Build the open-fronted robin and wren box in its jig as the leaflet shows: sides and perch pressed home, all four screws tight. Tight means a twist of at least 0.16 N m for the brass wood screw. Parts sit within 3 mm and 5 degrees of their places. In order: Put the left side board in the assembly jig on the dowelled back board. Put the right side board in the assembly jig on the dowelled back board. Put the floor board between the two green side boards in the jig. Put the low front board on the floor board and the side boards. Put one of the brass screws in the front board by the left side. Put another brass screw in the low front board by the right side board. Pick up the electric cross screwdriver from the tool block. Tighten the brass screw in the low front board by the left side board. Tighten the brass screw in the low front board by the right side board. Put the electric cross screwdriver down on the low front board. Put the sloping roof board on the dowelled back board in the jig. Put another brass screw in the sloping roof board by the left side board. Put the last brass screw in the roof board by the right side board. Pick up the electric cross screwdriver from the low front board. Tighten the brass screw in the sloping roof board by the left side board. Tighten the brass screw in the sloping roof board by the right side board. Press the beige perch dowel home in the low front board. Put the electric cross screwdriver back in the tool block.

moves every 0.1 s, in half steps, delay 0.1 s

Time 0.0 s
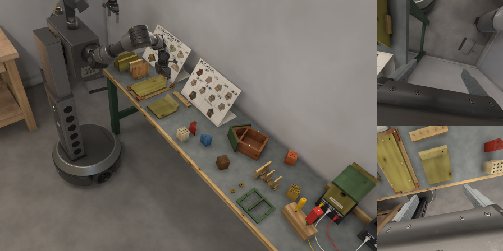C546 R495821655500600500563500422110e465716611 L387827850500600500437500578110e330750832

hold
L500490500
L500476500e501476492
L500466500e502460486
L500462498e503456483
L500470498e502468488
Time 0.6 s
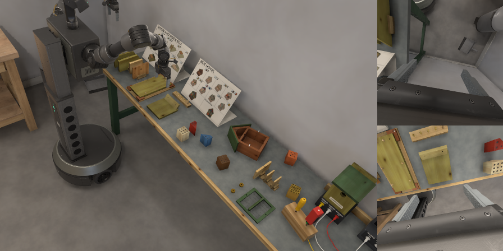C546 R495821655500600500563500422110e465716611 L387822850500600500437500578110e330746830

Le501484494
hold
hold
hold
hold
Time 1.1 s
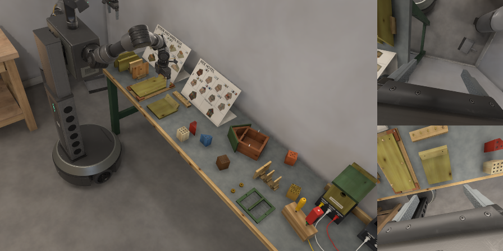C546 R495821655500600500563500422110e465716611 L387820850500600500437500578110e330742829

B500500496
B500500489
B500500481
B500500474
R499500496 L502498498 B500500467
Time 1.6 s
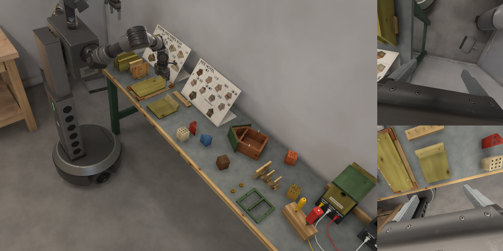C546 R494821649500600500560500420110e463716608 L393820848500600500440500580110e334742829

L504498497 B500500461
B500500454
B500500448
B500500443
R500500498 B500500438
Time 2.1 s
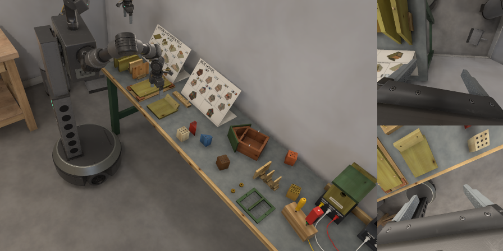C546 R487821625500600500546500411110e450716591 L420820838500600500454500589110e357742829

B500500432
L500500498 B500500427
B500500425
R500500498 L502500498 B500500420
B500500418
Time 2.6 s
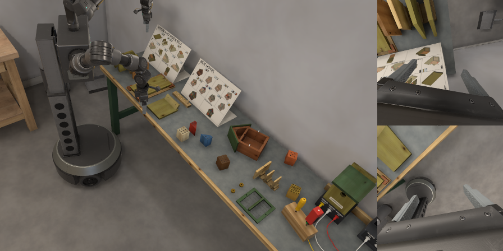C546 R467821590500600500521500402110e424716567 L459820813500600500478500598110e394742821

B500500417
B500500414
B500500413
B500500414
R498500500 B500500413
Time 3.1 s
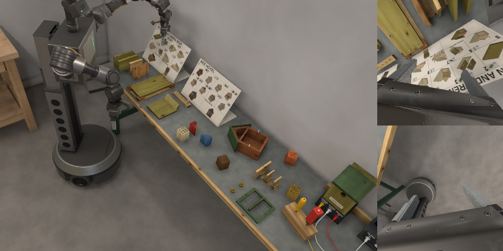C546 R433821557500600500490500400110e385716549 L494820772500600500510500600110e436742800

B500500415
B500500417
B500500420
B500500422
B500500426
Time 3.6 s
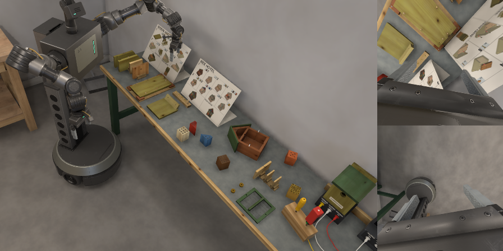C546 R391821536500600500460500408110e343716543 L515820722500600500539500592110e468742766

B500500430
B500500435
B500500440
L501500504 B500500446
R502498502 B500500451
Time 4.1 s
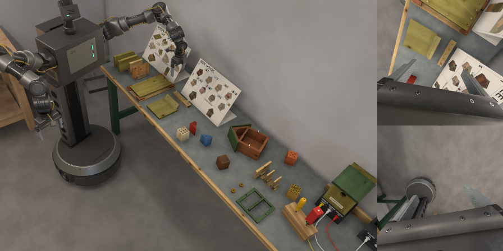C546 R355821529500600500439500421110e308716548 L520820680500600500561500580110e485742733

B500500458
B500500464
L500500502 B500500472
R502500502 B500500478
B500500486
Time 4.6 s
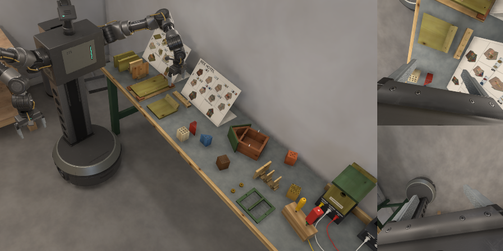C546 R334821530500600500429500430110e289716555 L518820656500600500571500570110e492742712

L501500504 B500500493
R502500500
hold
hold
hold
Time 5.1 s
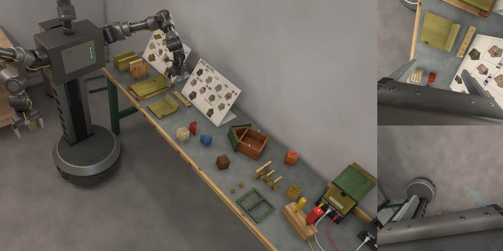C546 R332821530500600500428500431110e286716557 L518820654500600500572500569110e492742708

hold
B505500500
B516500499
B529500497
B542500497
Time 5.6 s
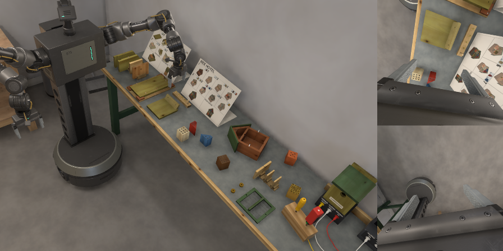C546 R333820528500600500427500431110e288716555 L520819651500600500572500569110e494742706

B552500496
B559500496
B562500495
B561500495
B557500495
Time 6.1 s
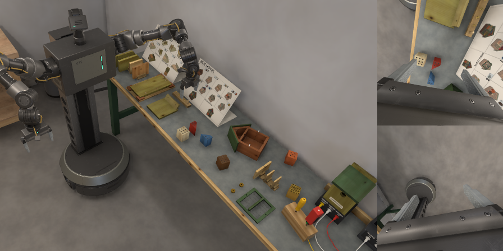C546 R352821506500600500427500432110e305716536 L540820626500600500573500568110e513742684

B548500496
B537500497
B523500498
hold
hold
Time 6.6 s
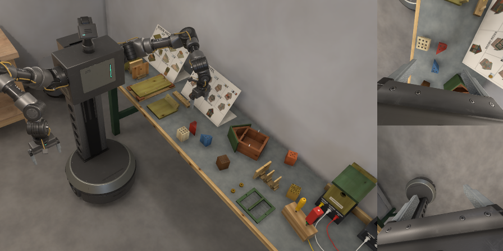C546 R365822490500600501426500433110e319716520 L554820609500600500574500567110e529742665

hold
hold
hold
hold
hold
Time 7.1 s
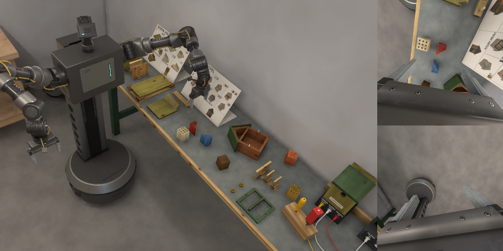C546 R364821491500600500426500433110e319716520 L553820610500600500574500567110e529742665

hold
hold
hold
hold
hold
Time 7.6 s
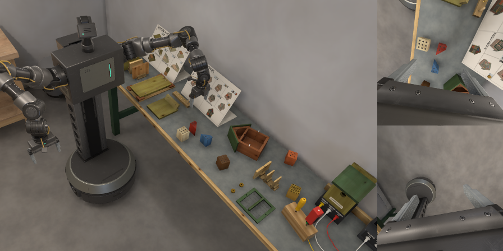C546 R364821491500600500426500433110e319716520 L553820610500600500574500567110e529742665

B500500504
B500500511
B500500519
B500500526
L503502504 B500500533
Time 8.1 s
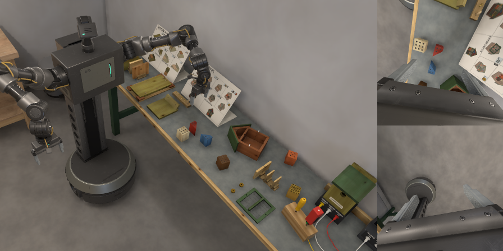C546 R369821491500600500428500430110e322716518 L554820616500600500572500570110e529742670

R502500502 B500500539
R502500502 B500500545
B500500552
R502498500 B500500557
L500500502 B500500562
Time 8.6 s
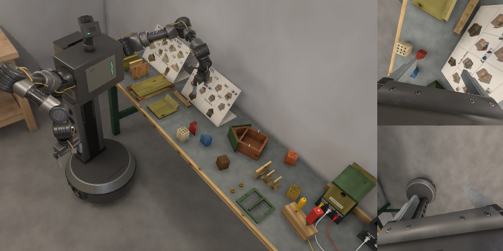C546 R395821491500600500441500419110e342716510 L556820646500600500559500581110e523742692

B500500567
B500500573
B500500575
R500500502 L498500502 B500500578
L498498502 B500500582
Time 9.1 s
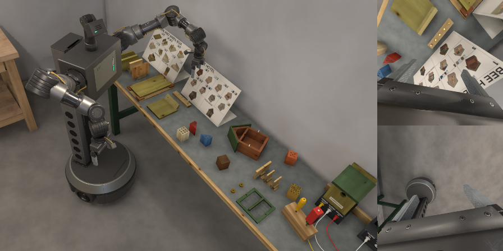C546 R434821499500600500464500407110e377716504 L549820690500600500536500593110e506742726

B500500585
R500498502 B500500585
B500500587
B500500587
B500500585
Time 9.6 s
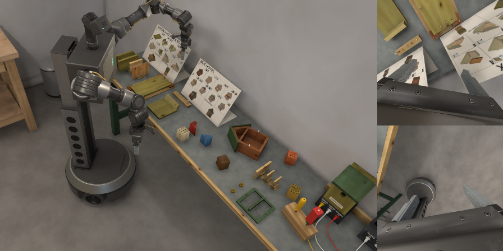C546 R476821523500600500495500400110e420716509 L526820740500600500505500600110e473742760

B500500584
B500500583
B500500580
B500500576
B500500575
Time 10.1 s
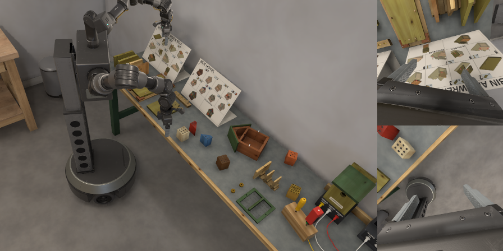C546 R507821556500600500525500403110e458716527 L489820779500600500475500597110e433742782

B500500570
B500500565
R498500498 B500500559
L502500498 B500500555
B500500549
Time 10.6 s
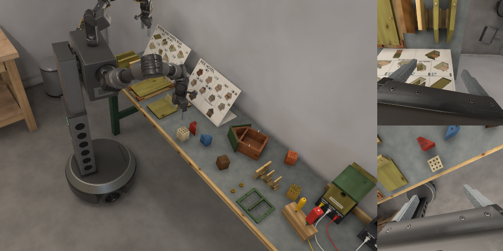C546 R524821589500600500548500412110e485716550 L453820801500600500452500588110e396742790

R500500498 B500500542
B500500534
L502498498 B500500528
B500500522
R502500498 B500500514
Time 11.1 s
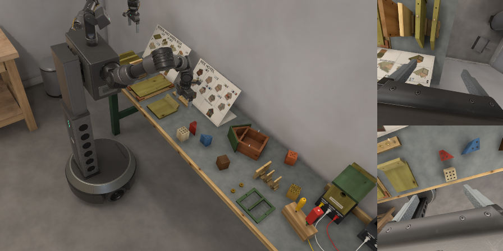C546 R530821609500600500559500419110e497716566 L430820809500600500441500580110e374742791

R499500496 L502500500 B500500507
R499500496
hold
hold
L500500500
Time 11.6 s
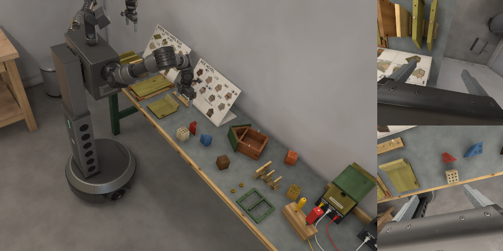C546 R531821611500600500561500421110e499716569 L428820810500600500439500579110e370742790

hold
hold
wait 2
R500500498
R501498496502500500500
R503496491504500499500
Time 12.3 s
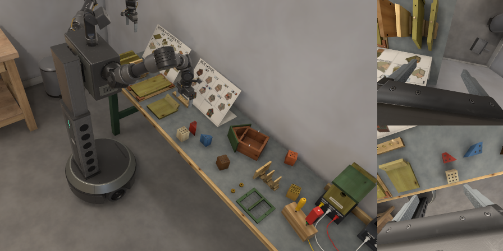C546 R531821611500600500561500421110e499716569 L428820810500600500439500579110e370742790

R504496487506498499500
R505496483508498499500
R505496481510498498500
R505496479510498498500
R504496477512496498500
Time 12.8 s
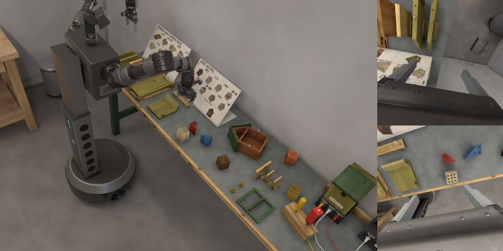C546 R532820608501600506562504421110e497718561 L428820810500600500439500579110e371742790

R502498475514494498500
R502502477516494497500
R501506480518492497500
R499510484520490497500e482552430
R496514489522486496500e484562430
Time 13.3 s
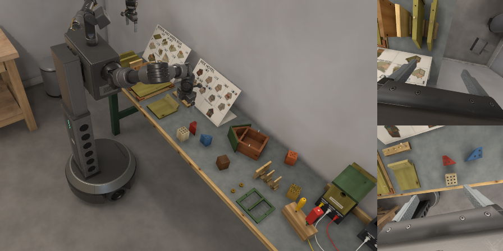C546 R532820603502598519566513426110e492724547 L428820810500600500439500579110e370742790

R495518497524484496500e485570434
R495522505526482496500e488576441
R493524517528480495500e493584446
R491526530528476495500e503592455
R489528542529470493500e508596464
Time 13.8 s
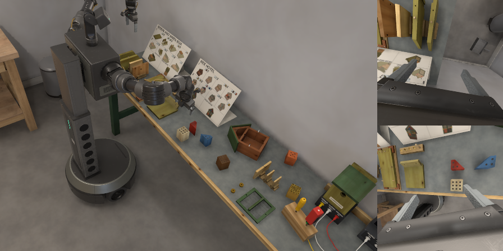C546 R531825603501592540576525440110e488742531 L428820810500600500439500579110e371742790

R485528557529466491500e516598477
R483522570531464489500e523598492
R481516582530462487500e531600505
R479510595530458483500e540596520
R475504604529454481500
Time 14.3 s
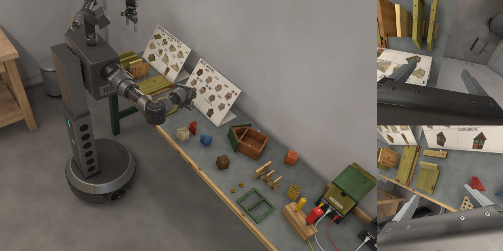C546 R528831617493579561592529472110e493767526 L428820810500600500439500579110e371742790

R468500609529450479500e554578546 Le500502500
R459496608525448480500e556566555
R449494604521446480500e560550567
R439492597517446481500e561534575
R436488592515444479500e563516583
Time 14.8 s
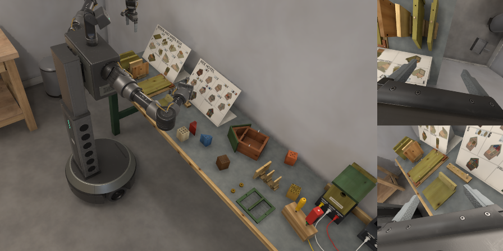C546 R519831644476566571597514520110e507785538 L428820810500600500439500579110e370742791

R437486582512444478500e561500587
R437484573510442474500e556490592
R440482565508442472500e555472596
R445482556505444469500e547458596
R449484547503446467500e540442593
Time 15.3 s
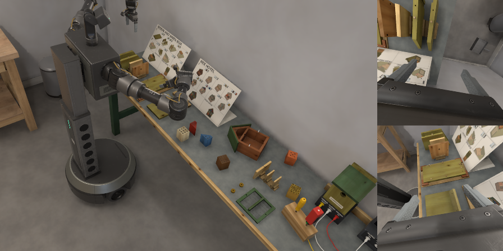C546 R503828664456567560576491564110e521785560 L428820810500600500439500579110e370742791

R455486536501446467500e531434590
R464486524498448466500e521424586
R474486516496452464500e512418581
R483488507494454465500e502414575
R492488501492458465500e495410566
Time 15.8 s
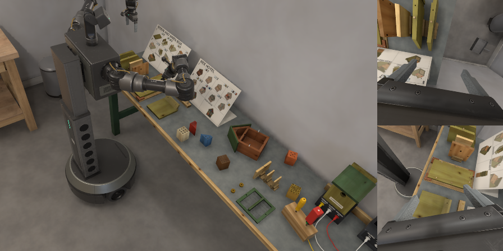C546 R493824673455580539534475591110e528768582 L428820810500600500439500579110e370742791

R500486498490462465500e488410561
R507486493490466467500e481414554
R512484488489468469500e475416547
R518482487489472469500e471418541
R520482485487474472500e468424538
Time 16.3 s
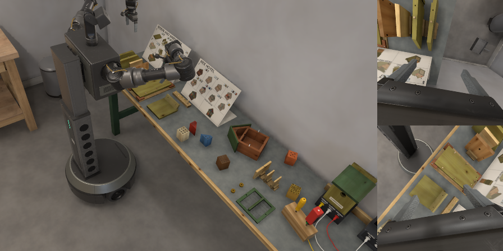C546 R493821672471594520496478598110e525747597 L428820810500600500439500579110e371742791

R522482484487478474500e467430532
R522480484488482478500e468438526
R524480484490486479500e467444522
R522482486491488481500e470452517
R518484487491490483500e474460515
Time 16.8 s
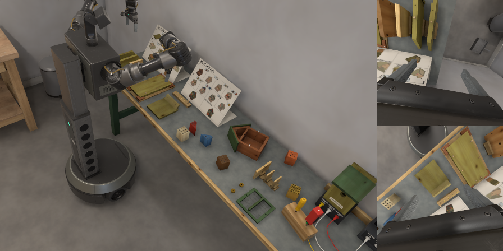C546 R499816668489599506475491596110e517730604 L428820810500600500439500579110e371742791

R514484489494492487500e478468512
R511488492494494491500e483476507
R509492492497496494500e489484504
R505496495497498496500
hold
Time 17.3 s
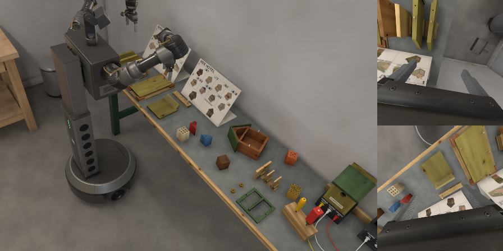C546 R502813665499600500468499595110e512722606 L428820810500600500439500579110e371742791

hold
L499504496500512500460e499492496
L500508490500524500460e499484492
L501510484500534500460e499486494
L501510482500538500460
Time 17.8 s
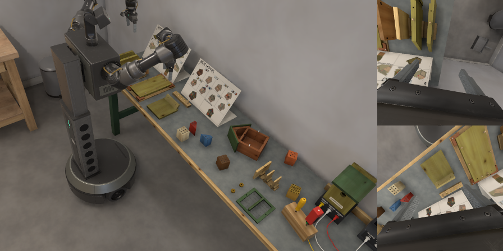C546 R503813665500600500467500595110e511722607 L428821809500600500445500584091e370741790

L501512482500540500467
L499514484500540500500
L499514484500540500500
L501512482500542500500
L501512482500542500500
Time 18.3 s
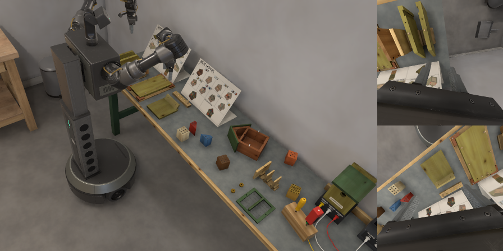C546 R503813665500600500467500595110e512722607 L428824805500600500477500597044e370740790

L501514482500542500500
L499514482500540500500
L501514482500540500500
L501512482500540500500
L501514482500542500500
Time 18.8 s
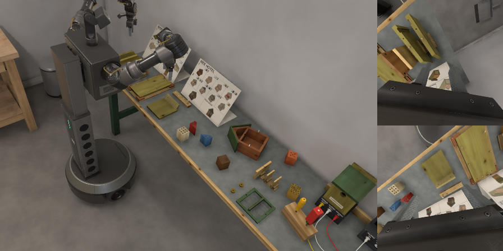C546 R503813665500600500467500595110e512722607 L428827800500600500513500599044e370741790

L499514482498542500500
L499514482498540500500
L501512482500540500500
L501512482500542500500
L501512482500542500500
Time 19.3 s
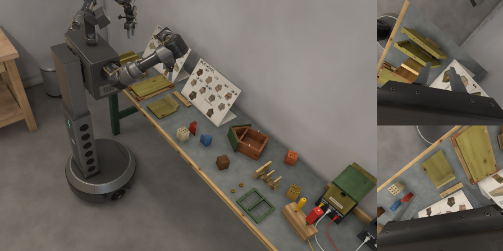C546 R503813665500600500468500595110e512722607 L428831796500600500547500588044e370742791

L501512484500540500500
L501514482500540500500e504496497
L499514482500540500500e502506502
L499512482500542500500e502506502
L501512484500542498500
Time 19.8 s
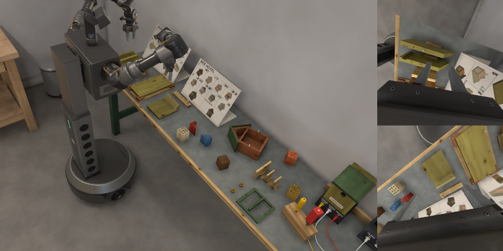C546 R503813665500600500467500595110e511722607 L428834791499600500575500566044e371742790

L501514484500540500500
L501514482500540500500e503514506
L501514482500542500500e501520508
L499514482500540500500
L499514482500540500500
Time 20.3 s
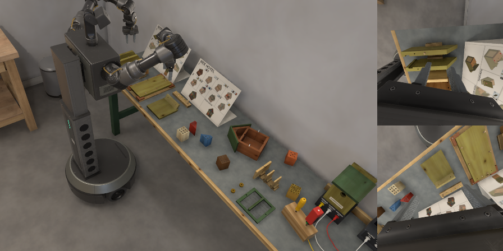C546 R503813665500600500468500595110e511722607 L429837787500600500594500535044e372745792

L501512482500540500500
L501512482500542500500
L501512482500542500500
L501514482500540500500
L499514482500540500500
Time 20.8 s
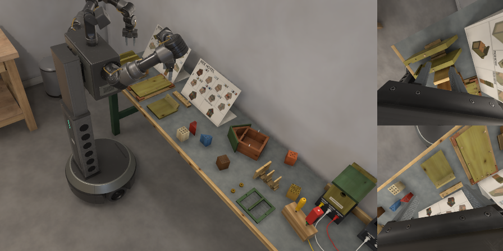C546 R503813665500600500468500595110e511722607 L429841782500600500600500499044e373747792

L499514484500540500500
L501512482500542500500e505518505
L501512482500542500500
L501514482498542500500
L501514484498540500500
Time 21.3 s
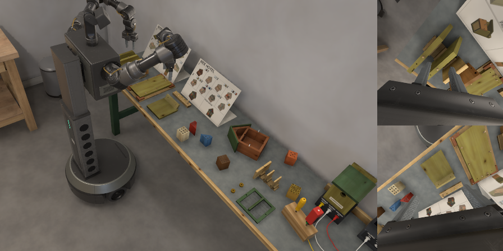C546 R503813665500600500467500595110e511722607 L429844778500600500593500464044e375750792

L501514482500540500500
L499514482500540500500
L499514482500540500500
L501516484500538500500
L502522486500534500500
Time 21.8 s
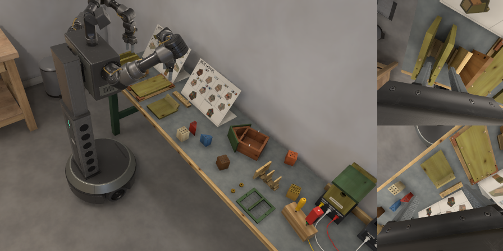C546 R503813665500600500468500595110e511722607 L429848773500600500575500434044e377751792

L500534490500522500500
L499542496500510500500
L500528500
hold
hold
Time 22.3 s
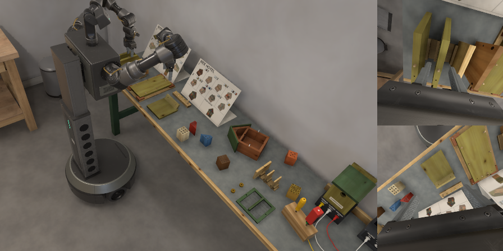C546 R503813665500600500467500595110e511722607 L429855771499600500563500422044e381756793

hold
hold
L500510500
L500520500
L498540500e505536507
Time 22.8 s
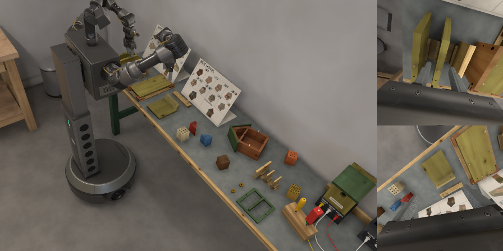C546 R503813665500600500467500595110e511722607 L429856771500600500563500422044e381756793

L498552500e504548510
L498558500
L500552500
L500538498
L500524498
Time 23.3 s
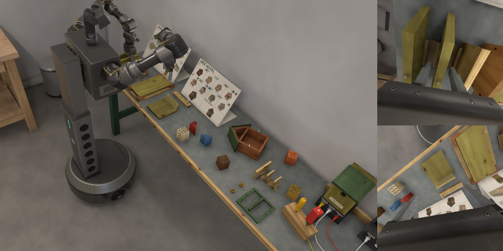C546 R503813665500600500467500595110e511722607 L429868771499600500563500422044e383766794

L500510498
hold
hold
L500500500500500500460
L500500500500500500460
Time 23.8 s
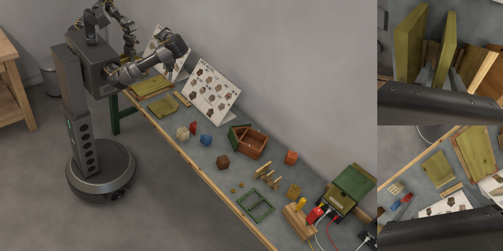C546 R503813665500600500468500595110e511722607 L429871771500600500563500422044e383769795

L500500500500500500460
hold
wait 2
L500498500
L500488500
L500472500
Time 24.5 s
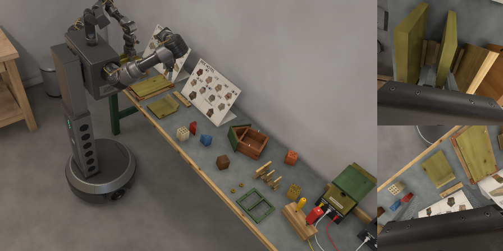C546 R503813665500600500467500595110e511722607 L429871771500600500563500422017e383769795

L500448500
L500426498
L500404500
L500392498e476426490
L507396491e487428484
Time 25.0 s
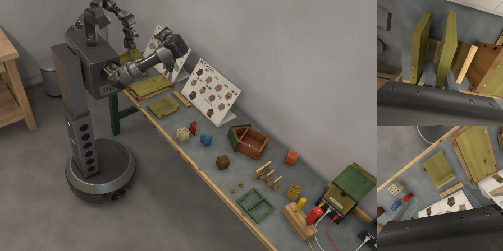C546 R503813665500600500468500595110e511722607 L429854771500600500563500422017e380760794

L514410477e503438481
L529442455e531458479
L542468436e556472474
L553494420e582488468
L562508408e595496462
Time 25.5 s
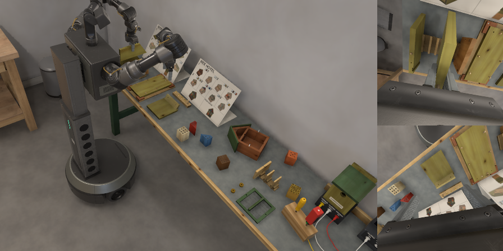C546 R503813665500600500468500595110e511722607 L435838761500600500563500422017e383747789

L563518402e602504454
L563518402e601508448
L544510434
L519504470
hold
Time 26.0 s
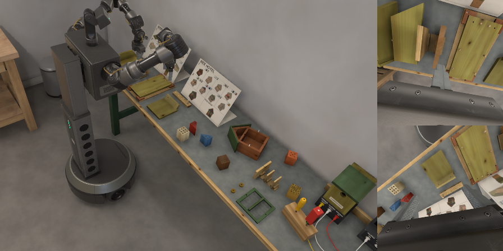C546 R503813665500600500467500595110e511722607 L449841741499600501563501422000e407747778

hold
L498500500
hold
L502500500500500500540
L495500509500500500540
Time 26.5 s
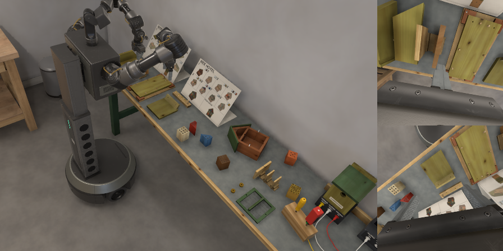C546 R503813665500600500467500595110e511722607 L448841741500600500563500422000e407747778

L485502521500500500540
L470506540500500500540
L459510558498500498530
L448514574
L439516585497500496500
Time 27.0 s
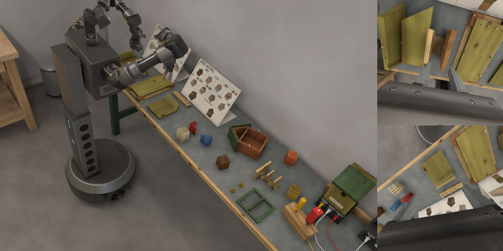C546 R503813665500600500468500595110e511722607 L442843750500600499563499422043e400749783

L432516593497500496500e392518547
L432516593e393516538
L434514592498500498500e397518529
L436516590498502498500e399522525
L441520585498502498500e410524519
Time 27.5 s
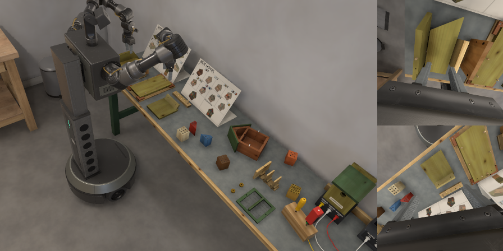C546 R503813665500600500467500595110e511722607 L426847773503600497563496422043e374754794

L448526574498500498500e427526512
L467534546
L487538520
L498528502
hold
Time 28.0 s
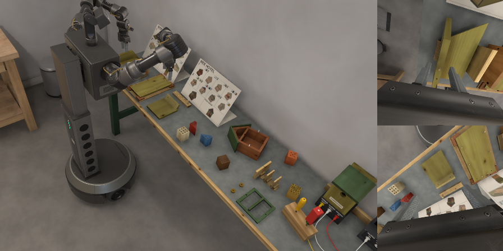C546 R503812665500600500467500595110e511722607 L417855785504600495562494422043e359760797

hold
hold
hold
L500508500
L502518500
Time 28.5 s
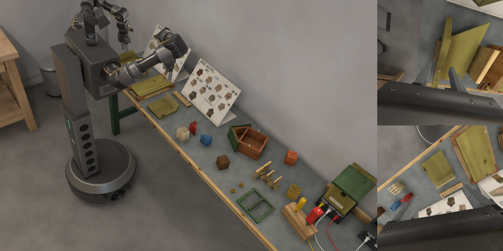C546 R503813665500600500467500595110e511722607 L417855785504600495562494422043e360761797

L504538497
L504554497
L502558498
L502552498
L502538498
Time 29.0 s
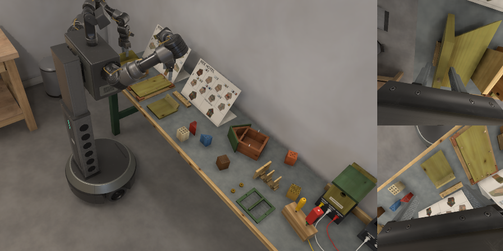C546 R503813665500600500467500595110e511722607 L418866785503600495562494422043e363767798

L502522498
hold
L500502500
hold
L500500500500500500460
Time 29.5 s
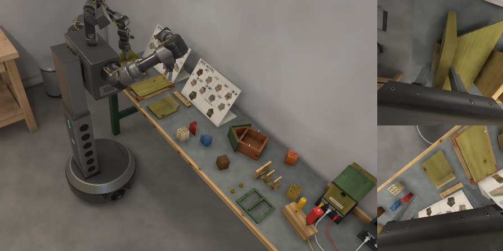C546 R503813665500600500467500595110e511722607 L418871785504600495562494422043e364770798

L500500500500500500460
L500500498500500500460
L500500498500500500472
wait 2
L500494500
L498486500
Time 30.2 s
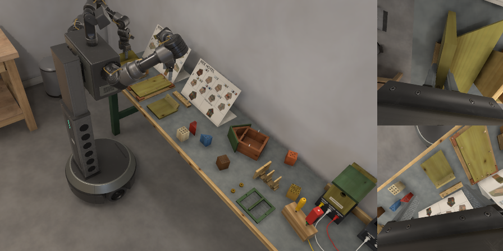C546 R503813665500600500468500595110e511722607 L418871784504600495562494422017e364770798

L498470502
L498456502
L498438502
L498422500
L503410495
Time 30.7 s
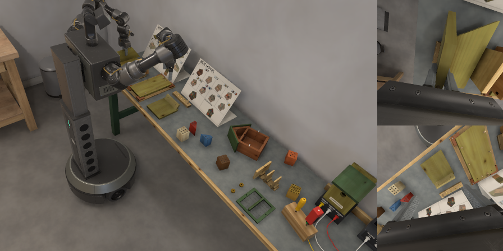C546 R503813665500600500468500595110e511722607 L418863785504600495562494422017e361766798

L508408487
L519424468
L537450443
L551474420502500502500e575468485
L559488407e594472480
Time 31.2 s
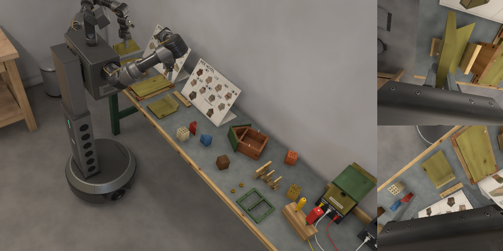C546 R502813665500600500467500595110e511722607 L421843779504600496562494422017e363756796

L563494402502500502500e603478474
L560496401500500502500e604486470
L560496401500500502500e607486462
L559496403502500502500e608486453
L562496400e608488445
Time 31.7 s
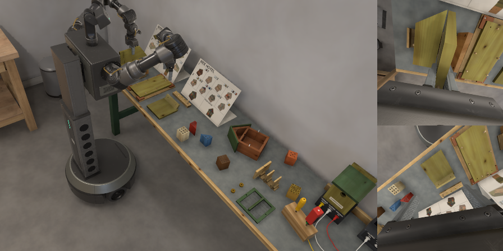C546 R503813665500600500468500595110e511722607 L436842755502600497563497422017e388750789

L562496400502500502500e603490440
L559498405e595494437
L554504412e587500437
L545514428500500500500
L535528443
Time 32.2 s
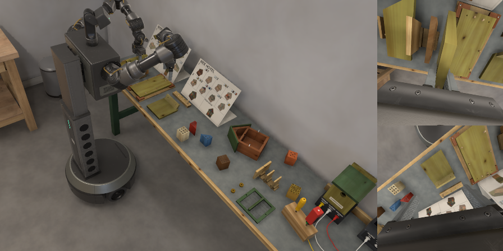C546 R503813665500600500468500595110e511722607 L451842731500600499563499422017e413748774

L524546461500500500500
L514560477
L506566489
L500564498
L498550500
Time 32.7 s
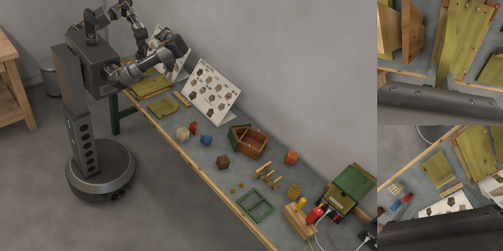C546 R503813665500600500467500595110e512722607 L457854722500600500563500422017e425758767

L498536500
L500518500
hold
hold
hold
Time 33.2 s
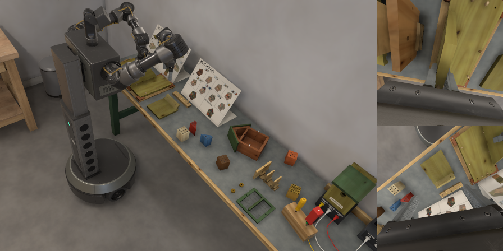C546 R503813665500600500467500595110e512722607 L457862722500600499563499422017e426765767

L500500500
L500504502
L500508502
L500512502
L500514500
L498514500
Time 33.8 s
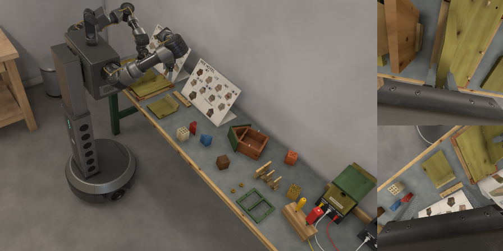C546 R503813665500600500468500595110e512722607 L457864722500600499563499422017e426766767

L498514500
L500512500
L500512500
L500512500e505504493
L500508500500498500500
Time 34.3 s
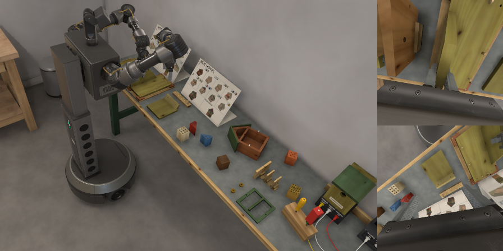C546 R503812665500600500468500595110e512722607 L457866722500600500563500422017e427768767

L500502500
L498498500
L498494500
hold
L500494500
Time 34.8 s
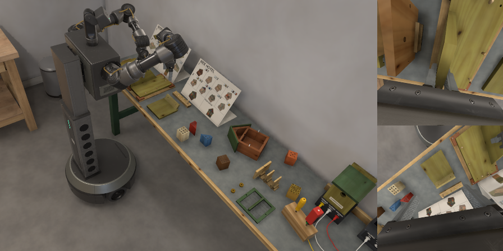C546 R503813665500600500467500595110e511722607 L457866722500600500563500422017e427767766

hold
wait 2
L500498500
L500500500
L500502500500500500526
L498500500500500500500
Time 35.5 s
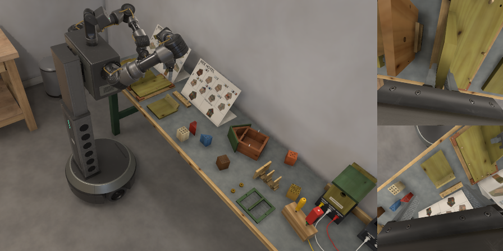C546 R503813665500600500468500595110e511722607 L457866722500600500563500422017e427767766

hold
hold
hold
hold
L500500500
hold
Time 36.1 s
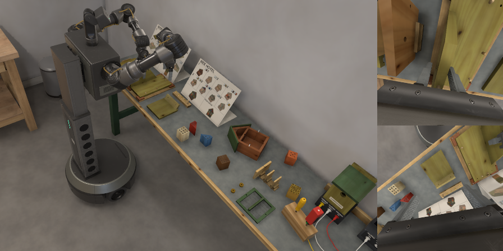C546 R503813665500600500467500595110e512722607 L457866722500600500563500422043e427767766

L500498500
L500488500
L500472500
L498446500
L496426503
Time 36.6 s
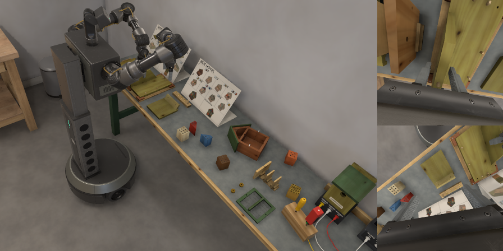C546 R503813665500600500467500595110e512722607 L457863722500600500563500422043e427765766

L486426513
L470440525500500500540
L449466547500500500540
L434490564500500500540e428484557
L423506574500500500540e419496562
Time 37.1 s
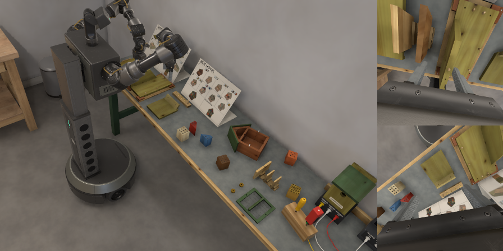C546 R503813665500600500468500595110e512722607 L450848729500600500563500422069e418754772

L423508574500502500533e415504561
L421510574e407506560
L421512572
L421510574
L423510574
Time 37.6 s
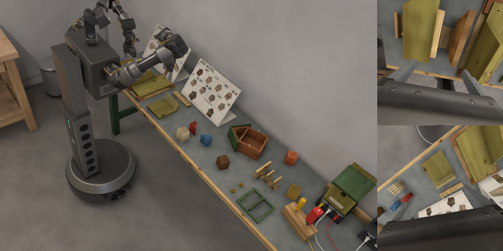C546 R503813665500600500468500595110e511722607 L430851748501600500562500422109e396755787

L428516567
L440524555
L463532535
L486536514
L498524502
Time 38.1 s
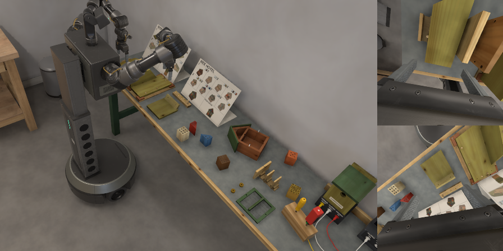C546 R502812665500600500467500595110e511722607 L416857761501600500562499422109e374761796

hold
hold
hold
hold
hold
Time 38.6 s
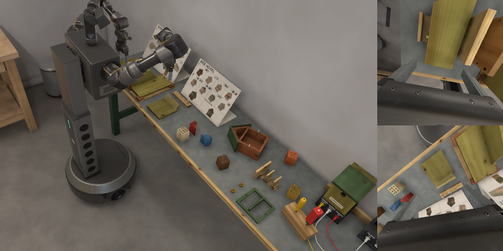C546 R503813665500600500468500595110e511722607 L416859761500600500562500422109e374763796

L502508500
L500520500
L500538500e509520503
L500550500
L502558500
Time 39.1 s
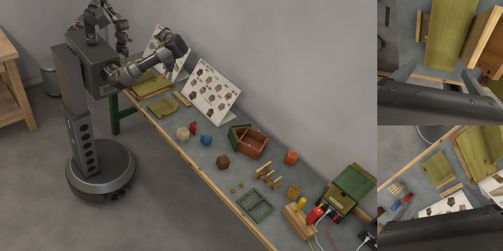C546 R503813665500600500467500595110e511722607 L416864761500600500562500422109e375765796

L502558498
L500548498
L498534500
L500526500
L500522500
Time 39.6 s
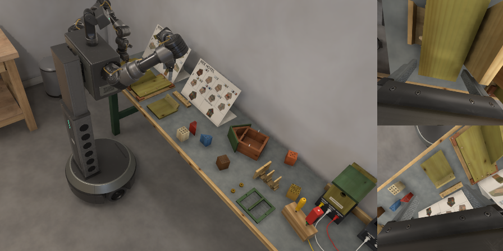C546 R503813665500600500467500595110e511722607 L416876761500600500562500422109e378774796

L500518500
L500512500
hold
hold
hold
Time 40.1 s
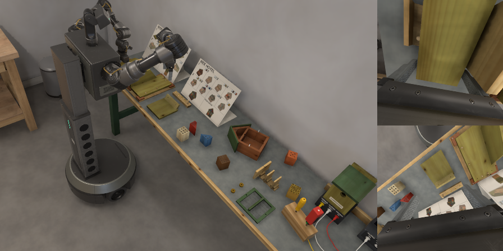C546 R503813665500600500468500595110e511722607 L416879761500600500562500422109e378778796

L500500500500500500460
L500500500500500500460
L500500500500500500460
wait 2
L500500500500500500460
L500500500500500500490
L500500500500500500490
L500496500500500500490
L498488500
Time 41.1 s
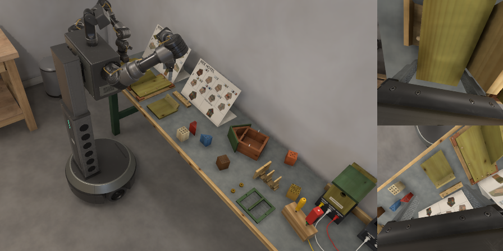C546 R503813665500600500467500595110e511722607 L416879761500600500562500422099e378778796

L498476502
L497462505
L495448507e480458503
L493436507e476450502
L493432507e476448500
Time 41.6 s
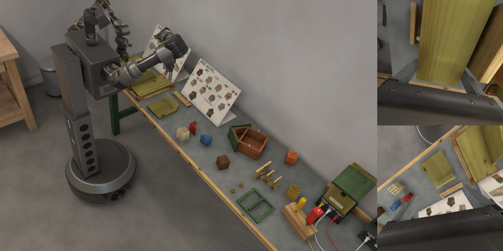C546 R503813665500600500467500595110e511722607 L416872762500600500563500422099e376773797

L493438507e479454497
L495450507
L497466505
L498480502
hold
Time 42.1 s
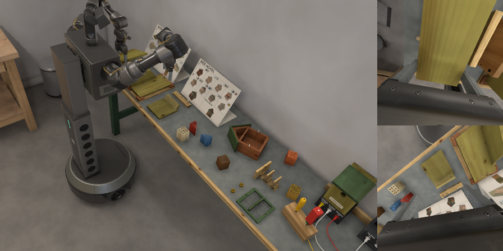C546 R503813665500600500468500595110e512722607 L414859764500600500563500422099e371763796

hold
hold
L500476500
L502452500502502498500
L510438496504510497500
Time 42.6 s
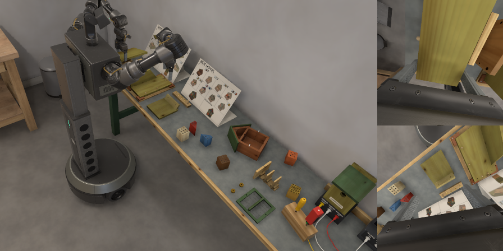C546 R503813665500600500467500595110e511722607 L414855764500600500562500422099e370761796

L516444489506518497500
L528460485508528499500
R502500500500502500460 L535478482510534496500
R501502504497510505460 L539488481511538496500e552478483
R500502510491518510460 L537490480513538496500e556480480
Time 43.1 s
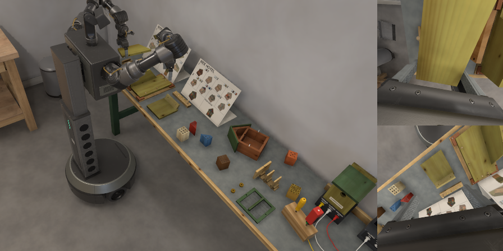C546 R503813665500600500469500595110e511722607 L420845761503600506545504411099e374753794

R496502515488526514460 L537488480513538496500e552480481
R497502517487532516460 L537490480511538494500e544486482
R497504517485534517467 L539490481511538494500e543480479
R497502517485534517500 L539488479511538494500e544466470
R495502517485534517500 L539488479511538496500e545466468
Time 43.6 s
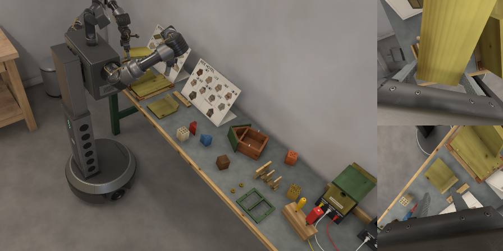C546 R502813669486599490492509599044e512724614 L429843756510599514513513402099e387748789

R497502517487534516500 L537488480511538496500e538478475
R497502519487534516500 L539488479511538494500e535488478
R497502521485536517500 L539488479511538494500
R495502521485536517500 L539488479511538494500
R495500521485534517500 L539488479511538496500
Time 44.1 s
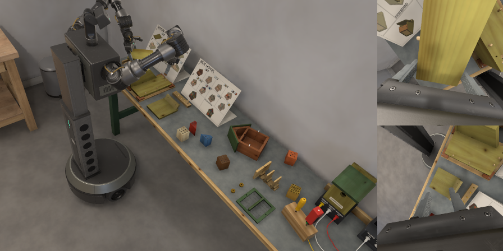C546 R501814674468593485520522595044e514729622 L439840750519596519480522405099e397743782

R497500519487534516500 L537488480511538496500
R495502519487534516500 L539488477511538494500
R495502521487534516500 L539488477511538494500
R495500521485534517500 L539488477511538496500
R498500523485534517500e503516516 L539488477511538496500
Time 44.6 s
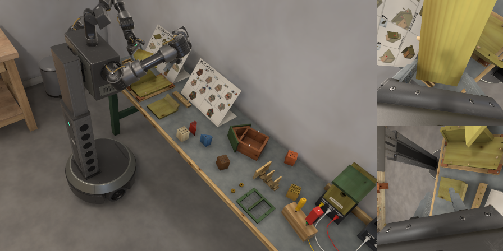C546 R501814679450586486543538582044e516736628 L449837745529594521451533419099e404742777

R498500523487534516500e504516511 L539488477509538494500
R498500523487534516500e508522509 L536488476509538494500
R496500523487534518500 L536488476511538494500
R498500523487534518500 L538488475511538496500
R500500522485534517500 L539490477511538496500e511500492
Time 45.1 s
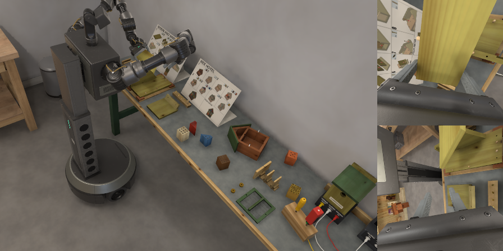C546 R500814685435575493557555561044e518741631 L459835739539590518429542443099e409742774

R500500522485534517500e515532493 L538490475510538496500e509500492
R498500525487534516500e518536487 L536488476509538494500
R498500525487534516500e521540480 L538486475509538494500
R498500525487536516500 L538488475511538494500e509520503
R500500524487534516500 L538488475511538494500
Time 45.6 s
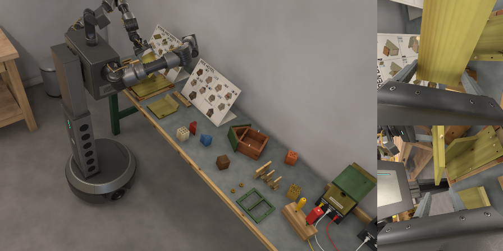C546 R500814691424565505562570535044e522750629 L468832733547588513416548474099e411742772

R502500524485534519500 L536490476511538496500
R500500524485534517500 L537488478510538496500
R498502525487534516500 L536488476509538494500
R492504524490530514500 L536488476509536494500
R482512523492524512500 L532490476510534496500
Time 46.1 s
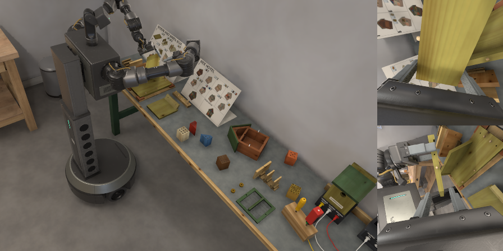C546 R500814697419555521558581507044e527763624 L478830727553585504415552508099e413746773

R469520521493514507500 L527490479508528497500
R461526519497508505500 L518492487506520497500
R462522515 L507496495502510498500
R473516509
R486506502
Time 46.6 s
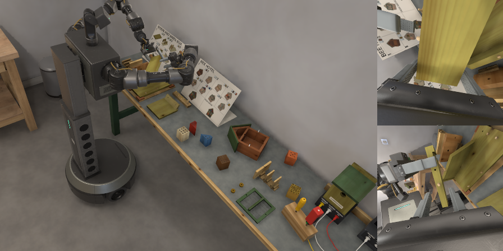C546 R492819702419552526554584499044e529776621 L483828724555584499419553526099e415748773

R494502501 L500498498
hold
hold
hold
R492504501
R483512505
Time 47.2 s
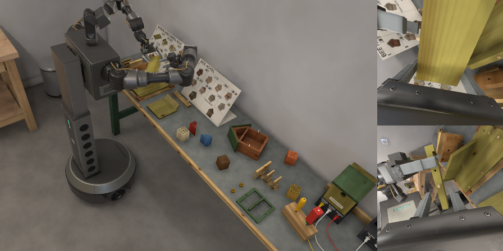C546 R491820702419552527554584499044e529778621 L483828724555584499419553526099e414748773

R469522509500498498500
R460526513
R456528514
R459526511
R469520507
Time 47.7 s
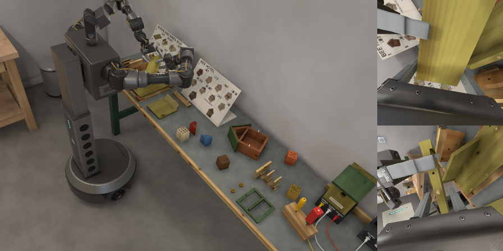C546 R483825705419553526555584499044e528783622 L483828724555584499419553525099e414748773

R481512505502498500500
R492506503
hold
hold
R500500500500502500460
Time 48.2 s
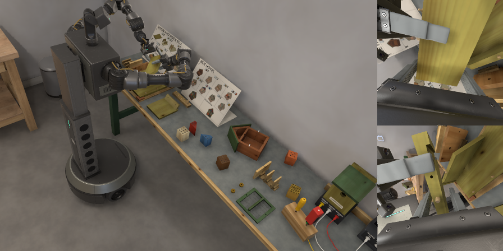C546 R479828706419553525555584500044e528787624 L483828724555584499419553525099e414748773

R500498498500500500460
R498498498500500500460
R498498500500500500465
hold
R500500500
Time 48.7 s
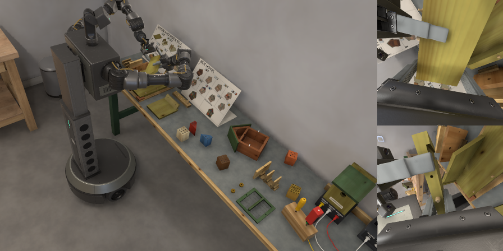C546 R479828706419553526555584500018e528787623 L483828724555584499419553526099e414748773

L500500500500502502514
hold
hold
L498500498500500500500
L498498500
L490486500
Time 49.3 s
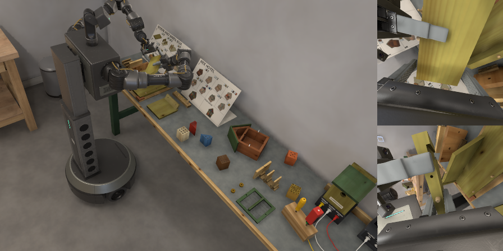C546 R479828706419553526555584500018e528787623 L483828724554584499419553526110e415748773

L482470499
L465448500500498500500
R498498498500498500500 L454434502498496500500
R497500496505490495500 L452440506496488501500
R495502497511478492500 L461462511492478501500e469454495
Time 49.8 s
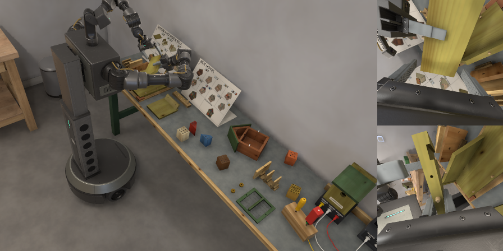C546 R479828706419553525555584500018e528787624 L477819724554584500419553525110e409740773

R497506494514470489500 L470484515490470502500
R497506494514468487500 L479498518490464502500
R499506492514466486500 L481506517490462502500
R497504492516466487500 L478506516488462502500
R497504492516466487500 L476506516488462502500
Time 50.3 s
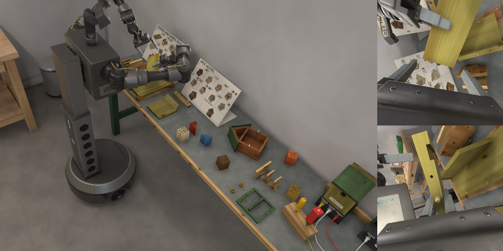C546 R478830705420559512560577523018e526779632 L470814728553585507415553499110e405733771

R495506493516466487500 L477506518488460502500
R497506494516466487500 L479506518489462504500
R499506492514466487500e481452534 L481504517489462504500
R499506492514466486500 L481504517490462502500
R497506494516466485500 L478506516490460502500
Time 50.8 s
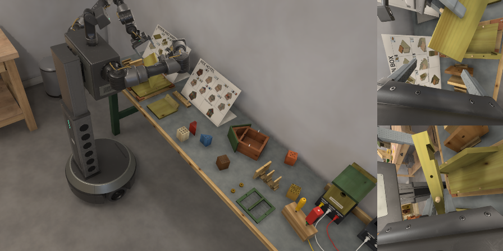C546 R478831703425566498556565551018e521769641 L464816732547587515420549465110e405731770

R497506494516464487500 L476506516490460502500
R499506494516464487500 L476506516488462502500
R499506494516466487500 L476506516488462502500e492482491
R499506496516466487500 L477506518488462502500e489468482
R499504494516466487500 L478504516490462502500e491470483
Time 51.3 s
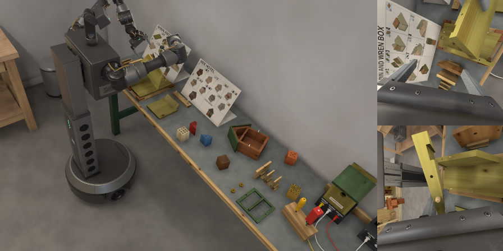C546 R477833701436576486544550575018e516759648 L459818736540589521437543436110e405728768

R501504494516466487500 L478504514490462502500
R501504496516466487500 L478506514488462502500
R500506498514466487500 L478506516488462502500
R500506498514466487500 L478506516488462502500
R499506496516466487500 L476506516488460502500
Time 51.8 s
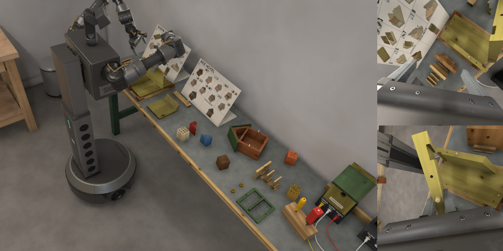C546 R477835700450585480524535591018e511752652 L453819740531592524461535415110e403725767

R501504496516466487500 L476506514488460502500
R501504496516466487500 L478504514490462502500
R500506498516466487500 L478504514490462502500e489498506
R500506500516466487500 L478506514488462502500e485498509
R500504500516466487500 L478506514488462502500
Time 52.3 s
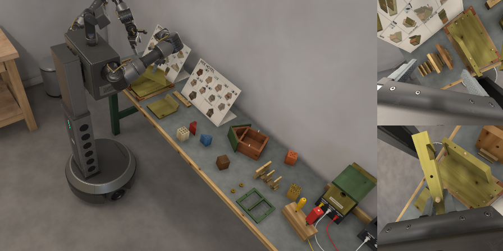C546 R478837699467592480498521598018e507746654 L448820744521595524492526404110e400726770

R502502498516466487500 L476506514488462502500
R500504498516466487500 L476506514488460502500
R500504500516466487500 L478506512489462504500
R500504500516466487500e486476500 L480504514488462502500
R500504500516466487500 L478504514488462502500
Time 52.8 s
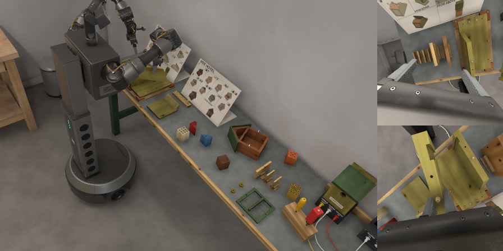C546 R478838699483597486470509595018e505741654 L442822748512597519525516404110e396727773

R498504500514468487500 L478504512490462502500
R498508500514468487500 L478506512490462502500
R500516498512472490500 L478506512488460502500
R500524498511476492500 L478506512488460502500
R498534498509482494500 L480506512488462502500
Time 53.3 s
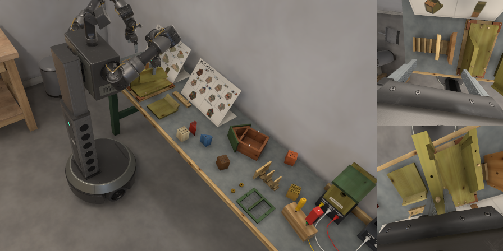C546 R478840699496600495445502584018e502738654 L437823751505599512555507417110e390730778

R496544499507488495500 L480506512488462502500e472508515
R495556497504494497500 L480504514488462502500
R495562495 L480504514490464502500
R493562495500498500500 L483504509490470502500
R493556495e499538520 L487504506492476501500
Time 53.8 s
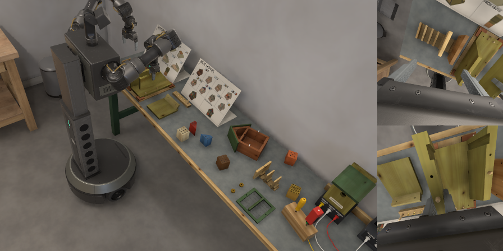C546 R477853699500600500438500578018e504745658 L431825754501600503579501439110e382733783

R495540497 L494502503496486501500
R498524498
R500510498
L500498498
hold
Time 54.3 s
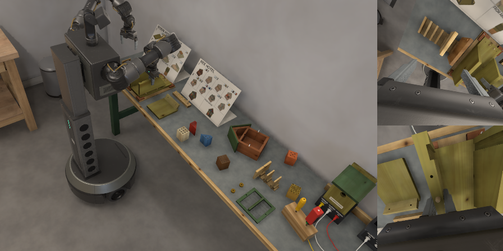C546 R476862698500600500437500578018e504752661 L430825755500600500586499449110e380735785

hold
hold
hold
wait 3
R500500500
R500504502
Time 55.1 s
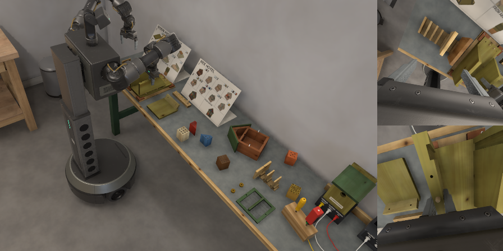C546 R476862698500600500437500578018e504752661 L430825755500600500586500449110e380734785

R500508502
R500512500
R500514498
R500514498
R500514500
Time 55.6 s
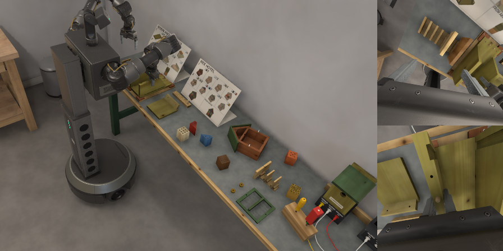C546 R476865699500600500437500578018e505754661 L430825755500600500586500449110e380734785

R500512500
R500510500
R500512500
R500508500
R500502500
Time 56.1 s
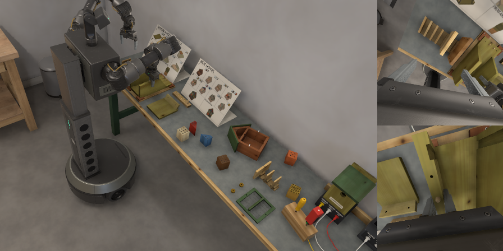C546 R476866699500600500437500578018e505756662 L430825755501600500586500449110e380734785

R500498500
R500494500
R500492500
hold
hold
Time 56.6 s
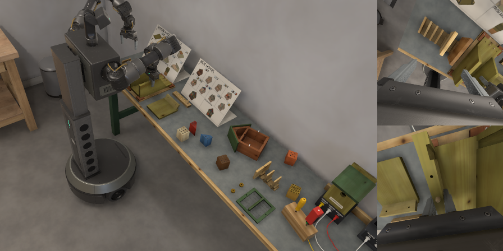C546 R476866699501600499437501578018e505756662 L430825755500600500586500449110e380735785

hold
hold
hold
R498494498
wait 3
L504508501500504500460
R500498500 L509520505500510500460
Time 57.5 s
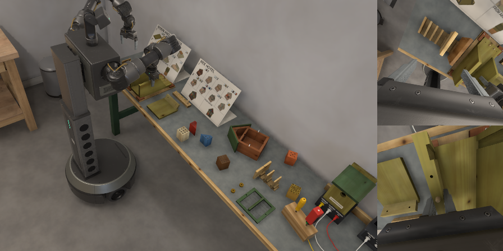C546 R476866698500600499437501578018e504755662 L430825755500600500586500449110e380734785

L518542509500518500460
R500500500502500500526 L526560512500524500460
L533576517500532500460
R500496500 L538586518502536500467e551552504
R500486500 L536590518502532500500
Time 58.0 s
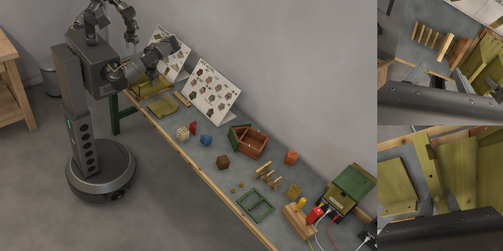C546 R476866698501600500437501578037e504755662 L435837757500600499576500435061e387743786

R500470498 L529584513502526500500
R500442498 L517566507500516498500
R501420496500502502500e495434472 L507546503
R511410482500506500500 L500522500
R525414465500510500500 L498506498502500500500
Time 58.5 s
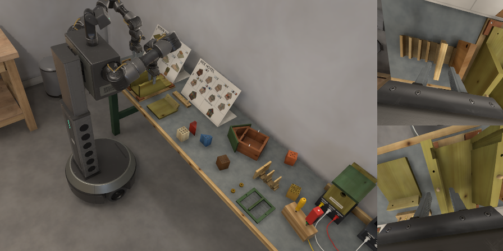C546 R476855698500600500437500578044e504747658 L441855760500600500562500422042e395755787

R543428444500516500500
R557438430500522502500
R562446423498524502500 L502500500
R562448423498524500500e525460396
R558450423498522500500e517462398
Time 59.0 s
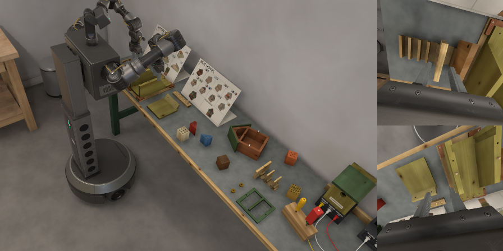C546 R487837685500600501450499586044e511733638 L441856760500600501562501422042e396755787

R553452430500522500500
R547458439500518500500
R536468451498514500500
R527478467498510500500
R517486481498506500500
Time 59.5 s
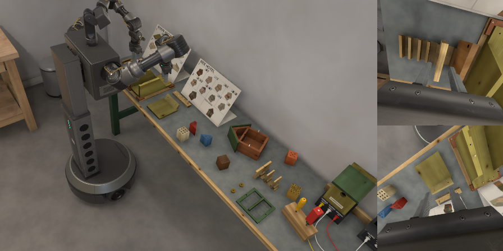C546 R500826668500600501465499594044e514727615 L441856760500600501562501422042e396755787

R507494493
hold
hold
hold
hold
R500502500
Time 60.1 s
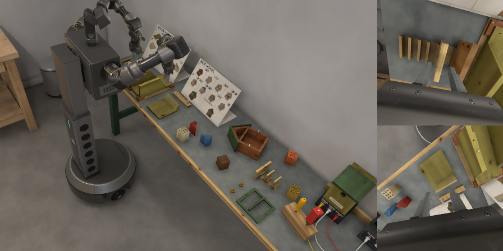C546 R502824666500600500467500594044e514726611 L441856760500600501562501422042e396755787

hold
R500502500
hold
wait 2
L500514500
L500530500
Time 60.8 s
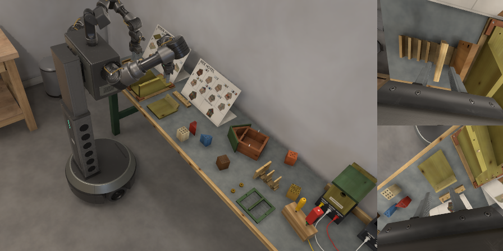C546 R502825666500600500467500594044e514726612 L441856760500600501562500422042e396755787

L500550500500498500500
L500556500
L498548500
L498530500
hold
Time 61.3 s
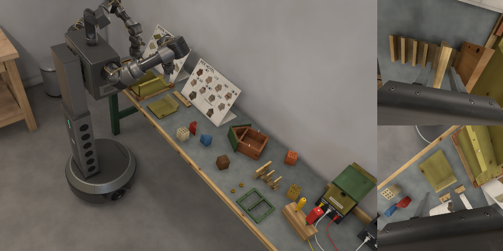C546 R502825666500600500467500594044e514726612 L441868761500600500563500422042e398764788

L500504498
hold
L500500500500500500460
L500500500500500500460
L500500500500500500460
L500500500500500500469
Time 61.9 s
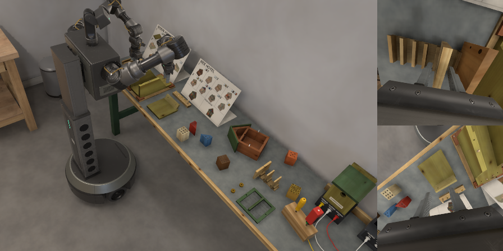C546 R502825666500600500467500594044e514726612 L441869760500600500563500422031e399765788

hold
hold
L500492500e500486498
L500482500
L500460498
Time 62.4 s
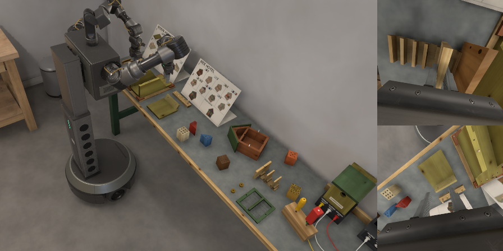C546 R502825666500600500467500594044e514726612 L441868761500600500563500422015e399764788

L500436498
L500414498
L500400498
L501404492498506500500
L503422479498516500500e489440484
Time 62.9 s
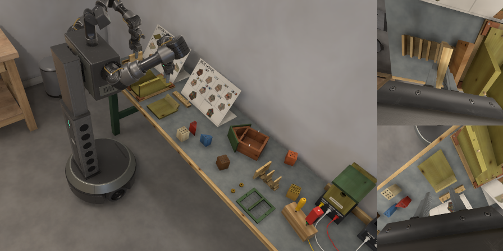C546 R502825666500600500467500594044e514726612 L441849760500600500563500422015e395752787

L504446465500524500500
L508468454500532502500
L509482446500538502500
L511488443500542500500
L509490444500540498500
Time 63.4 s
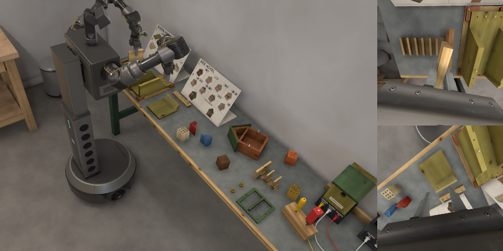C546 R502825666500600500467500594044e514726612 L442839750500600500541501409015e397742782

L506490442498540500500
L506488442498540500500
L509490444500540500500
L511490443500540500500
L508490442500542500500e534480464
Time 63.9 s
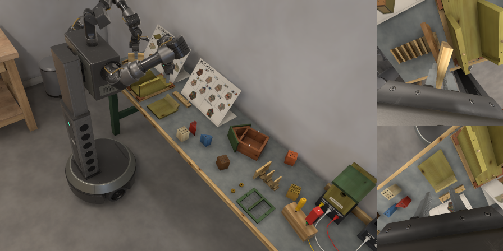C546 R502825666500600500467500594044e514726612 L444836736500600500507500400015e405739776

L508488442500540500500
L508488442500540500500
L509488444500540500500
L509488444498542500500
L507490444498540500500
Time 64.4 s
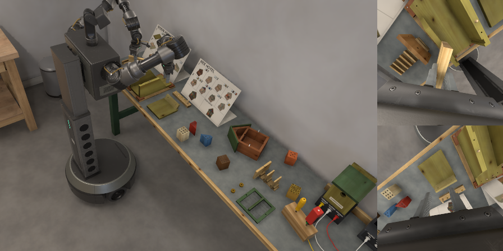C546 R502825666500600500467500594044e514726612 L447833721500600500471500404015e414735766

L507490444500540500500
L508488442500540500500
L508488442500540500500
L508490442498540500500
L509490444500542500500e524484451
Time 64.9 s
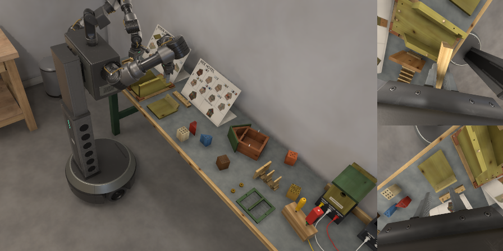C546 R502825666500600500467500594044e514726612 L449831707500600500440500420015e421732756

L508500450500536500500
L506518463500526500500
L504534475498516500500
L503540491
L500532500500502498500
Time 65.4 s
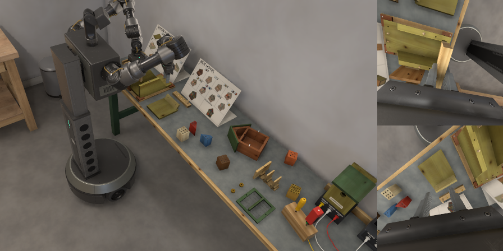C546 R502825665500600500467500594044e514726612 L450835697499600500422499437015e428733747

hold
hold
L498498498
hold
hold
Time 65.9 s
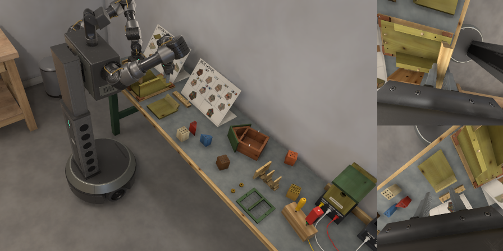C546 R502825666500600500467500594044e514726612 L450838697500600500422500437015e430736747

L500502500
L500506500
L500508498
L498510498
L498514500
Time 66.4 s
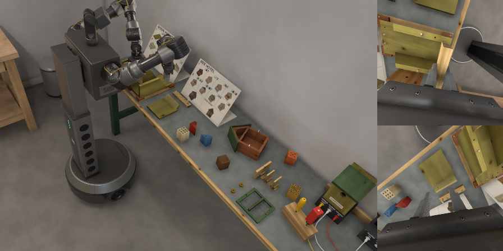C546 R502825666500600500467500594044e514726612 L450839697500600500422500437015e430737746

L498520500
L500534500
L500548500
L500560500
L500562500e523548494
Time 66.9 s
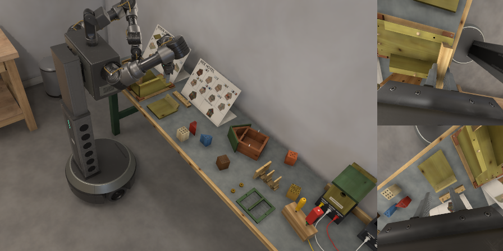C546 R502825666500600500467500594044e514726612 L450847697500600500422500437015e434743746

L500564500e523550490
L500562500500500500500
L498552498
L500538500
L500524500
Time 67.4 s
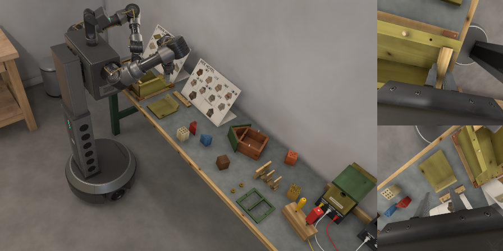C546 R502825666500600500467500594044e514726612 L450862697500600500422500437015e439756745

L500514500
L500508500
hold
R502502500500502500500 L500508500
hold
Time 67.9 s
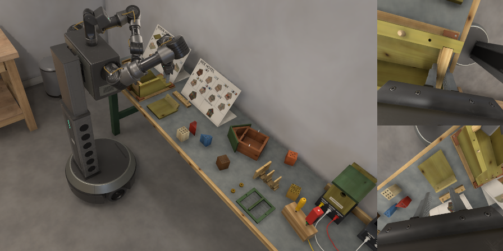C546 R502825666500600500467500595044e514726612 L450864697500600500422500437015e439758745

hold
R500498502 L500508500500500500527
hold
hold
hold
R500500500
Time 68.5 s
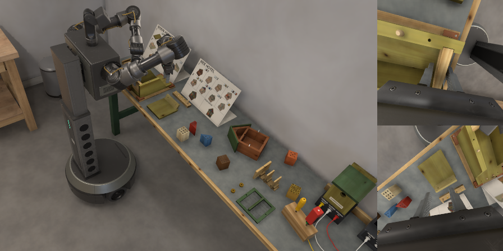C546 R502825666500600500468500595044e514726612 L450865697500600500422500437038e440759745

hold
L498488498
L500472500
L500450502
L499428504500496500500
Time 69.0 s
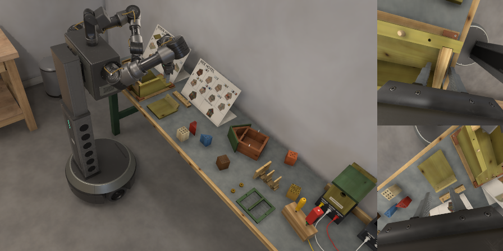C546 R502825666500600500468500595044e514726612 L450863697500600500422500437042e439757745

L496428513500488500500
L496450525500476500500
L495478533500466502500e476478526
L494492539500460502500
L495498541500460500500
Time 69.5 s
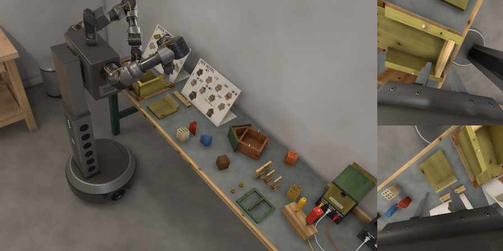C546 R502825666500600500468500595044e514726612 L449849701500600500432500426042e433746750

L495500541500460500500
L493500540500460500500
L493500540500458500500
L495500541500458500500
L495500541500460500500
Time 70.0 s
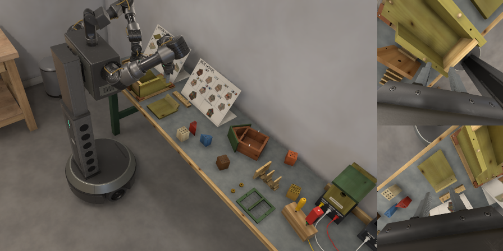C546 R502825666500600500468500595044e514726612 L448849711500600500462500407042e427746759

L495498541500460500500
L494498539502460500500e476494524
L495498541502458500500e475494522
L495498541500458500500
L495498541500458500500
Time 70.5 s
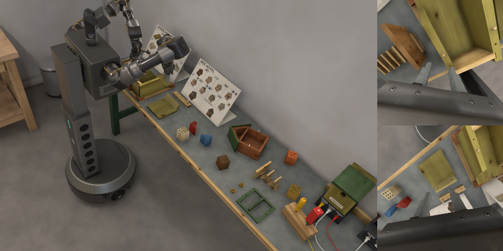C546 R502825666500600500468500595044e514726612 L447849722500600500497500400042e421746766

L493500542500460500500
L493500540500460500500
L493500540500460500500
L494500539500460500500
L494500539500460500500
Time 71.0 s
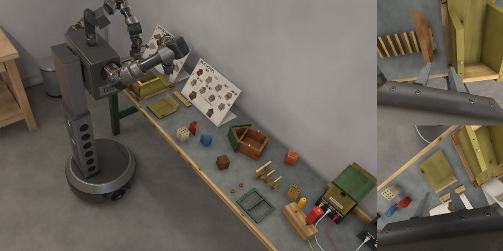C546 R502825666500600500468500595044e514726612 L445849732500600500533500406042e413747773

L494502539502460500500
L494506537502462500500e480502515
L497518529500472500500
L499532516500484500500
L499534504
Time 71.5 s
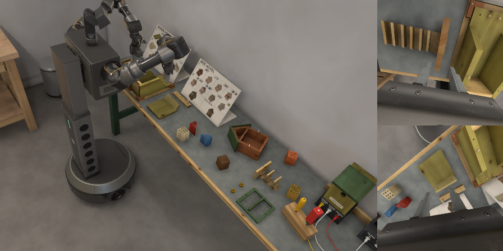C546 R502825666500600500468500595044e514726612 L444850741500600500561500421042e407749778

L500520500
hold
hold
hold
hold
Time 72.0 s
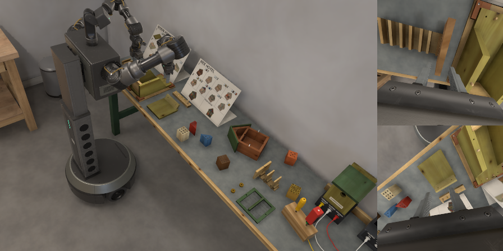C546 R502825666500600500468500595044e514726612 L444855742500600500563500422042e408753779

L500514500
L500530500
L500550500
L500558500
L500548500
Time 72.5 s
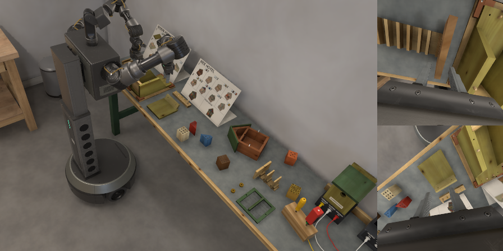C546 R502825666500600500468500595044e514726612 L444860742500600500563500422042e410757780

L498530500
L500512500
hold
hold
L500500500500500500460
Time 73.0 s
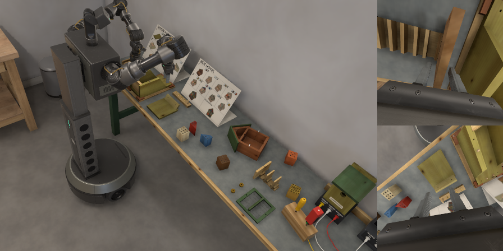C546 R502825666500600500468500595044e514726612 L444867742500600500563500422042e411763780

L500500500500500500460
L500500500500500500460
L500500500500500500471
hold
hold
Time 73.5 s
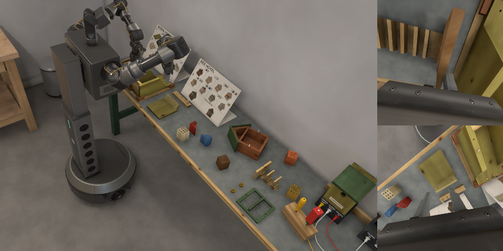C546 R502825666500600500468500595044e514726612 L444867742500600500563500422015e411763780

L500498500
L500488500
L500472500e495472497
L498448500e489452496
L498426498
L500404498
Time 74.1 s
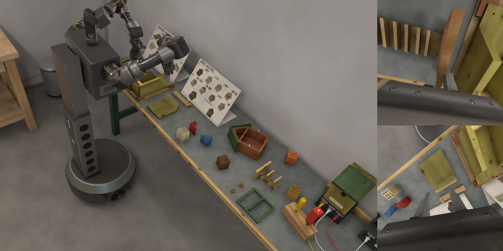C546 R502825666500600500468500595044e514726612 L444860742500600500563500422015e410758779

R498500500500498500540 L500392500
R493498509504498501540 L502392498498500498500
R487494520509496503540 L505404493493500497500e457434495
R478490540515492508540 L509424484488500492500
R470486560522488512540 L515440479484500487500
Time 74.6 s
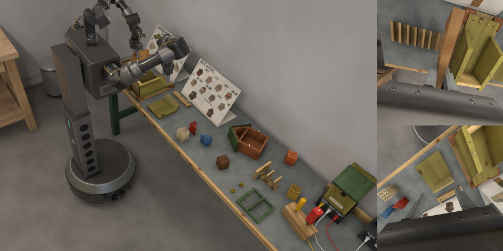C546 R500824668498600503466496594077e514727612 L445836741502600498563497422015e402741778

R462482575527484516500e510514498 L520462472477500482500
R457480582529484517500e511516502 L525478467472500476500
R455480585531484517500e513522504 L526488463469500475500
R455480583531484517500e517528505 L526490463467500475500
R455478581533482517500e517532507 L526490461467500475500
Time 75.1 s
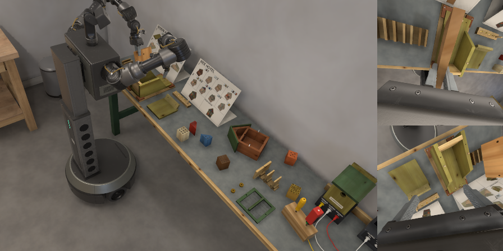C546 R490820688483595526456470585110e517730612 L450828733519595476560469426015e391742784

R457476580534482519500e516534511 L526490461469500473500
R457478580532484519500 L526490461469500473500
R456480578529484517500 L524488463467500473500
R457490572527486514500 L524488463467500475500
R462504563520490511500 L523488466469500475500
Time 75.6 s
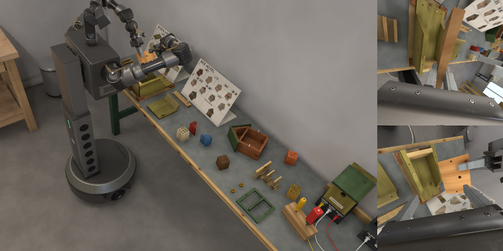C546 R480815708465582545452443566110e520739616 L457825724539579452549438439015e381755793

R466522550513494506500 L519490470474500480500
R472534537507498503500 L513492482483498485500
R480532524 L507494491490500491500
R488522512
R495510505
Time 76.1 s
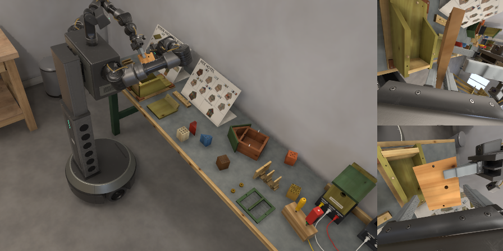C546 R473821718460577550452436560110e522748626 L460823719548564440540423450015e377766796

L500500498
hold
hold
hold
R495506505
R491516510e497504517
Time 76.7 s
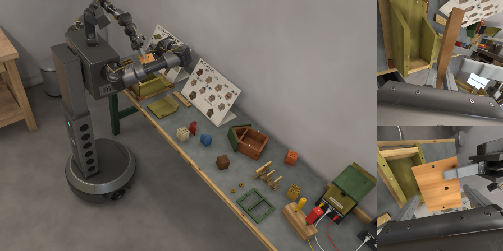C546 R472821719460577550452436560110e522749627 L460824718548564440540423450015e377767796

R487524516498500502500
R485526519
R488522514
R493514507
R496506503
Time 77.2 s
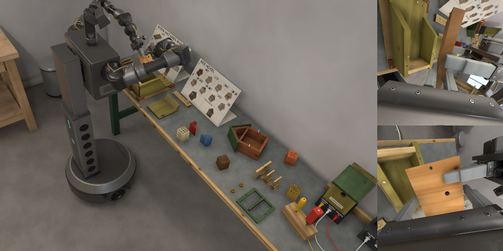C546 R469827722459577549452436560110e521751633 L460824719548564440540423450015e377767796

hold
hold
R500498500500500500460
R500498500500500500460
R500500500500500500460
R500500500500500500460
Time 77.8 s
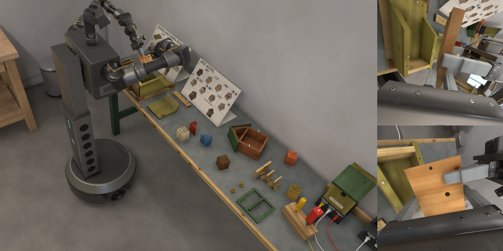C546 R469827722459577550452436560105e521752633 L460824718548564440540423450015e377767796

R500498500500500500490 L500500498500500500518
R500500500500500500490
R500500500500500500490
L500500500
L500498502
L493490507
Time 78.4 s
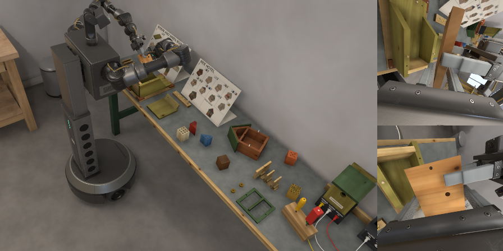C546 R469827723459577549452436560104e521752634 L460824718548564440540423450033e377767796

L485480517
L471464533e448472505
R498498498500502500500 L460452549502498502500
R495502495496510501500 L456458552507496507500
R495506493492518499500 L457476548513494514500
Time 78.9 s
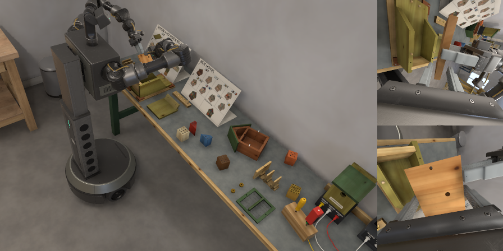C546 R469828722459577550453436560104e521752633 L455817725548565441541424450033e367762797

R494510489486526500500 L465498542518490521500
R494512487484532501500 L470512540521488527500
R493514485482534503500e483480521 L470520538523488529500
R491514483482534503500 L470520538525488528500
R491514483482534501500 L468520538525486528500
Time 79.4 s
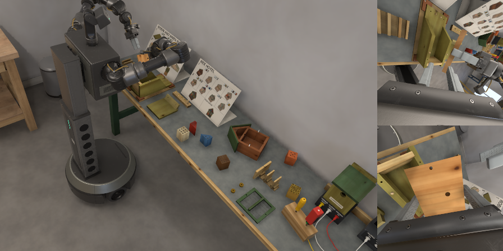C546 R467830720470582549469443576104e519749637 L446816736540580455557440444033e362753795

R491514483482534501500 L468520538525486528500
R491514485482534501500 L468520536525486528500
R491514483482534501500 L468518538525486528500e535456478
R489514484482534501500 L468518538525486528500
R489514484482536501500 L468516538525486528500
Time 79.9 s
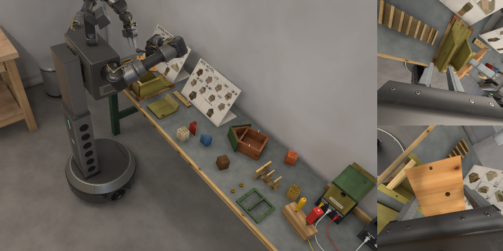C546 R465834716482589542495456590104e513745644 L438821745523595477575468442033e369743791

R489514484482536501500 L468514536523488527500
R491514483482534501500e473482531 L469514534522488525500
R491514481482534503500e471484531 L476510526517490519500
R491512481482534501500 L485506517513494514500
R489514482482534501500 L491504508
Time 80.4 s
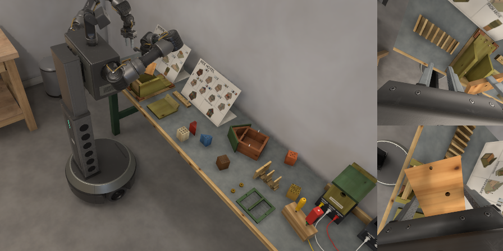C546 R463838712492594532524471593104e506741652 L431825754504600497585496448033e378737786

R487514482482534501500 L496502503
R487514482482534503500
R489512482482534501500
R491512481482534501500
R489512482482534501500
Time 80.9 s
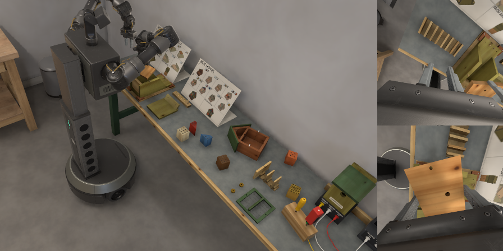C546 R460841707499598518551485585104e500741659 L430825755500600500586499448033e380736786

R489512482482534503500
R487514482484534503500
R489520484486530500500e483510521
R490528488488524500500
R495532493492514501500
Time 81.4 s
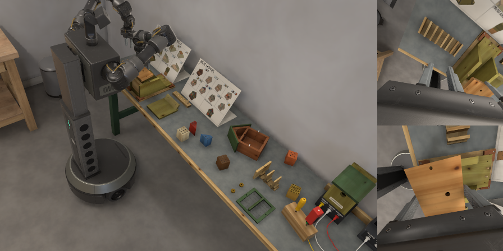C546 R457845703500600504574497567104e496743665 L430825755500600500586499448033e380736786

R497534496
R500522498
hold
hold
hold
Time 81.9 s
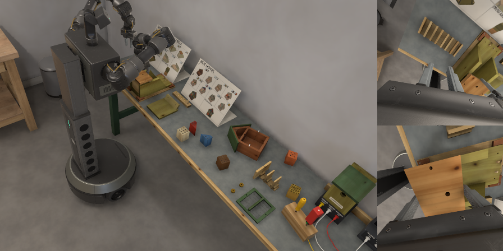C546 R457851702500600500578500563104e495748668 L430825755500600500586499448033e380736786

hold
R502502500
R502504500
R502508500
R500510500
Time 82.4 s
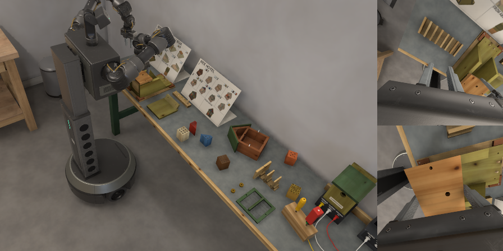C546 R457852702500600500578500563104e496748668 L430825755501600500586499448033e380736786

R500512500
R500510500
R500510500
R500506500
hold
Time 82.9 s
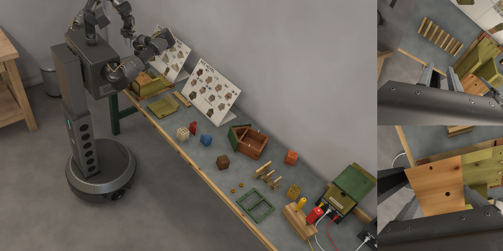C546 R457854702500600500578500563104e496750669 L430825755501600500586499448033e380736786

hold
R500506500500500498514
hold
hold
R500500500500500500500
R500496498
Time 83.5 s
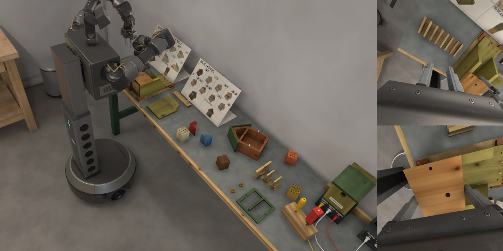C546 R457855702500600500578500563110e496751669 L430825755501600500586499448033e380736786

R500486498
R500470498
R500440500
R502418500e493434471
R516420499e500434464
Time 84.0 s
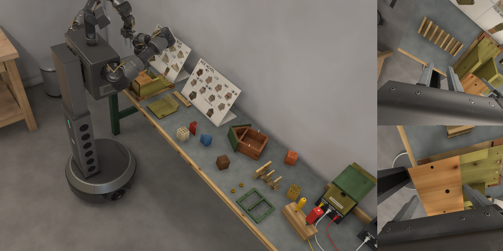C546 R457849702500600500578500563110e496747667 L430825755501600500586499448033e380736786

R536440498500500500460
R567480499502500502460
R593518500503500504460
R608542500503500504460
R611546499502500502460
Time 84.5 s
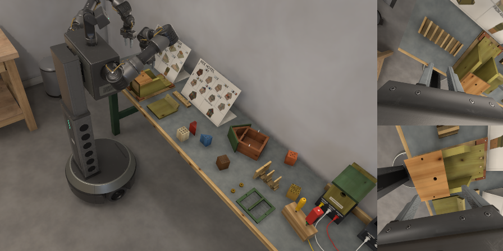C546 R468839702499600501578500563094e501739657 L429825755501600500586499448033e380736786

R609546498504500501460e546536460
R607544498504500501461e540534463
R607544498504500501500e535536468
R609544500504500501500e532538472
R609546500504500501500e528540475
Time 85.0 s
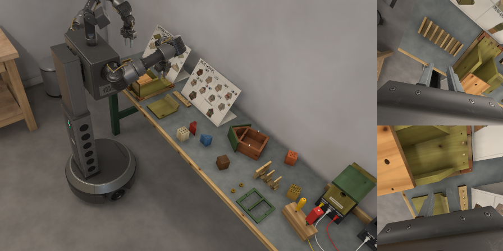C546 R496850701496600504578500563027e513749647 L430825755501600500586499448033e380736786

R606546500504500501500e527550479
R589552499502502502500e526562484
R569558499502502502500
R540566499
R516566501e509564503
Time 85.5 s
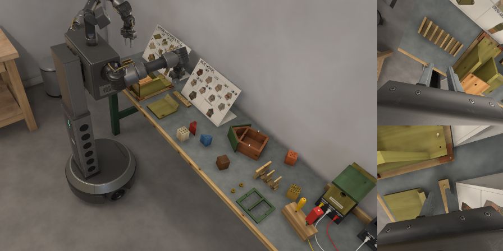C546 R520863701494600506578501563027e519762643 L430825755501600500586499448033e380736786

R500554502e506552501
R498534500e502534502
R500514502
hold
hold
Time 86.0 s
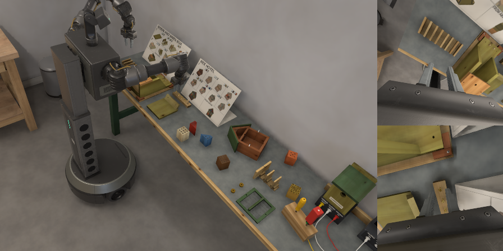C546 R522874701494600507578500563027e520772644 L430825755501600500586499448033e379736786

hold
R498506500
R498514500
R498522502
R498524502
R498520502
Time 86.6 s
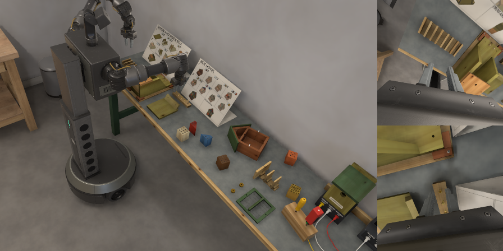C546 R522877702494600507578500563027e520774644 L430825755501600500586499448033e380736786

R498514500
R500506500
hold
hold
R500500500500500500474
hold
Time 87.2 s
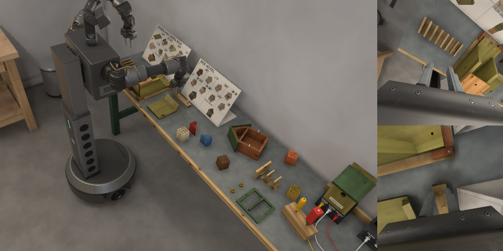C546 R522880702494600507578500563027e520777645 L430825755501600500586499448033e380736786

hold
hold
hold
hold
R500498500
R500488500
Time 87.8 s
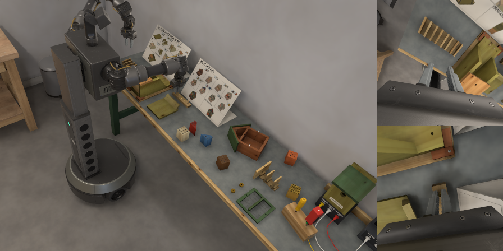C546 R522880702494600507578500563008e520777645 L430825755501600500586499448033e380736786

R500474500
R500452500
R498430500
R492410501
R482402503e496426487
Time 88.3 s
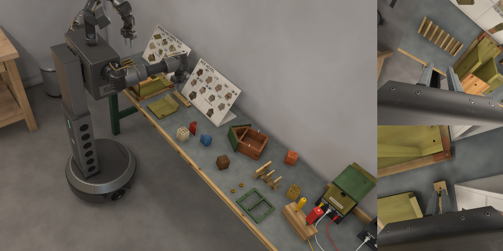C546 R521869702495600507578500562008e520771644 L430825755500600500586499448033e380736786

R458416505
R431434510
R407450514
R397460515
R391462516
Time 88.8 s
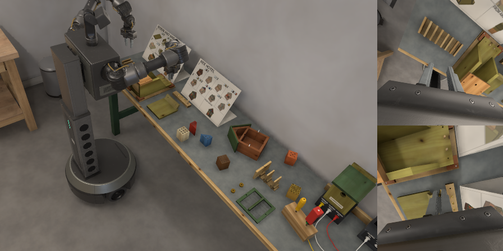C546 R506851704495600507578500562008e518757643 L430825755500600500586499448033e380736786

R391464516
R391464516e464470541
R391464516
R391464516
R389464517
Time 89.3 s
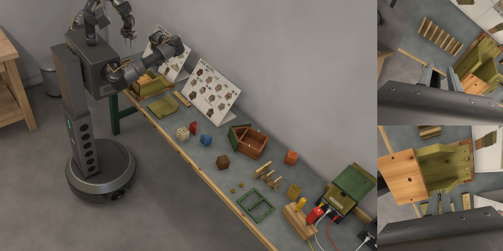C546 R479842709495600507578500562008e510750652 L430825755500600500586499448033e380736786

R391464516
R393466516
R401474515
R415486512e447486544
R441506510
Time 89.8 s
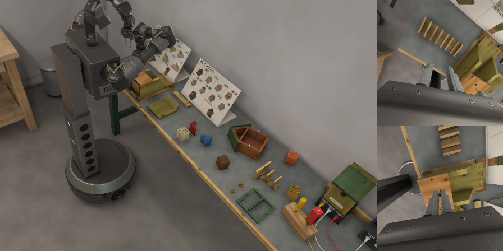C546 R453834713495600507578500563008e497745664 L430825755501600500586499448033e380736786

R465526506
R484542503
R496546501
R502538500
R502524498
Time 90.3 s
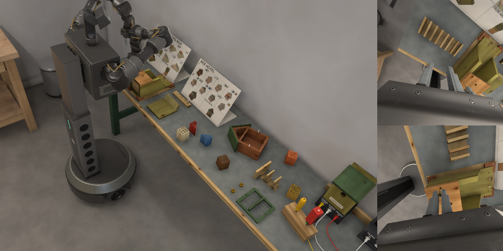C546 R446842714494600506578500563008e492749671 L430825755500600500586499448033e380736786

R500512498
hold
R500500500
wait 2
R500502500
R500504500
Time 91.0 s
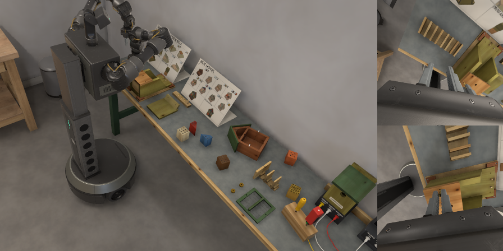C546 R446844714494600507578500563008e493751672 L430825755501600500586499448033e380736786

R498506500
R500506500
R500506500
R500504500
hold
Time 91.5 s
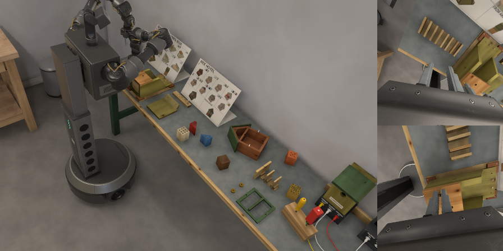C546 R446846714494600507578500563008e493752672 L430825755501600500586499448033e380736786

hold
R500506500
R500512500498500502500
R500516500496500503500
R502516500
R500514500
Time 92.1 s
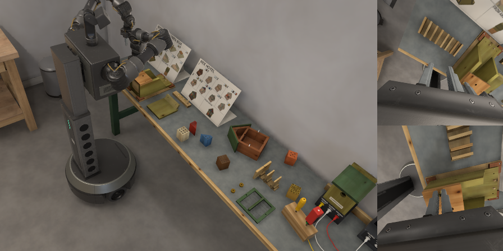C546 R446848714493600505578502563008e493754673 L430825755501600500586499448033e380736786

R500510498
R500504500
hold
hold
R500500500500500500518
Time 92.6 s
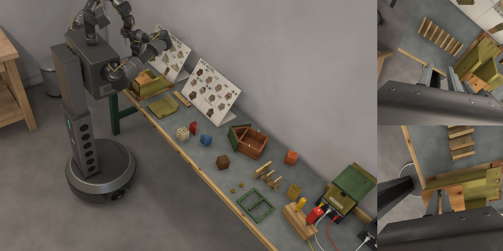C546 R446850714493600505578502563008e493756673 L430825755501600500586499448033e380736786

hold
hold
hold
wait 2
R500490498
R500472498
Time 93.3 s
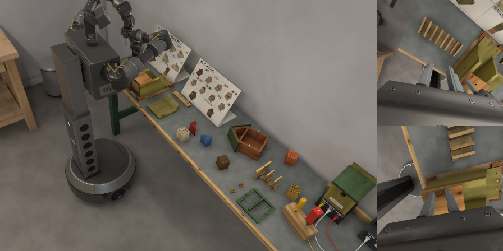C546 R446850714493600505578502563026e493756673 L430825755501600500586499448033e380736786

R504448499
R512428498e504444475
R535440492e516450465
R570480482
R599520475
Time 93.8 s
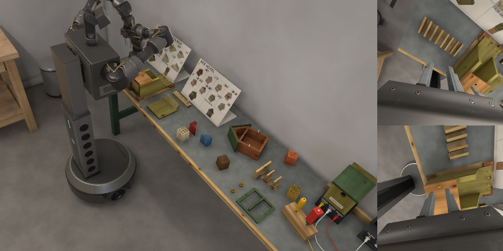C546 R449838713494600505578502563026e494747668 L430825755501600500586499448033e380736786

R613538475
R613542475
R611540473
R611538473502500498500e549522443
R611538473e542518446
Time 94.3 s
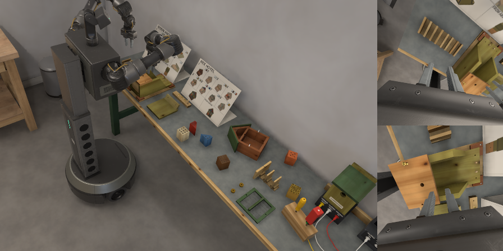C546 R476845707493600505578502563026e509752655 L430825755501600500586499448033e380736786

R611540473
R611540473
R611540473502500498500
R611540475
R607540476
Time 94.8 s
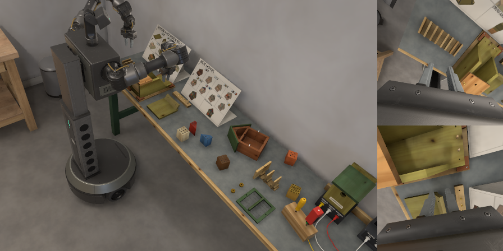C546 R503855700494600506578501563026e519759642 L430825755501600500586499448033e379736786

R604542476
R588548479
R558560486e508538497
R527560493e504536501
R508550499e503530504
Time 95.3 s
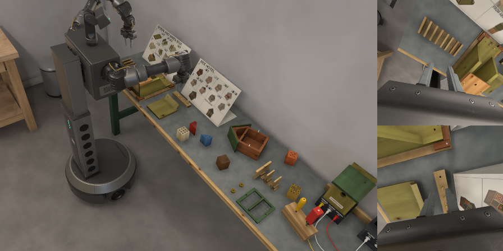C546 R526867695494600506578501563026e523767637 L430825755501600500586499448033e380736786

R500530500e501520504
R498512502e502506500
R498504500502500500500e498502502
Re500496500
hold
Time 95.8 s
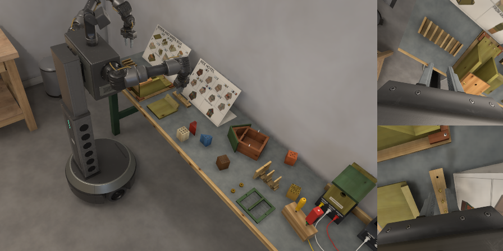C546 R527875695494600507578500563026e523772638 L430825755501600500586499448033e380736786

hold
R500506500
R500512500
R498520500
R498524502
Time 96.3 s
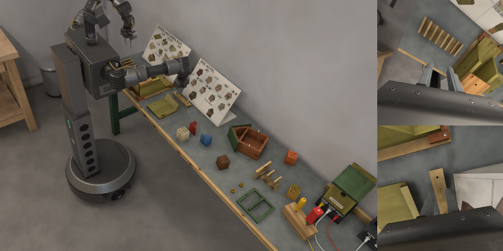C546 R527876695494600507578500563026e523772638 L430825755501600500586499448033e380736786

R500520502
R500514500
R500506500
hold
hold
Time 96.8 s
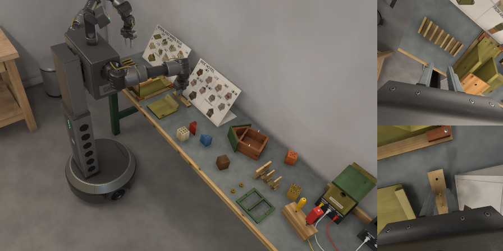C546 R527880695494600507578500563026e523776639 L430825755501600500586499448033e380736786

R500500500500500500474
hold
hold
hold
hold
hold
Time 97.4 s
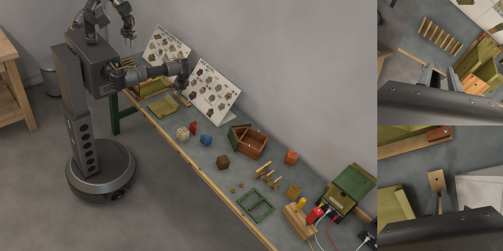C546 R527880695494600507578500563008e523776639 L430825755501600500586499448033e380736786

R500498500
R500488500
R500476500
R500452500
R496432499
R477420498
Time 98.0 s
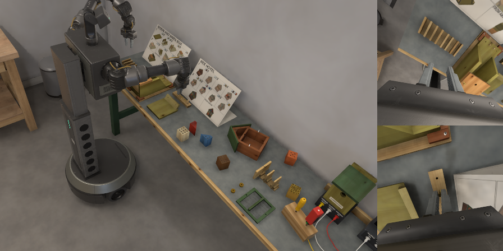C546 R527875695495600507578500563008e523773638 L430825755500600500586499448033e380736786

R453422496
R426434494
R405446492e491458497
R395454491e489460504
R393456490
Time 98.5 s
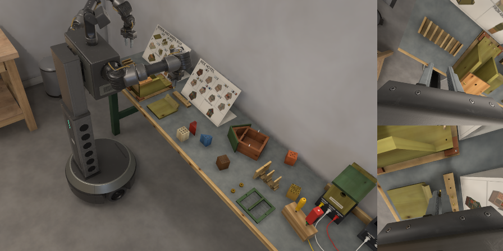C546 R514858694495600507578499563008e523760634 L430825755500600500586499448033e380736786

R393456490
R393458492
R393456492
R391454492e470460536
R393456492e464458541
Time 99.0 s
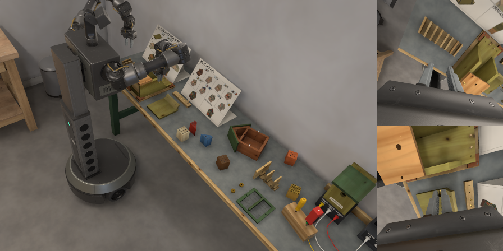C546 R488847692495600508578499563008e519752638 L430825755500600500586499448033e380736786

R399464493e463462543
R422486493
R450508494
R477522498
R494524499
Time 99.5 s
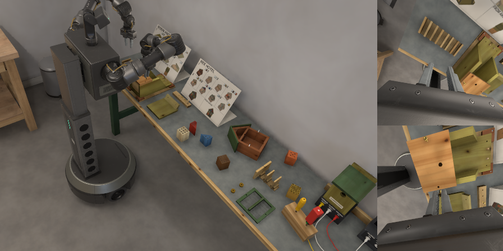C546 R466841690495600507578499563008e511745648 L429825755501600500586499448033e380736786

R500516500
hold
hold
R498502500
R498506500
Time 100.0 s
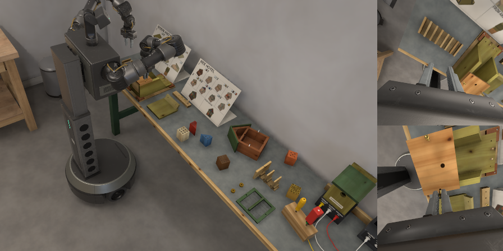C546 R465844690494600507578500563008e511748650 L430825755501600500586499448033e380736786

R500508502
R500508500
R500506500
R500504500
R500502500
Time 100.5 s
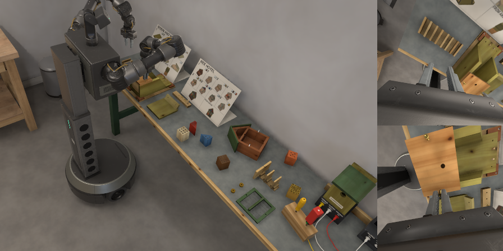C546 R465846690494600507578500563008e511749650 L430825755501600500586499448033e380736786

hold
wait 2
R500504500
R500510500
R500516500
R500516500
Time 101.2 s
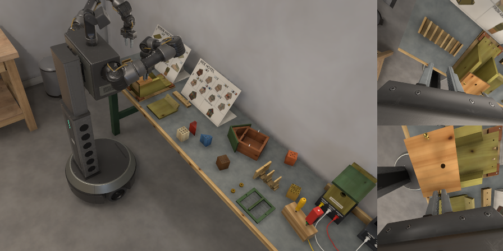C546 R465847690494600507578500563008e511751651 L430825755501600500586499448033e380736786

R500514498
R500510498
hold
hold
R500502500500500500518
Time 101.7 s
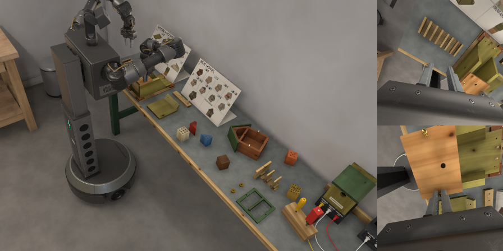C546 R465850690495600507578500563008e512753652 L430825755501600500586499448033e380736786

hold
hold
hold
hold
hold
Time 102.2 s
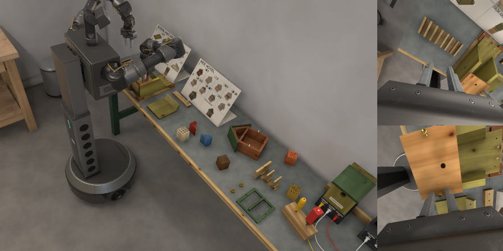C546 R465850690495600507578500563026e512753652 L430825755501600500586499448033e380736786

R500486500
R500462500
R511446496500506500500
R530448487502518500500
R551460479504528501540
R565470475504536501500e530478426
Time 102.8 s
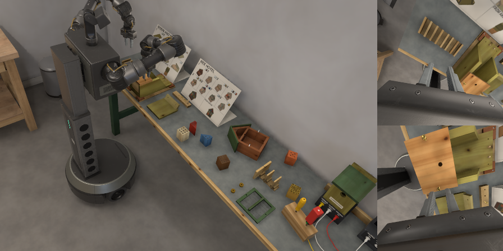C546 R468841689495600508581499559026e513747647 L430825755501600500586499448033e380736786

R570480472504538501500e526484427
R570482472504538499500
R570480472504538499500
R571478474504540499500
R571480474504540499500
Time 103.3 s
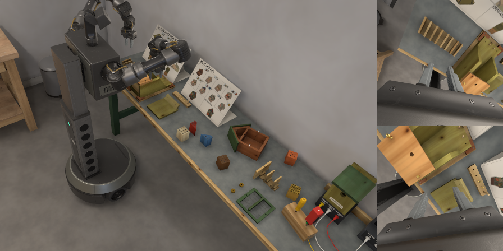C546 R485835683498599513595498530066e519743628 L430825755501600500586499448033e380736786

R572482472504540499500
R572482472504538499500
R571480474506538499500
R570480472504538499500e504494440
R572480472504540499500e503494445
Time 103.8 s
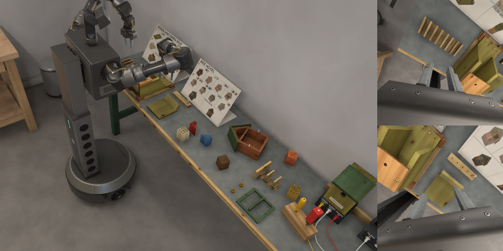C546 R503830676503599517600497496066e523743611 L430825755501600500586499448033e380736786

R572480472504540499500e501496447
R570480472506538499500
R570480472504538499500
R570480472504540499500
R570482472504540499500
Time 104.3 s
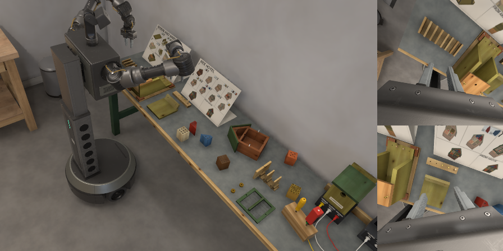C546 R521825669509598519593498463066e523743597 L430825755501600500586499448033e380736786

R572482472504538499500
R568482472504536499500
R561482476504532499500e496496478
R548486482504526497500
R531490489502518498500
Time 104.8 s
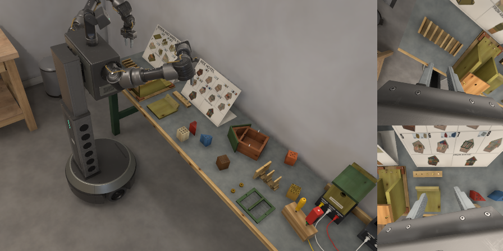C546 R538821662515597518576500435066e523744589 L430825755501600500586499448033e380736786

R517496493500510500500
R508498497500504500500
hold
hold
hold
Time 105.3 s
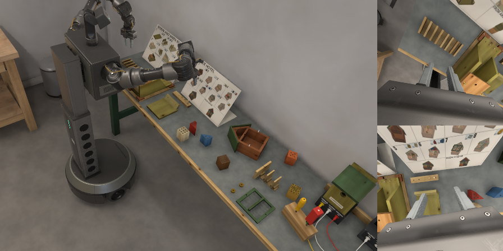C546 R542820660517597518570500429066e523743588 L430825755500600500586499448033e380736786

B500500498
B500500494
B500500487
B500500479
R501500496 B500500471
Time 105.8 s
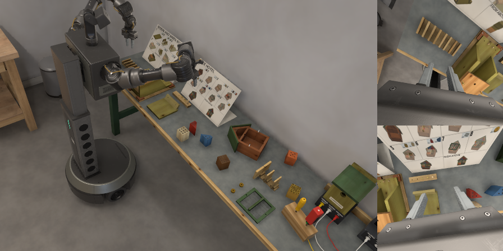C546 R543820656518597517569500427066e522743586 L432825754501600500584499446033e382736786

L502498498 B500500465
B500500458
B500500452
B500500446
R500500498 L502500498 B500500441
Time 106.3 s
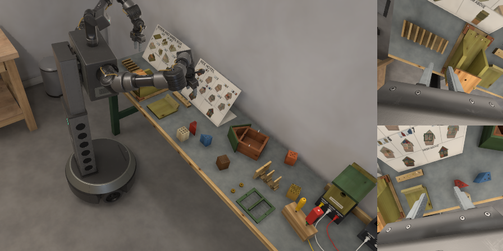C546 R543820632520597514557500418066e513743567 L449825745501600500575499434033e402736784

B500500437
B500500431
B500500427
R498498498500502500500 B500500423
B500500420
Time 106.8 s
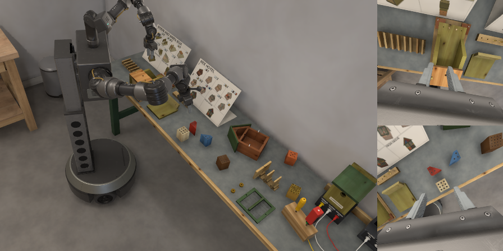C546 R536820592523597509535500406066e491744538 L473825725500600500557499418033e436736775

B500500418
B500500416
B500500416
B500500414
R498500500 B500500413
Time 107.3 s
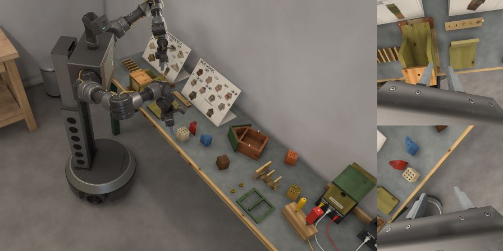C546 R513820547525597501504500400066e455743510 L494825694500600499529499404033e473736753

B500500415
B500500416
B500500417
B500500420
B500500422
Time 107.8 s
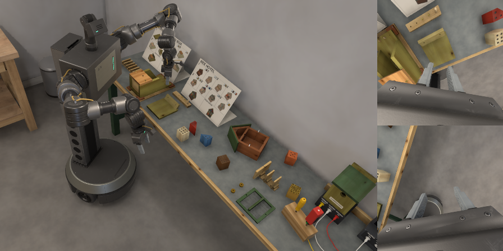C546 R477820512524597494472500404066e410744494 L504825656500600500498500400033e504736719

B500500427
B500500430
B500500436
B500500440
B500500446
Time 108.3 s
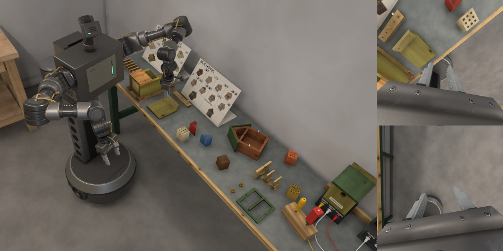C546 R440820491521597488448501414066e369744492 L504825624500600500472500404033e520736684

R502500502 B500500452
L500500502 B500500458
B500500464
B500500470
L500500502 B500500478
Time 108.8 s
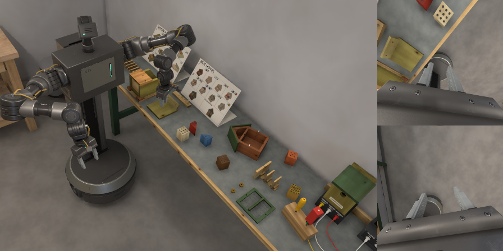C546 R416820484519597484435500424066e344744496 L500825605500600500457500410033e525736660

R502498502 B500500486
R504498501500498500500 L503500504 B500500493
hold
hold
hold
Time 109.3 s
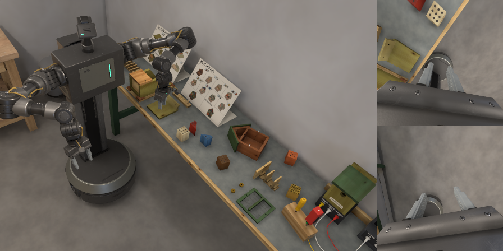C546 R410820483519597484433501426066e337743498 L498825601500600499453499411033e526736653

hold
hold
B503500499
B509500499
B515500498
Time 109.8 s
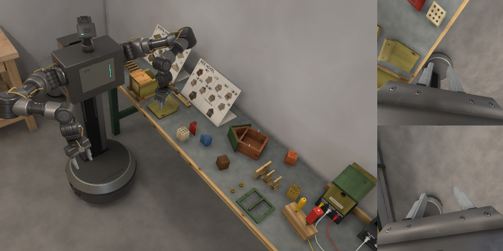C546 R410819483519597484433500426066e337743498 L499825601500600499453499412033e526736653

B520500498
B526500497
B532500496
B537500496
B541500495
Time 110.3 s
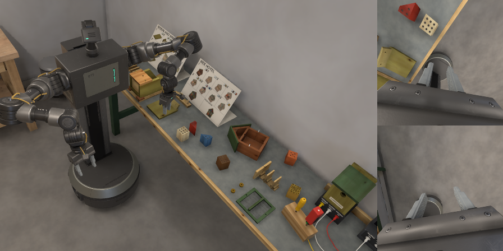C546 R417819472519597484432500426066e344743489 L507825589500600499452499412033e534736642

B546500495
B551500494
B556500493
B560499493
B562499493
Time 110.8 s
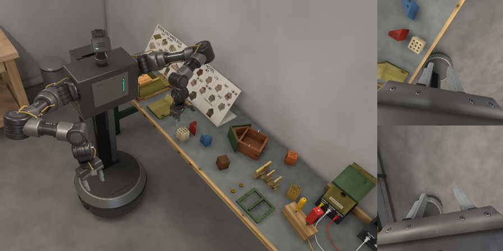C546 R431819451518597483431500428066e357743471 L523825566500600499451499413033e551736620

B566500494
B569500494
B571499491
B572499490
B574499492
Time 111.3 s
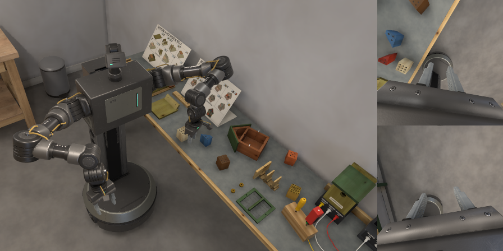C546 R449819422518597483429500430066e375743444 L545825534500600499448499415033e573736588

B575500493
B576499492
B575499492
B575499492
B575500493
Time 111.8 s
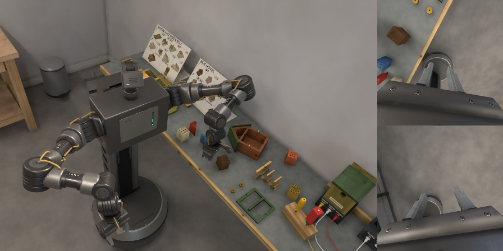C546 R468820389517597482427500432066e395743414 L567825499500600500445499416033e597736551

B573499492
B571499492
B570499493
B567500494
B563500493
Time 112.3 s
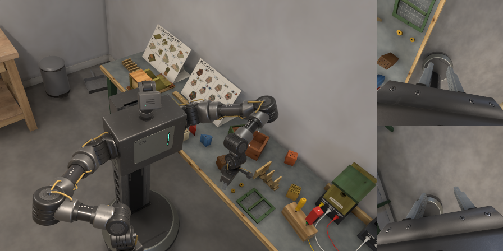C546 R485820357517597482425501434066e413743384 L587825464500600500443499418033e619736516

B559500493
B555500493
B552500494
B547500494
B543500494
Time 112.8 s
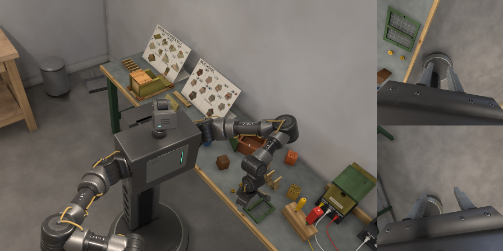C546 R498820332516597481423501436066e427743360 L602825437500600500441499419033e636736487

B537500495
B532500496
B526500497
B521500497
B515500498
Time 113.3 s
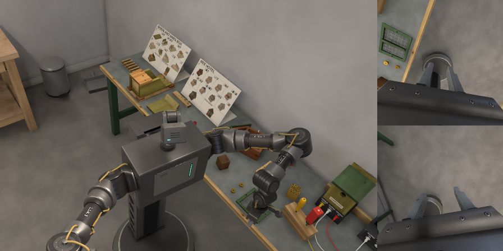C546 R505820317516597481422501437066e435743345 L611825420500600500440500420033e646736468

B509500499
hold
hold
hold
B500500502
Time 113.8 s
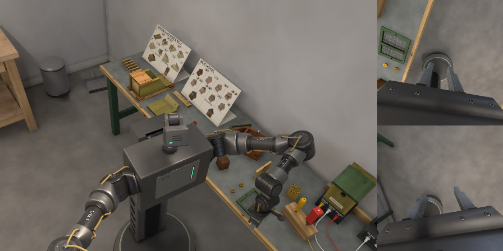C546 R506820315516597481422501437066e437743341 L612825417500600500440499420033e648736464

B500500507
B500500515
B500500524
R503498504 B500500532
L503500504 B500500539
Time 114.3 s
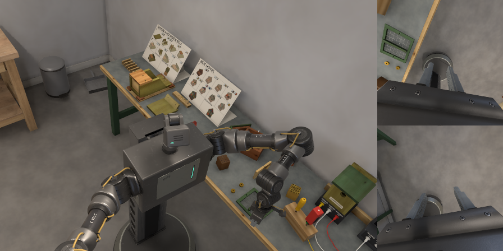C546 R515820315517597482425501433066e442744339 L615825423500600500444500417033e648736469

B500500545
R502500500 B500500552
L500500502 B500500558
B500500564
B500500568
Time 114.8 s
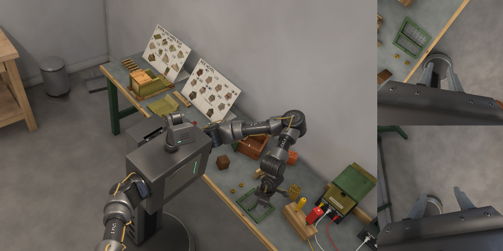C546 R545820320520597486439501421066e468743330 L623825444500600500460500408033e647736495

R502498502 B500500573
B500500577
B500500580
B500500583
B500500585
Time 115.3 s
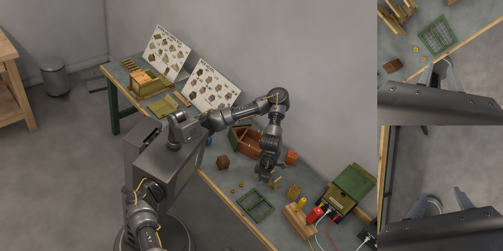C546 R587820337523597492464501407066e508743325 L627825479500600499487499401033e637736533

L498500502 B500500585
B500500585
R498500500 B500500586
B500500584
B500500581
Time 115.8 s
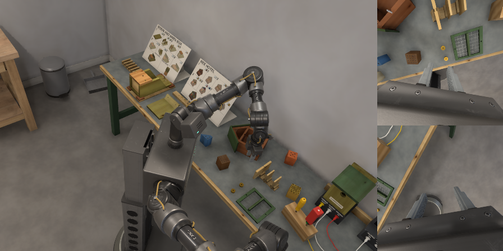C546 R626820370525597499495501400066e555743334 L620825517500600499519499402033e612736572

B500500579
B500500577
B500500573
B500500567
B500500562
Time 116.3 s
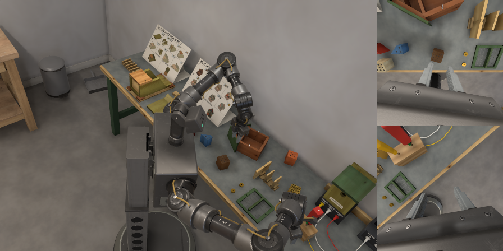C546 R651820408524597506523500403066e594743355 L604825548500600499546499411033e580736599

L500498498 B500500558
R500500498 B500500550
B500500543
R499500496 L502500498 B500500537
B500500530
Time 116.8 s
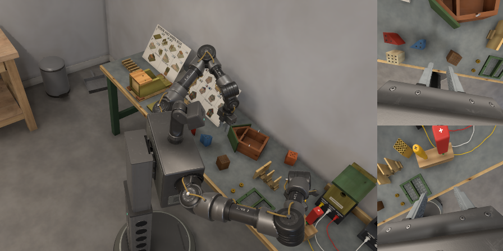C546 R661820438522597510541500409066e616743375 L588825566500600499562499422033e554736611

B500500522
R500500498 B500500514
R499500496 L502498498 B500500507
hold
hold
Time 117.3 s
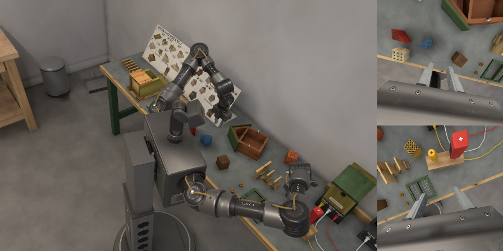C546 R663820447522597512546500411066e623744384 L583825571500600500567499426033e544736614

hold
L498500500
hold
hold
hold
R512500498
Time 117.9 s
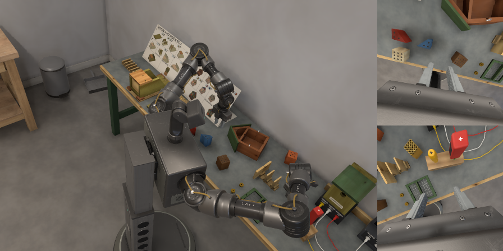C546 R663820446522597512546500411066e623744383 L583825570500600500567499425033e544736614

R526498496
R552496493500502500500
R575494489
R597494486500504500500
R609496484500504498500
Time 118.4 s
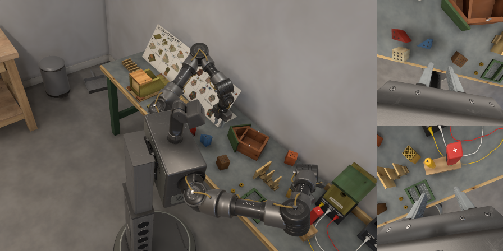C546 R672819445521597512546501411066e625744386 L583825570501600500567499425033e544736614

R609500484500504498500e522504559
R597506486500504498500e521504561
R563520491e517514542
R528532497
R506528499
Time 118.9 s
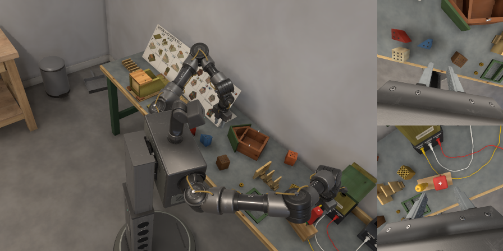C546 R696820441522597511543501410066e630746399 L583825570500600500567499425033e544736614

hold
hold
hold
hold
R500500500
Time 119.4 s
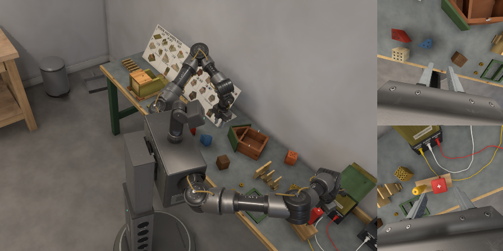C546 R697824441522597511543500410066e631749399 L583825570500600500567499425033e544736614

R500502498
R502508500
R504518501
R509536505500498500500
R513554508
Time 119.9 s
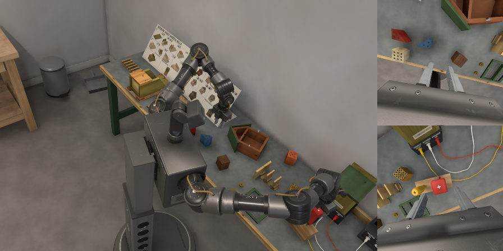C546 R697825441522597511543500410066e631750399 L583825570500600500567499425033e544736614

R516566509500496498500
R516568509500496498500
R512560508
R509546507
R507530503
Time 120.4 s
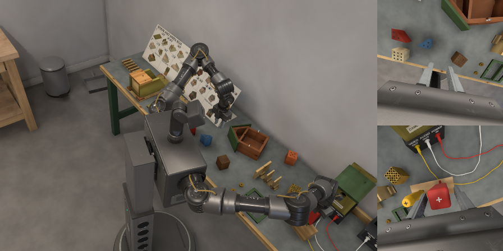C546 R701840443522597511545500411066e635759402 L583825570500600500567499425033e544736614

R504518501
R502508500500498500500
hold
hold
R500500500500500500460
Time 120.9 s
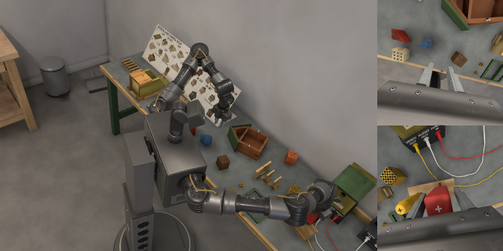C546 R702845444522597512546500411066e635762404 L583825570500600500567499425033e544736614

R500500500500500500460
R500500500500500500460
R500500500500500500460
R498500500500500500460
R498500500500500500490
R500498500500500500490
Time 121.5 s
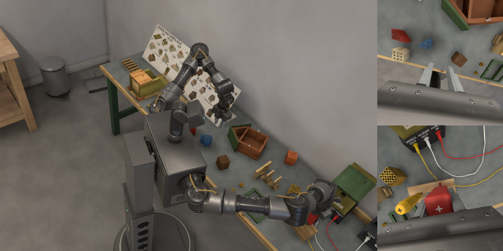C546 R702845444522597512546500411042e635762404 L583825570500600500567499425033e544736614

R500488500500500500490
R500474500
R500450500e494466503
R498430500e490454504
R498414500
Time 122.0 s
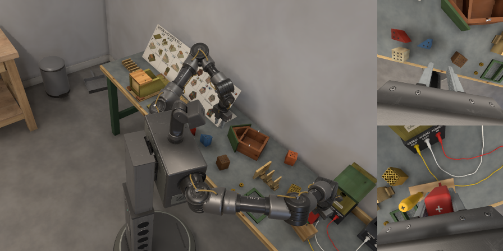C546 R702841444522597512546500411042e635759404 L583825570500600500567500425033e544736614

R496404503500500500500
R497396505
R489396508500496500500
R466414524500488500500
R440438541500480500500e479454485
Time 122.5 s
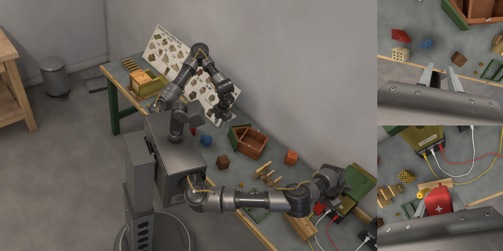C546 R701818444522597512547500412042e632746405 L583825570500600500567500425033e544736614

R420462556500474500500e480464477
R407474562500470500500e482472477
R400482568500466500500e485478482
R400484570500466502500e488480490
R399484572500466502500e490480500
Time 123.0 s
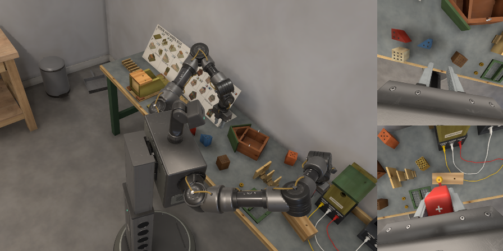C546 R682808458520597516565499424042e627738401 L583825570500600500567500425033e544736614

R398484570500466502500e491480508
R398482570500466500500e492480513
R398482570500466500500e493480521
R398482570502466502500e494480527
R400484570502466502500e495480533
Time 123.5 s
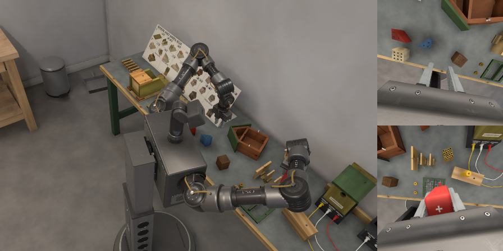C546 R657804475515597521584499446042e625733403 L583825570500600500567499425033e544736614

R398482570500466502500e495478541
R398484570500466500500e492476548
R398484570500466502500e491478552
R398482570500466502500e489478557
R398482568500466502500e488478561
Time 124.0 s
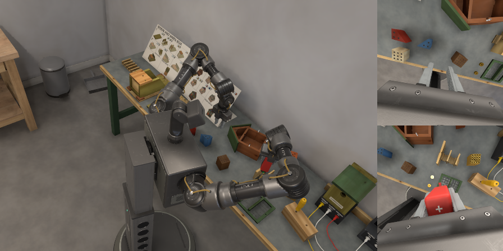C546 R632800492508597525596500472042e623727413 L583825570500600500567500425033e544736614

R398482568502466500500e485476565
R400484568500466500500e483478568
R400482568500466500500e478480573
R403484565500468500500e475482571
R407484562502468502500e473482569
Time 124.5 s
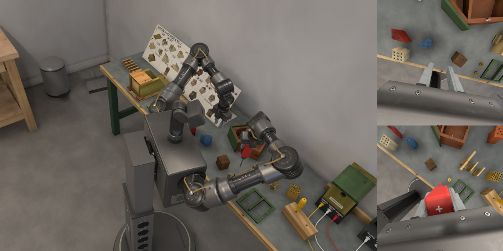C546 R607797509500597525600500501042e619722430 L583825570500600500567500425033e544736614

R422486552500474502500
R436488541500478500500
R456490528500486500500
R472494517500490500500
R489496508
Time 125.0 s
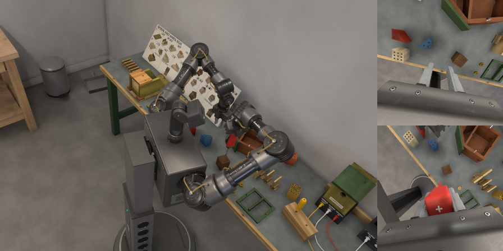C546 R589794522494597525597500523042e613718445 L583825570500600500567499425033e544736614

hold
hold
R500498498
hold
B500500499
B500500493
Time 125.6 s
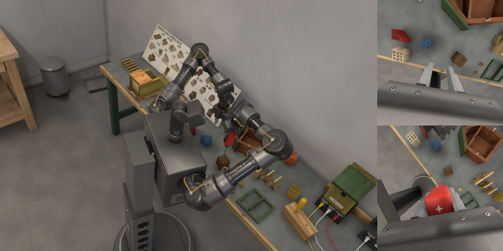C546 R588794523494597525597500525042e612718446 L583825570500600500567499425033e544736614

B500500485
B500500476
B500500468
L501500496 B500500460
B500500454
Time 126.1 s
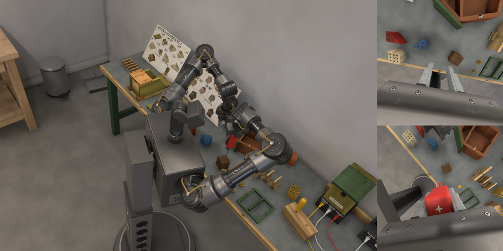C546 R590794518495597525598500518042e610718439 L589825565500600499562499421033e553736611

R499498496 B500500448
B500500441
L500498498 B500500435
B500500430
R500496498 B500500425
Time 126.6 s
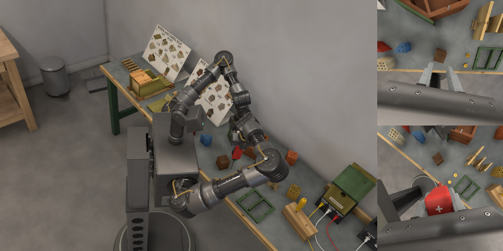C546 R597794499501597525600500498042e601718419 L605825546500600499545499411033e579736599

L500500498 B500500422
R498496498502502500500 B500500419
R498498498 B500500418
R498498498500500500500 B500500416
B500500415
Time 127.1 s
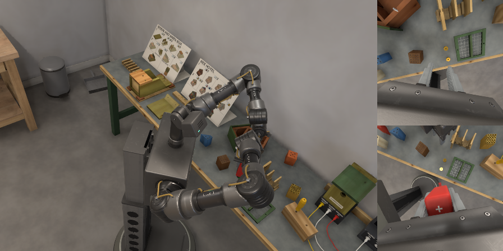C546 R600794471508596525595500469042e580718393 L621825514500600499517499401033e612736572

B500500416
B500500417
B500500419
B500500421
B500500424
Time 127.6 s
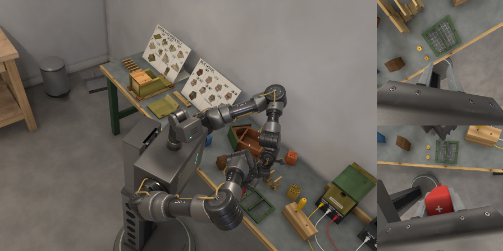C546 R594794442515597521581500441042e551718374 L627825476500600500486500401033e636736534

B500500429
B500500433
B500500439
R500498502 B500500445
L500498502 B500500452
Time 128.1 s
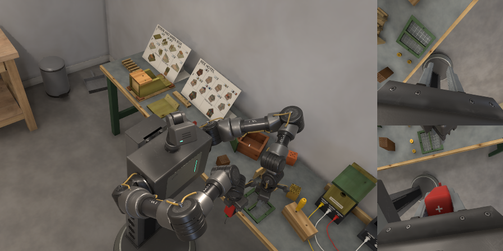C546 R582794420520597516563500422042e523718365 L623825444500600500461500408033e647736498

B500500458
B500500466
L500500502 B500500474
B500500482
B500500490
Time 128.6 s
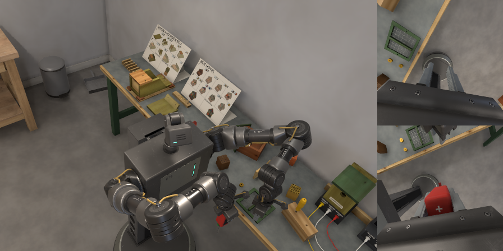C546 R573794410522597513551500414042e507718364 L618825427500600500448500415033e648736478

R501498504 L501500504
hold
hold
hold
hold
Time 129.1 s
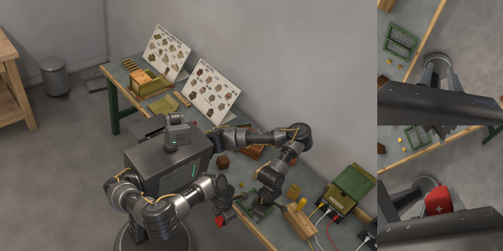C546 R572794409522597513550500413042e505718364 L617825426500600499446499416033e648736475

hold
B498500500
B493500500
B487500499
B481500499
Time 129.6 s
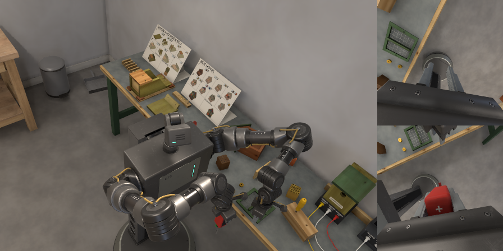C546 R572794409522597513550500413042e505718365 L617825427500600500446500416033e648736476

B475500499
B469500499
B465500498
B460500498
B455500498
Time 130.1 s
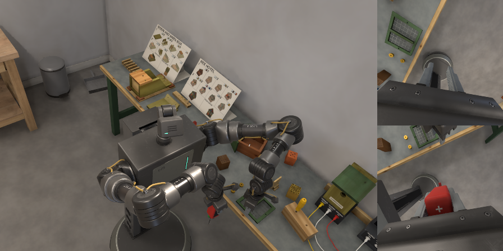C546 R563794421522597513549500413042e496718376 L608825438500600500446499416033e640736487

B450500498
B446500498
B442500498
B439500498
B435500498
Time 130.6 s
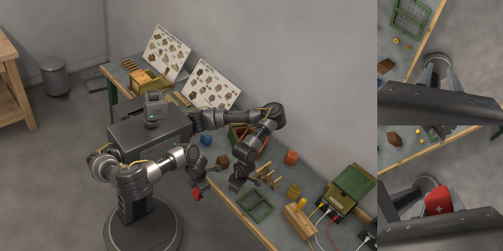C546 R547794442522597513549500413042e479718398 L592825459500600500446499416033e624736508

B432500497
B430500497
B428500497
B426500497
B424500497
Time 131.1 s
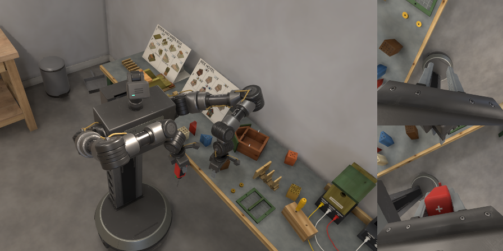C546 R525794471523597512548500412042e457718427 L570825487500600500445499417033e603736536

B424500497
B425500497
B424500497
B425500497
B427500497
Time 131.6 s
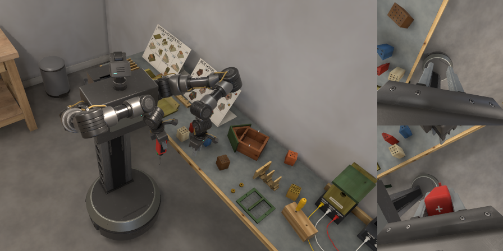C546 R501794504523597512547500412042e433718461 L546825520500600499444499417033e579736568

B428501497
B429501497
B432500499
B434500500
B439500498
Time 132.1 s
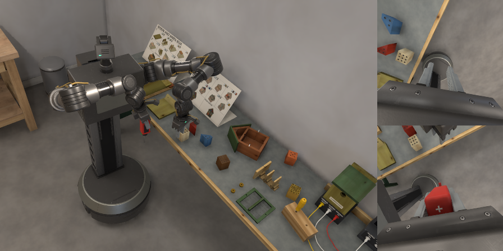C546 R479794535523597512546500411042e410718492 L524825550500600500443500418033e558736598

B441500497
B445500498
B449500498
B453500498
B458500499
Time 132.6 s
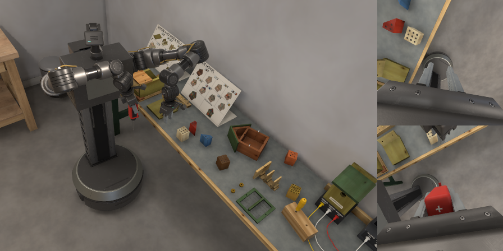C546 R461794560523597512546500411042e393718518 L507825575500600499443499418033e541736623

B464500499
B469500499
B475500499
B480500499
B485500499
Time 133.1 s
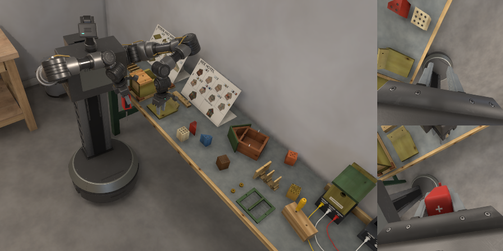C546 R451793575523597512545500411042e382718533 L496825590500600499442499418033e531736637

B491500500
hold
hold
hold
B500500502
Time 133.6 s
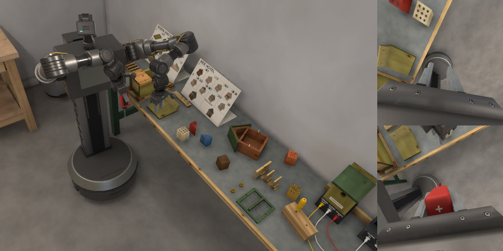C546 R448794578523597512545500411042e379718537 L494825593500600499442499418033e528736641

B500500506
B500500513
B500500521
L502500502 B500500528
R502498502 B500500534
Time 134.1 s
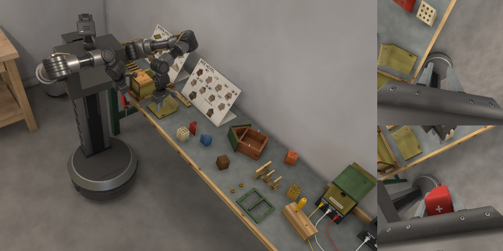C546 R451794580523597513548500412042e383718537 L496825597500600500445500416033e528736646

B500500540
B500500545
B500500551
R500498502 L500500502 B500500557
B500500562
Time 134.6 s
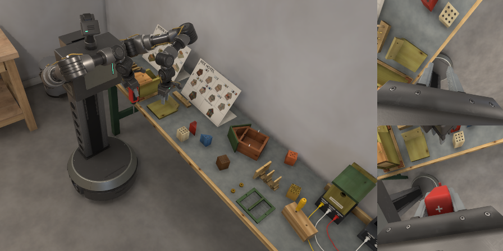C546 R461794592520597516561500421042e400718538 L502825615500600500458499409033e527736668

B500500567
B500500571
B500500574
L498498502 B500500577
B500500581
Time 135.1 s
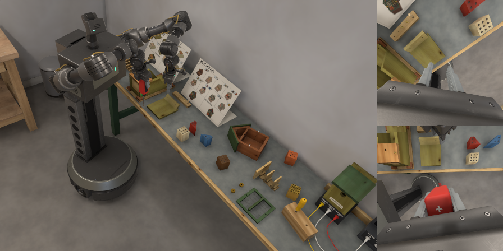C546 R473794613516597520579500438042e428718545 L507825645500600499482499402033e518736703

B500500583
B500500585
B500500586
L498500500 B500500585
B500500586
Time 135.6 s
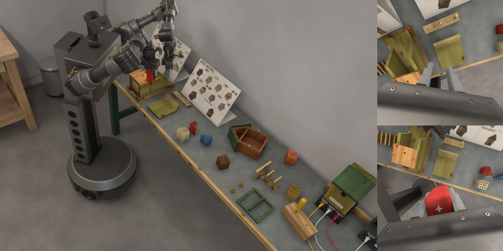C546 R479794641509597524594500465042e457718564 L502825683500600499513499401033e495736742

B500500586
B500500585
B500500584
B500500582
B500500580
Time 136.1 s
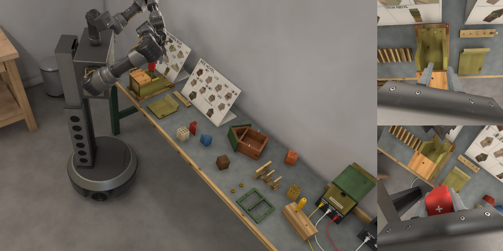C546 R477794671501597526600500496042e480718591 L486825718500600499543499410033e460736771

B500500576
B500500572
B500500569
B500500564
B500500558
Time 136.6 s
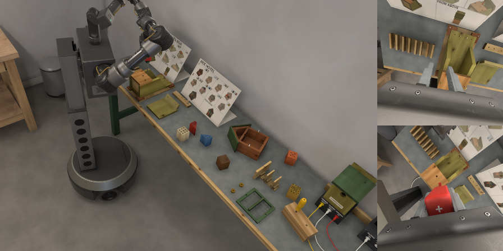C546 R467794696494597525597500524042e492718619 L462825744500600500567499426033e423736788

B500500553
B500500549
L502498498 B500500542
B500500536
L502500498 B500500530
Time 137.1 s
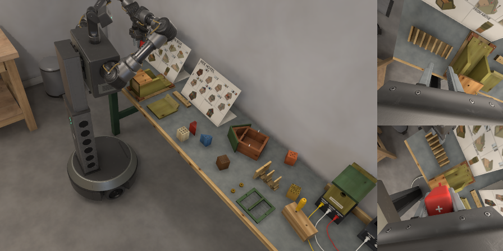C546 R456794711489597523591500542042e496718641 L443825757501600500580499440033e396736792

B500500524
R502498498 B500500516
R501498496 L502498498 B500500510
hold
hold
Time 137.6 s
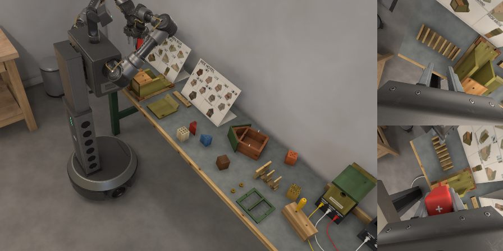C546 R451794716487597522587500549042e496718649 L434825761501600500584499446033e385736793

hold
hold
hold
R496506499
R491514497500498500500
R485528496500494500500
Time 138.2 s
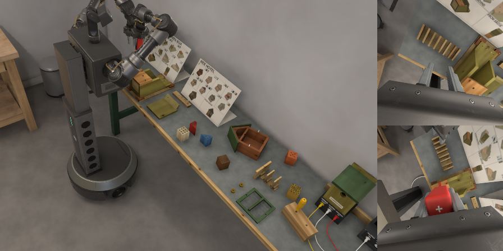C546 R451794716487597522587500550042e496719650 L434825761501600500584499446033e385736793

R479538497500492500500
R477544496500492500500
R479540497500494500500
R485528496500496500500
R489516498
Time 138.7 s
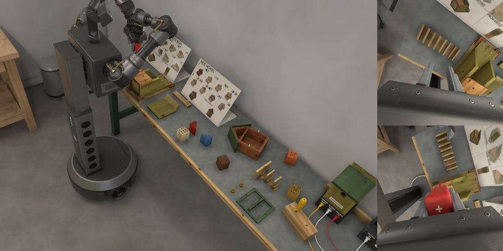C546 R446803716486597522584500554042e497723655 L434825761501600500584499446033e385736793

R496506499500498500500
hold
R500498498
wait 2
R500500500
R500504502
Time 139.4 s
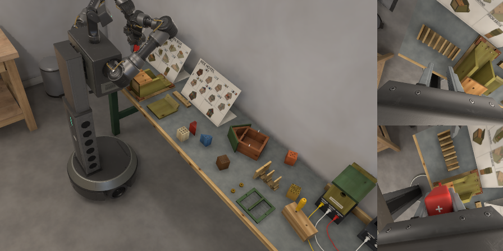C546 R445806716486597521583500555042e497725656 L434825761501600500584499446033e385736793

R498506502
R498508500
R500510500
R500510500
R500510500
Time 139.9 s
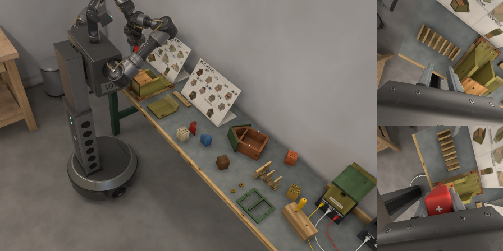C546 R445808716486597521583500555042e497726658 L434825761501600500584499446033e385736793

R500512500
R500514500
hold
hold
hold
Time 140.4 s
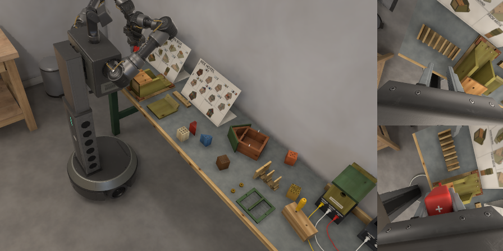C546 R445808716486597521582500557042e497726658 L434825761501600500584499446033e385736793

hold
hold
R500514500
hold
R502514502
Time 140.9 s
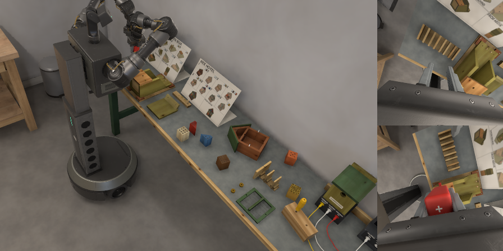C546 R445809716486597521582500557042e497727658 L434825761501600500584499446033e385736793

hold
hold
hold
R500514500
hold
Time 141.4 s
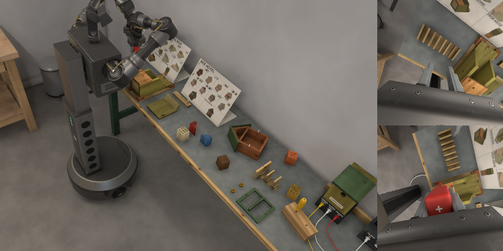C546 R445809716486597521582500557042e498727658 L434825761501600500584499446033e385736793

hold
hold
hold
hold
hold
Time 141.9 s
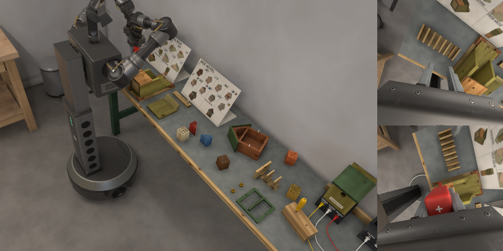C546 R445809716486597521582500557042e498727658 L434825761501600500584499446033e385736793

R502512500
hold
hold
R500512502
hold
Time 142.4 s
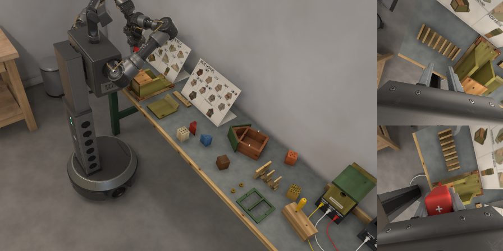C546 R445810716485597521582500557042e498727658 L434825761501600500584499446033e385736793

hold
hold
hold
R502510500
hold
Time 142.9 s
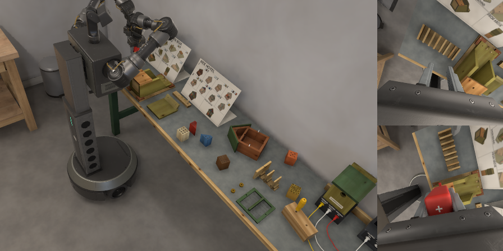C546 R445810716486597521582500557042e498727658 L434825761501600500584499446033e385736793

R500510500
hold
hold
R500510502
hold
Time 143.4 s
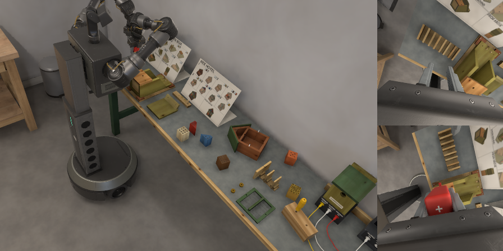C546 R445810716486597521582500557042e498728658 L434825761501600500584499446033e385736793

R500510500
hold
hold
hold
R500510500
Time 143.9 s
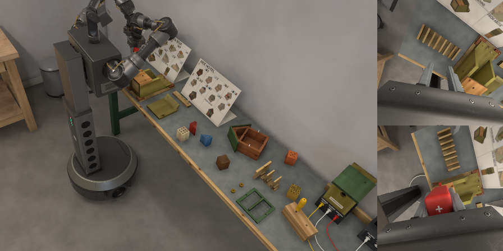C546 R445811716486597521583500556042e498728659 L434825761501600500584499446033e385736793

hold
hold
hold
hold
hold
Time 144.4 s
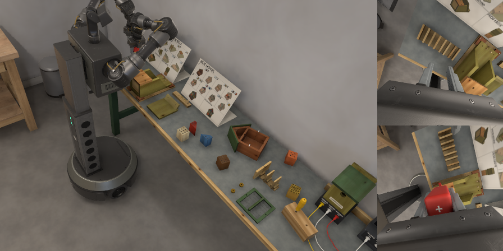C546 R445811716486597521582500557042e498728659 L434825761501600500584499446033e385736793

R500510500
hold
hold
hold
R502512502
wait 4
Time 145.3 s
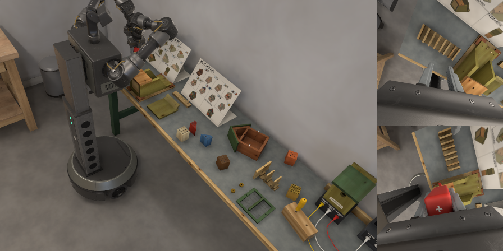C546 R445811716486597521582500557042e498728659 L434825761501600500584499446033e385736793

hold
R500514500
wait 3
R502512502
R502508502
R502506502
hold
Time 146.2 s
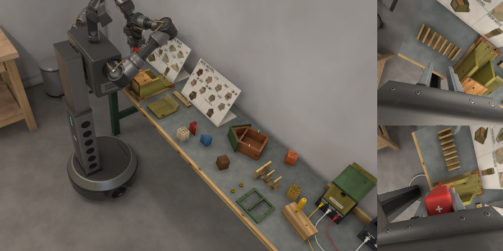C546 R445811716486597521582500557042e498728659 L434825761501600500584499446033e385736793

R500504500500498502500e500498498
R500502500500492502500
R500502500500488500500
R500502500500488500500
R500500500
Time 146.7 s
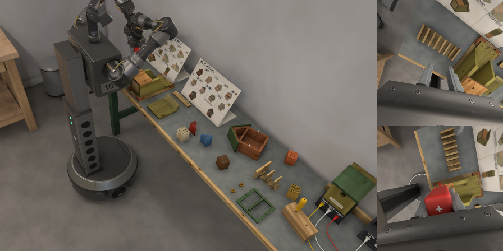C546 R445811716484597520579500561042e498727658 L434825761501600500584499446033e385736793

hold
R500496500
R500492500
R500482500
R502470498
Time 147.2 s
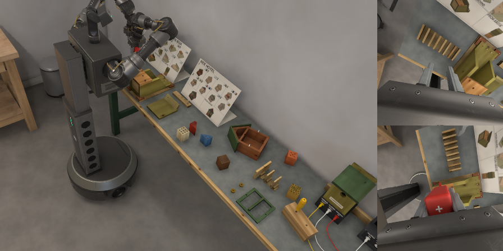C546 R445810716484597520578500563042e498727658 L434825761501600500584499446033e385736793

R510452486
R521442470500502500500
R541456444500506500500
R558482425500510500500
R569498415500510500500e553502404
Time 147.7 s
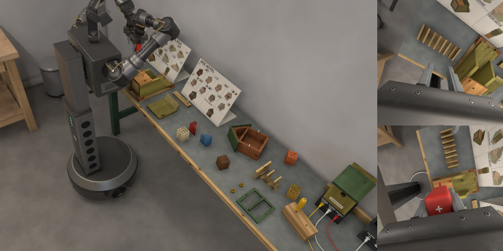C546 R451800708485597521579500561042e500722649 L434825761501600500584499446033e385736793

R569502417500510502500e548506403
R553512432e540512422
R535524454500504500500
R516530477
R505526493
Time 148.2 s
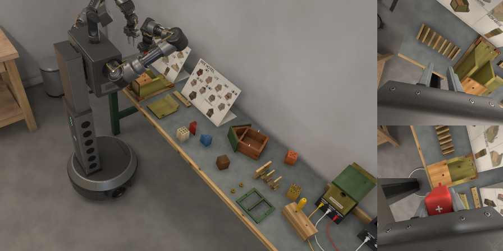C546 R464803692485596522583500556042e512725628 L434825761501600500584499446033e385736793

R500516500
hold
hold
hold
R498500500
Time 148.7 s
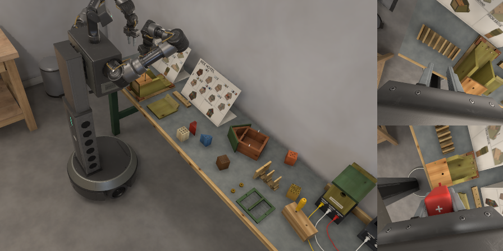C546 R464806692485596522583500556042e513727629 L434825761501600500584499446033e385736793

R496504503
R498508502
R498510500
R500510498
R498510500
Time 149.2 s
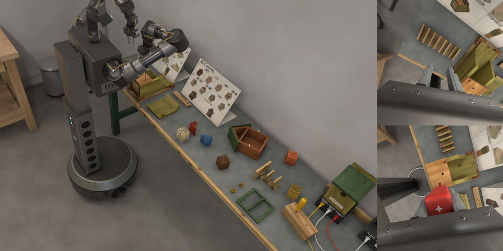C546 R464808692486597522583500556042e513728630 L434825761501600500584499446033e385736793

R500514500
R500516500
R500516502500502502500
hold
hold
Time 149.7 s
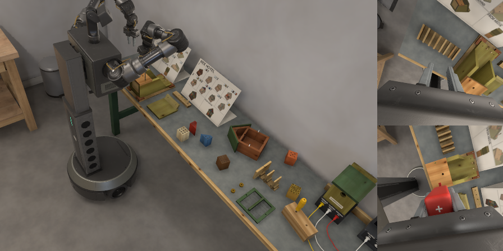C546 R464808692486597522583499556042e513728631 L434825761501600500584499446033e385736793

R502516500
hold
hold
hold
hold
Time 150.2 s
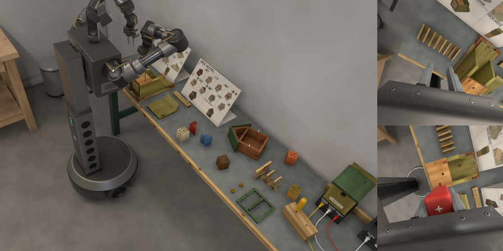C546 R464808692486597522583499556042e514728631 L434825761501600500584499446033e385736793

hold
hold
R500516500
hold
hold
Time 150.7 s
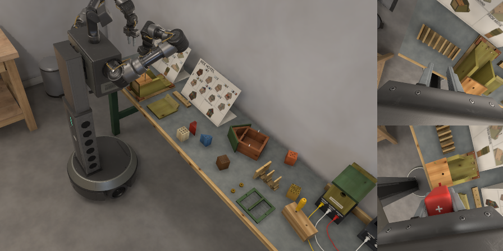C546 R464809692486597522582499557042e514728631 L434825761501600500584499446033e385736793

R502516502
hold
hold
hold
hold
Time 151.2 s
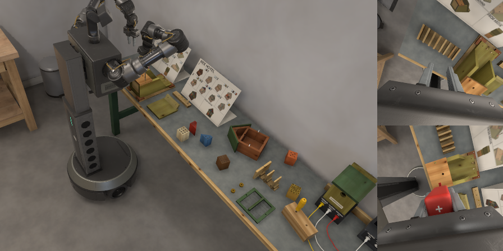C546 R464809692486597522582500557042e514729631 L434825761501600500584499446033e385736793

hold
hold
hold
R500514500
hold
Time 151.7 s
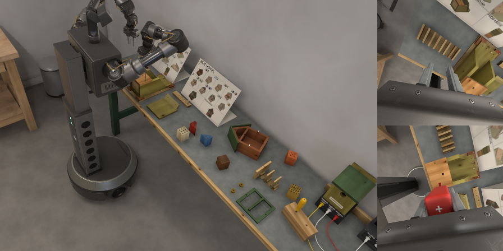C546 R464809692486597522582500557042e514729631 L434825761501600500584499446033e385736793

hold
hold
hold
hold
R502512502
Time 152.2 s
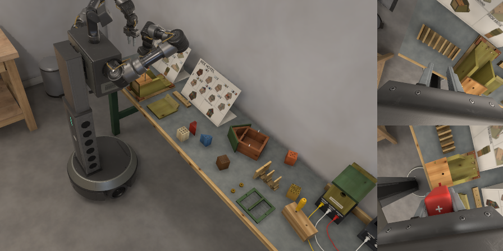C546 R464810692486597522582499557042e514729631 L434825761501600500584499446033e385736793

hold
hold
R500510500
R500510500
R500510500
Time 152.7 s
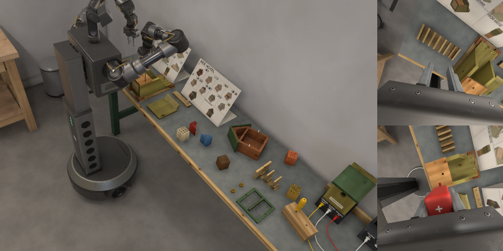C546 R464810692486597522583500555042e514729631 L434825761501600500584499446033e385736793

hold
R500510500
hold
hold
hold
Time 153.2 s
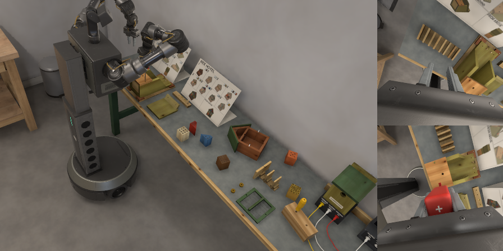C546 R464811692486597522583500555042e514729631 L434825761501600500584499446033e385736793

hold
R500510500
hold
hold
hold
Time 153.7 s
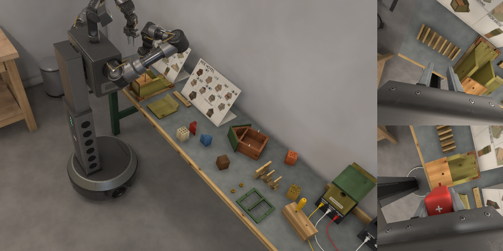C546 R464811692486597521582500557042e514730632 L434825761501600500584499446033e385736793

hold
hold
hold
R500512500
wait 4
R502514502
hold
hold
hold
R502512500
R502508500
R500506500
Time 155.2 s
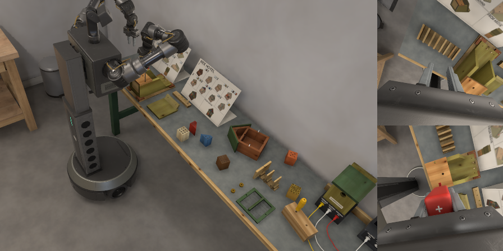C546 R464811692486597522583499556042e514730632 L434825761501600500584499446033e385736793

R500504500500502502500
R500504500500496502500
R500504500500490502500
R500502500500488500500
R500502500500488500500
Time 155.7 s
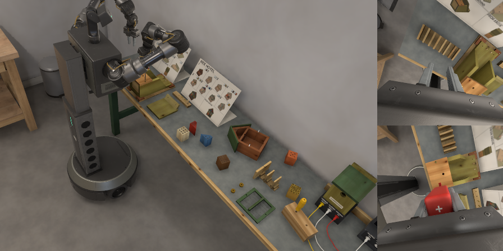C546 R464811692485597521580500560042e515730631 L434825761501600500584499446033e385736793

R500500500
R500498500
R500496500
R500490500
R500470500
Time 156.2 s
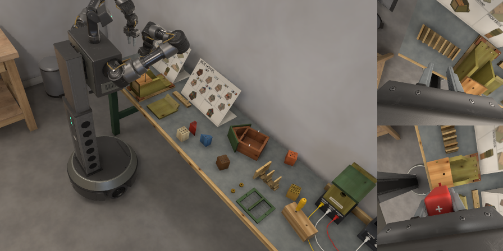C546 R464810692484597520578500563042e515730631 L434825761500600500584499446033e385736793

R498450498502498500500e486468476
R498448500506490501500e491474469
R496460501511480502500e503490469
R498482502517472503500e515512471
R499496504519466503500e522524472
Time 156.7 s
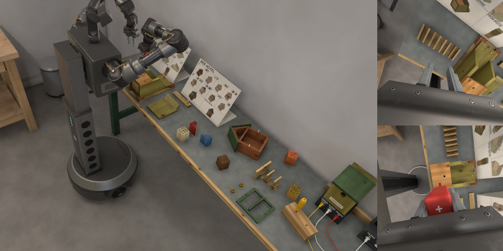C546 R463801692481595523572497570042e513726626 L434825761501600500584499446033e385736793

R497504505521464505500
R497504505519464505500
R494504503521464503500
R494504503521464503500
R494504503521464505500
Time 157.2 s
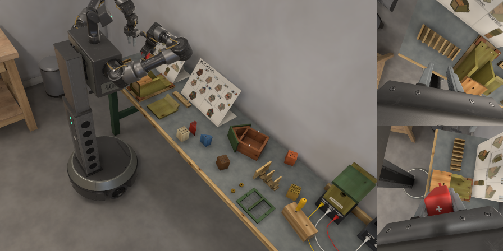C546 R463802693469590532547485587042e519734620 L434825761501600500584499446033e385736793

R498504502519464505500
R496504501521464505500e517532479
R496504501521464503500
R494506501521464503500
R494506501520466501500
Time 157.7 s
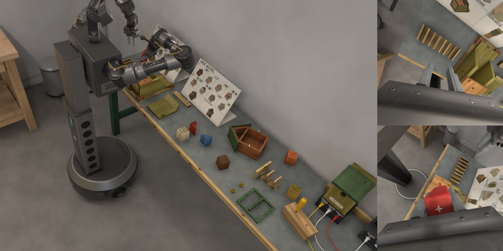C546 R462803694456582535519470594042e524743615 L434825761500600500584499446033e385736793

R496508503522468500500
R494508503524468498500
R494510503526468496500
R494512503527470493500
R494514503527472491500
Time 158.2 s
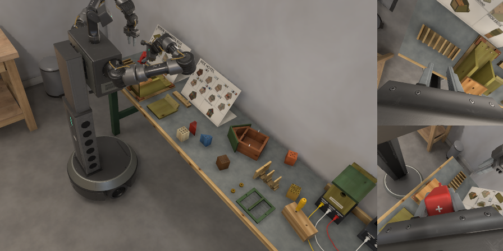C546 R460806695446576537491451587042e527751613 L434825761500600500584499446033e385736793

R492516503527472491500
R492516503529472491500
R492516503531472489500
R494516503531474489500e505520491
R492516503531474489500
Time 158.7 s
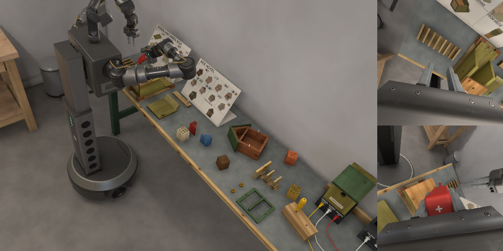C546 R459810696443571542467434567042e529758612 L434825761501600500584499446033e385736793

R492516503531474489500
R492516503529474489500
R492518501529472489500
R492516503531472489500
R492516503531474489500
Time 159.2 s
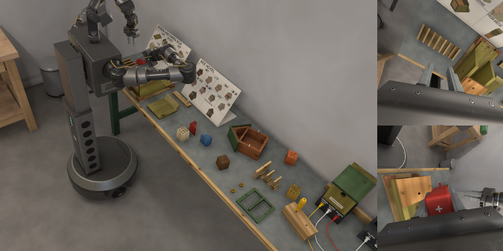C546 R457815697439565545447424539042e531765611 L434825761501600500584499446033e385736793

R492516503531476489500
R492518503531478489500
R490518504532480486500
R490520504534482484500
R490520504534482484500
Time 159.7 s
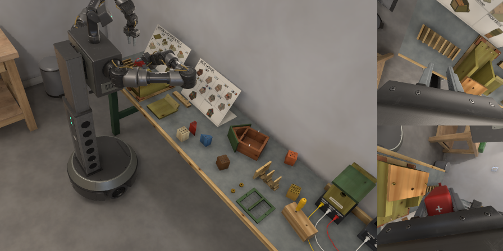C546 R455820698437559550434425506042e532773610 L434825761501600500584499446033e385736793

R491520506534486484500
R491520506533488482500e501530494
R491520506535490482500
R491520506535490482500
R491520506535490482500
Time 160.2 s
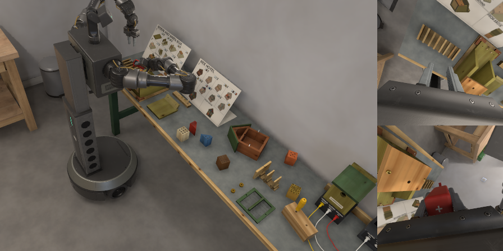C546 R452826700439553560424439477042e532782608 L434825761501600500584499446033e384736793

R490522504537490482500
R490522504537490482500
R489520506535490482500
R489520506535490482500
R489520506535490482500
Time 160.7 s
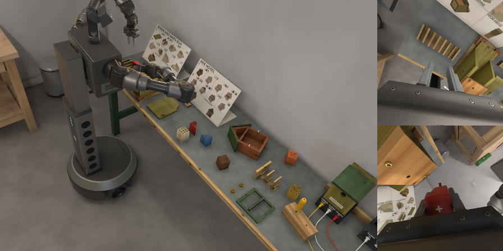C546 R450831701442543569419463454042e530796604 L434825761501600500584499446033e384736793

R489520504537490482500
R490520504537490482500e482550479
R490522504533492482500e481548481
R490524504530492483500
R492532503522494488500
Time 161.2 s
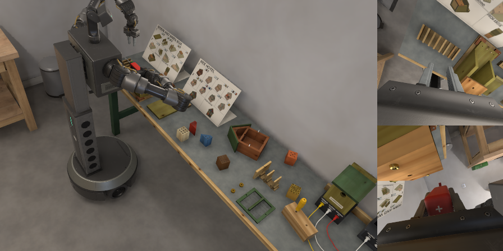C546 R447837702441530575420492441042e526810600 L434825761500600500584499446033e385736793

R496534501513496494500
R498530498
R498522498
hold
R500502500
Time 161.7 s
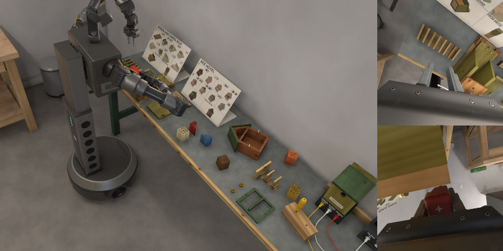C546 R447844703441527576421500439042e522818597 L434825761500600500584499446033e385736793

R500498500
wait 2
R500500500
R500504500
R500508500502500502500
R500510498
R500510498
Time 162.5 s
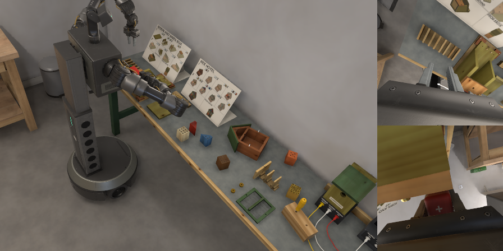C546 R447845703441526576421500439042e522819597 L434825761501600500584499446033e385736793

R500510500
R500510500
R500506500
hold
hold
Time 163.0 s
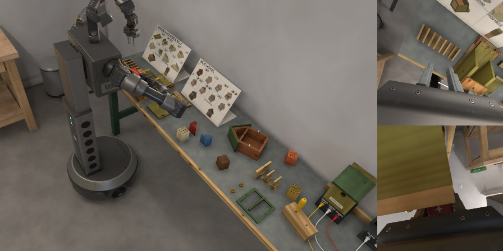C546 R447848703441526576421500439042e521821597 L434825761501600500584499446033e385736793

hold
R498502500500500500524
hold
hold
R500500500
hold
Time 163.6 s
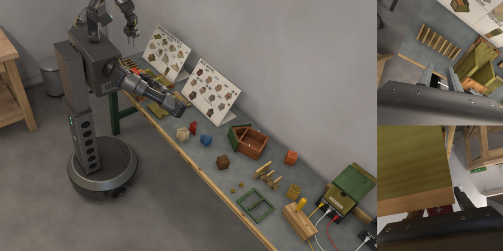C546 R447848703441526576421500439066e521821597 L434825761501600500584499446033e385736793

hold
R500490500
R500474500
R502450498498500500500
R504428497496500501500e524446512
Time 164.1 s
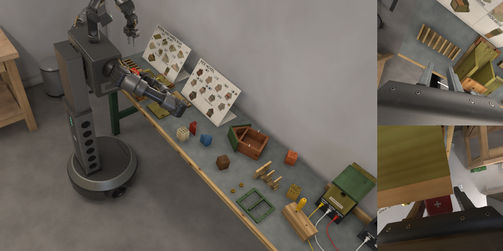C546 R447845703441526576421500439066e522820597 L434825761501600500584499446033e385736793

R508428497489502506500
R515452493480506512500
R523476490472508515500
R527490489468510517500
R528496487465510518500
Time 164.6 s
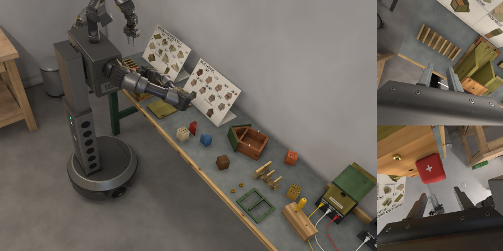C546 R450833701442533574419484443066e527807598 L434825761501600500584499446033e385736793

R528498487465510518500
R526498487465508518500
R526498487465508518500
R528498487465510518500
R528498485465510518500e508454497
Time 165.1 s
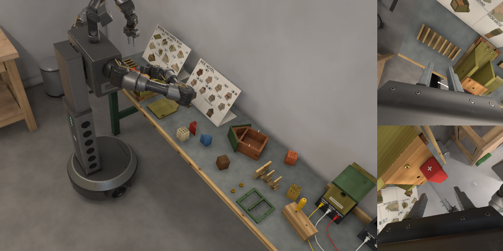C546 R457832698441545567420456459066e530796597 L434825761501600500584499446033e385736793

R526498485465510518500
R526498487465510518500
R526498487465510518500
R526496485465510518500
R526496485467512518500
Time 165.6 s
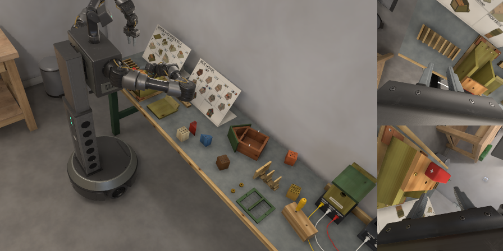C546 R464832694438554557427434483066e531786597 L434825761501600500584499446033e385736793

R526500485466512516500
R526502487466514516500
R527502489468518516500
R527504489470520513500
R528506487470522513500
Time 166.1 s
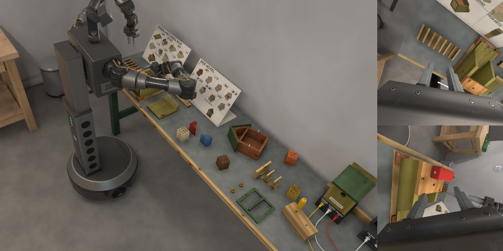C546 R471832691437560549437424513066e531782596 L434825761501600500584499446033e385736793

R527506489470522513500
R527508489469524511500
R527508491471526509500
R529508489471526509500e501484494
R529508489471526511500e497486496
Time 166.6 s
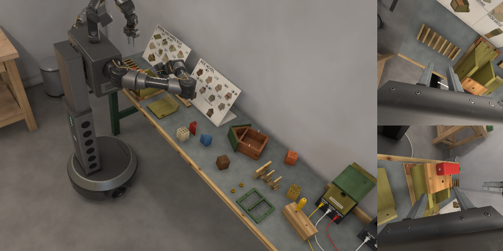C546 R478833688440566545451425545066e531779595 L434825761501600500584499446033e385736793

R527510489471526511500e502488498
R527510489469528511500
R526510487469526511500
R529508489471526511500
R527510489471526509500
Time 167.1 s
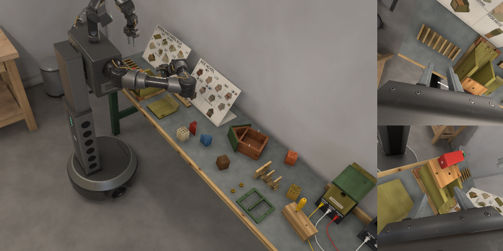C546 R485836685443571541472436572066e531776594 L434825761500600500584499446033e385736793

R527510489471526509500
R527512489471526509500
R527516489469526509500
R527518491469526507500
R529520491468524505466
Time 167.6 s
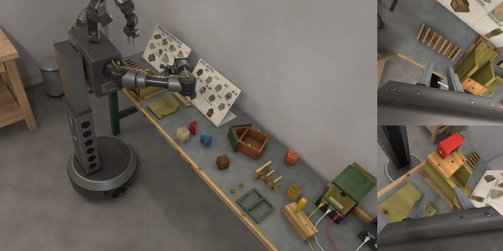C546 R492839683446577535496456590066e531775596 L434825761501600500584499446033e385736793

R529522491468524505500
R527526493468524505500
R527528493468526505500
R529530493468524503500
R529530491468524503500
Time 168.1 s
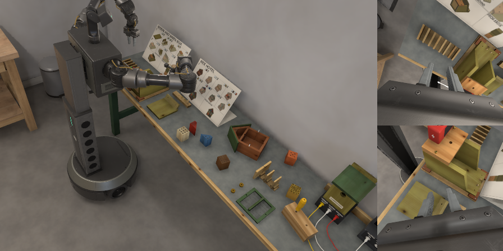C546 R499845681448582524518483597032e532774602 L434825761501600500584499446033e385736793

R527530493468524503500
R527530493466524504500
R529530493466524504500
R529530493468524503500e497496543
R527530491468524503500
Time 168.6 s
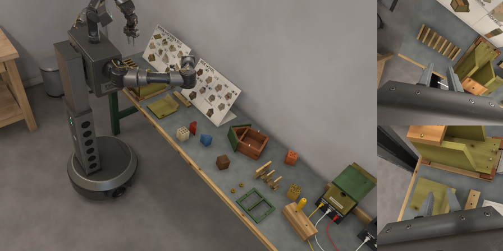C546 R506853679449585511538511592032e532775611 L434825761501600500584499446033e385736793

R527528491468524503500
R527528493466524504500e495496554
R527528493468524503500e491494554
R527528493468524503500e491496556
R525528494468524503500e486498561
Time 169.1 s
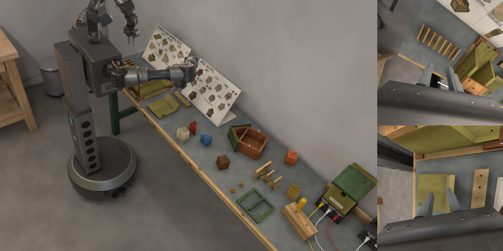C546 R513860677446584498555537575032e530775623 L434825761501600500584499446033e385736793

R525530494468524501500
R525532494470522501500
R517540495478516502500
R510546496488508502500
R504538497
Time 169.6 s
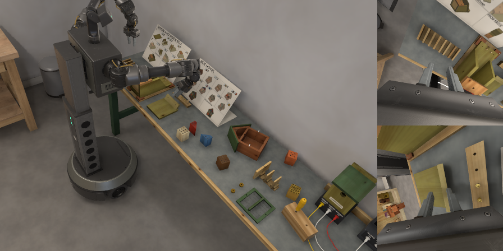C546 R519869676443581488565553554032e526778638 L434825761501600500584499446033e385736793

hold
R500504500
hold
hold
R494510499
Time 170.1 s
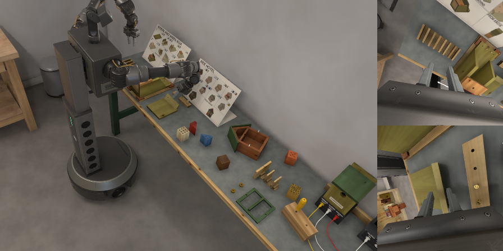C546 R519872676443581488565554553032e525782641 L434825761501600500584499446033e385736793

R486522498
R477534498
R473538498
R477532498
R483522497
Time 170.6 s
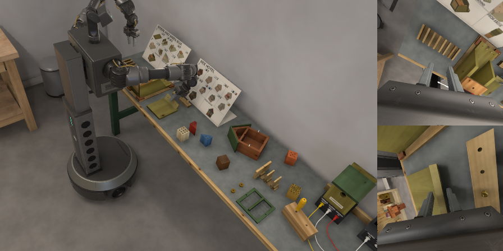C546 R514879675443581487565554553032e526786639 L434825761501600500584499446033e385736793

hold
hold
hold
R500500500500500500468
hold
hold
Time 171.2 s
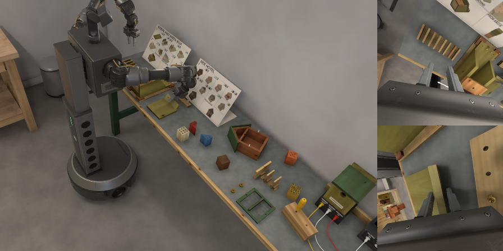C546 R513881675443581488565554553026e526788638 L434825761501600500584499446033e385736793

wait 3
R500498500
R500488500
R500474500 L502500498500500498510
R500448500 L507496491495500493500
R498422500 L511494480487498486500
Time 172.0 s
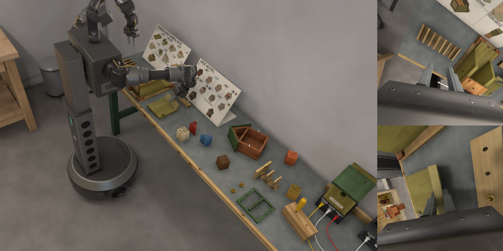C546 R513879675443581488566554553016e526787637 L434825761501600500584499446033e385736793

R498398500e509420482 L517490471480498479500
R498384500498502502500e503406483 L522488464475496474500
R497388505499504504500e496412490 L528484459473496470500
R496398511497508507500e493424495 L529484457470496469500
R493418521497514509500e492446499 L529484459470498469500
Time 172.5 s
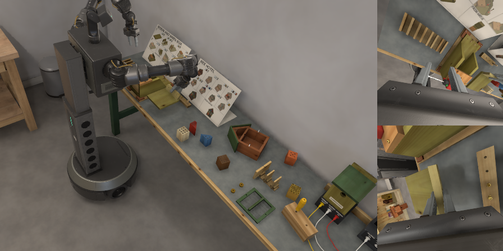C546 R513855675443581489566554552016e528768632 L439822753519597483583475450043e375742798

R493432532496520513500 L529482459470498469500
R491452542495526517500e496490511 L528482459472496468500
R488466551493532519500e498506512 L528482459472496468500
R487474555493534519500e503516506 L528482459472496468500
R487476555495536521500 L528480459470498469500
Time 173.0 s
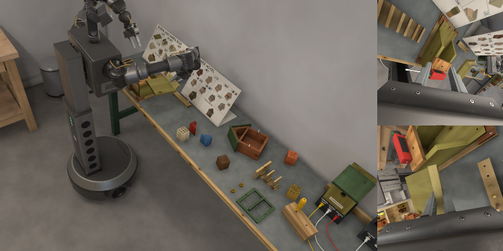C546 R511840684433574498568563537016e526761633 L446818743544582463573443462043e364753803

R489476557495536521500 L528478459470498469500
R489476557495536521500 L528478461470496469500
R489476557495536521500 L526478461472496468500
R489476555495536521500 L526480461473496470500
R489478555495536521500 L528486461475498474500
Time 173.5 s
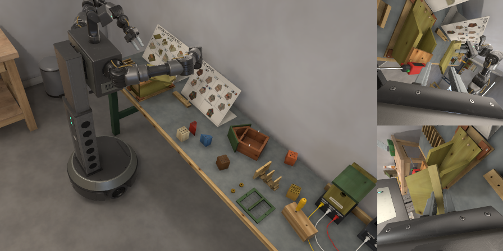C546 R508834698424562518564576513016e528770632 L453813733564556447556419481043e358767806

R491478552495534519500 L534494460480498477500e525542504
R494484539497526517500 L540506459487498484500
R498488525498516511500 L542514462
R500496510499508506500 L533516470498500498500
R499496504 L521510480
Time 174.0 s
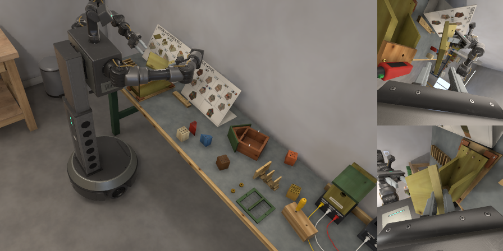C546 R506830710422552535554584495016e529780629 L462813723572537441542410495043e366777806

L509506490
L501500496
hold
hold
R500498498500500502500
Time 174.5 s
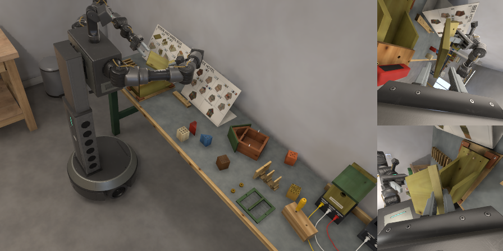C546 R506829710422552536553584494016e529781628 L465814721572537441542409495043e371778806

L503502495
L510506490
L521510482
L534516472
L539520467
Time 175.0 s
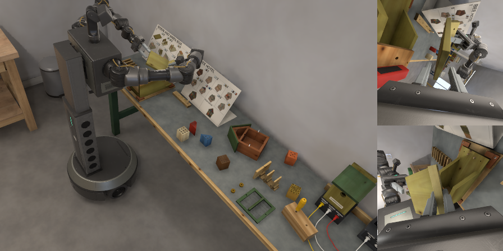C546 R506829710422551536553585494016e529781628 L468815718572537441542409495043e375779805

L541520465
L532516472e549512488
R500498500 L521512480e535508490
L511506492e517502495
Le506498499
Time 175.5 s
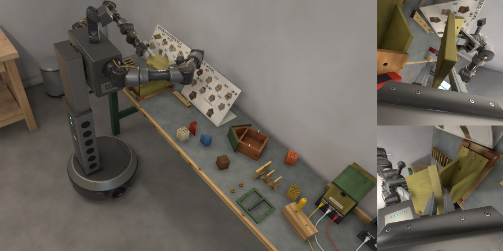C546 R506829710422551536553585494016e529781628 L476820711572537441542409495043e388783802

hold
hold
L500500498500500500460
L500500498500500500460
L500500498500500500460
L498500500500500500460
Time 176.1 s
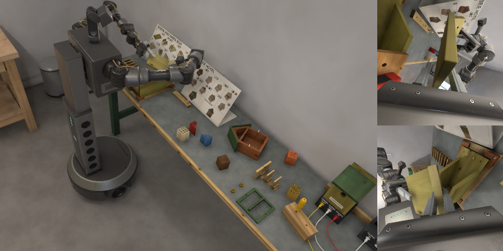C546 R506829710422551536553585494016e529781628 L477820711572537441542409495035e389782802

L498500500500500500472
hold
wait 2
R500498498500500500516
hold
L500500500500500500500
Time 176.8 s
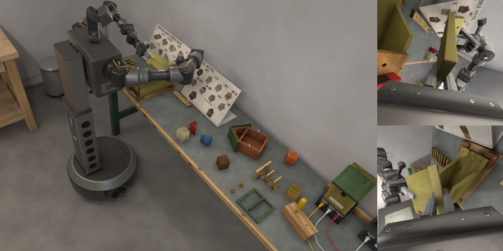C546 R506829710422552536553584494017e529781628 L477820711572537441542409495015e389783802

hold
hold
hold
R508494497
R523484490
R539474481502498500500
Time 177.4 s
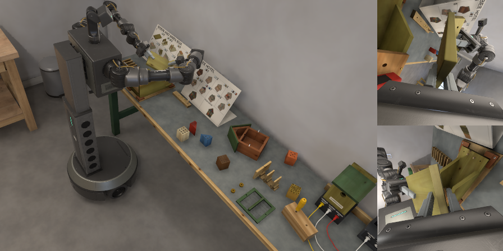C546 R507829710422551536553585494032e529781628 L477820711572537441542410495015e389783802

R552466473503494495500
R546472472505486491500 L500498502498496502500
R527486477508478485500 L503498508497486509500
R509500482509470480500 L506500513494478515500
R503506483510468478500 L509502515493472519500
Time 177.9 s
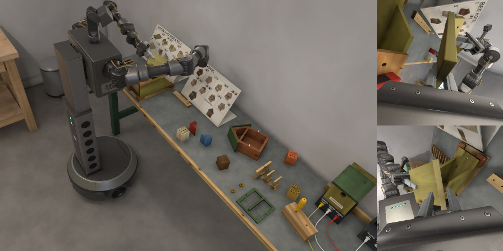C546 R517823704422554531558582501032e527768633 L477820712573539444545411497015e389781802

R501506484512468476500 L511504514493470521500
R501508484512468476500 L511502514493470521500
R501508484510468478500 L511502514493470521500
R502508486510466478500 L509502515494470523500
R502508488510468478500 L507504517494470523500
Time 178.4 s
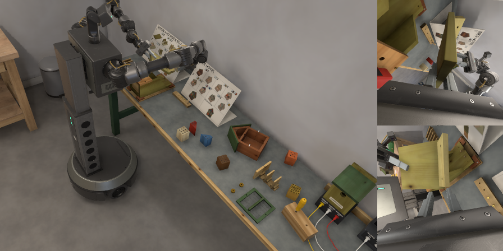C546 R517825700427567516568568527032e523757639 L480821716577550461559421516015e397771799

R504508487510468478500 L509502517493468521500e543420464
R504508485512468478500 L509502515495468521500
R504506485512468476500 L508504513495470521500
R504508485512468476500 L504510513495472519500
R504506487510468478500 L504516513495476517500
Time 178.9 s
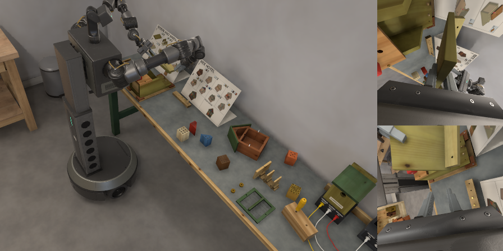C546 R518827697439579504569550553032e520749642 L482822720574564478567436537015e408752789

R504506489510468478500 L502524510496480513500
R504506489510468478500e495484495 L499534506496484511500
R504506489512468478500e500490490 L496542503497488509500
R506506487510468478500e503494483 L496550501499490506500
R506506487510468478500e503490483 L498556498
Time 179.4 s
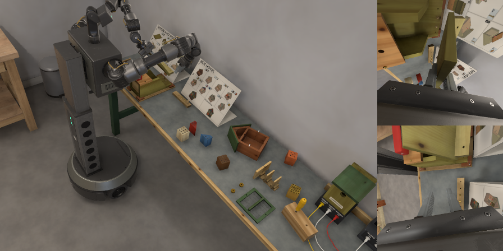C546 R519829694455589498559531575032e518744640 L482830722568572488567445550015e415749783

R506506489510468478500 L495564497
R505506491512468478500 L493566497500500500500
R505504491512468476500e502488477 L491562497
R504504489512468478500e506494475 L493548497
R506504489510468478500e504492477 L495532497
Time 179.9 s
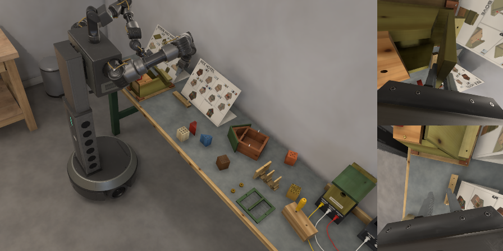C546 R521830691474597497540513591032e519740636 L481845722567573489567447552015e419763784

R505504491511470480500e501486480 L499516496
R505504493509474482500e499486482
R501502496506482487500
L498498500
R500500500502498498500
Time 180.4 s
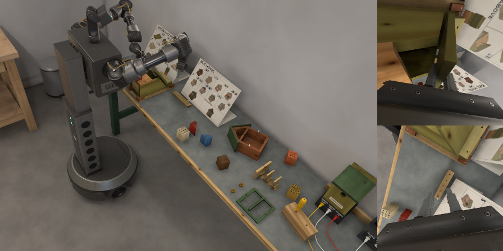C546 R522832689491600501518501598032e519738631 L481850721567573489567447552015e420768784

hold
hold
hold
hold
L498496500
hold
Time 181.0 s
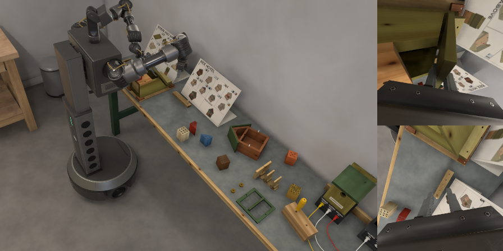C546 R522832689492600502517500599032e519738630 L481850721567573489567447552015e420768784

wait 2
L500500500
L500504500
L500510500
L498512500
L498514500
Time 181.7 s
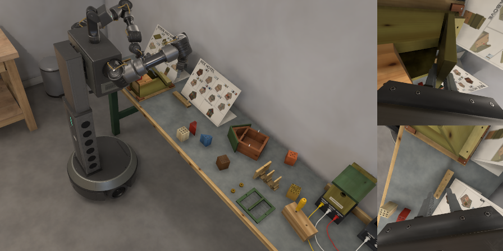C546 R522832689491600502517500599032e519738630 L481851721567573489567447552015e420769785

L500512500
L500512500
L500508500
hold
hold
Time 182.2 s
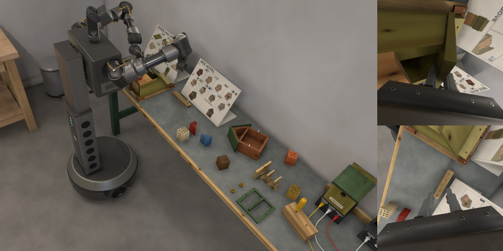C546 R522832689491600502517500599032e519738630 L481854721568573489566446552015e419773785

hold
hold
L500502500
L500504500e500498498
hold
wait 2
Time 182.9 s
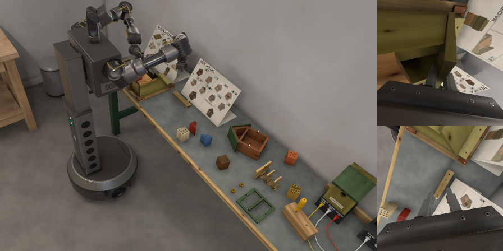C546 R522832689492600502517500599032e519738630 L480854721568573489566446552015e420773785

R504510499500506500494 L500502500498500502516
R508522499500514500500 L500500500
R512544498500524500500
R518560497500534500500 L498498500500500500500
R520568497500540500500 L490488502
R520570499500542500500 L476474504
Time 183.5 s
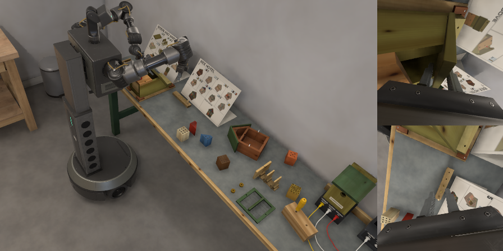C546 R524839689492600503532500595026e522744630 L480854721567573489567446552031e420772785

R520572497500542500500 L457454507
R520572497500542500500 L441440512500504502500
R520570497500540500500 L438442519505512507500
R520570499502540498500e511550502 L443454524510518512528
R518572497502536498500 L450468529513524516500
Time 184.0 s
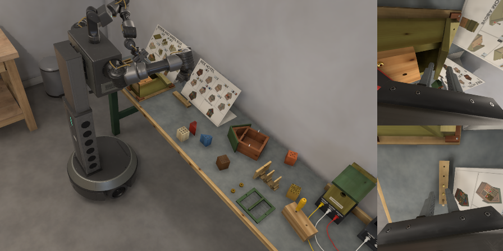C546 R530857688493600505564501577026e526759630 L470843724566574488569447549031e413760788

R516570497500530500500 L456478530515530518500e443454520
R508560499500520500500 L459484533515532520500e444460518
R504546501 L459484533515532520500e449462513
R500526500 L457482534515532520500
L457482534515532520500
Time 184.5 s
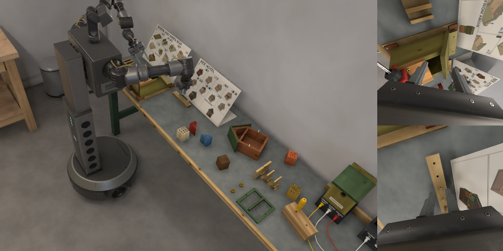C546 R533873688494600507579500561026e528770632 L458837731551585484585454524059e399749792

L457482534515532520500
L457484536517532519500
L459484535517532519500
L459482535515532520500
L457482536516532522500e482464489
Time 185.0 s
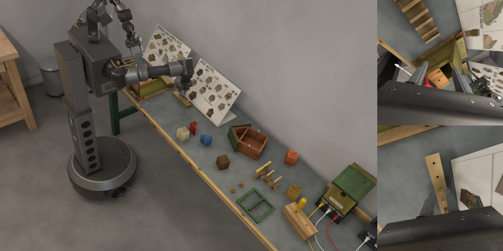C546 R533874688495600507579500561026e528771632 L448833740531594485594467492059e390741793

L458482538515532520500e485462484
L459482535517532519500e491464485
L459482535515532520500e493470485
L459482535515530520500
L463482535515528518500
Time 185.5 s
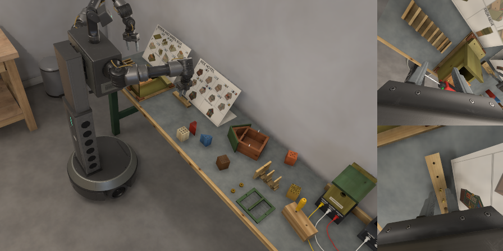C546 R533874688495600507579500561026e528771632 L437828749511599492592487462059e386733790

L470486527513522514500
L481490517508514509500
L491496508505506505500
hold
hold
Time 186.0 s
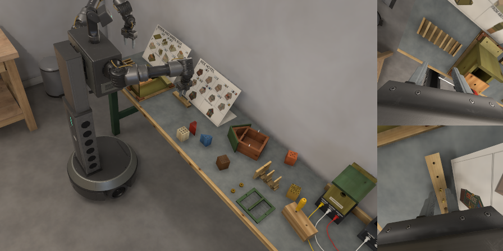C546 R533874688495600507579500561026e528771632 L431825755500600500585500447059e385728788

L500500500
hold
R500504500
R500508500
R500516502
R500522502
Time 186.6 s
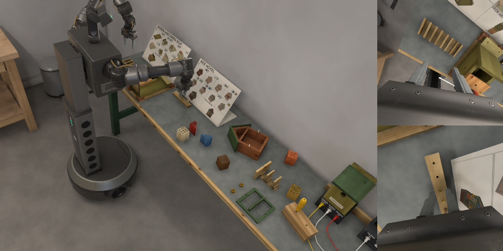C546 R533875688495600507579500561026e528771632 L431825755500600501585500447059e386728788

R498524502
R500518502
R498510502
hold
hold
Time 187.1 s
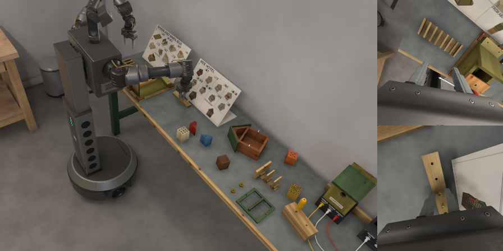C546 R533880688495600507579500561026e528775633 L431825755500600501585500447059e386728788

hold
R500500498500500500474
hold
hold
hold
hold
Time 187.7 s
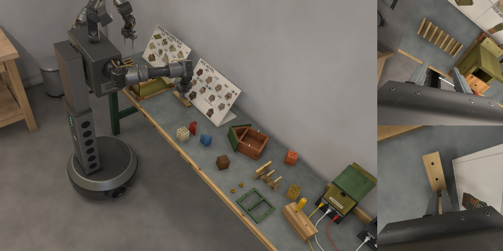C546 R533880688495600507579500561008e528775633 L431825755500600501585500447059e386728788

hold
R500494500
R500482500
R500462500
R500438500
R492428512
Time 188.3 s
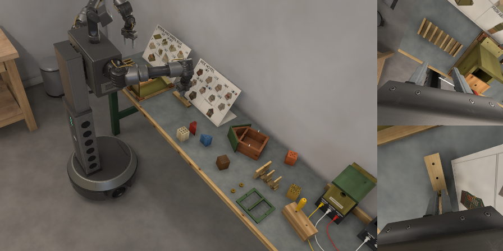C546 R533875688495600507579500561008e528773632 L431825755500600500585500447059e386728788

R475436533e489452518
R457456558
R443478581
R434494592
R429498595
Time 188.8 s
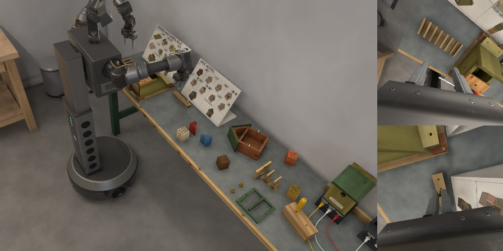C546 R524863701495600507579500562008e525764639 L431825755500600501585500447059e386728788

R429498595
R429498595e448506590
R429498595e442506589
R431498597e437508586
R431498595e431514585
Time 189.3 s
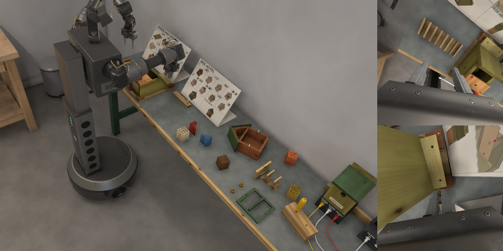C546 R506863724495600506579500561008e513766662 L431825755500600501585500447059e386728788

R431500595e425514582
R440508579
R457520558
R479528532
R492530512
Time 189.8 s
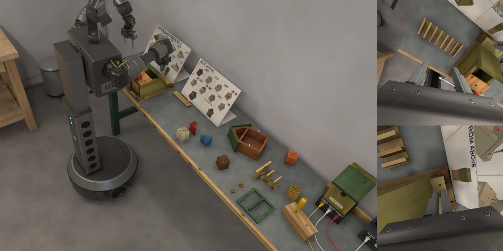C546 R492865744495600506579500561008e496771681 L430825756500600500585500447059e386728788

R500522502
hold
hold
hold
R500502500498500502500
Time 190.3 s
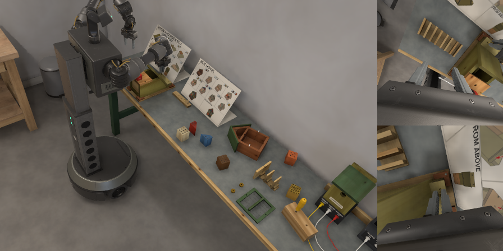C546 R492869745495600507579500561008e494775682 L431825755500600501585500447059e386728788

R500504500497500505500
R498506500
R498506500
R500506500
R500506500
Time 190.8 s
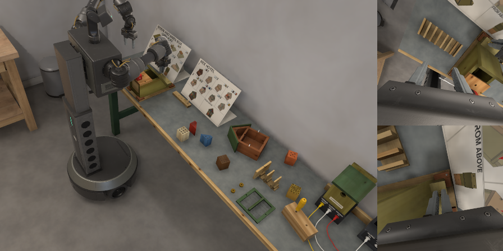C546 R491870745493600505579503561008e492776683 L431825755500600500585500447059e386728788

hold
hold
hold
R500504500
R500510498
R500516498
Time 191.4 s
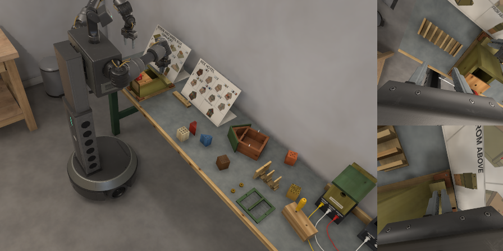C546 R491871745493600505579502561008e492777684 L431825755500600501585500447059e386728788

R500516500
R500514500
R500510500
hold
hold
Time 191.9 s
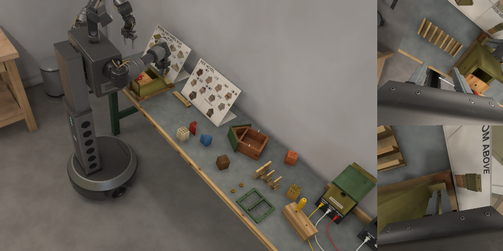C546 R491875745493600505579502561008e492780684 L431825755500600501585500447059e386728788

hold
R502502500498500500518
hold
R500502500500500500500
hold
hold
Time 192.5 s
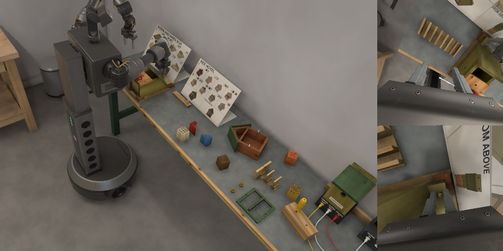C546 R491875745493600505579503561025e491780684 L431825755500600501585500447059e386728788

R500498498
R500494498
R502472498
R505452493
R523450470
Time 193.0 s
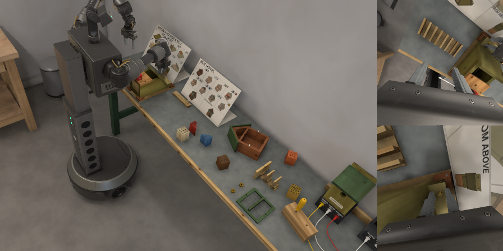C546 R491873745493600505579503561026e492779684 L431825755500600500585500447059e386728788

R543468440
R563486418e581468426
R569498407500500500500
R571502405
R569504405500500500500
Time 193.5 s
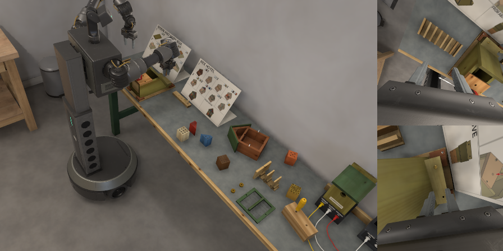C546 R502866730493600505579502561026e507770670 L431825755500600500585500447059e385728788

R569504403
R569504405502500500500e552488412
R571504405
R571502405500500498500
R569502403
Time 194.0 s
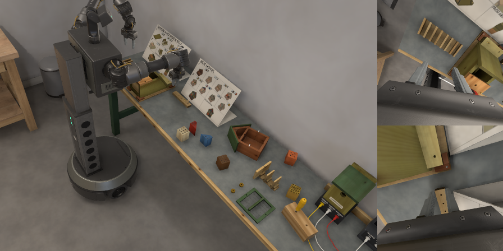C546 R520867706494600507579501561026e522768647 L431825755500600500585500447059e385728788

R567504405
R564510412502500500500
R558516423
R538528451e513526457
R515536479
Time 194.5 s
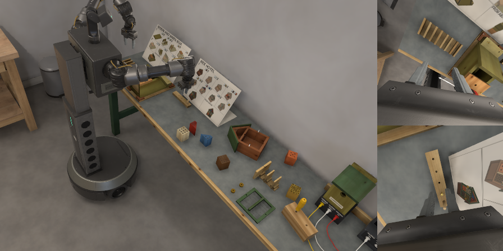C546 R536869684494600507579500561026e529768626 L431825755500600500585500447059e385728788

R502530498
hold
hold
hold
hold
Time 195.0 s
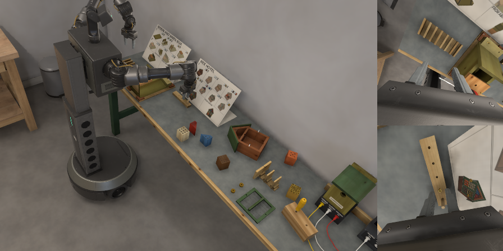C546 R538874681494600507579500562026e530773625 L431825756500600500585500447059e386728788

R500506500
R498512502
R498520502
R498522500
R498520500
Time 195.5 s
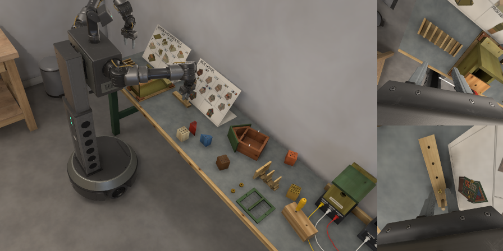C546 R538876681494600507579500561026e530774625 L431825755500600501585500447059e386728788

R498514500
hold
hold
R500500500
R500500500500500500474
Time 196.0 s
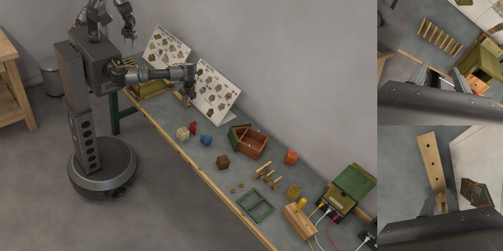C546 R538880681494600507579500562026e530776626 L431825755500600501585500447059e386728788

hold
hold
hold
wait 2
R500494500
R500484500
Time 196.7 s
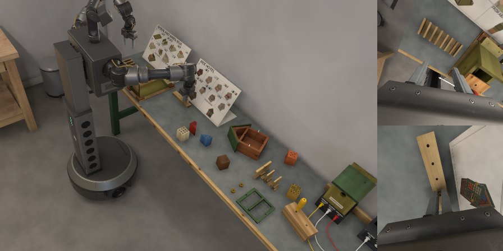C546 R538880681494600507579500562008e530776626 L431825755500600501585500447059e386728788

R500464500
R500442500
R491430510
R478434528
R460452553
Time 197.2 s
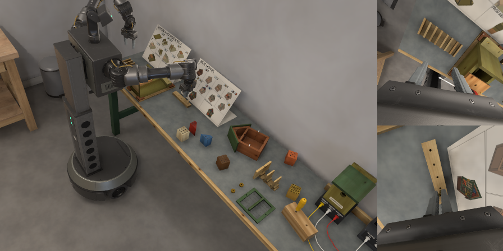C546 R538869682494600507579500561008e530770624 L431825755500600501585500447059e386728788

R446476576e479482570
R436494590
R433498595
R431498595
R431498595
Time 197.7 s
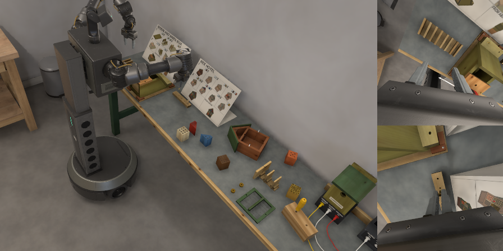C546 R525863700494600507579500562008e525766640 L431825756500600500585500447059e386728788

R432498593
R434498590
R444506578e453508573
R459522556
R478532528
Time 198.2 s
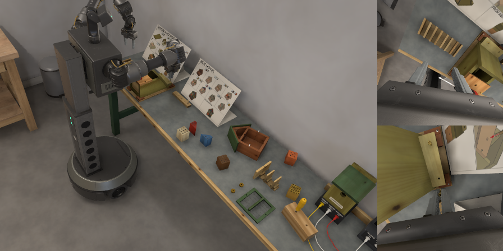C546 R508863723494600507579500561008e514769661 L431825755500600501585500447059e386728788

R492530512
R500520502
hold
hold
hold
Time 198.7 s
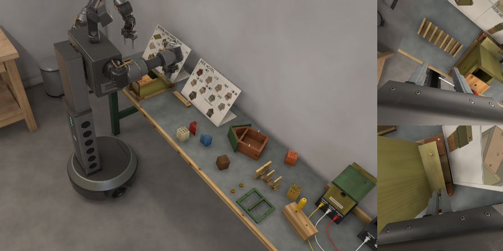C546 R506869727494600507579500561008e511774666 L431825755500600501585500447059e386728788

hold
R502502500496500503500
R502504500495500505500
R500506500
R500506500
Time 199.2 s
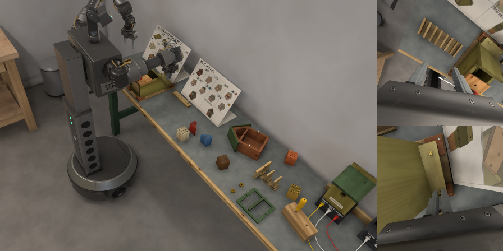C546 R506869727493600505579503562008e510774667 L431825755500600501585500447059e386728788

R500506500
hold
R500502500
hold
hold
hold
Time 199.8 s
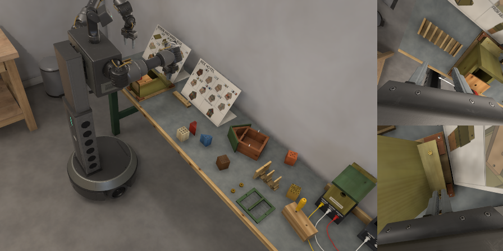C546 R506871727492600505579503561008e510775667 L431825755500600501585500447059e386728788

R500504498
R500510498
R500516498
R500516500
R500514500
R500510500
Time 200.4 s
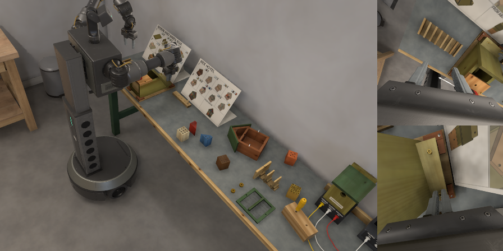C546 R506873727492600505579503561008e509777668 L431825755500600501585500447059e386728788

hold
hold
hold
R500502500498500500518
hold
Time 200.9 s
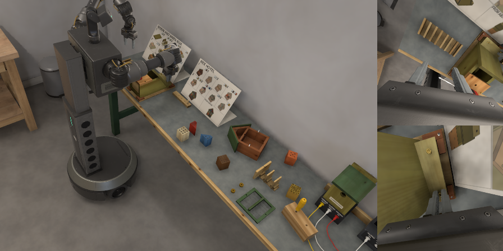C546 R506874727492600505579503561008e509778668 L431825755500600501585500447059e386728788

hold
hold
R500494498
R500470498
R500446498502498500500
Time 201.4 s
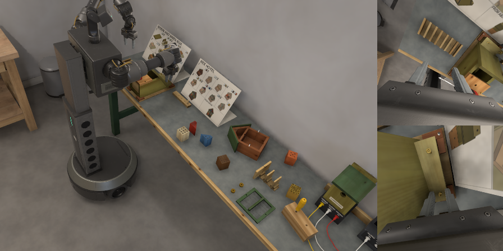C546 R506874727492600504579504561026e509778668 L431825755500600500585500447059e386728788

R493436495509488503500
R488442488515478506500
R483452485519472507500e535462445
R483458485520468509500
R481460483522466510500
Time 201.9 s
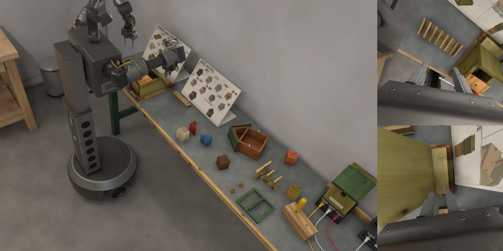C546 R503860724488598513569499573026e515768660 L431825755500600500585500447059e386728788

R479460483522466510500
R479460481522466510500
R479460483522466509500
R481460481522466509500
R479460481522466509500
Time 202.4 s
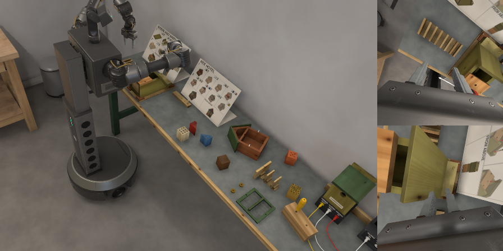C546 R498850720475593526545488589026e522764645 L431825755500600500585500447059e386728788

R479460481522466510500
R479460481522466510500
R480460479522466509500
R478460479522466509500
R477464482523466506500
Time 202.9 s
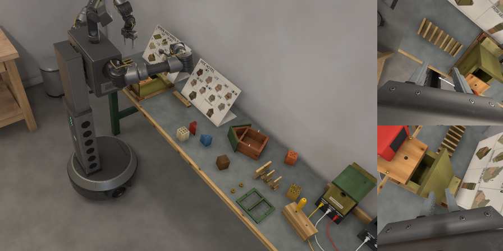C546 R493840715459585533519472594026e527762633 L431825755500600500585500447059e386728788

R479468481523468504500e507492466
R479472481525468502500
R477476484524468500500
R475482484524470498500
R475484486526470496500
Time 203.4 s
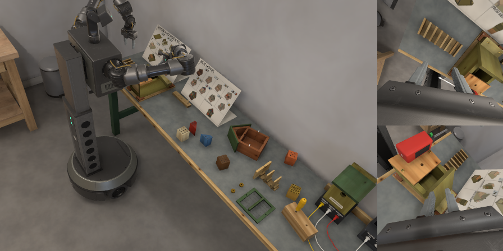C546 R487833711448577537493453588026e529761624 L431825755500600501585500447059e386728788

R478488488527472493500
R476492488529472491500
R476496488529474491500
R476496488529474489500
R474494488531472489500
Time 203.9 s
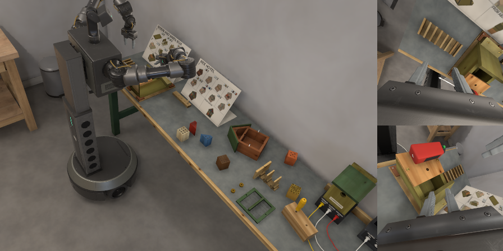C546 R481831708444571541469435570026e530763618 L431825755500600500585500447059e386728788

R473494486531472489500
R473496486529474491500
R476496488529474491500
R476494488529474489500e502504486
R476494488531474489500e501502484
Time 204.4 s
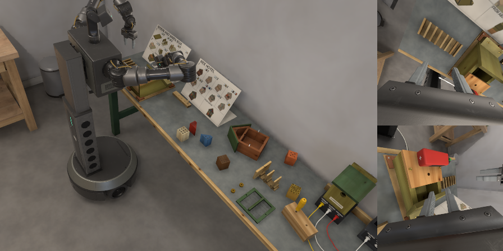C546 R475829705440566546449425542026e531765613 L431825755500600501585500447059e386728788

R474496488531474489500
R474496488531476489500
R478496488530478487500
R478498488530480487540
R478498491532482484500
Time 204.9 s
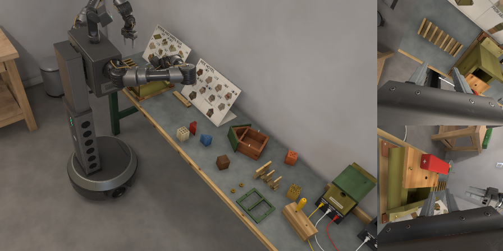C546 R469828702437560549435424509026e531767610 L431825755500600501585500447059e385728788

R478498491534484484500
R480500491535486482500
R481500493535488482500
R483500493535490482500
R481500493533490482500e503524479
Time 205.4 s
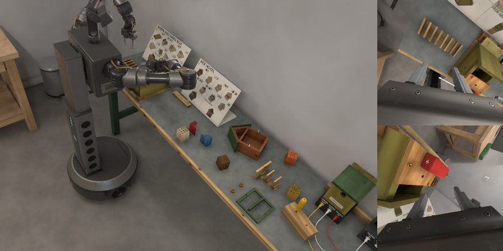C546 R463828700439554558425437479066e531772605 L431825755500600500585500447059e385728788

R483500493535492482500e499526480
R481498495535490482500
R481498493535490482500
R481498493535490482500
R480500491535490482500
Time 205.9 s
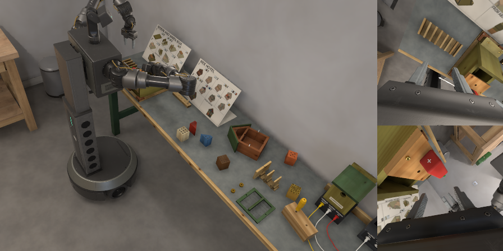C546 R459828698441544568419460457066e531779600 L431825755500600500585500447059e385729788

R481500493535490482500
R481498493536490484500
R481498493536490484500
R482502491534492484500e493540481
R485510492530492485500
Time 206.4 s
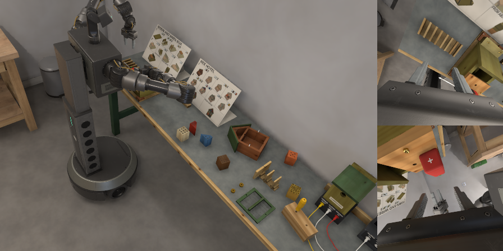C546 R454828697441531574420488441066e530790595 L431825755500600500585500447059e385729788

R489528494520496488500
R496538499509498494500
R498528500
R500512500
hold
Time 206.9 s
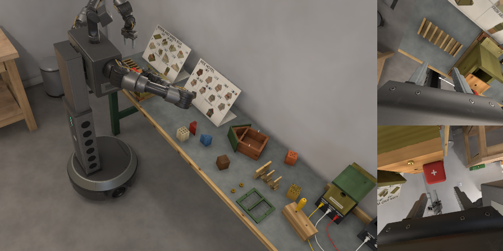C546 R452834696441526576421501439066e529799593 L431825755500600501585500447059e386728788

hold
hold
R497506505
R491514510
R485526519
R480534526
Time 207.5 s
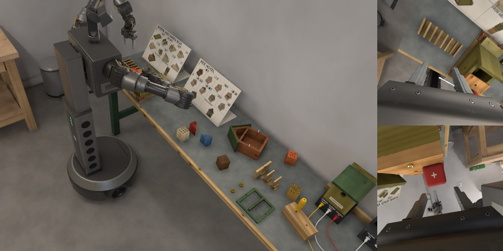C546 R451835696441526576421500439066e528800594 L431825755500600501585500447059e386728788

R480538528
R482538523
R488534514
R493532507e494520513
R496522503e497510507
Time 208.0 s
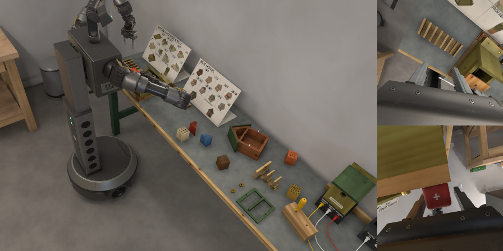C546 R447844702441526576421500438066e527809602 L431825755500600501585500447059e386728788

R498514500
R500508500
hold
hold
R500498500500500500460
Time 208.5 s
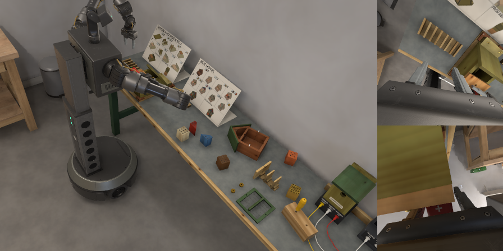C546 R447848703441526576421500439066e526811603 L431825755500600501585500447059e386728788

R500500500500500500460
R500500500500500500460
R500500500500500500460
R500498500500500500460
R500498500500500500490
R500498500500500500490
R500488498500500500490
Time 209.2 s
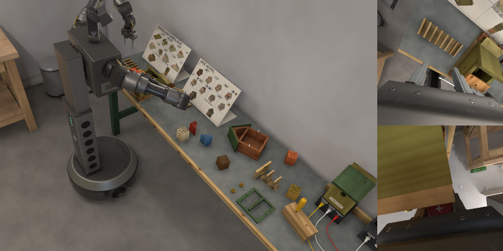C546 R447848703441526576421500439042e526811603 L431825755500600501585500447059e386728788

R500476498
R500458500500500502500
R502448502497502505500
R504448501489504508500
R508456499480506512500
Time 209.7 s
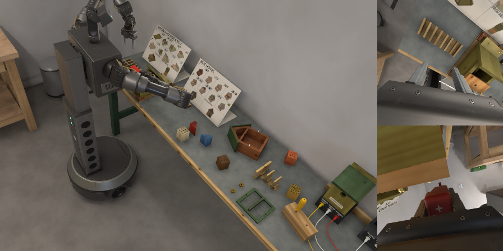C546 R447841703441526576421499439042e527806603 L431825755500600501585500447059e386728788

R512464500472508515500e513436518
R512468500467508518500e515426520
R514472500465508520500
R514472500465510520500
R514472500465510518500
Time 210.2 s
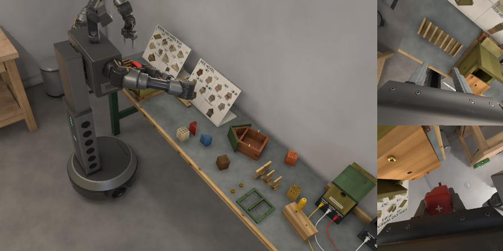C546 R450832703441537572419474448042e531790606 L431825755500600501585500447059e386728788

R512472498465510518500
R512472498465510518500
R512472500465510520500
R514472500465510520500e496438511
R514472498465510518500
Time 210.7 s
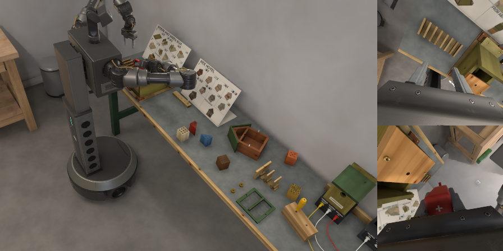C546 R453826702440549564422447467042e532774610 L431825755500600501585500447059e386728788

R514470498465510518500
R512470500467510518500
R512470502467512518500
R514472502467514518500
R515474504468518517500
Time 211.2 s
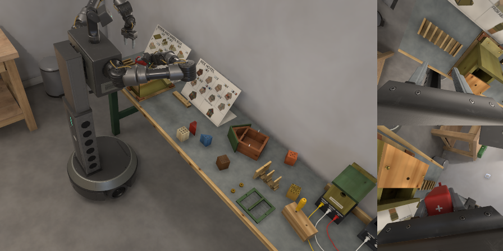C546 R457819702437557553430429493042e530762612 L431825755500600501585500447059e386728788

R515474508468520516500
R514474510470520513500
R514476512470522513500
R514478512472526513500e489466508
R516476513472528513500e489468508
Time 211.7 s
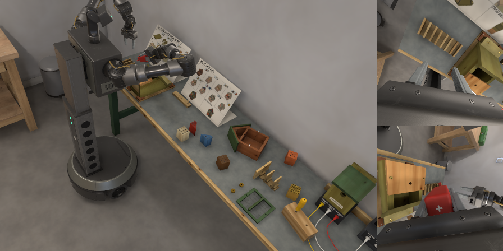C546 R460813704438563546441423526042e528754614 L431825755500600501585500447059e386728788

R516476513471526511500
R515476516471526511500
R514478514471526511500
R515478516471528511500
R516478513471526511500
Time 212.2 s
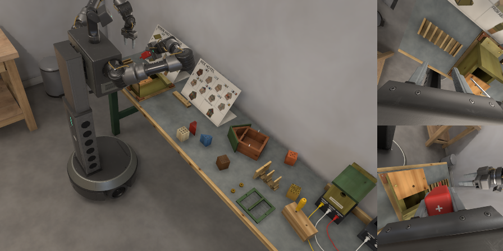C546 R464807708442568544459429557042e526747617 L431825755500600501585500447059e386728788

R514478514471526511500
R516478513471528511500
R515480516471528509500
R515484518473528509500
R518488521475530508500
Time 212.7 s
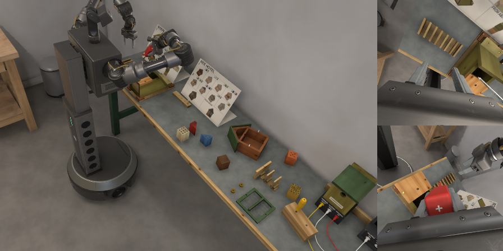C546 R469802711445574539482444581042e523742621 L431825755500600501585500447059e386728788

R518496523477530506500
R519502527477532506500e485484531
R519510531476534504500e486488535
R522516535480534501500e486494539
R522522537482536499500
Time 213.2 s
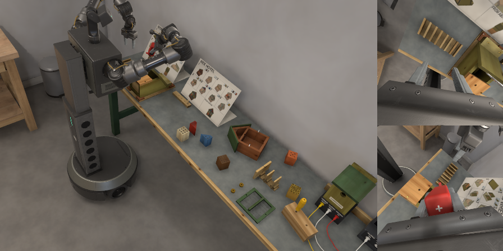C546 R473802718451579536509463593042e520739629 L431825755500600501585500447059e386728788

R523528539482536499500
R523530539481536497500
R523530539481536497500
R523528541481538497500
R523528541481538497500
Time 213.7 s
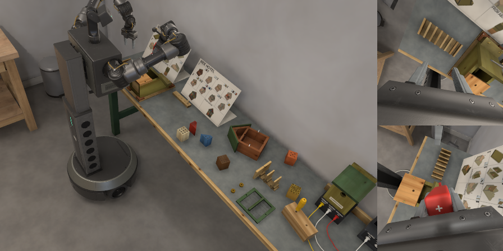C546 R479810727463586535537479590042e516739640 L431825755500600501585500447059e386728788

R523530541483538497500
R523530539483536497500
R524530536481536497500
R524528536481536497500
R523530539481538497500
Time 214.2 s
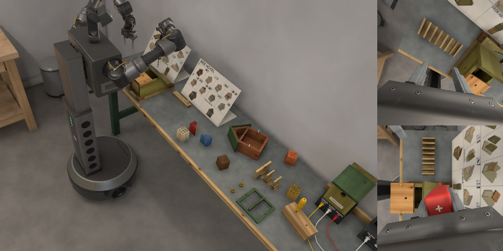C546 R485817737476592531564491576042e510741654 L431825755500600501585500447059e386728788

R521530539481536497500
R517536532485530496500e461516555
R512540522489522498500e472520541
R508538509496512499500
R504530501
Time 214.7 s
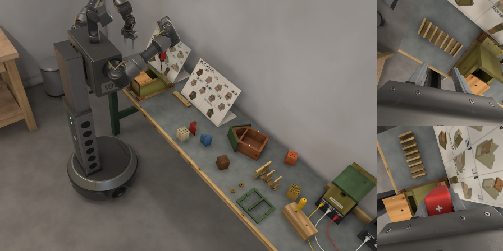C546 R490827746485596522583500556042e501746668 L431825756500600500585500447059e386728788

R502516498
R500504498
hold
hold
hold
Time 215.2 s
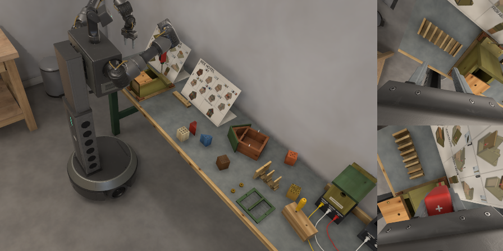C546 R491831746486596522584500555042e502749669 L431825755500600501585500447059e386728788

hold
R500500498
R497504496
R497506496
R500508498498500500500
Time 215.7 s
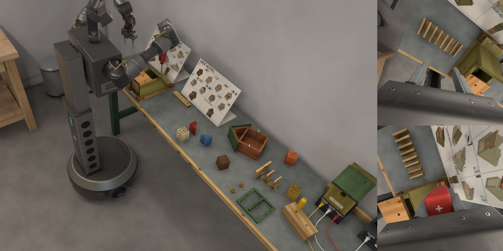C546 R490832746486596522584500555042e502749669 L431825755500600500585500447059e386728788

R500510498
R500512498
R499512496
R500516498
hold
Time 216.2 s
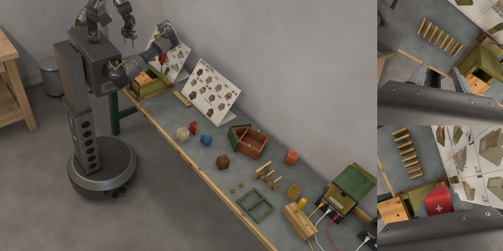C546 R490833746486596523584499555042e502750669 L430825755500600501585500447059e386728788

hold
hold
R502516498498502500500
hold
hold
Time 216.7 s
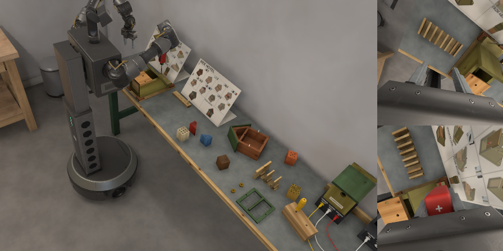C546 R490833746486596522583499556042e502750669 L430825755500600501585500447059e386728788

hold
hold
hold
R502518498
hold
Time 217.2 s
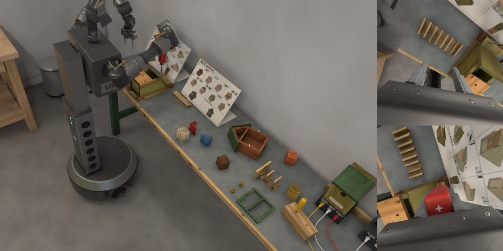C546 R490833746486596522583499556042e502750669 L430825755500600501585500447059e386728788

hold
hold
hold
hold
hold
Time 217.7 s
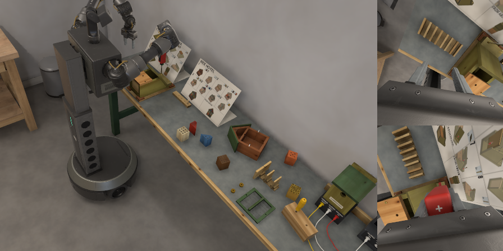C546 R490834746486596522583499556042e502751669 L431825755500600501585500447059e386728788

R502516500
hold
hold
hold
R502514498
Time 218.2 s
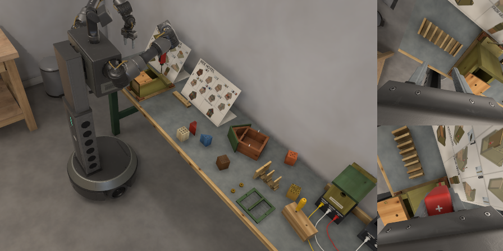C546 R490834746486596522583500556042e502751670 L430825755500600501585500447059e386728788

R502514498
R502514498
hold
R502514498
hold
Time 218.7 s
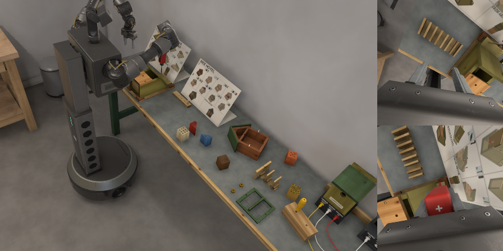C546 R490834746486596522583499556042e502751669 L430825755500600501585500447059e386728788

hold
R502514498
hold
hold
hold
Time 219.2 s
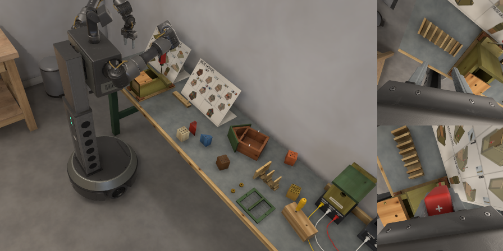C546 R490835746486596522583499556042e502751669 L431825755500600501585500447059e386728788

R502514498
hold
hold
hold
hold
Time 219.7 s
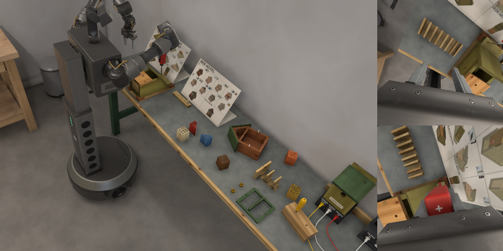C546 R490835746486596522583499556042e502751670 L431825755500600501585500447059e386728788

hold
R502512498
hold
R500512498
hold
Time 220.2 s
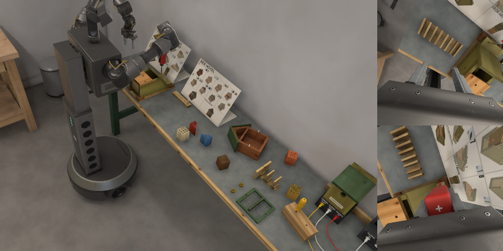C546 R490835746486596523584499555042e503752669 L431825755500600501585500447059e386728788

R500512498
R502512498
hold
R502512498
hold
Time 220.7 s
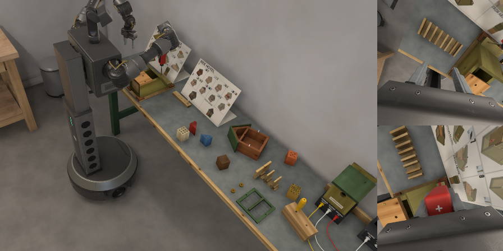C546 R490836746486596522584499555042e503752670 L431825755500600501585500447059e386728788

hold
R502512498
hold
hold
R502514498
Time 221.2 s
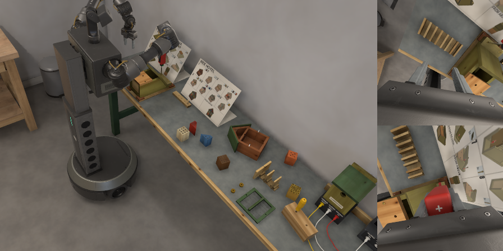C546 R490836746486597522582499557042e502752670 L430825755500600501585500447059e386728788

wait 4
R502512498
R502510498
R502506498
hold
R502504498498498500500
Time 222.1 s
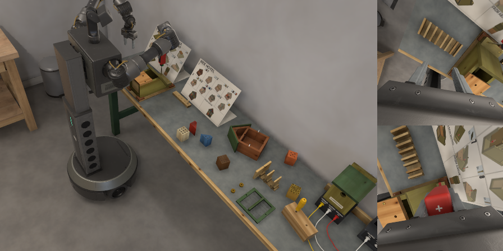C546 R490836746486596522583499556042e503752669 L431825755500600501585500447059e386728788

R502504498498492500500
R500504498498488500500
R500502498498488498500
R500500498498492498500
hold
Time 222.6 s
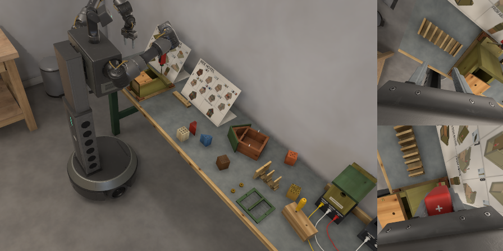C546 R490836746484596521578500562042e502752670 L431825755500600501585500447059e386728788

R500496498
R500492498
R500476498
R503460493
R515448481500502500500
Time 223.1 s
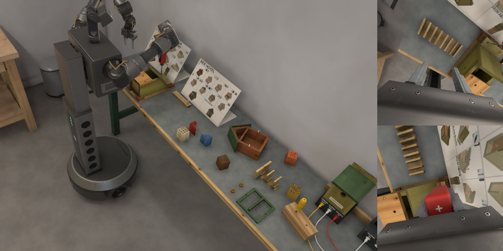C546 R490833746484597520578500563042e501751670 L431825755500600500585500447059e386728788

R530448460500506500500e521460456
R550464439500510502500e542470434
R564486422500512502500e552484424
R559510429500510502500e549502433
R542524448500508500500e537510453
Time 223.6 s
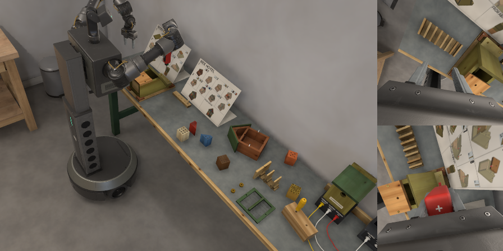C546 R501825733485597521582500557042e508744658 L431825755500600500585500447059e386728788

R518530475e521516478
R505526493 L496500503
R498516500
hold
hold
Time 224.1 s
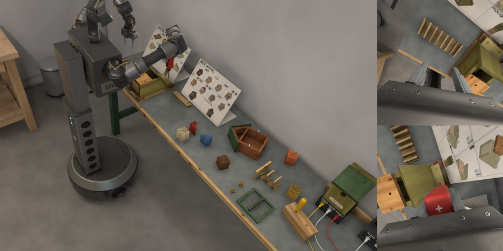C546 R505831729486597522584500555042e514747652 L431825756500600500585500447059e385728788

hold
R500500498
R500504500
R500508500
R500510500
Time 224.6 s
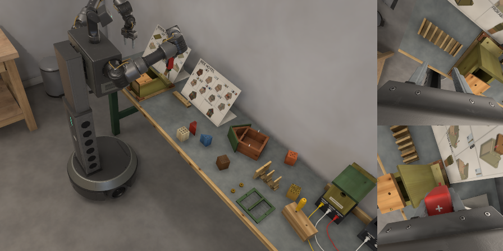C546 R505832728486597522584500555042e514747652 L431825756500600500585500447059e385728788

R500510498
R500512498
R500514498
R500516500
hold
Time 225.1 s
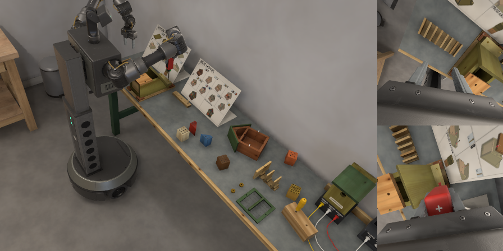C546 R504833728486596522584499555042e514748652 L430825755500600501585500447059e385728788

R502516500
hold
hold
hold
R502516500
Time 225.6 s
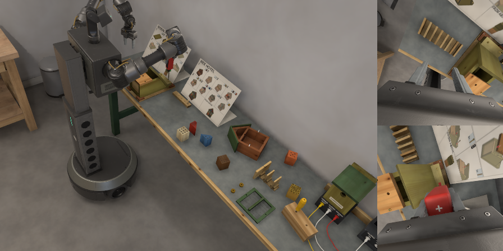C546 R504833728486596522583500556042e514748652 L430825755500600501585500447059e385728788

hold
hold
hold
R502518500
hold
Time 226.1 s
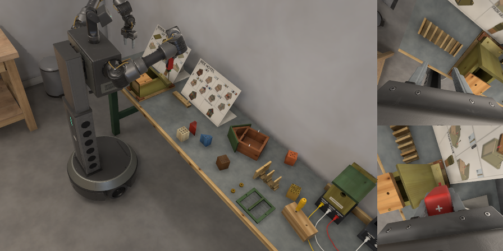C546 R504833728486597522583500556042e514748653 L430825755500600501585500447059e385728788

hold
hold
hold
hold
R502516500
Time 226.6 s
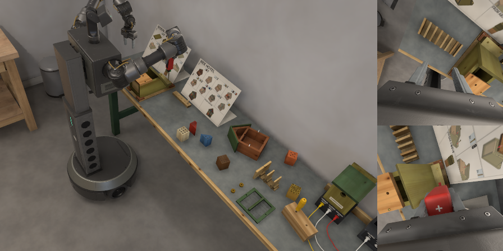C546 R504834728485597522583500556042e514749653 L430825755500600501585500447059e385728788

hold
hold
hold
R502516498
hold
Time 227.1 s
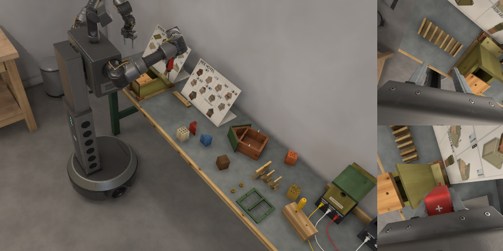C546 R505834728485597522583500556042e514749653 L430825755500600501585500447059e385728788

hold
R502514500
R502514500
hold
hold
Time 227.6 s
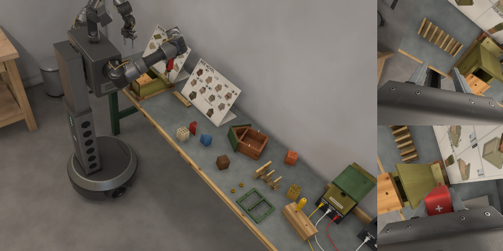C546 R505834728485597522583500556042e514749653 L430825755500600501585500447059e385728788

hold
R502514500
hold
hold
hold
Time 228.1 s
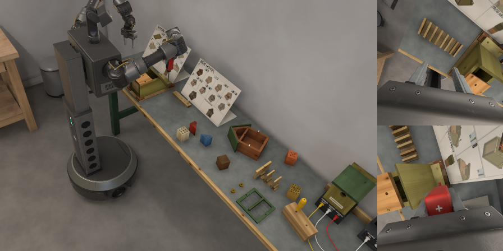C546 R505835728485597522583500556042e514749653 L430825755500600501585500447059e385728788

hold
hold
hold
R502512498
hold
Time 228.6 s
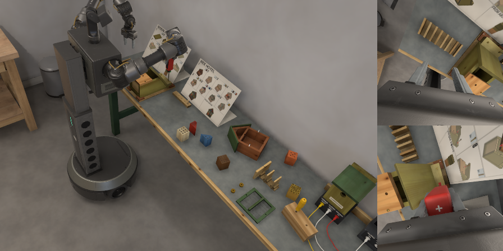C546 R505835728485597522583500556042e514749653 L430825755500600501585500447059e385728788

R502512500
R502512500
R500512500
hold
R500512498
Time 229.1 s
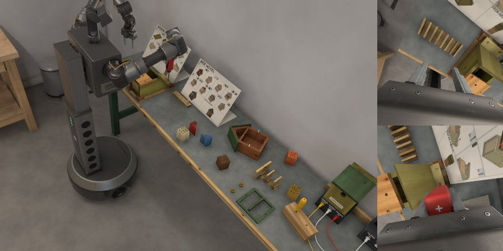C546 R505835728486596522583500555042e515750653 L430825755500600501585500447059e385728788

hold
R502512498
hold
hold
R500512500
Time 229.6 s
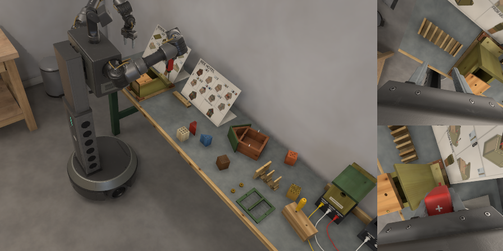C546 R505836728486596522583500555042e515750652 L430825755500600501585500447059e385728788

hold
hold
hold
hold
R502514500
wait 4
R502512500
R502510500
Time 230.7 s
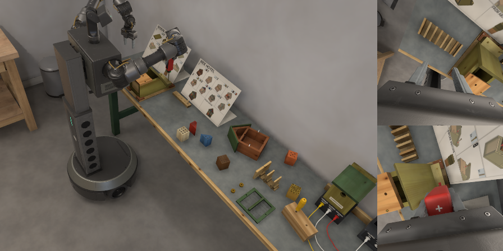C546 R504836728486597522583500556042e514750653 L430825755500600501585500447059e385728788

R502506500
hold
R502504498500498500500
R500504498500492500500
R500502498500488500500
R500502500498488500500
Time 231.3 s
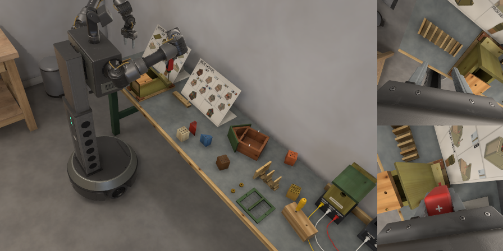C546 R505836728485596522581500559042e515750653 L431825755500600501585500447059e385728788

hold
R500500500
R500496498
R500492498
R500476498
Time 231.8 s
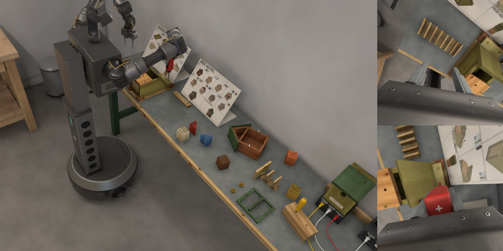C546 R505835728483596520578500562042e514750653 L431825756500600500585500447059e385728788

R501460496
R506444489500508500500
R514440477500516500500e502460465
R524450461500526500500e512466449 L500500498
R534466448500534500500e522478437
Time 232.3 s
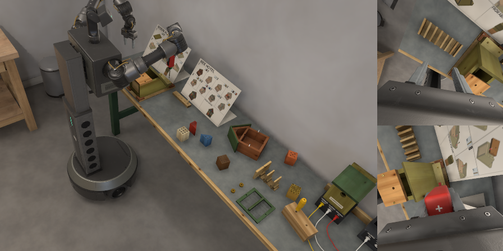C546 R507825725485597521583500556042e514744650 L431825756500600500585500447059e385728788

R539476443500538500500e525488433
R539478443500540500500e522490436
R537478443500540500500e520490436
R535478441500540500500e516490437
R535478441500538500500e514490439
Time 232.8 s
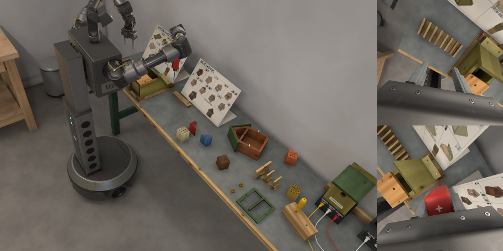C546 R516819711493596525597500526042e519740634 L431825755500600500585500447059e385728788

R537478441498538500500e510492441
R537476443500538500500e507490444
R537478443500540500500e505492444
R537478441500540500500e503490445
R537478441500540500500e501490447
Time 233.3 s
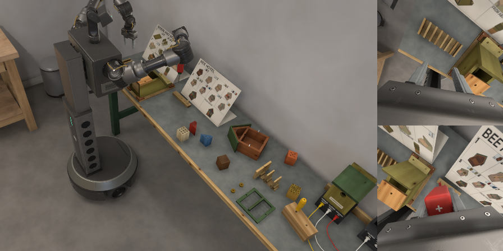C546 R525814697502597526600500492042e522738619 L431825755500600500585500447059e385728788

R537478441500538500500
R537478441498538500500
R537478441498540500500
R537478441500540500500
R537478441500538500500e492488455
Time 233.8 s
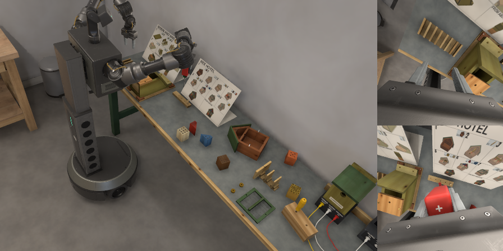C546 R535809682510597523591500459042e522736606 L431825755500600500585500447059e385728788

R537478441500538500500e485476458
R533478446500536500500e484476464
R528480453500532500500e489484469
R520486464500524500500
R512490478498516500500
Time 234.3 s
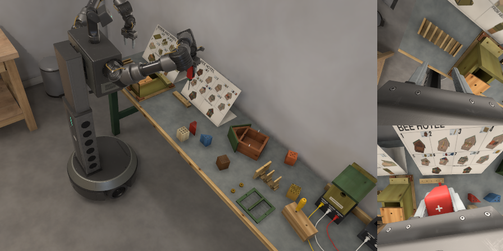C546 R543804669517597520574501433042e519733596 L431825755500600501585500447059e386728788

R506494489
hold
R498498500
hold
hold
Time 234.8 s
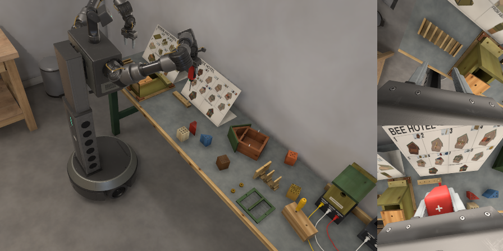C546 R544804667517597518571500430042e519732594 L431825755500600500585500447059e386728788

hold
hold
B500500492
B500500478
R499498496 B500500460
R501498494502500500500 L503498495500502500500 B500500446
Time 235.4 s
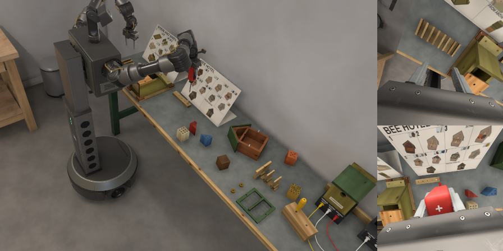C546 R545803661518597517568500427042e517732591 L435825754500600500583500444059e389728788

R503498491 B500500436
B500500431
B500500430
R496496501 L498500500 B500500432
B500500439
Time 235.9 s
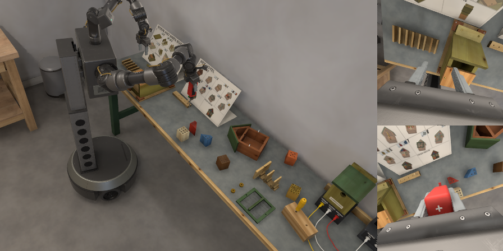C546 R543804620522597513549501413042e500732561 L459825738500600500566500425059e421728783

B500500449
R498498502 L498500502 B500500462
B500500478
R499496506
R499496508 L497500505
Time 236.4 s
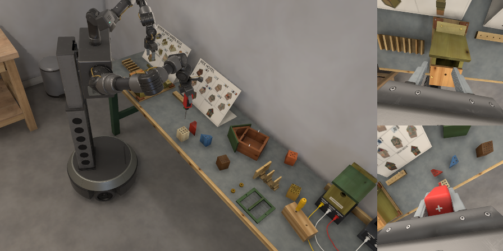C546 R537804598524597510536501407042e484732543 L471825726500600501555500416059e443728775

L497500505
hold
hold
hold
hold
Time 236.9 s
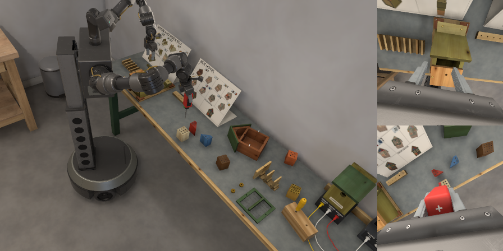C546 R537804599524597510536501407042e484732543 L471825727500600500555500416059e443728775

hold
L507504495498494500470
L516510487498486500500
L532518476496474501500
L545524468494466499500
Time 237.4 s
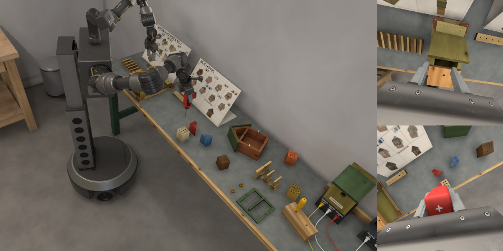C546 R537804599524597510536500407042e484732543 L473826725500600499560499420046e444729774

L551528463494462499500
L550528461494460499500
L550526461494458499500
L552528461494458499500
L553528463492458499500e536526472
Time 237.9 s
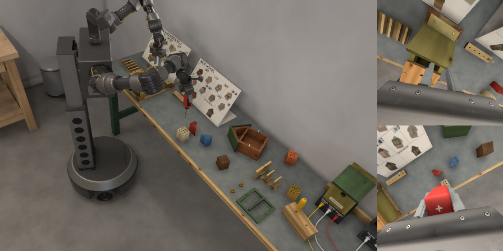C546 R537804599524597510536500407042e484732543 L486833716501600494584496446029e455736768

L553528463492460499500
L551528463494460499500
L550528461494460499500
L553528463494458499500
L553528463494458499500
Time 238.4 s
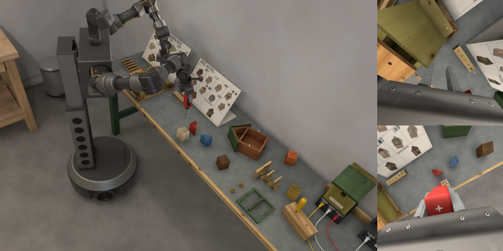C546 R537804599524597510536501407042e484732543 L499841706504599489597494479029e464743760

L553528463494460499500
L553526463492460499500
L553526463492460499500
L551528463494458499500
L553528463494458499500
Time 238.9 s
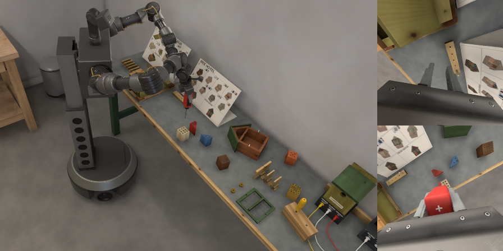C546 R537804599524597510536501407042e484732543 L512848696508599485599494515029e472753753

L553528463494458499500e524532460
L553528463494460499500
L553528463494460499500
L553526463493460497500
L553528465493458497500
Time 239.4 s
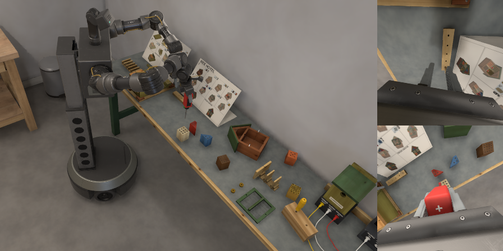C546 R537804599524597510536501407042e484732543 L526855687513598484587496549029e478762742

L553528465494460499500
L553528465492460499500
L549530465494462499500
L544536470494466499500
L527542481496478499500
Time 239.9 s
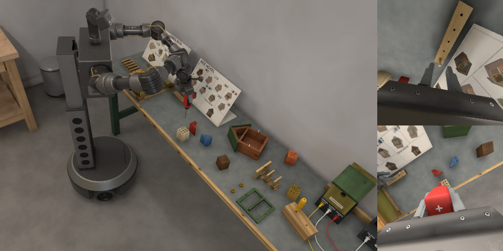C546 R537804599524597510536501407042e484732543 L539863678519597484565500576029e482772729

L511542494500490498500
L502528500
hold
L500500500
hold
hold
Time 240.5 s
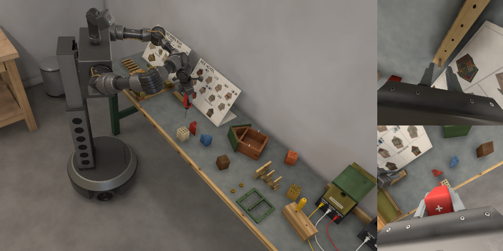C546 R537804599524597510536501407042e484732543 L542869676521597485560500580029e483780723

L500506500
L502514498
L505526495
L507534493
L507536493e498522478
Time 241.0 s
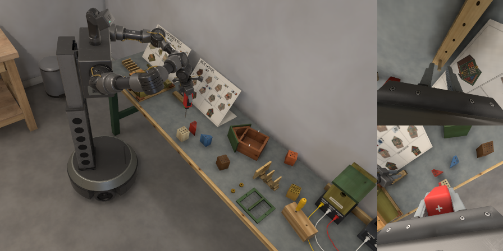C546 R537804599524597510536501407042e484732543 L542873676521597485560500580029e483782722

L507530495
L504522497
L502514500
hold
L500502500
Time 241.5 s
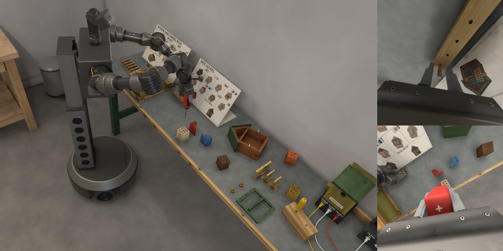C546 R537804599524597510536501407042e484732543 L544879675521597485560500580029e483786717

hold
L500500500500500500470
hold
hold
hold
hold
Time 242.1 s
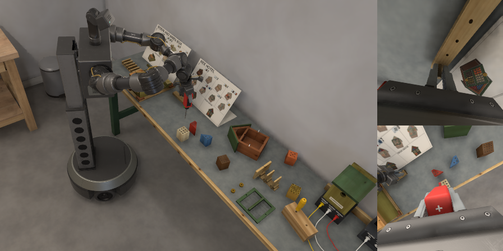C546 R537804599524597510536501407042e484732543 L544880675521597485560500580009e483787717

hold
L498492500
L498482500
L500462500
L500440500
L492426503500504500500
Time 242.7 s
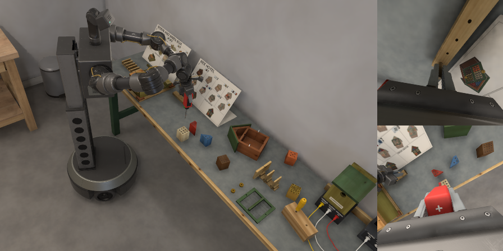C546 R538804599524597510536501407042e484732543 L544876674521597485560500580008e483785718

L481426507498512500500
L467440512498522500500e494444550
L454460516500532500500
L443474520500538502500
L441480520500540502500
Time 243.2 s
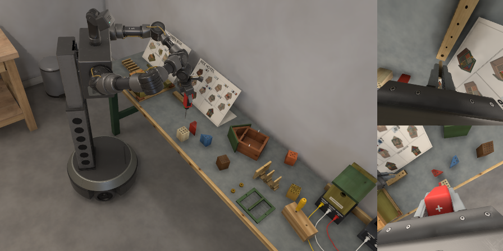C546 R537804599524597510536501407042e484733543 L538861676519596482570499571008e482772728

L441480520500540500500
L440482518500540500500
L441480520500540500500
L439480521500542502500
L441480520500540502500
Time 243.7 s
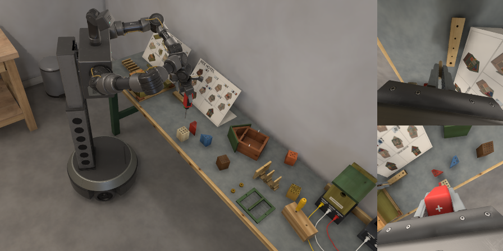C546 R537804599524597510536501407042e484733543 L523856681512597477590499543008e478765742

L441482520500540502500e484470535
L441482520500540500500e482470536
L441480520500540500500e481470534
L439482521500540502500
L441480522500540502500
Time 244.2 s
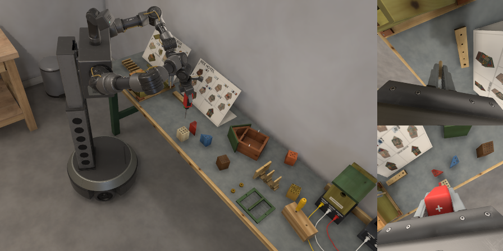C546 R537804599524597510536501407042e484732543 L508851686503597474600499509008e474758751

L439480522500540500500
L441480522500540500500
L441480522500540500500
L441480522500542502500
L439480522500540502500e479470520
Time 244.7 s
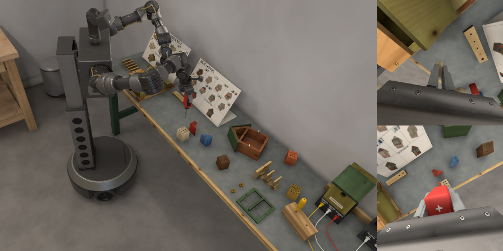C546 R537804599524597510536501407042e484732543 L494846692495597475597499475008e469752758

L441480522500540500500
L439480522500540500500
L439480522500540502500
L441482522500540502500
L443482522500540500500
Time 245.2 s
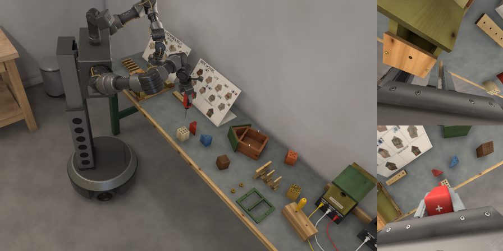C546 R537804599524597510536501407042e484732543 L479841697486597479582499443008e464746763

L441480522500542500500
L441480524500540500500e479472510
L445486521500536500500
L450494519500532500500
L464510514500524502500
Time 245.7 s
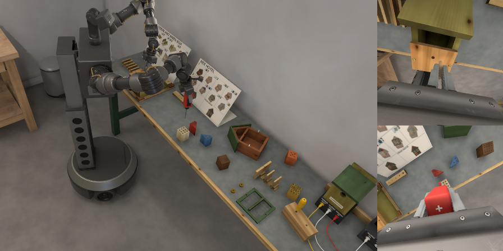C546 R537804599524597510536501407042e484732543 L464837703480597484558499418008e459740766

L481528509500514502500
L492536503
L498532500
L500518500
hold
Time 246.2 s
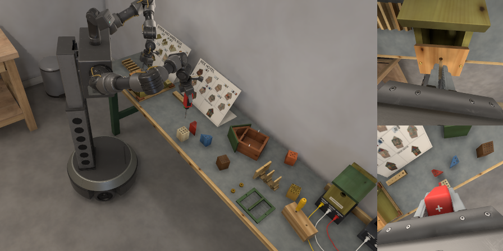C546 R538804599524597510536501407042e484732543 L460843705477597487548499412008e461744766

hold
hold
L500500500
hold
L500502500
L500504502
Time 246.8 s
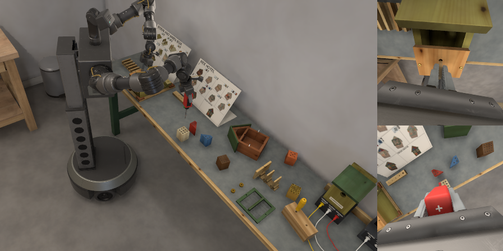C546 R538804599524597510536501407042e484732543 L460844705478597487548499412008e461745766

L500506502
L500508502
L498508500
L498506500
hold
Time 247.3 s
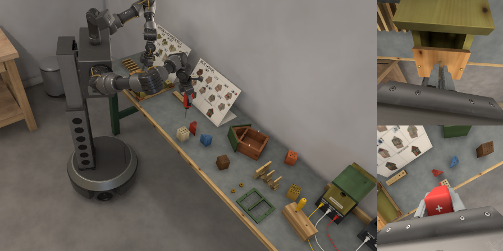C546 R537804599524597510536501407042e484732543 L460845705478597487548499412008e462746766

hold
hold
L500504500
L500508500
L500512500
L500514500
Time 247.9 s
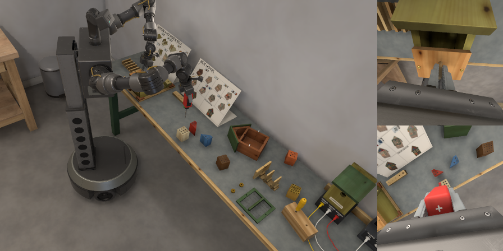C546 R537804599524597510536501407042e484732543 L460846705477597487548499412008e462747766

L500514500
L500516502
L500518502
hold
hold
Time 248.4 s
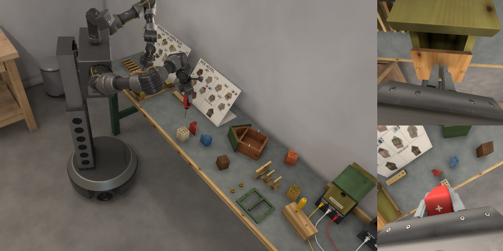C546 R537804599524597510536501407042e484732543 L460848705477596487548499412008e463749766

L500508502
L500504502
L500500500e499488496
L500496500e499488494
hold
hold
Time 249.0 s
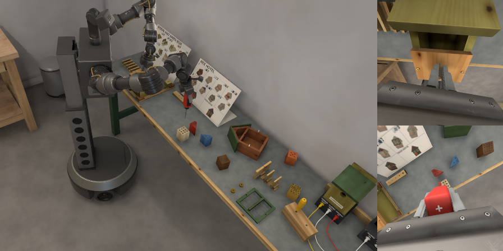C546 R537804599524597510536501407042e484732543 L460848705477597487548499412008e463747766

hold
L500498502500500500521
hold
hold
hold
hold
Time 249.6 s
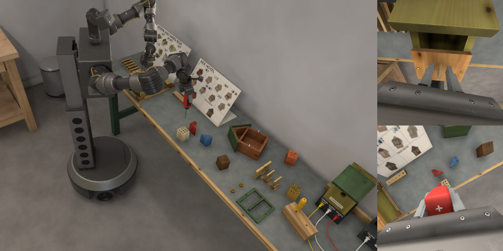C546 R537804599524597510536501407042e484732543 L460848705477597487548499412029e463747766

hold
L498498500
L498490498
L500476500
L500452500
L498432500
L498422500
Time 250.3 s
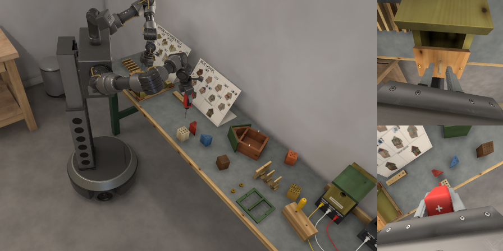C546 R538804599524597510536501407042e484732543 L460843705477597487548499412029e461744766

L498422500
L498440500
L498462500500502500500e479468497
L500482500
L500494500
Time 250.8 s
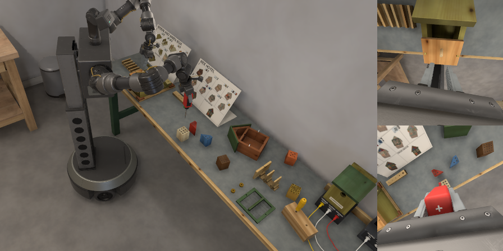C546 R537804599524597510536501407042e484732543 L460827705478597487548499412029e453732768

hold
hold
B500500498
B500500492
B500500483
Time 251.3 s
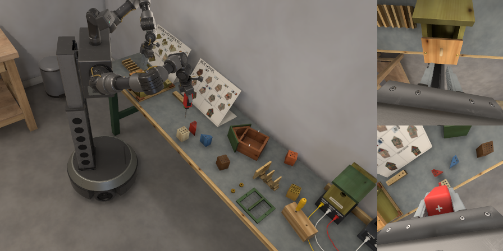C546 R537804598524597510536500407042e484732543 L460826705478597487547499412029e453731767

B500500474
R499498496 B500500465
L499498496 B500500457
R497498496 B500500449
L500500498 B500500443
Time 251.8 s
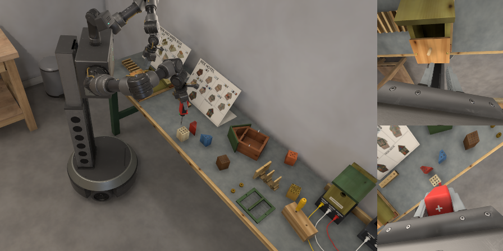C546 R530804580525597507524501403042e473732533 L466826695476597490536499407029e465731759

B500500436
R498496498 B500500431
B500500425
B500500422
R496498499 L498498498 B500500420
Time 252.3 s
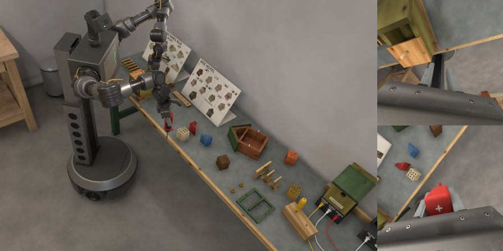C546 R508804545526597500499501400042e442732515 L476826673474597496511499401029e489731736

B500500418
B500500416
B500500416
B500500416
B500500419
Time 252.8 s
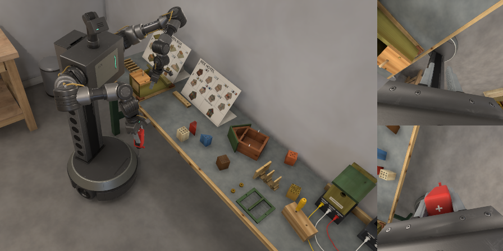C546 R471804513525597493469501405042e399733504 L479826644475597504481499402029e511731701

B500500421
B500500426
B500500432
B500500437
R502496502 B500500444
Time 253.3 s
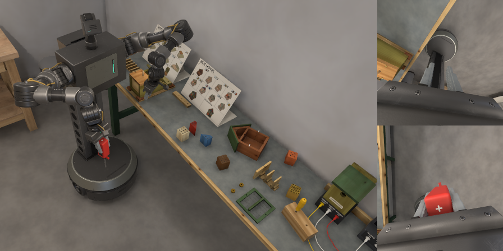C546 R430804494522597486444501417042e358733506 L474826618477597511455499411029e520731663

B500500450
B500500457
R501498504 B500500466
R503498504 L503500504 B500500475
L503500504 B500500483
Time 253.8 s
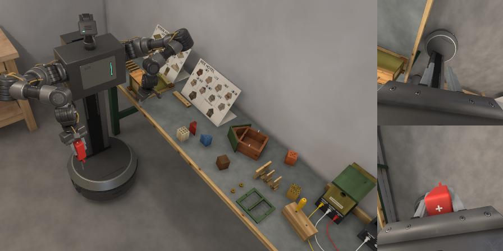C546 R405804489519597483431501427042e333732512 L467826604479597515441499419029e521731639

R504496501 L503500504
hold
hold
R500498502
hold
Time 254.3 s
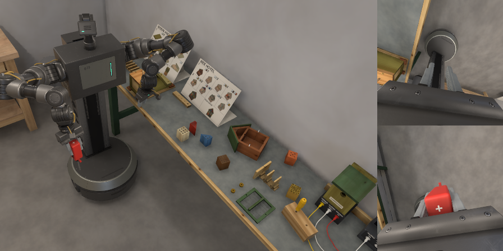C546 R402804488519597482430501429042e330732514 L467826603479597515439499421029e520731635

hold
hold
B502500500
B507500500
B513500500
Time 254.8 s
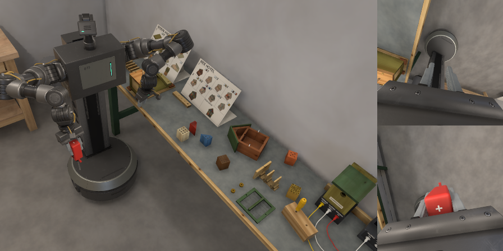C546 R402804488519597482430501429042e330732514 L467826603479597515439499421029e521731635

B518500500
B524500499
B529500499
B534500500
B540500500
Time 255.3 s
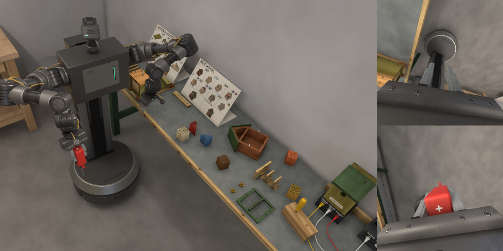C546 R409804478519597482430501429042e336732505 L474826593479597515439499421029e527731627

B545500499
B549500499
B554500500
B557500500
B562500499
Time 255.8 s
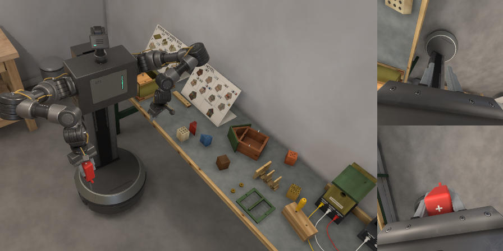C546 R424804458519597482430501429042e350732486 L489826572479597515439499421029e541731607

B564500499
B566500499
B570500499
B572500499
B573500500
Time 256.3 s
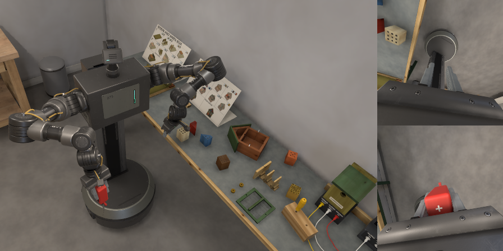C546 R445804429519597482429501429042e370732458 L510826543479597515439499421029e562731578

B574500500
B575500499
B576500499
B577500499
B574500499
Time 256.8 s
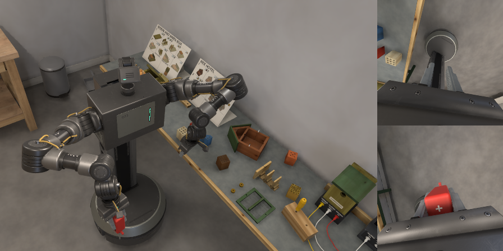C546 R468803396519597482429501429042e393732425 L533826511479597515439499421029e585731546

B573500499
B572500499
B571500500
B569500500
B565500499
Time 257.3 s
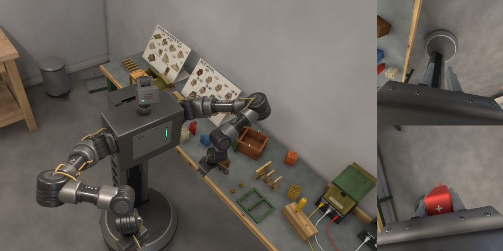C546 R490803365519597482429501429042e416732394 L556826479479597515439499421029e608731513

B562500499
B559500499
B554500500
B551500500
B547500500
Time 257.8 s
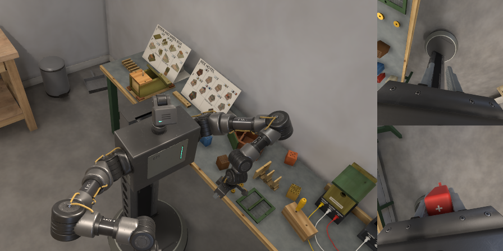C546 R508804339518597482429501430042e435732368 L574826453479597515438499421029e627731487

B542500499
B537500499
B532500500
B526500500
B521500500
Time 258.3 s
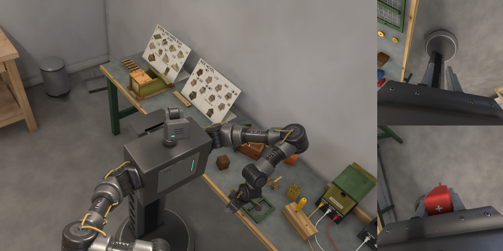C546 R520804322518597482429501430042e447732350 L586826436479597515438499421029e639731469

B515500500
B510500500
hold
hold
hold
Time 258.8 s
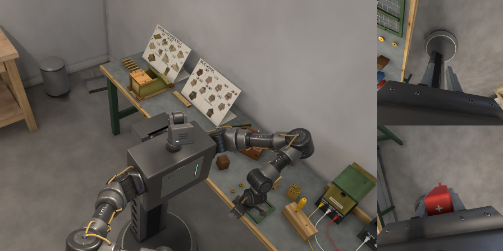C546 R523804317518597482429501430042e451732344 L590826431479597515438499421029e644731463

B500500502
B500500507
B500500515
B500500524
R503496504 B500500532
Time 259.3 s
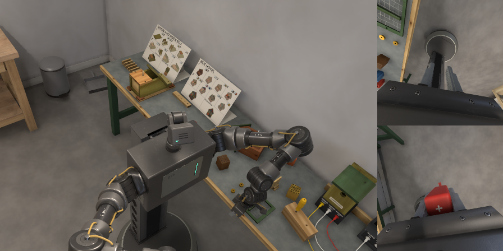C546 R528804318519597483431501428042e454732343 L591826433479597515441499420029e644731466

B500500540
L503500504 B500500547
R502498502 B500500553
B500500559
B500500564
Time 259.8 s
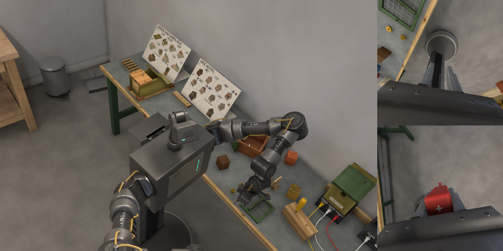C546 R554804324522597486444501417042e475732336 L597826448477597511455499411029e644731487

R501496504 B500500570
B500500574
B500500578
L498500502 B500500582
R500496502 B500500583
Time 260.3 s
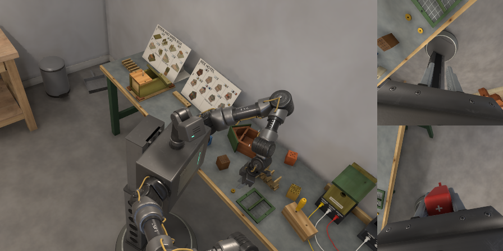C546 R594804342524597492468501405042e514732333 L602826474475597504480499402029e637731522

B500500586
B500500585
B500500586
B500500584
B500500583
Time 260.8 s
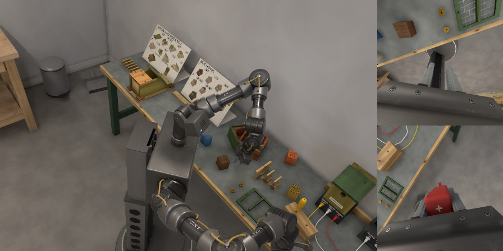C546 R632804376526597500499501400042e558732342 L599826503474597496512499401029e617731560

B500500580
B500500575
B500500572
B500500566
R498498498 B500500562
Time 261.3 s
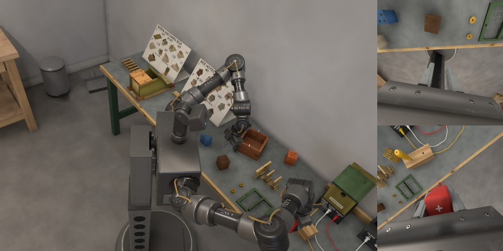C546 R656804415524597507527500404042e595732362 L588826528477597489539499408029e589731588

B500500555
B500500549
B500500541
R497498496 L500498498 B500500534
B500500527
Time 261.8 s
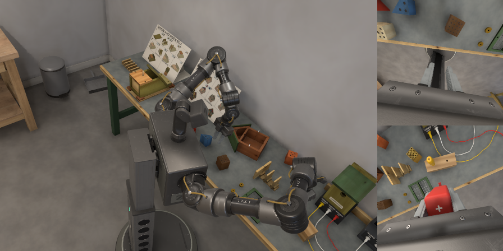C546 R665804443523597512544500410042e616732382 L577826542479597485555499417029e566731602

B500500518
R499496496 L502500498 B500500510
hold
L500500498
hold
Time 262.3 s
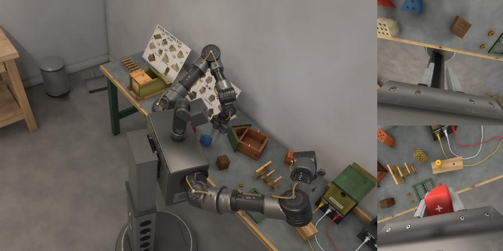C546 R666804450522597513549500413042e622732388 L574826545480597484559499420029e558731605

hold
hold
R508500499
R520502497
R539506491
R557510488500502500500
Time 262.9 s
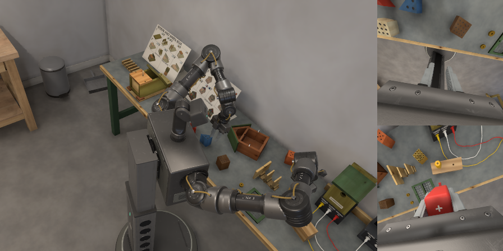C546 R668804450522597513549501413042e622733388 L574826545480597484559499419029e558731605

R579516487
R591520485500502498500
R598522481498502498500
R592524482e525518553
R577530485500502498500e524520547
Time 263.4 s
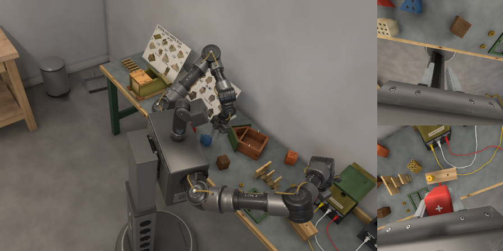C546 R688809446522597512548501412042e627738396 L574826545480597484559499419029e558731605

R561536490
R537546494500502498500
R518554497
R506554499
R500546500
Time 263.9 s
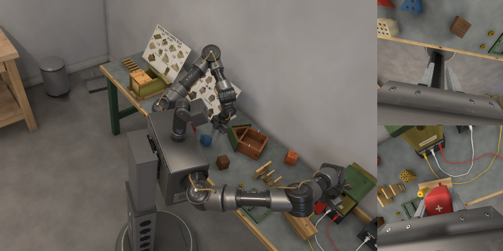C546 R701820444523597512546500411042e633745403 L574826545480597484559499419029e558731605

R498532500
R496520501
hold
hold
R500498498
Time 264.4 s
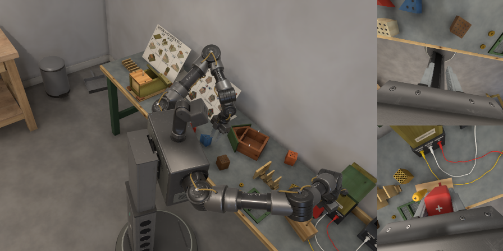C546 R701828444523597512546500411042e634750402 L574826545480597484559499419029e558731605

hold
hold
R498502500
R500508502
R500518502
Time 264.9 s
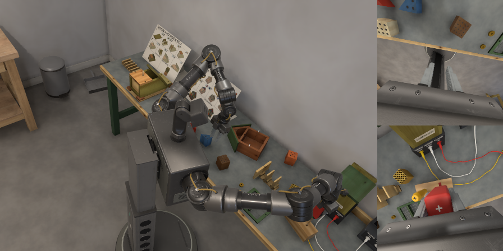C546 R701828443523597512546500411042e634750402 L574826545480597484559499419029e558731605

R500528500
R498542500
R498554500e506524497
R498556500
R498550500
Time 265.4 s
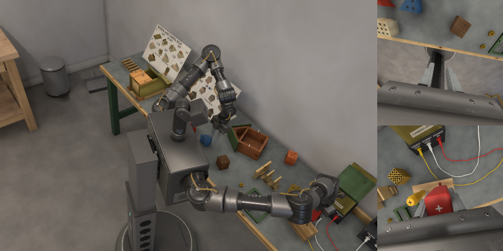C546 R702837444523597512546500411042e636755402 L574826545480597484559499419029e558731605

R498534500
R498518500
R498504500
hold
hold
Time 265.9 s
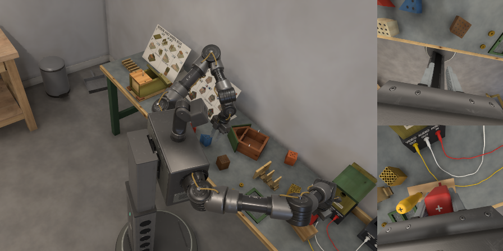C546 R701845444523597512546500411042e637759402 L574826545480597484559499419029e559731605

hold
R500502500500500502524
hold
R500502500500500500500
hold
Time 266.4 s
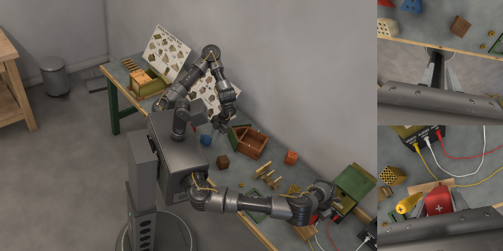C546 R701845444522597512546500411059e637759402 L574826545480597484559499419029e559731605

hold
hold
R498494498
R496486499
R491468497
R487448494
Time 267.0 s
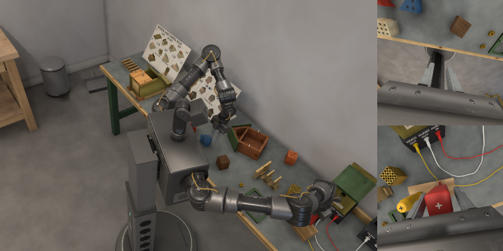C546 R701844443523597512546500411066e637759401 L574826545480597484559499419029e559731605

R484426491
R480412487e479444481
R480416491
R487436494
R496464499
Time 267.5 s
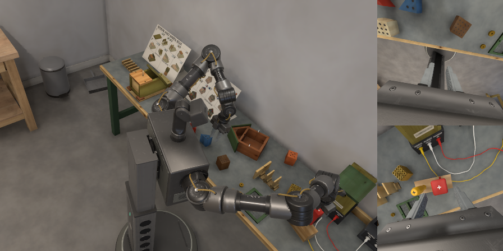C546 R697825441523597512546500411066e632748397 L574826545480597484559499419029e559731605

hold
hold
R500500500
hold
hold
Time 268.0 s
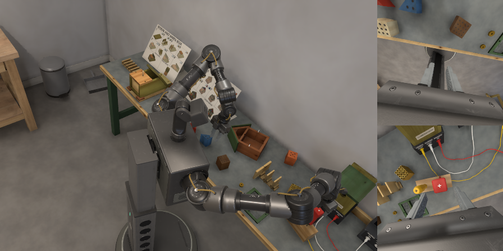C546 R697822441523597512546500411066e631746397 L574826545480597484559499419029e558731605

hold
hold
hold
hold
hold
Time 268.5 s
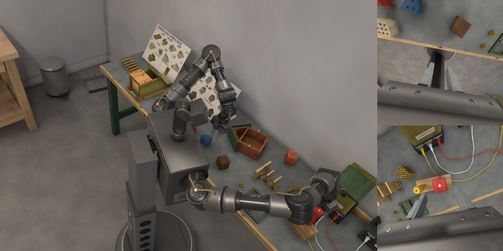C546 R697822441523597512546500411066e631745397 L574826545480597484559499419029e558731605

hold
hold
hold
hold
hold
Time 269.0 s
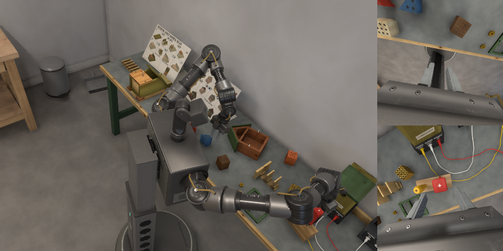C546 R697822441523597512546500411066e631745397 L574826545480597484559499419029e558731605

done
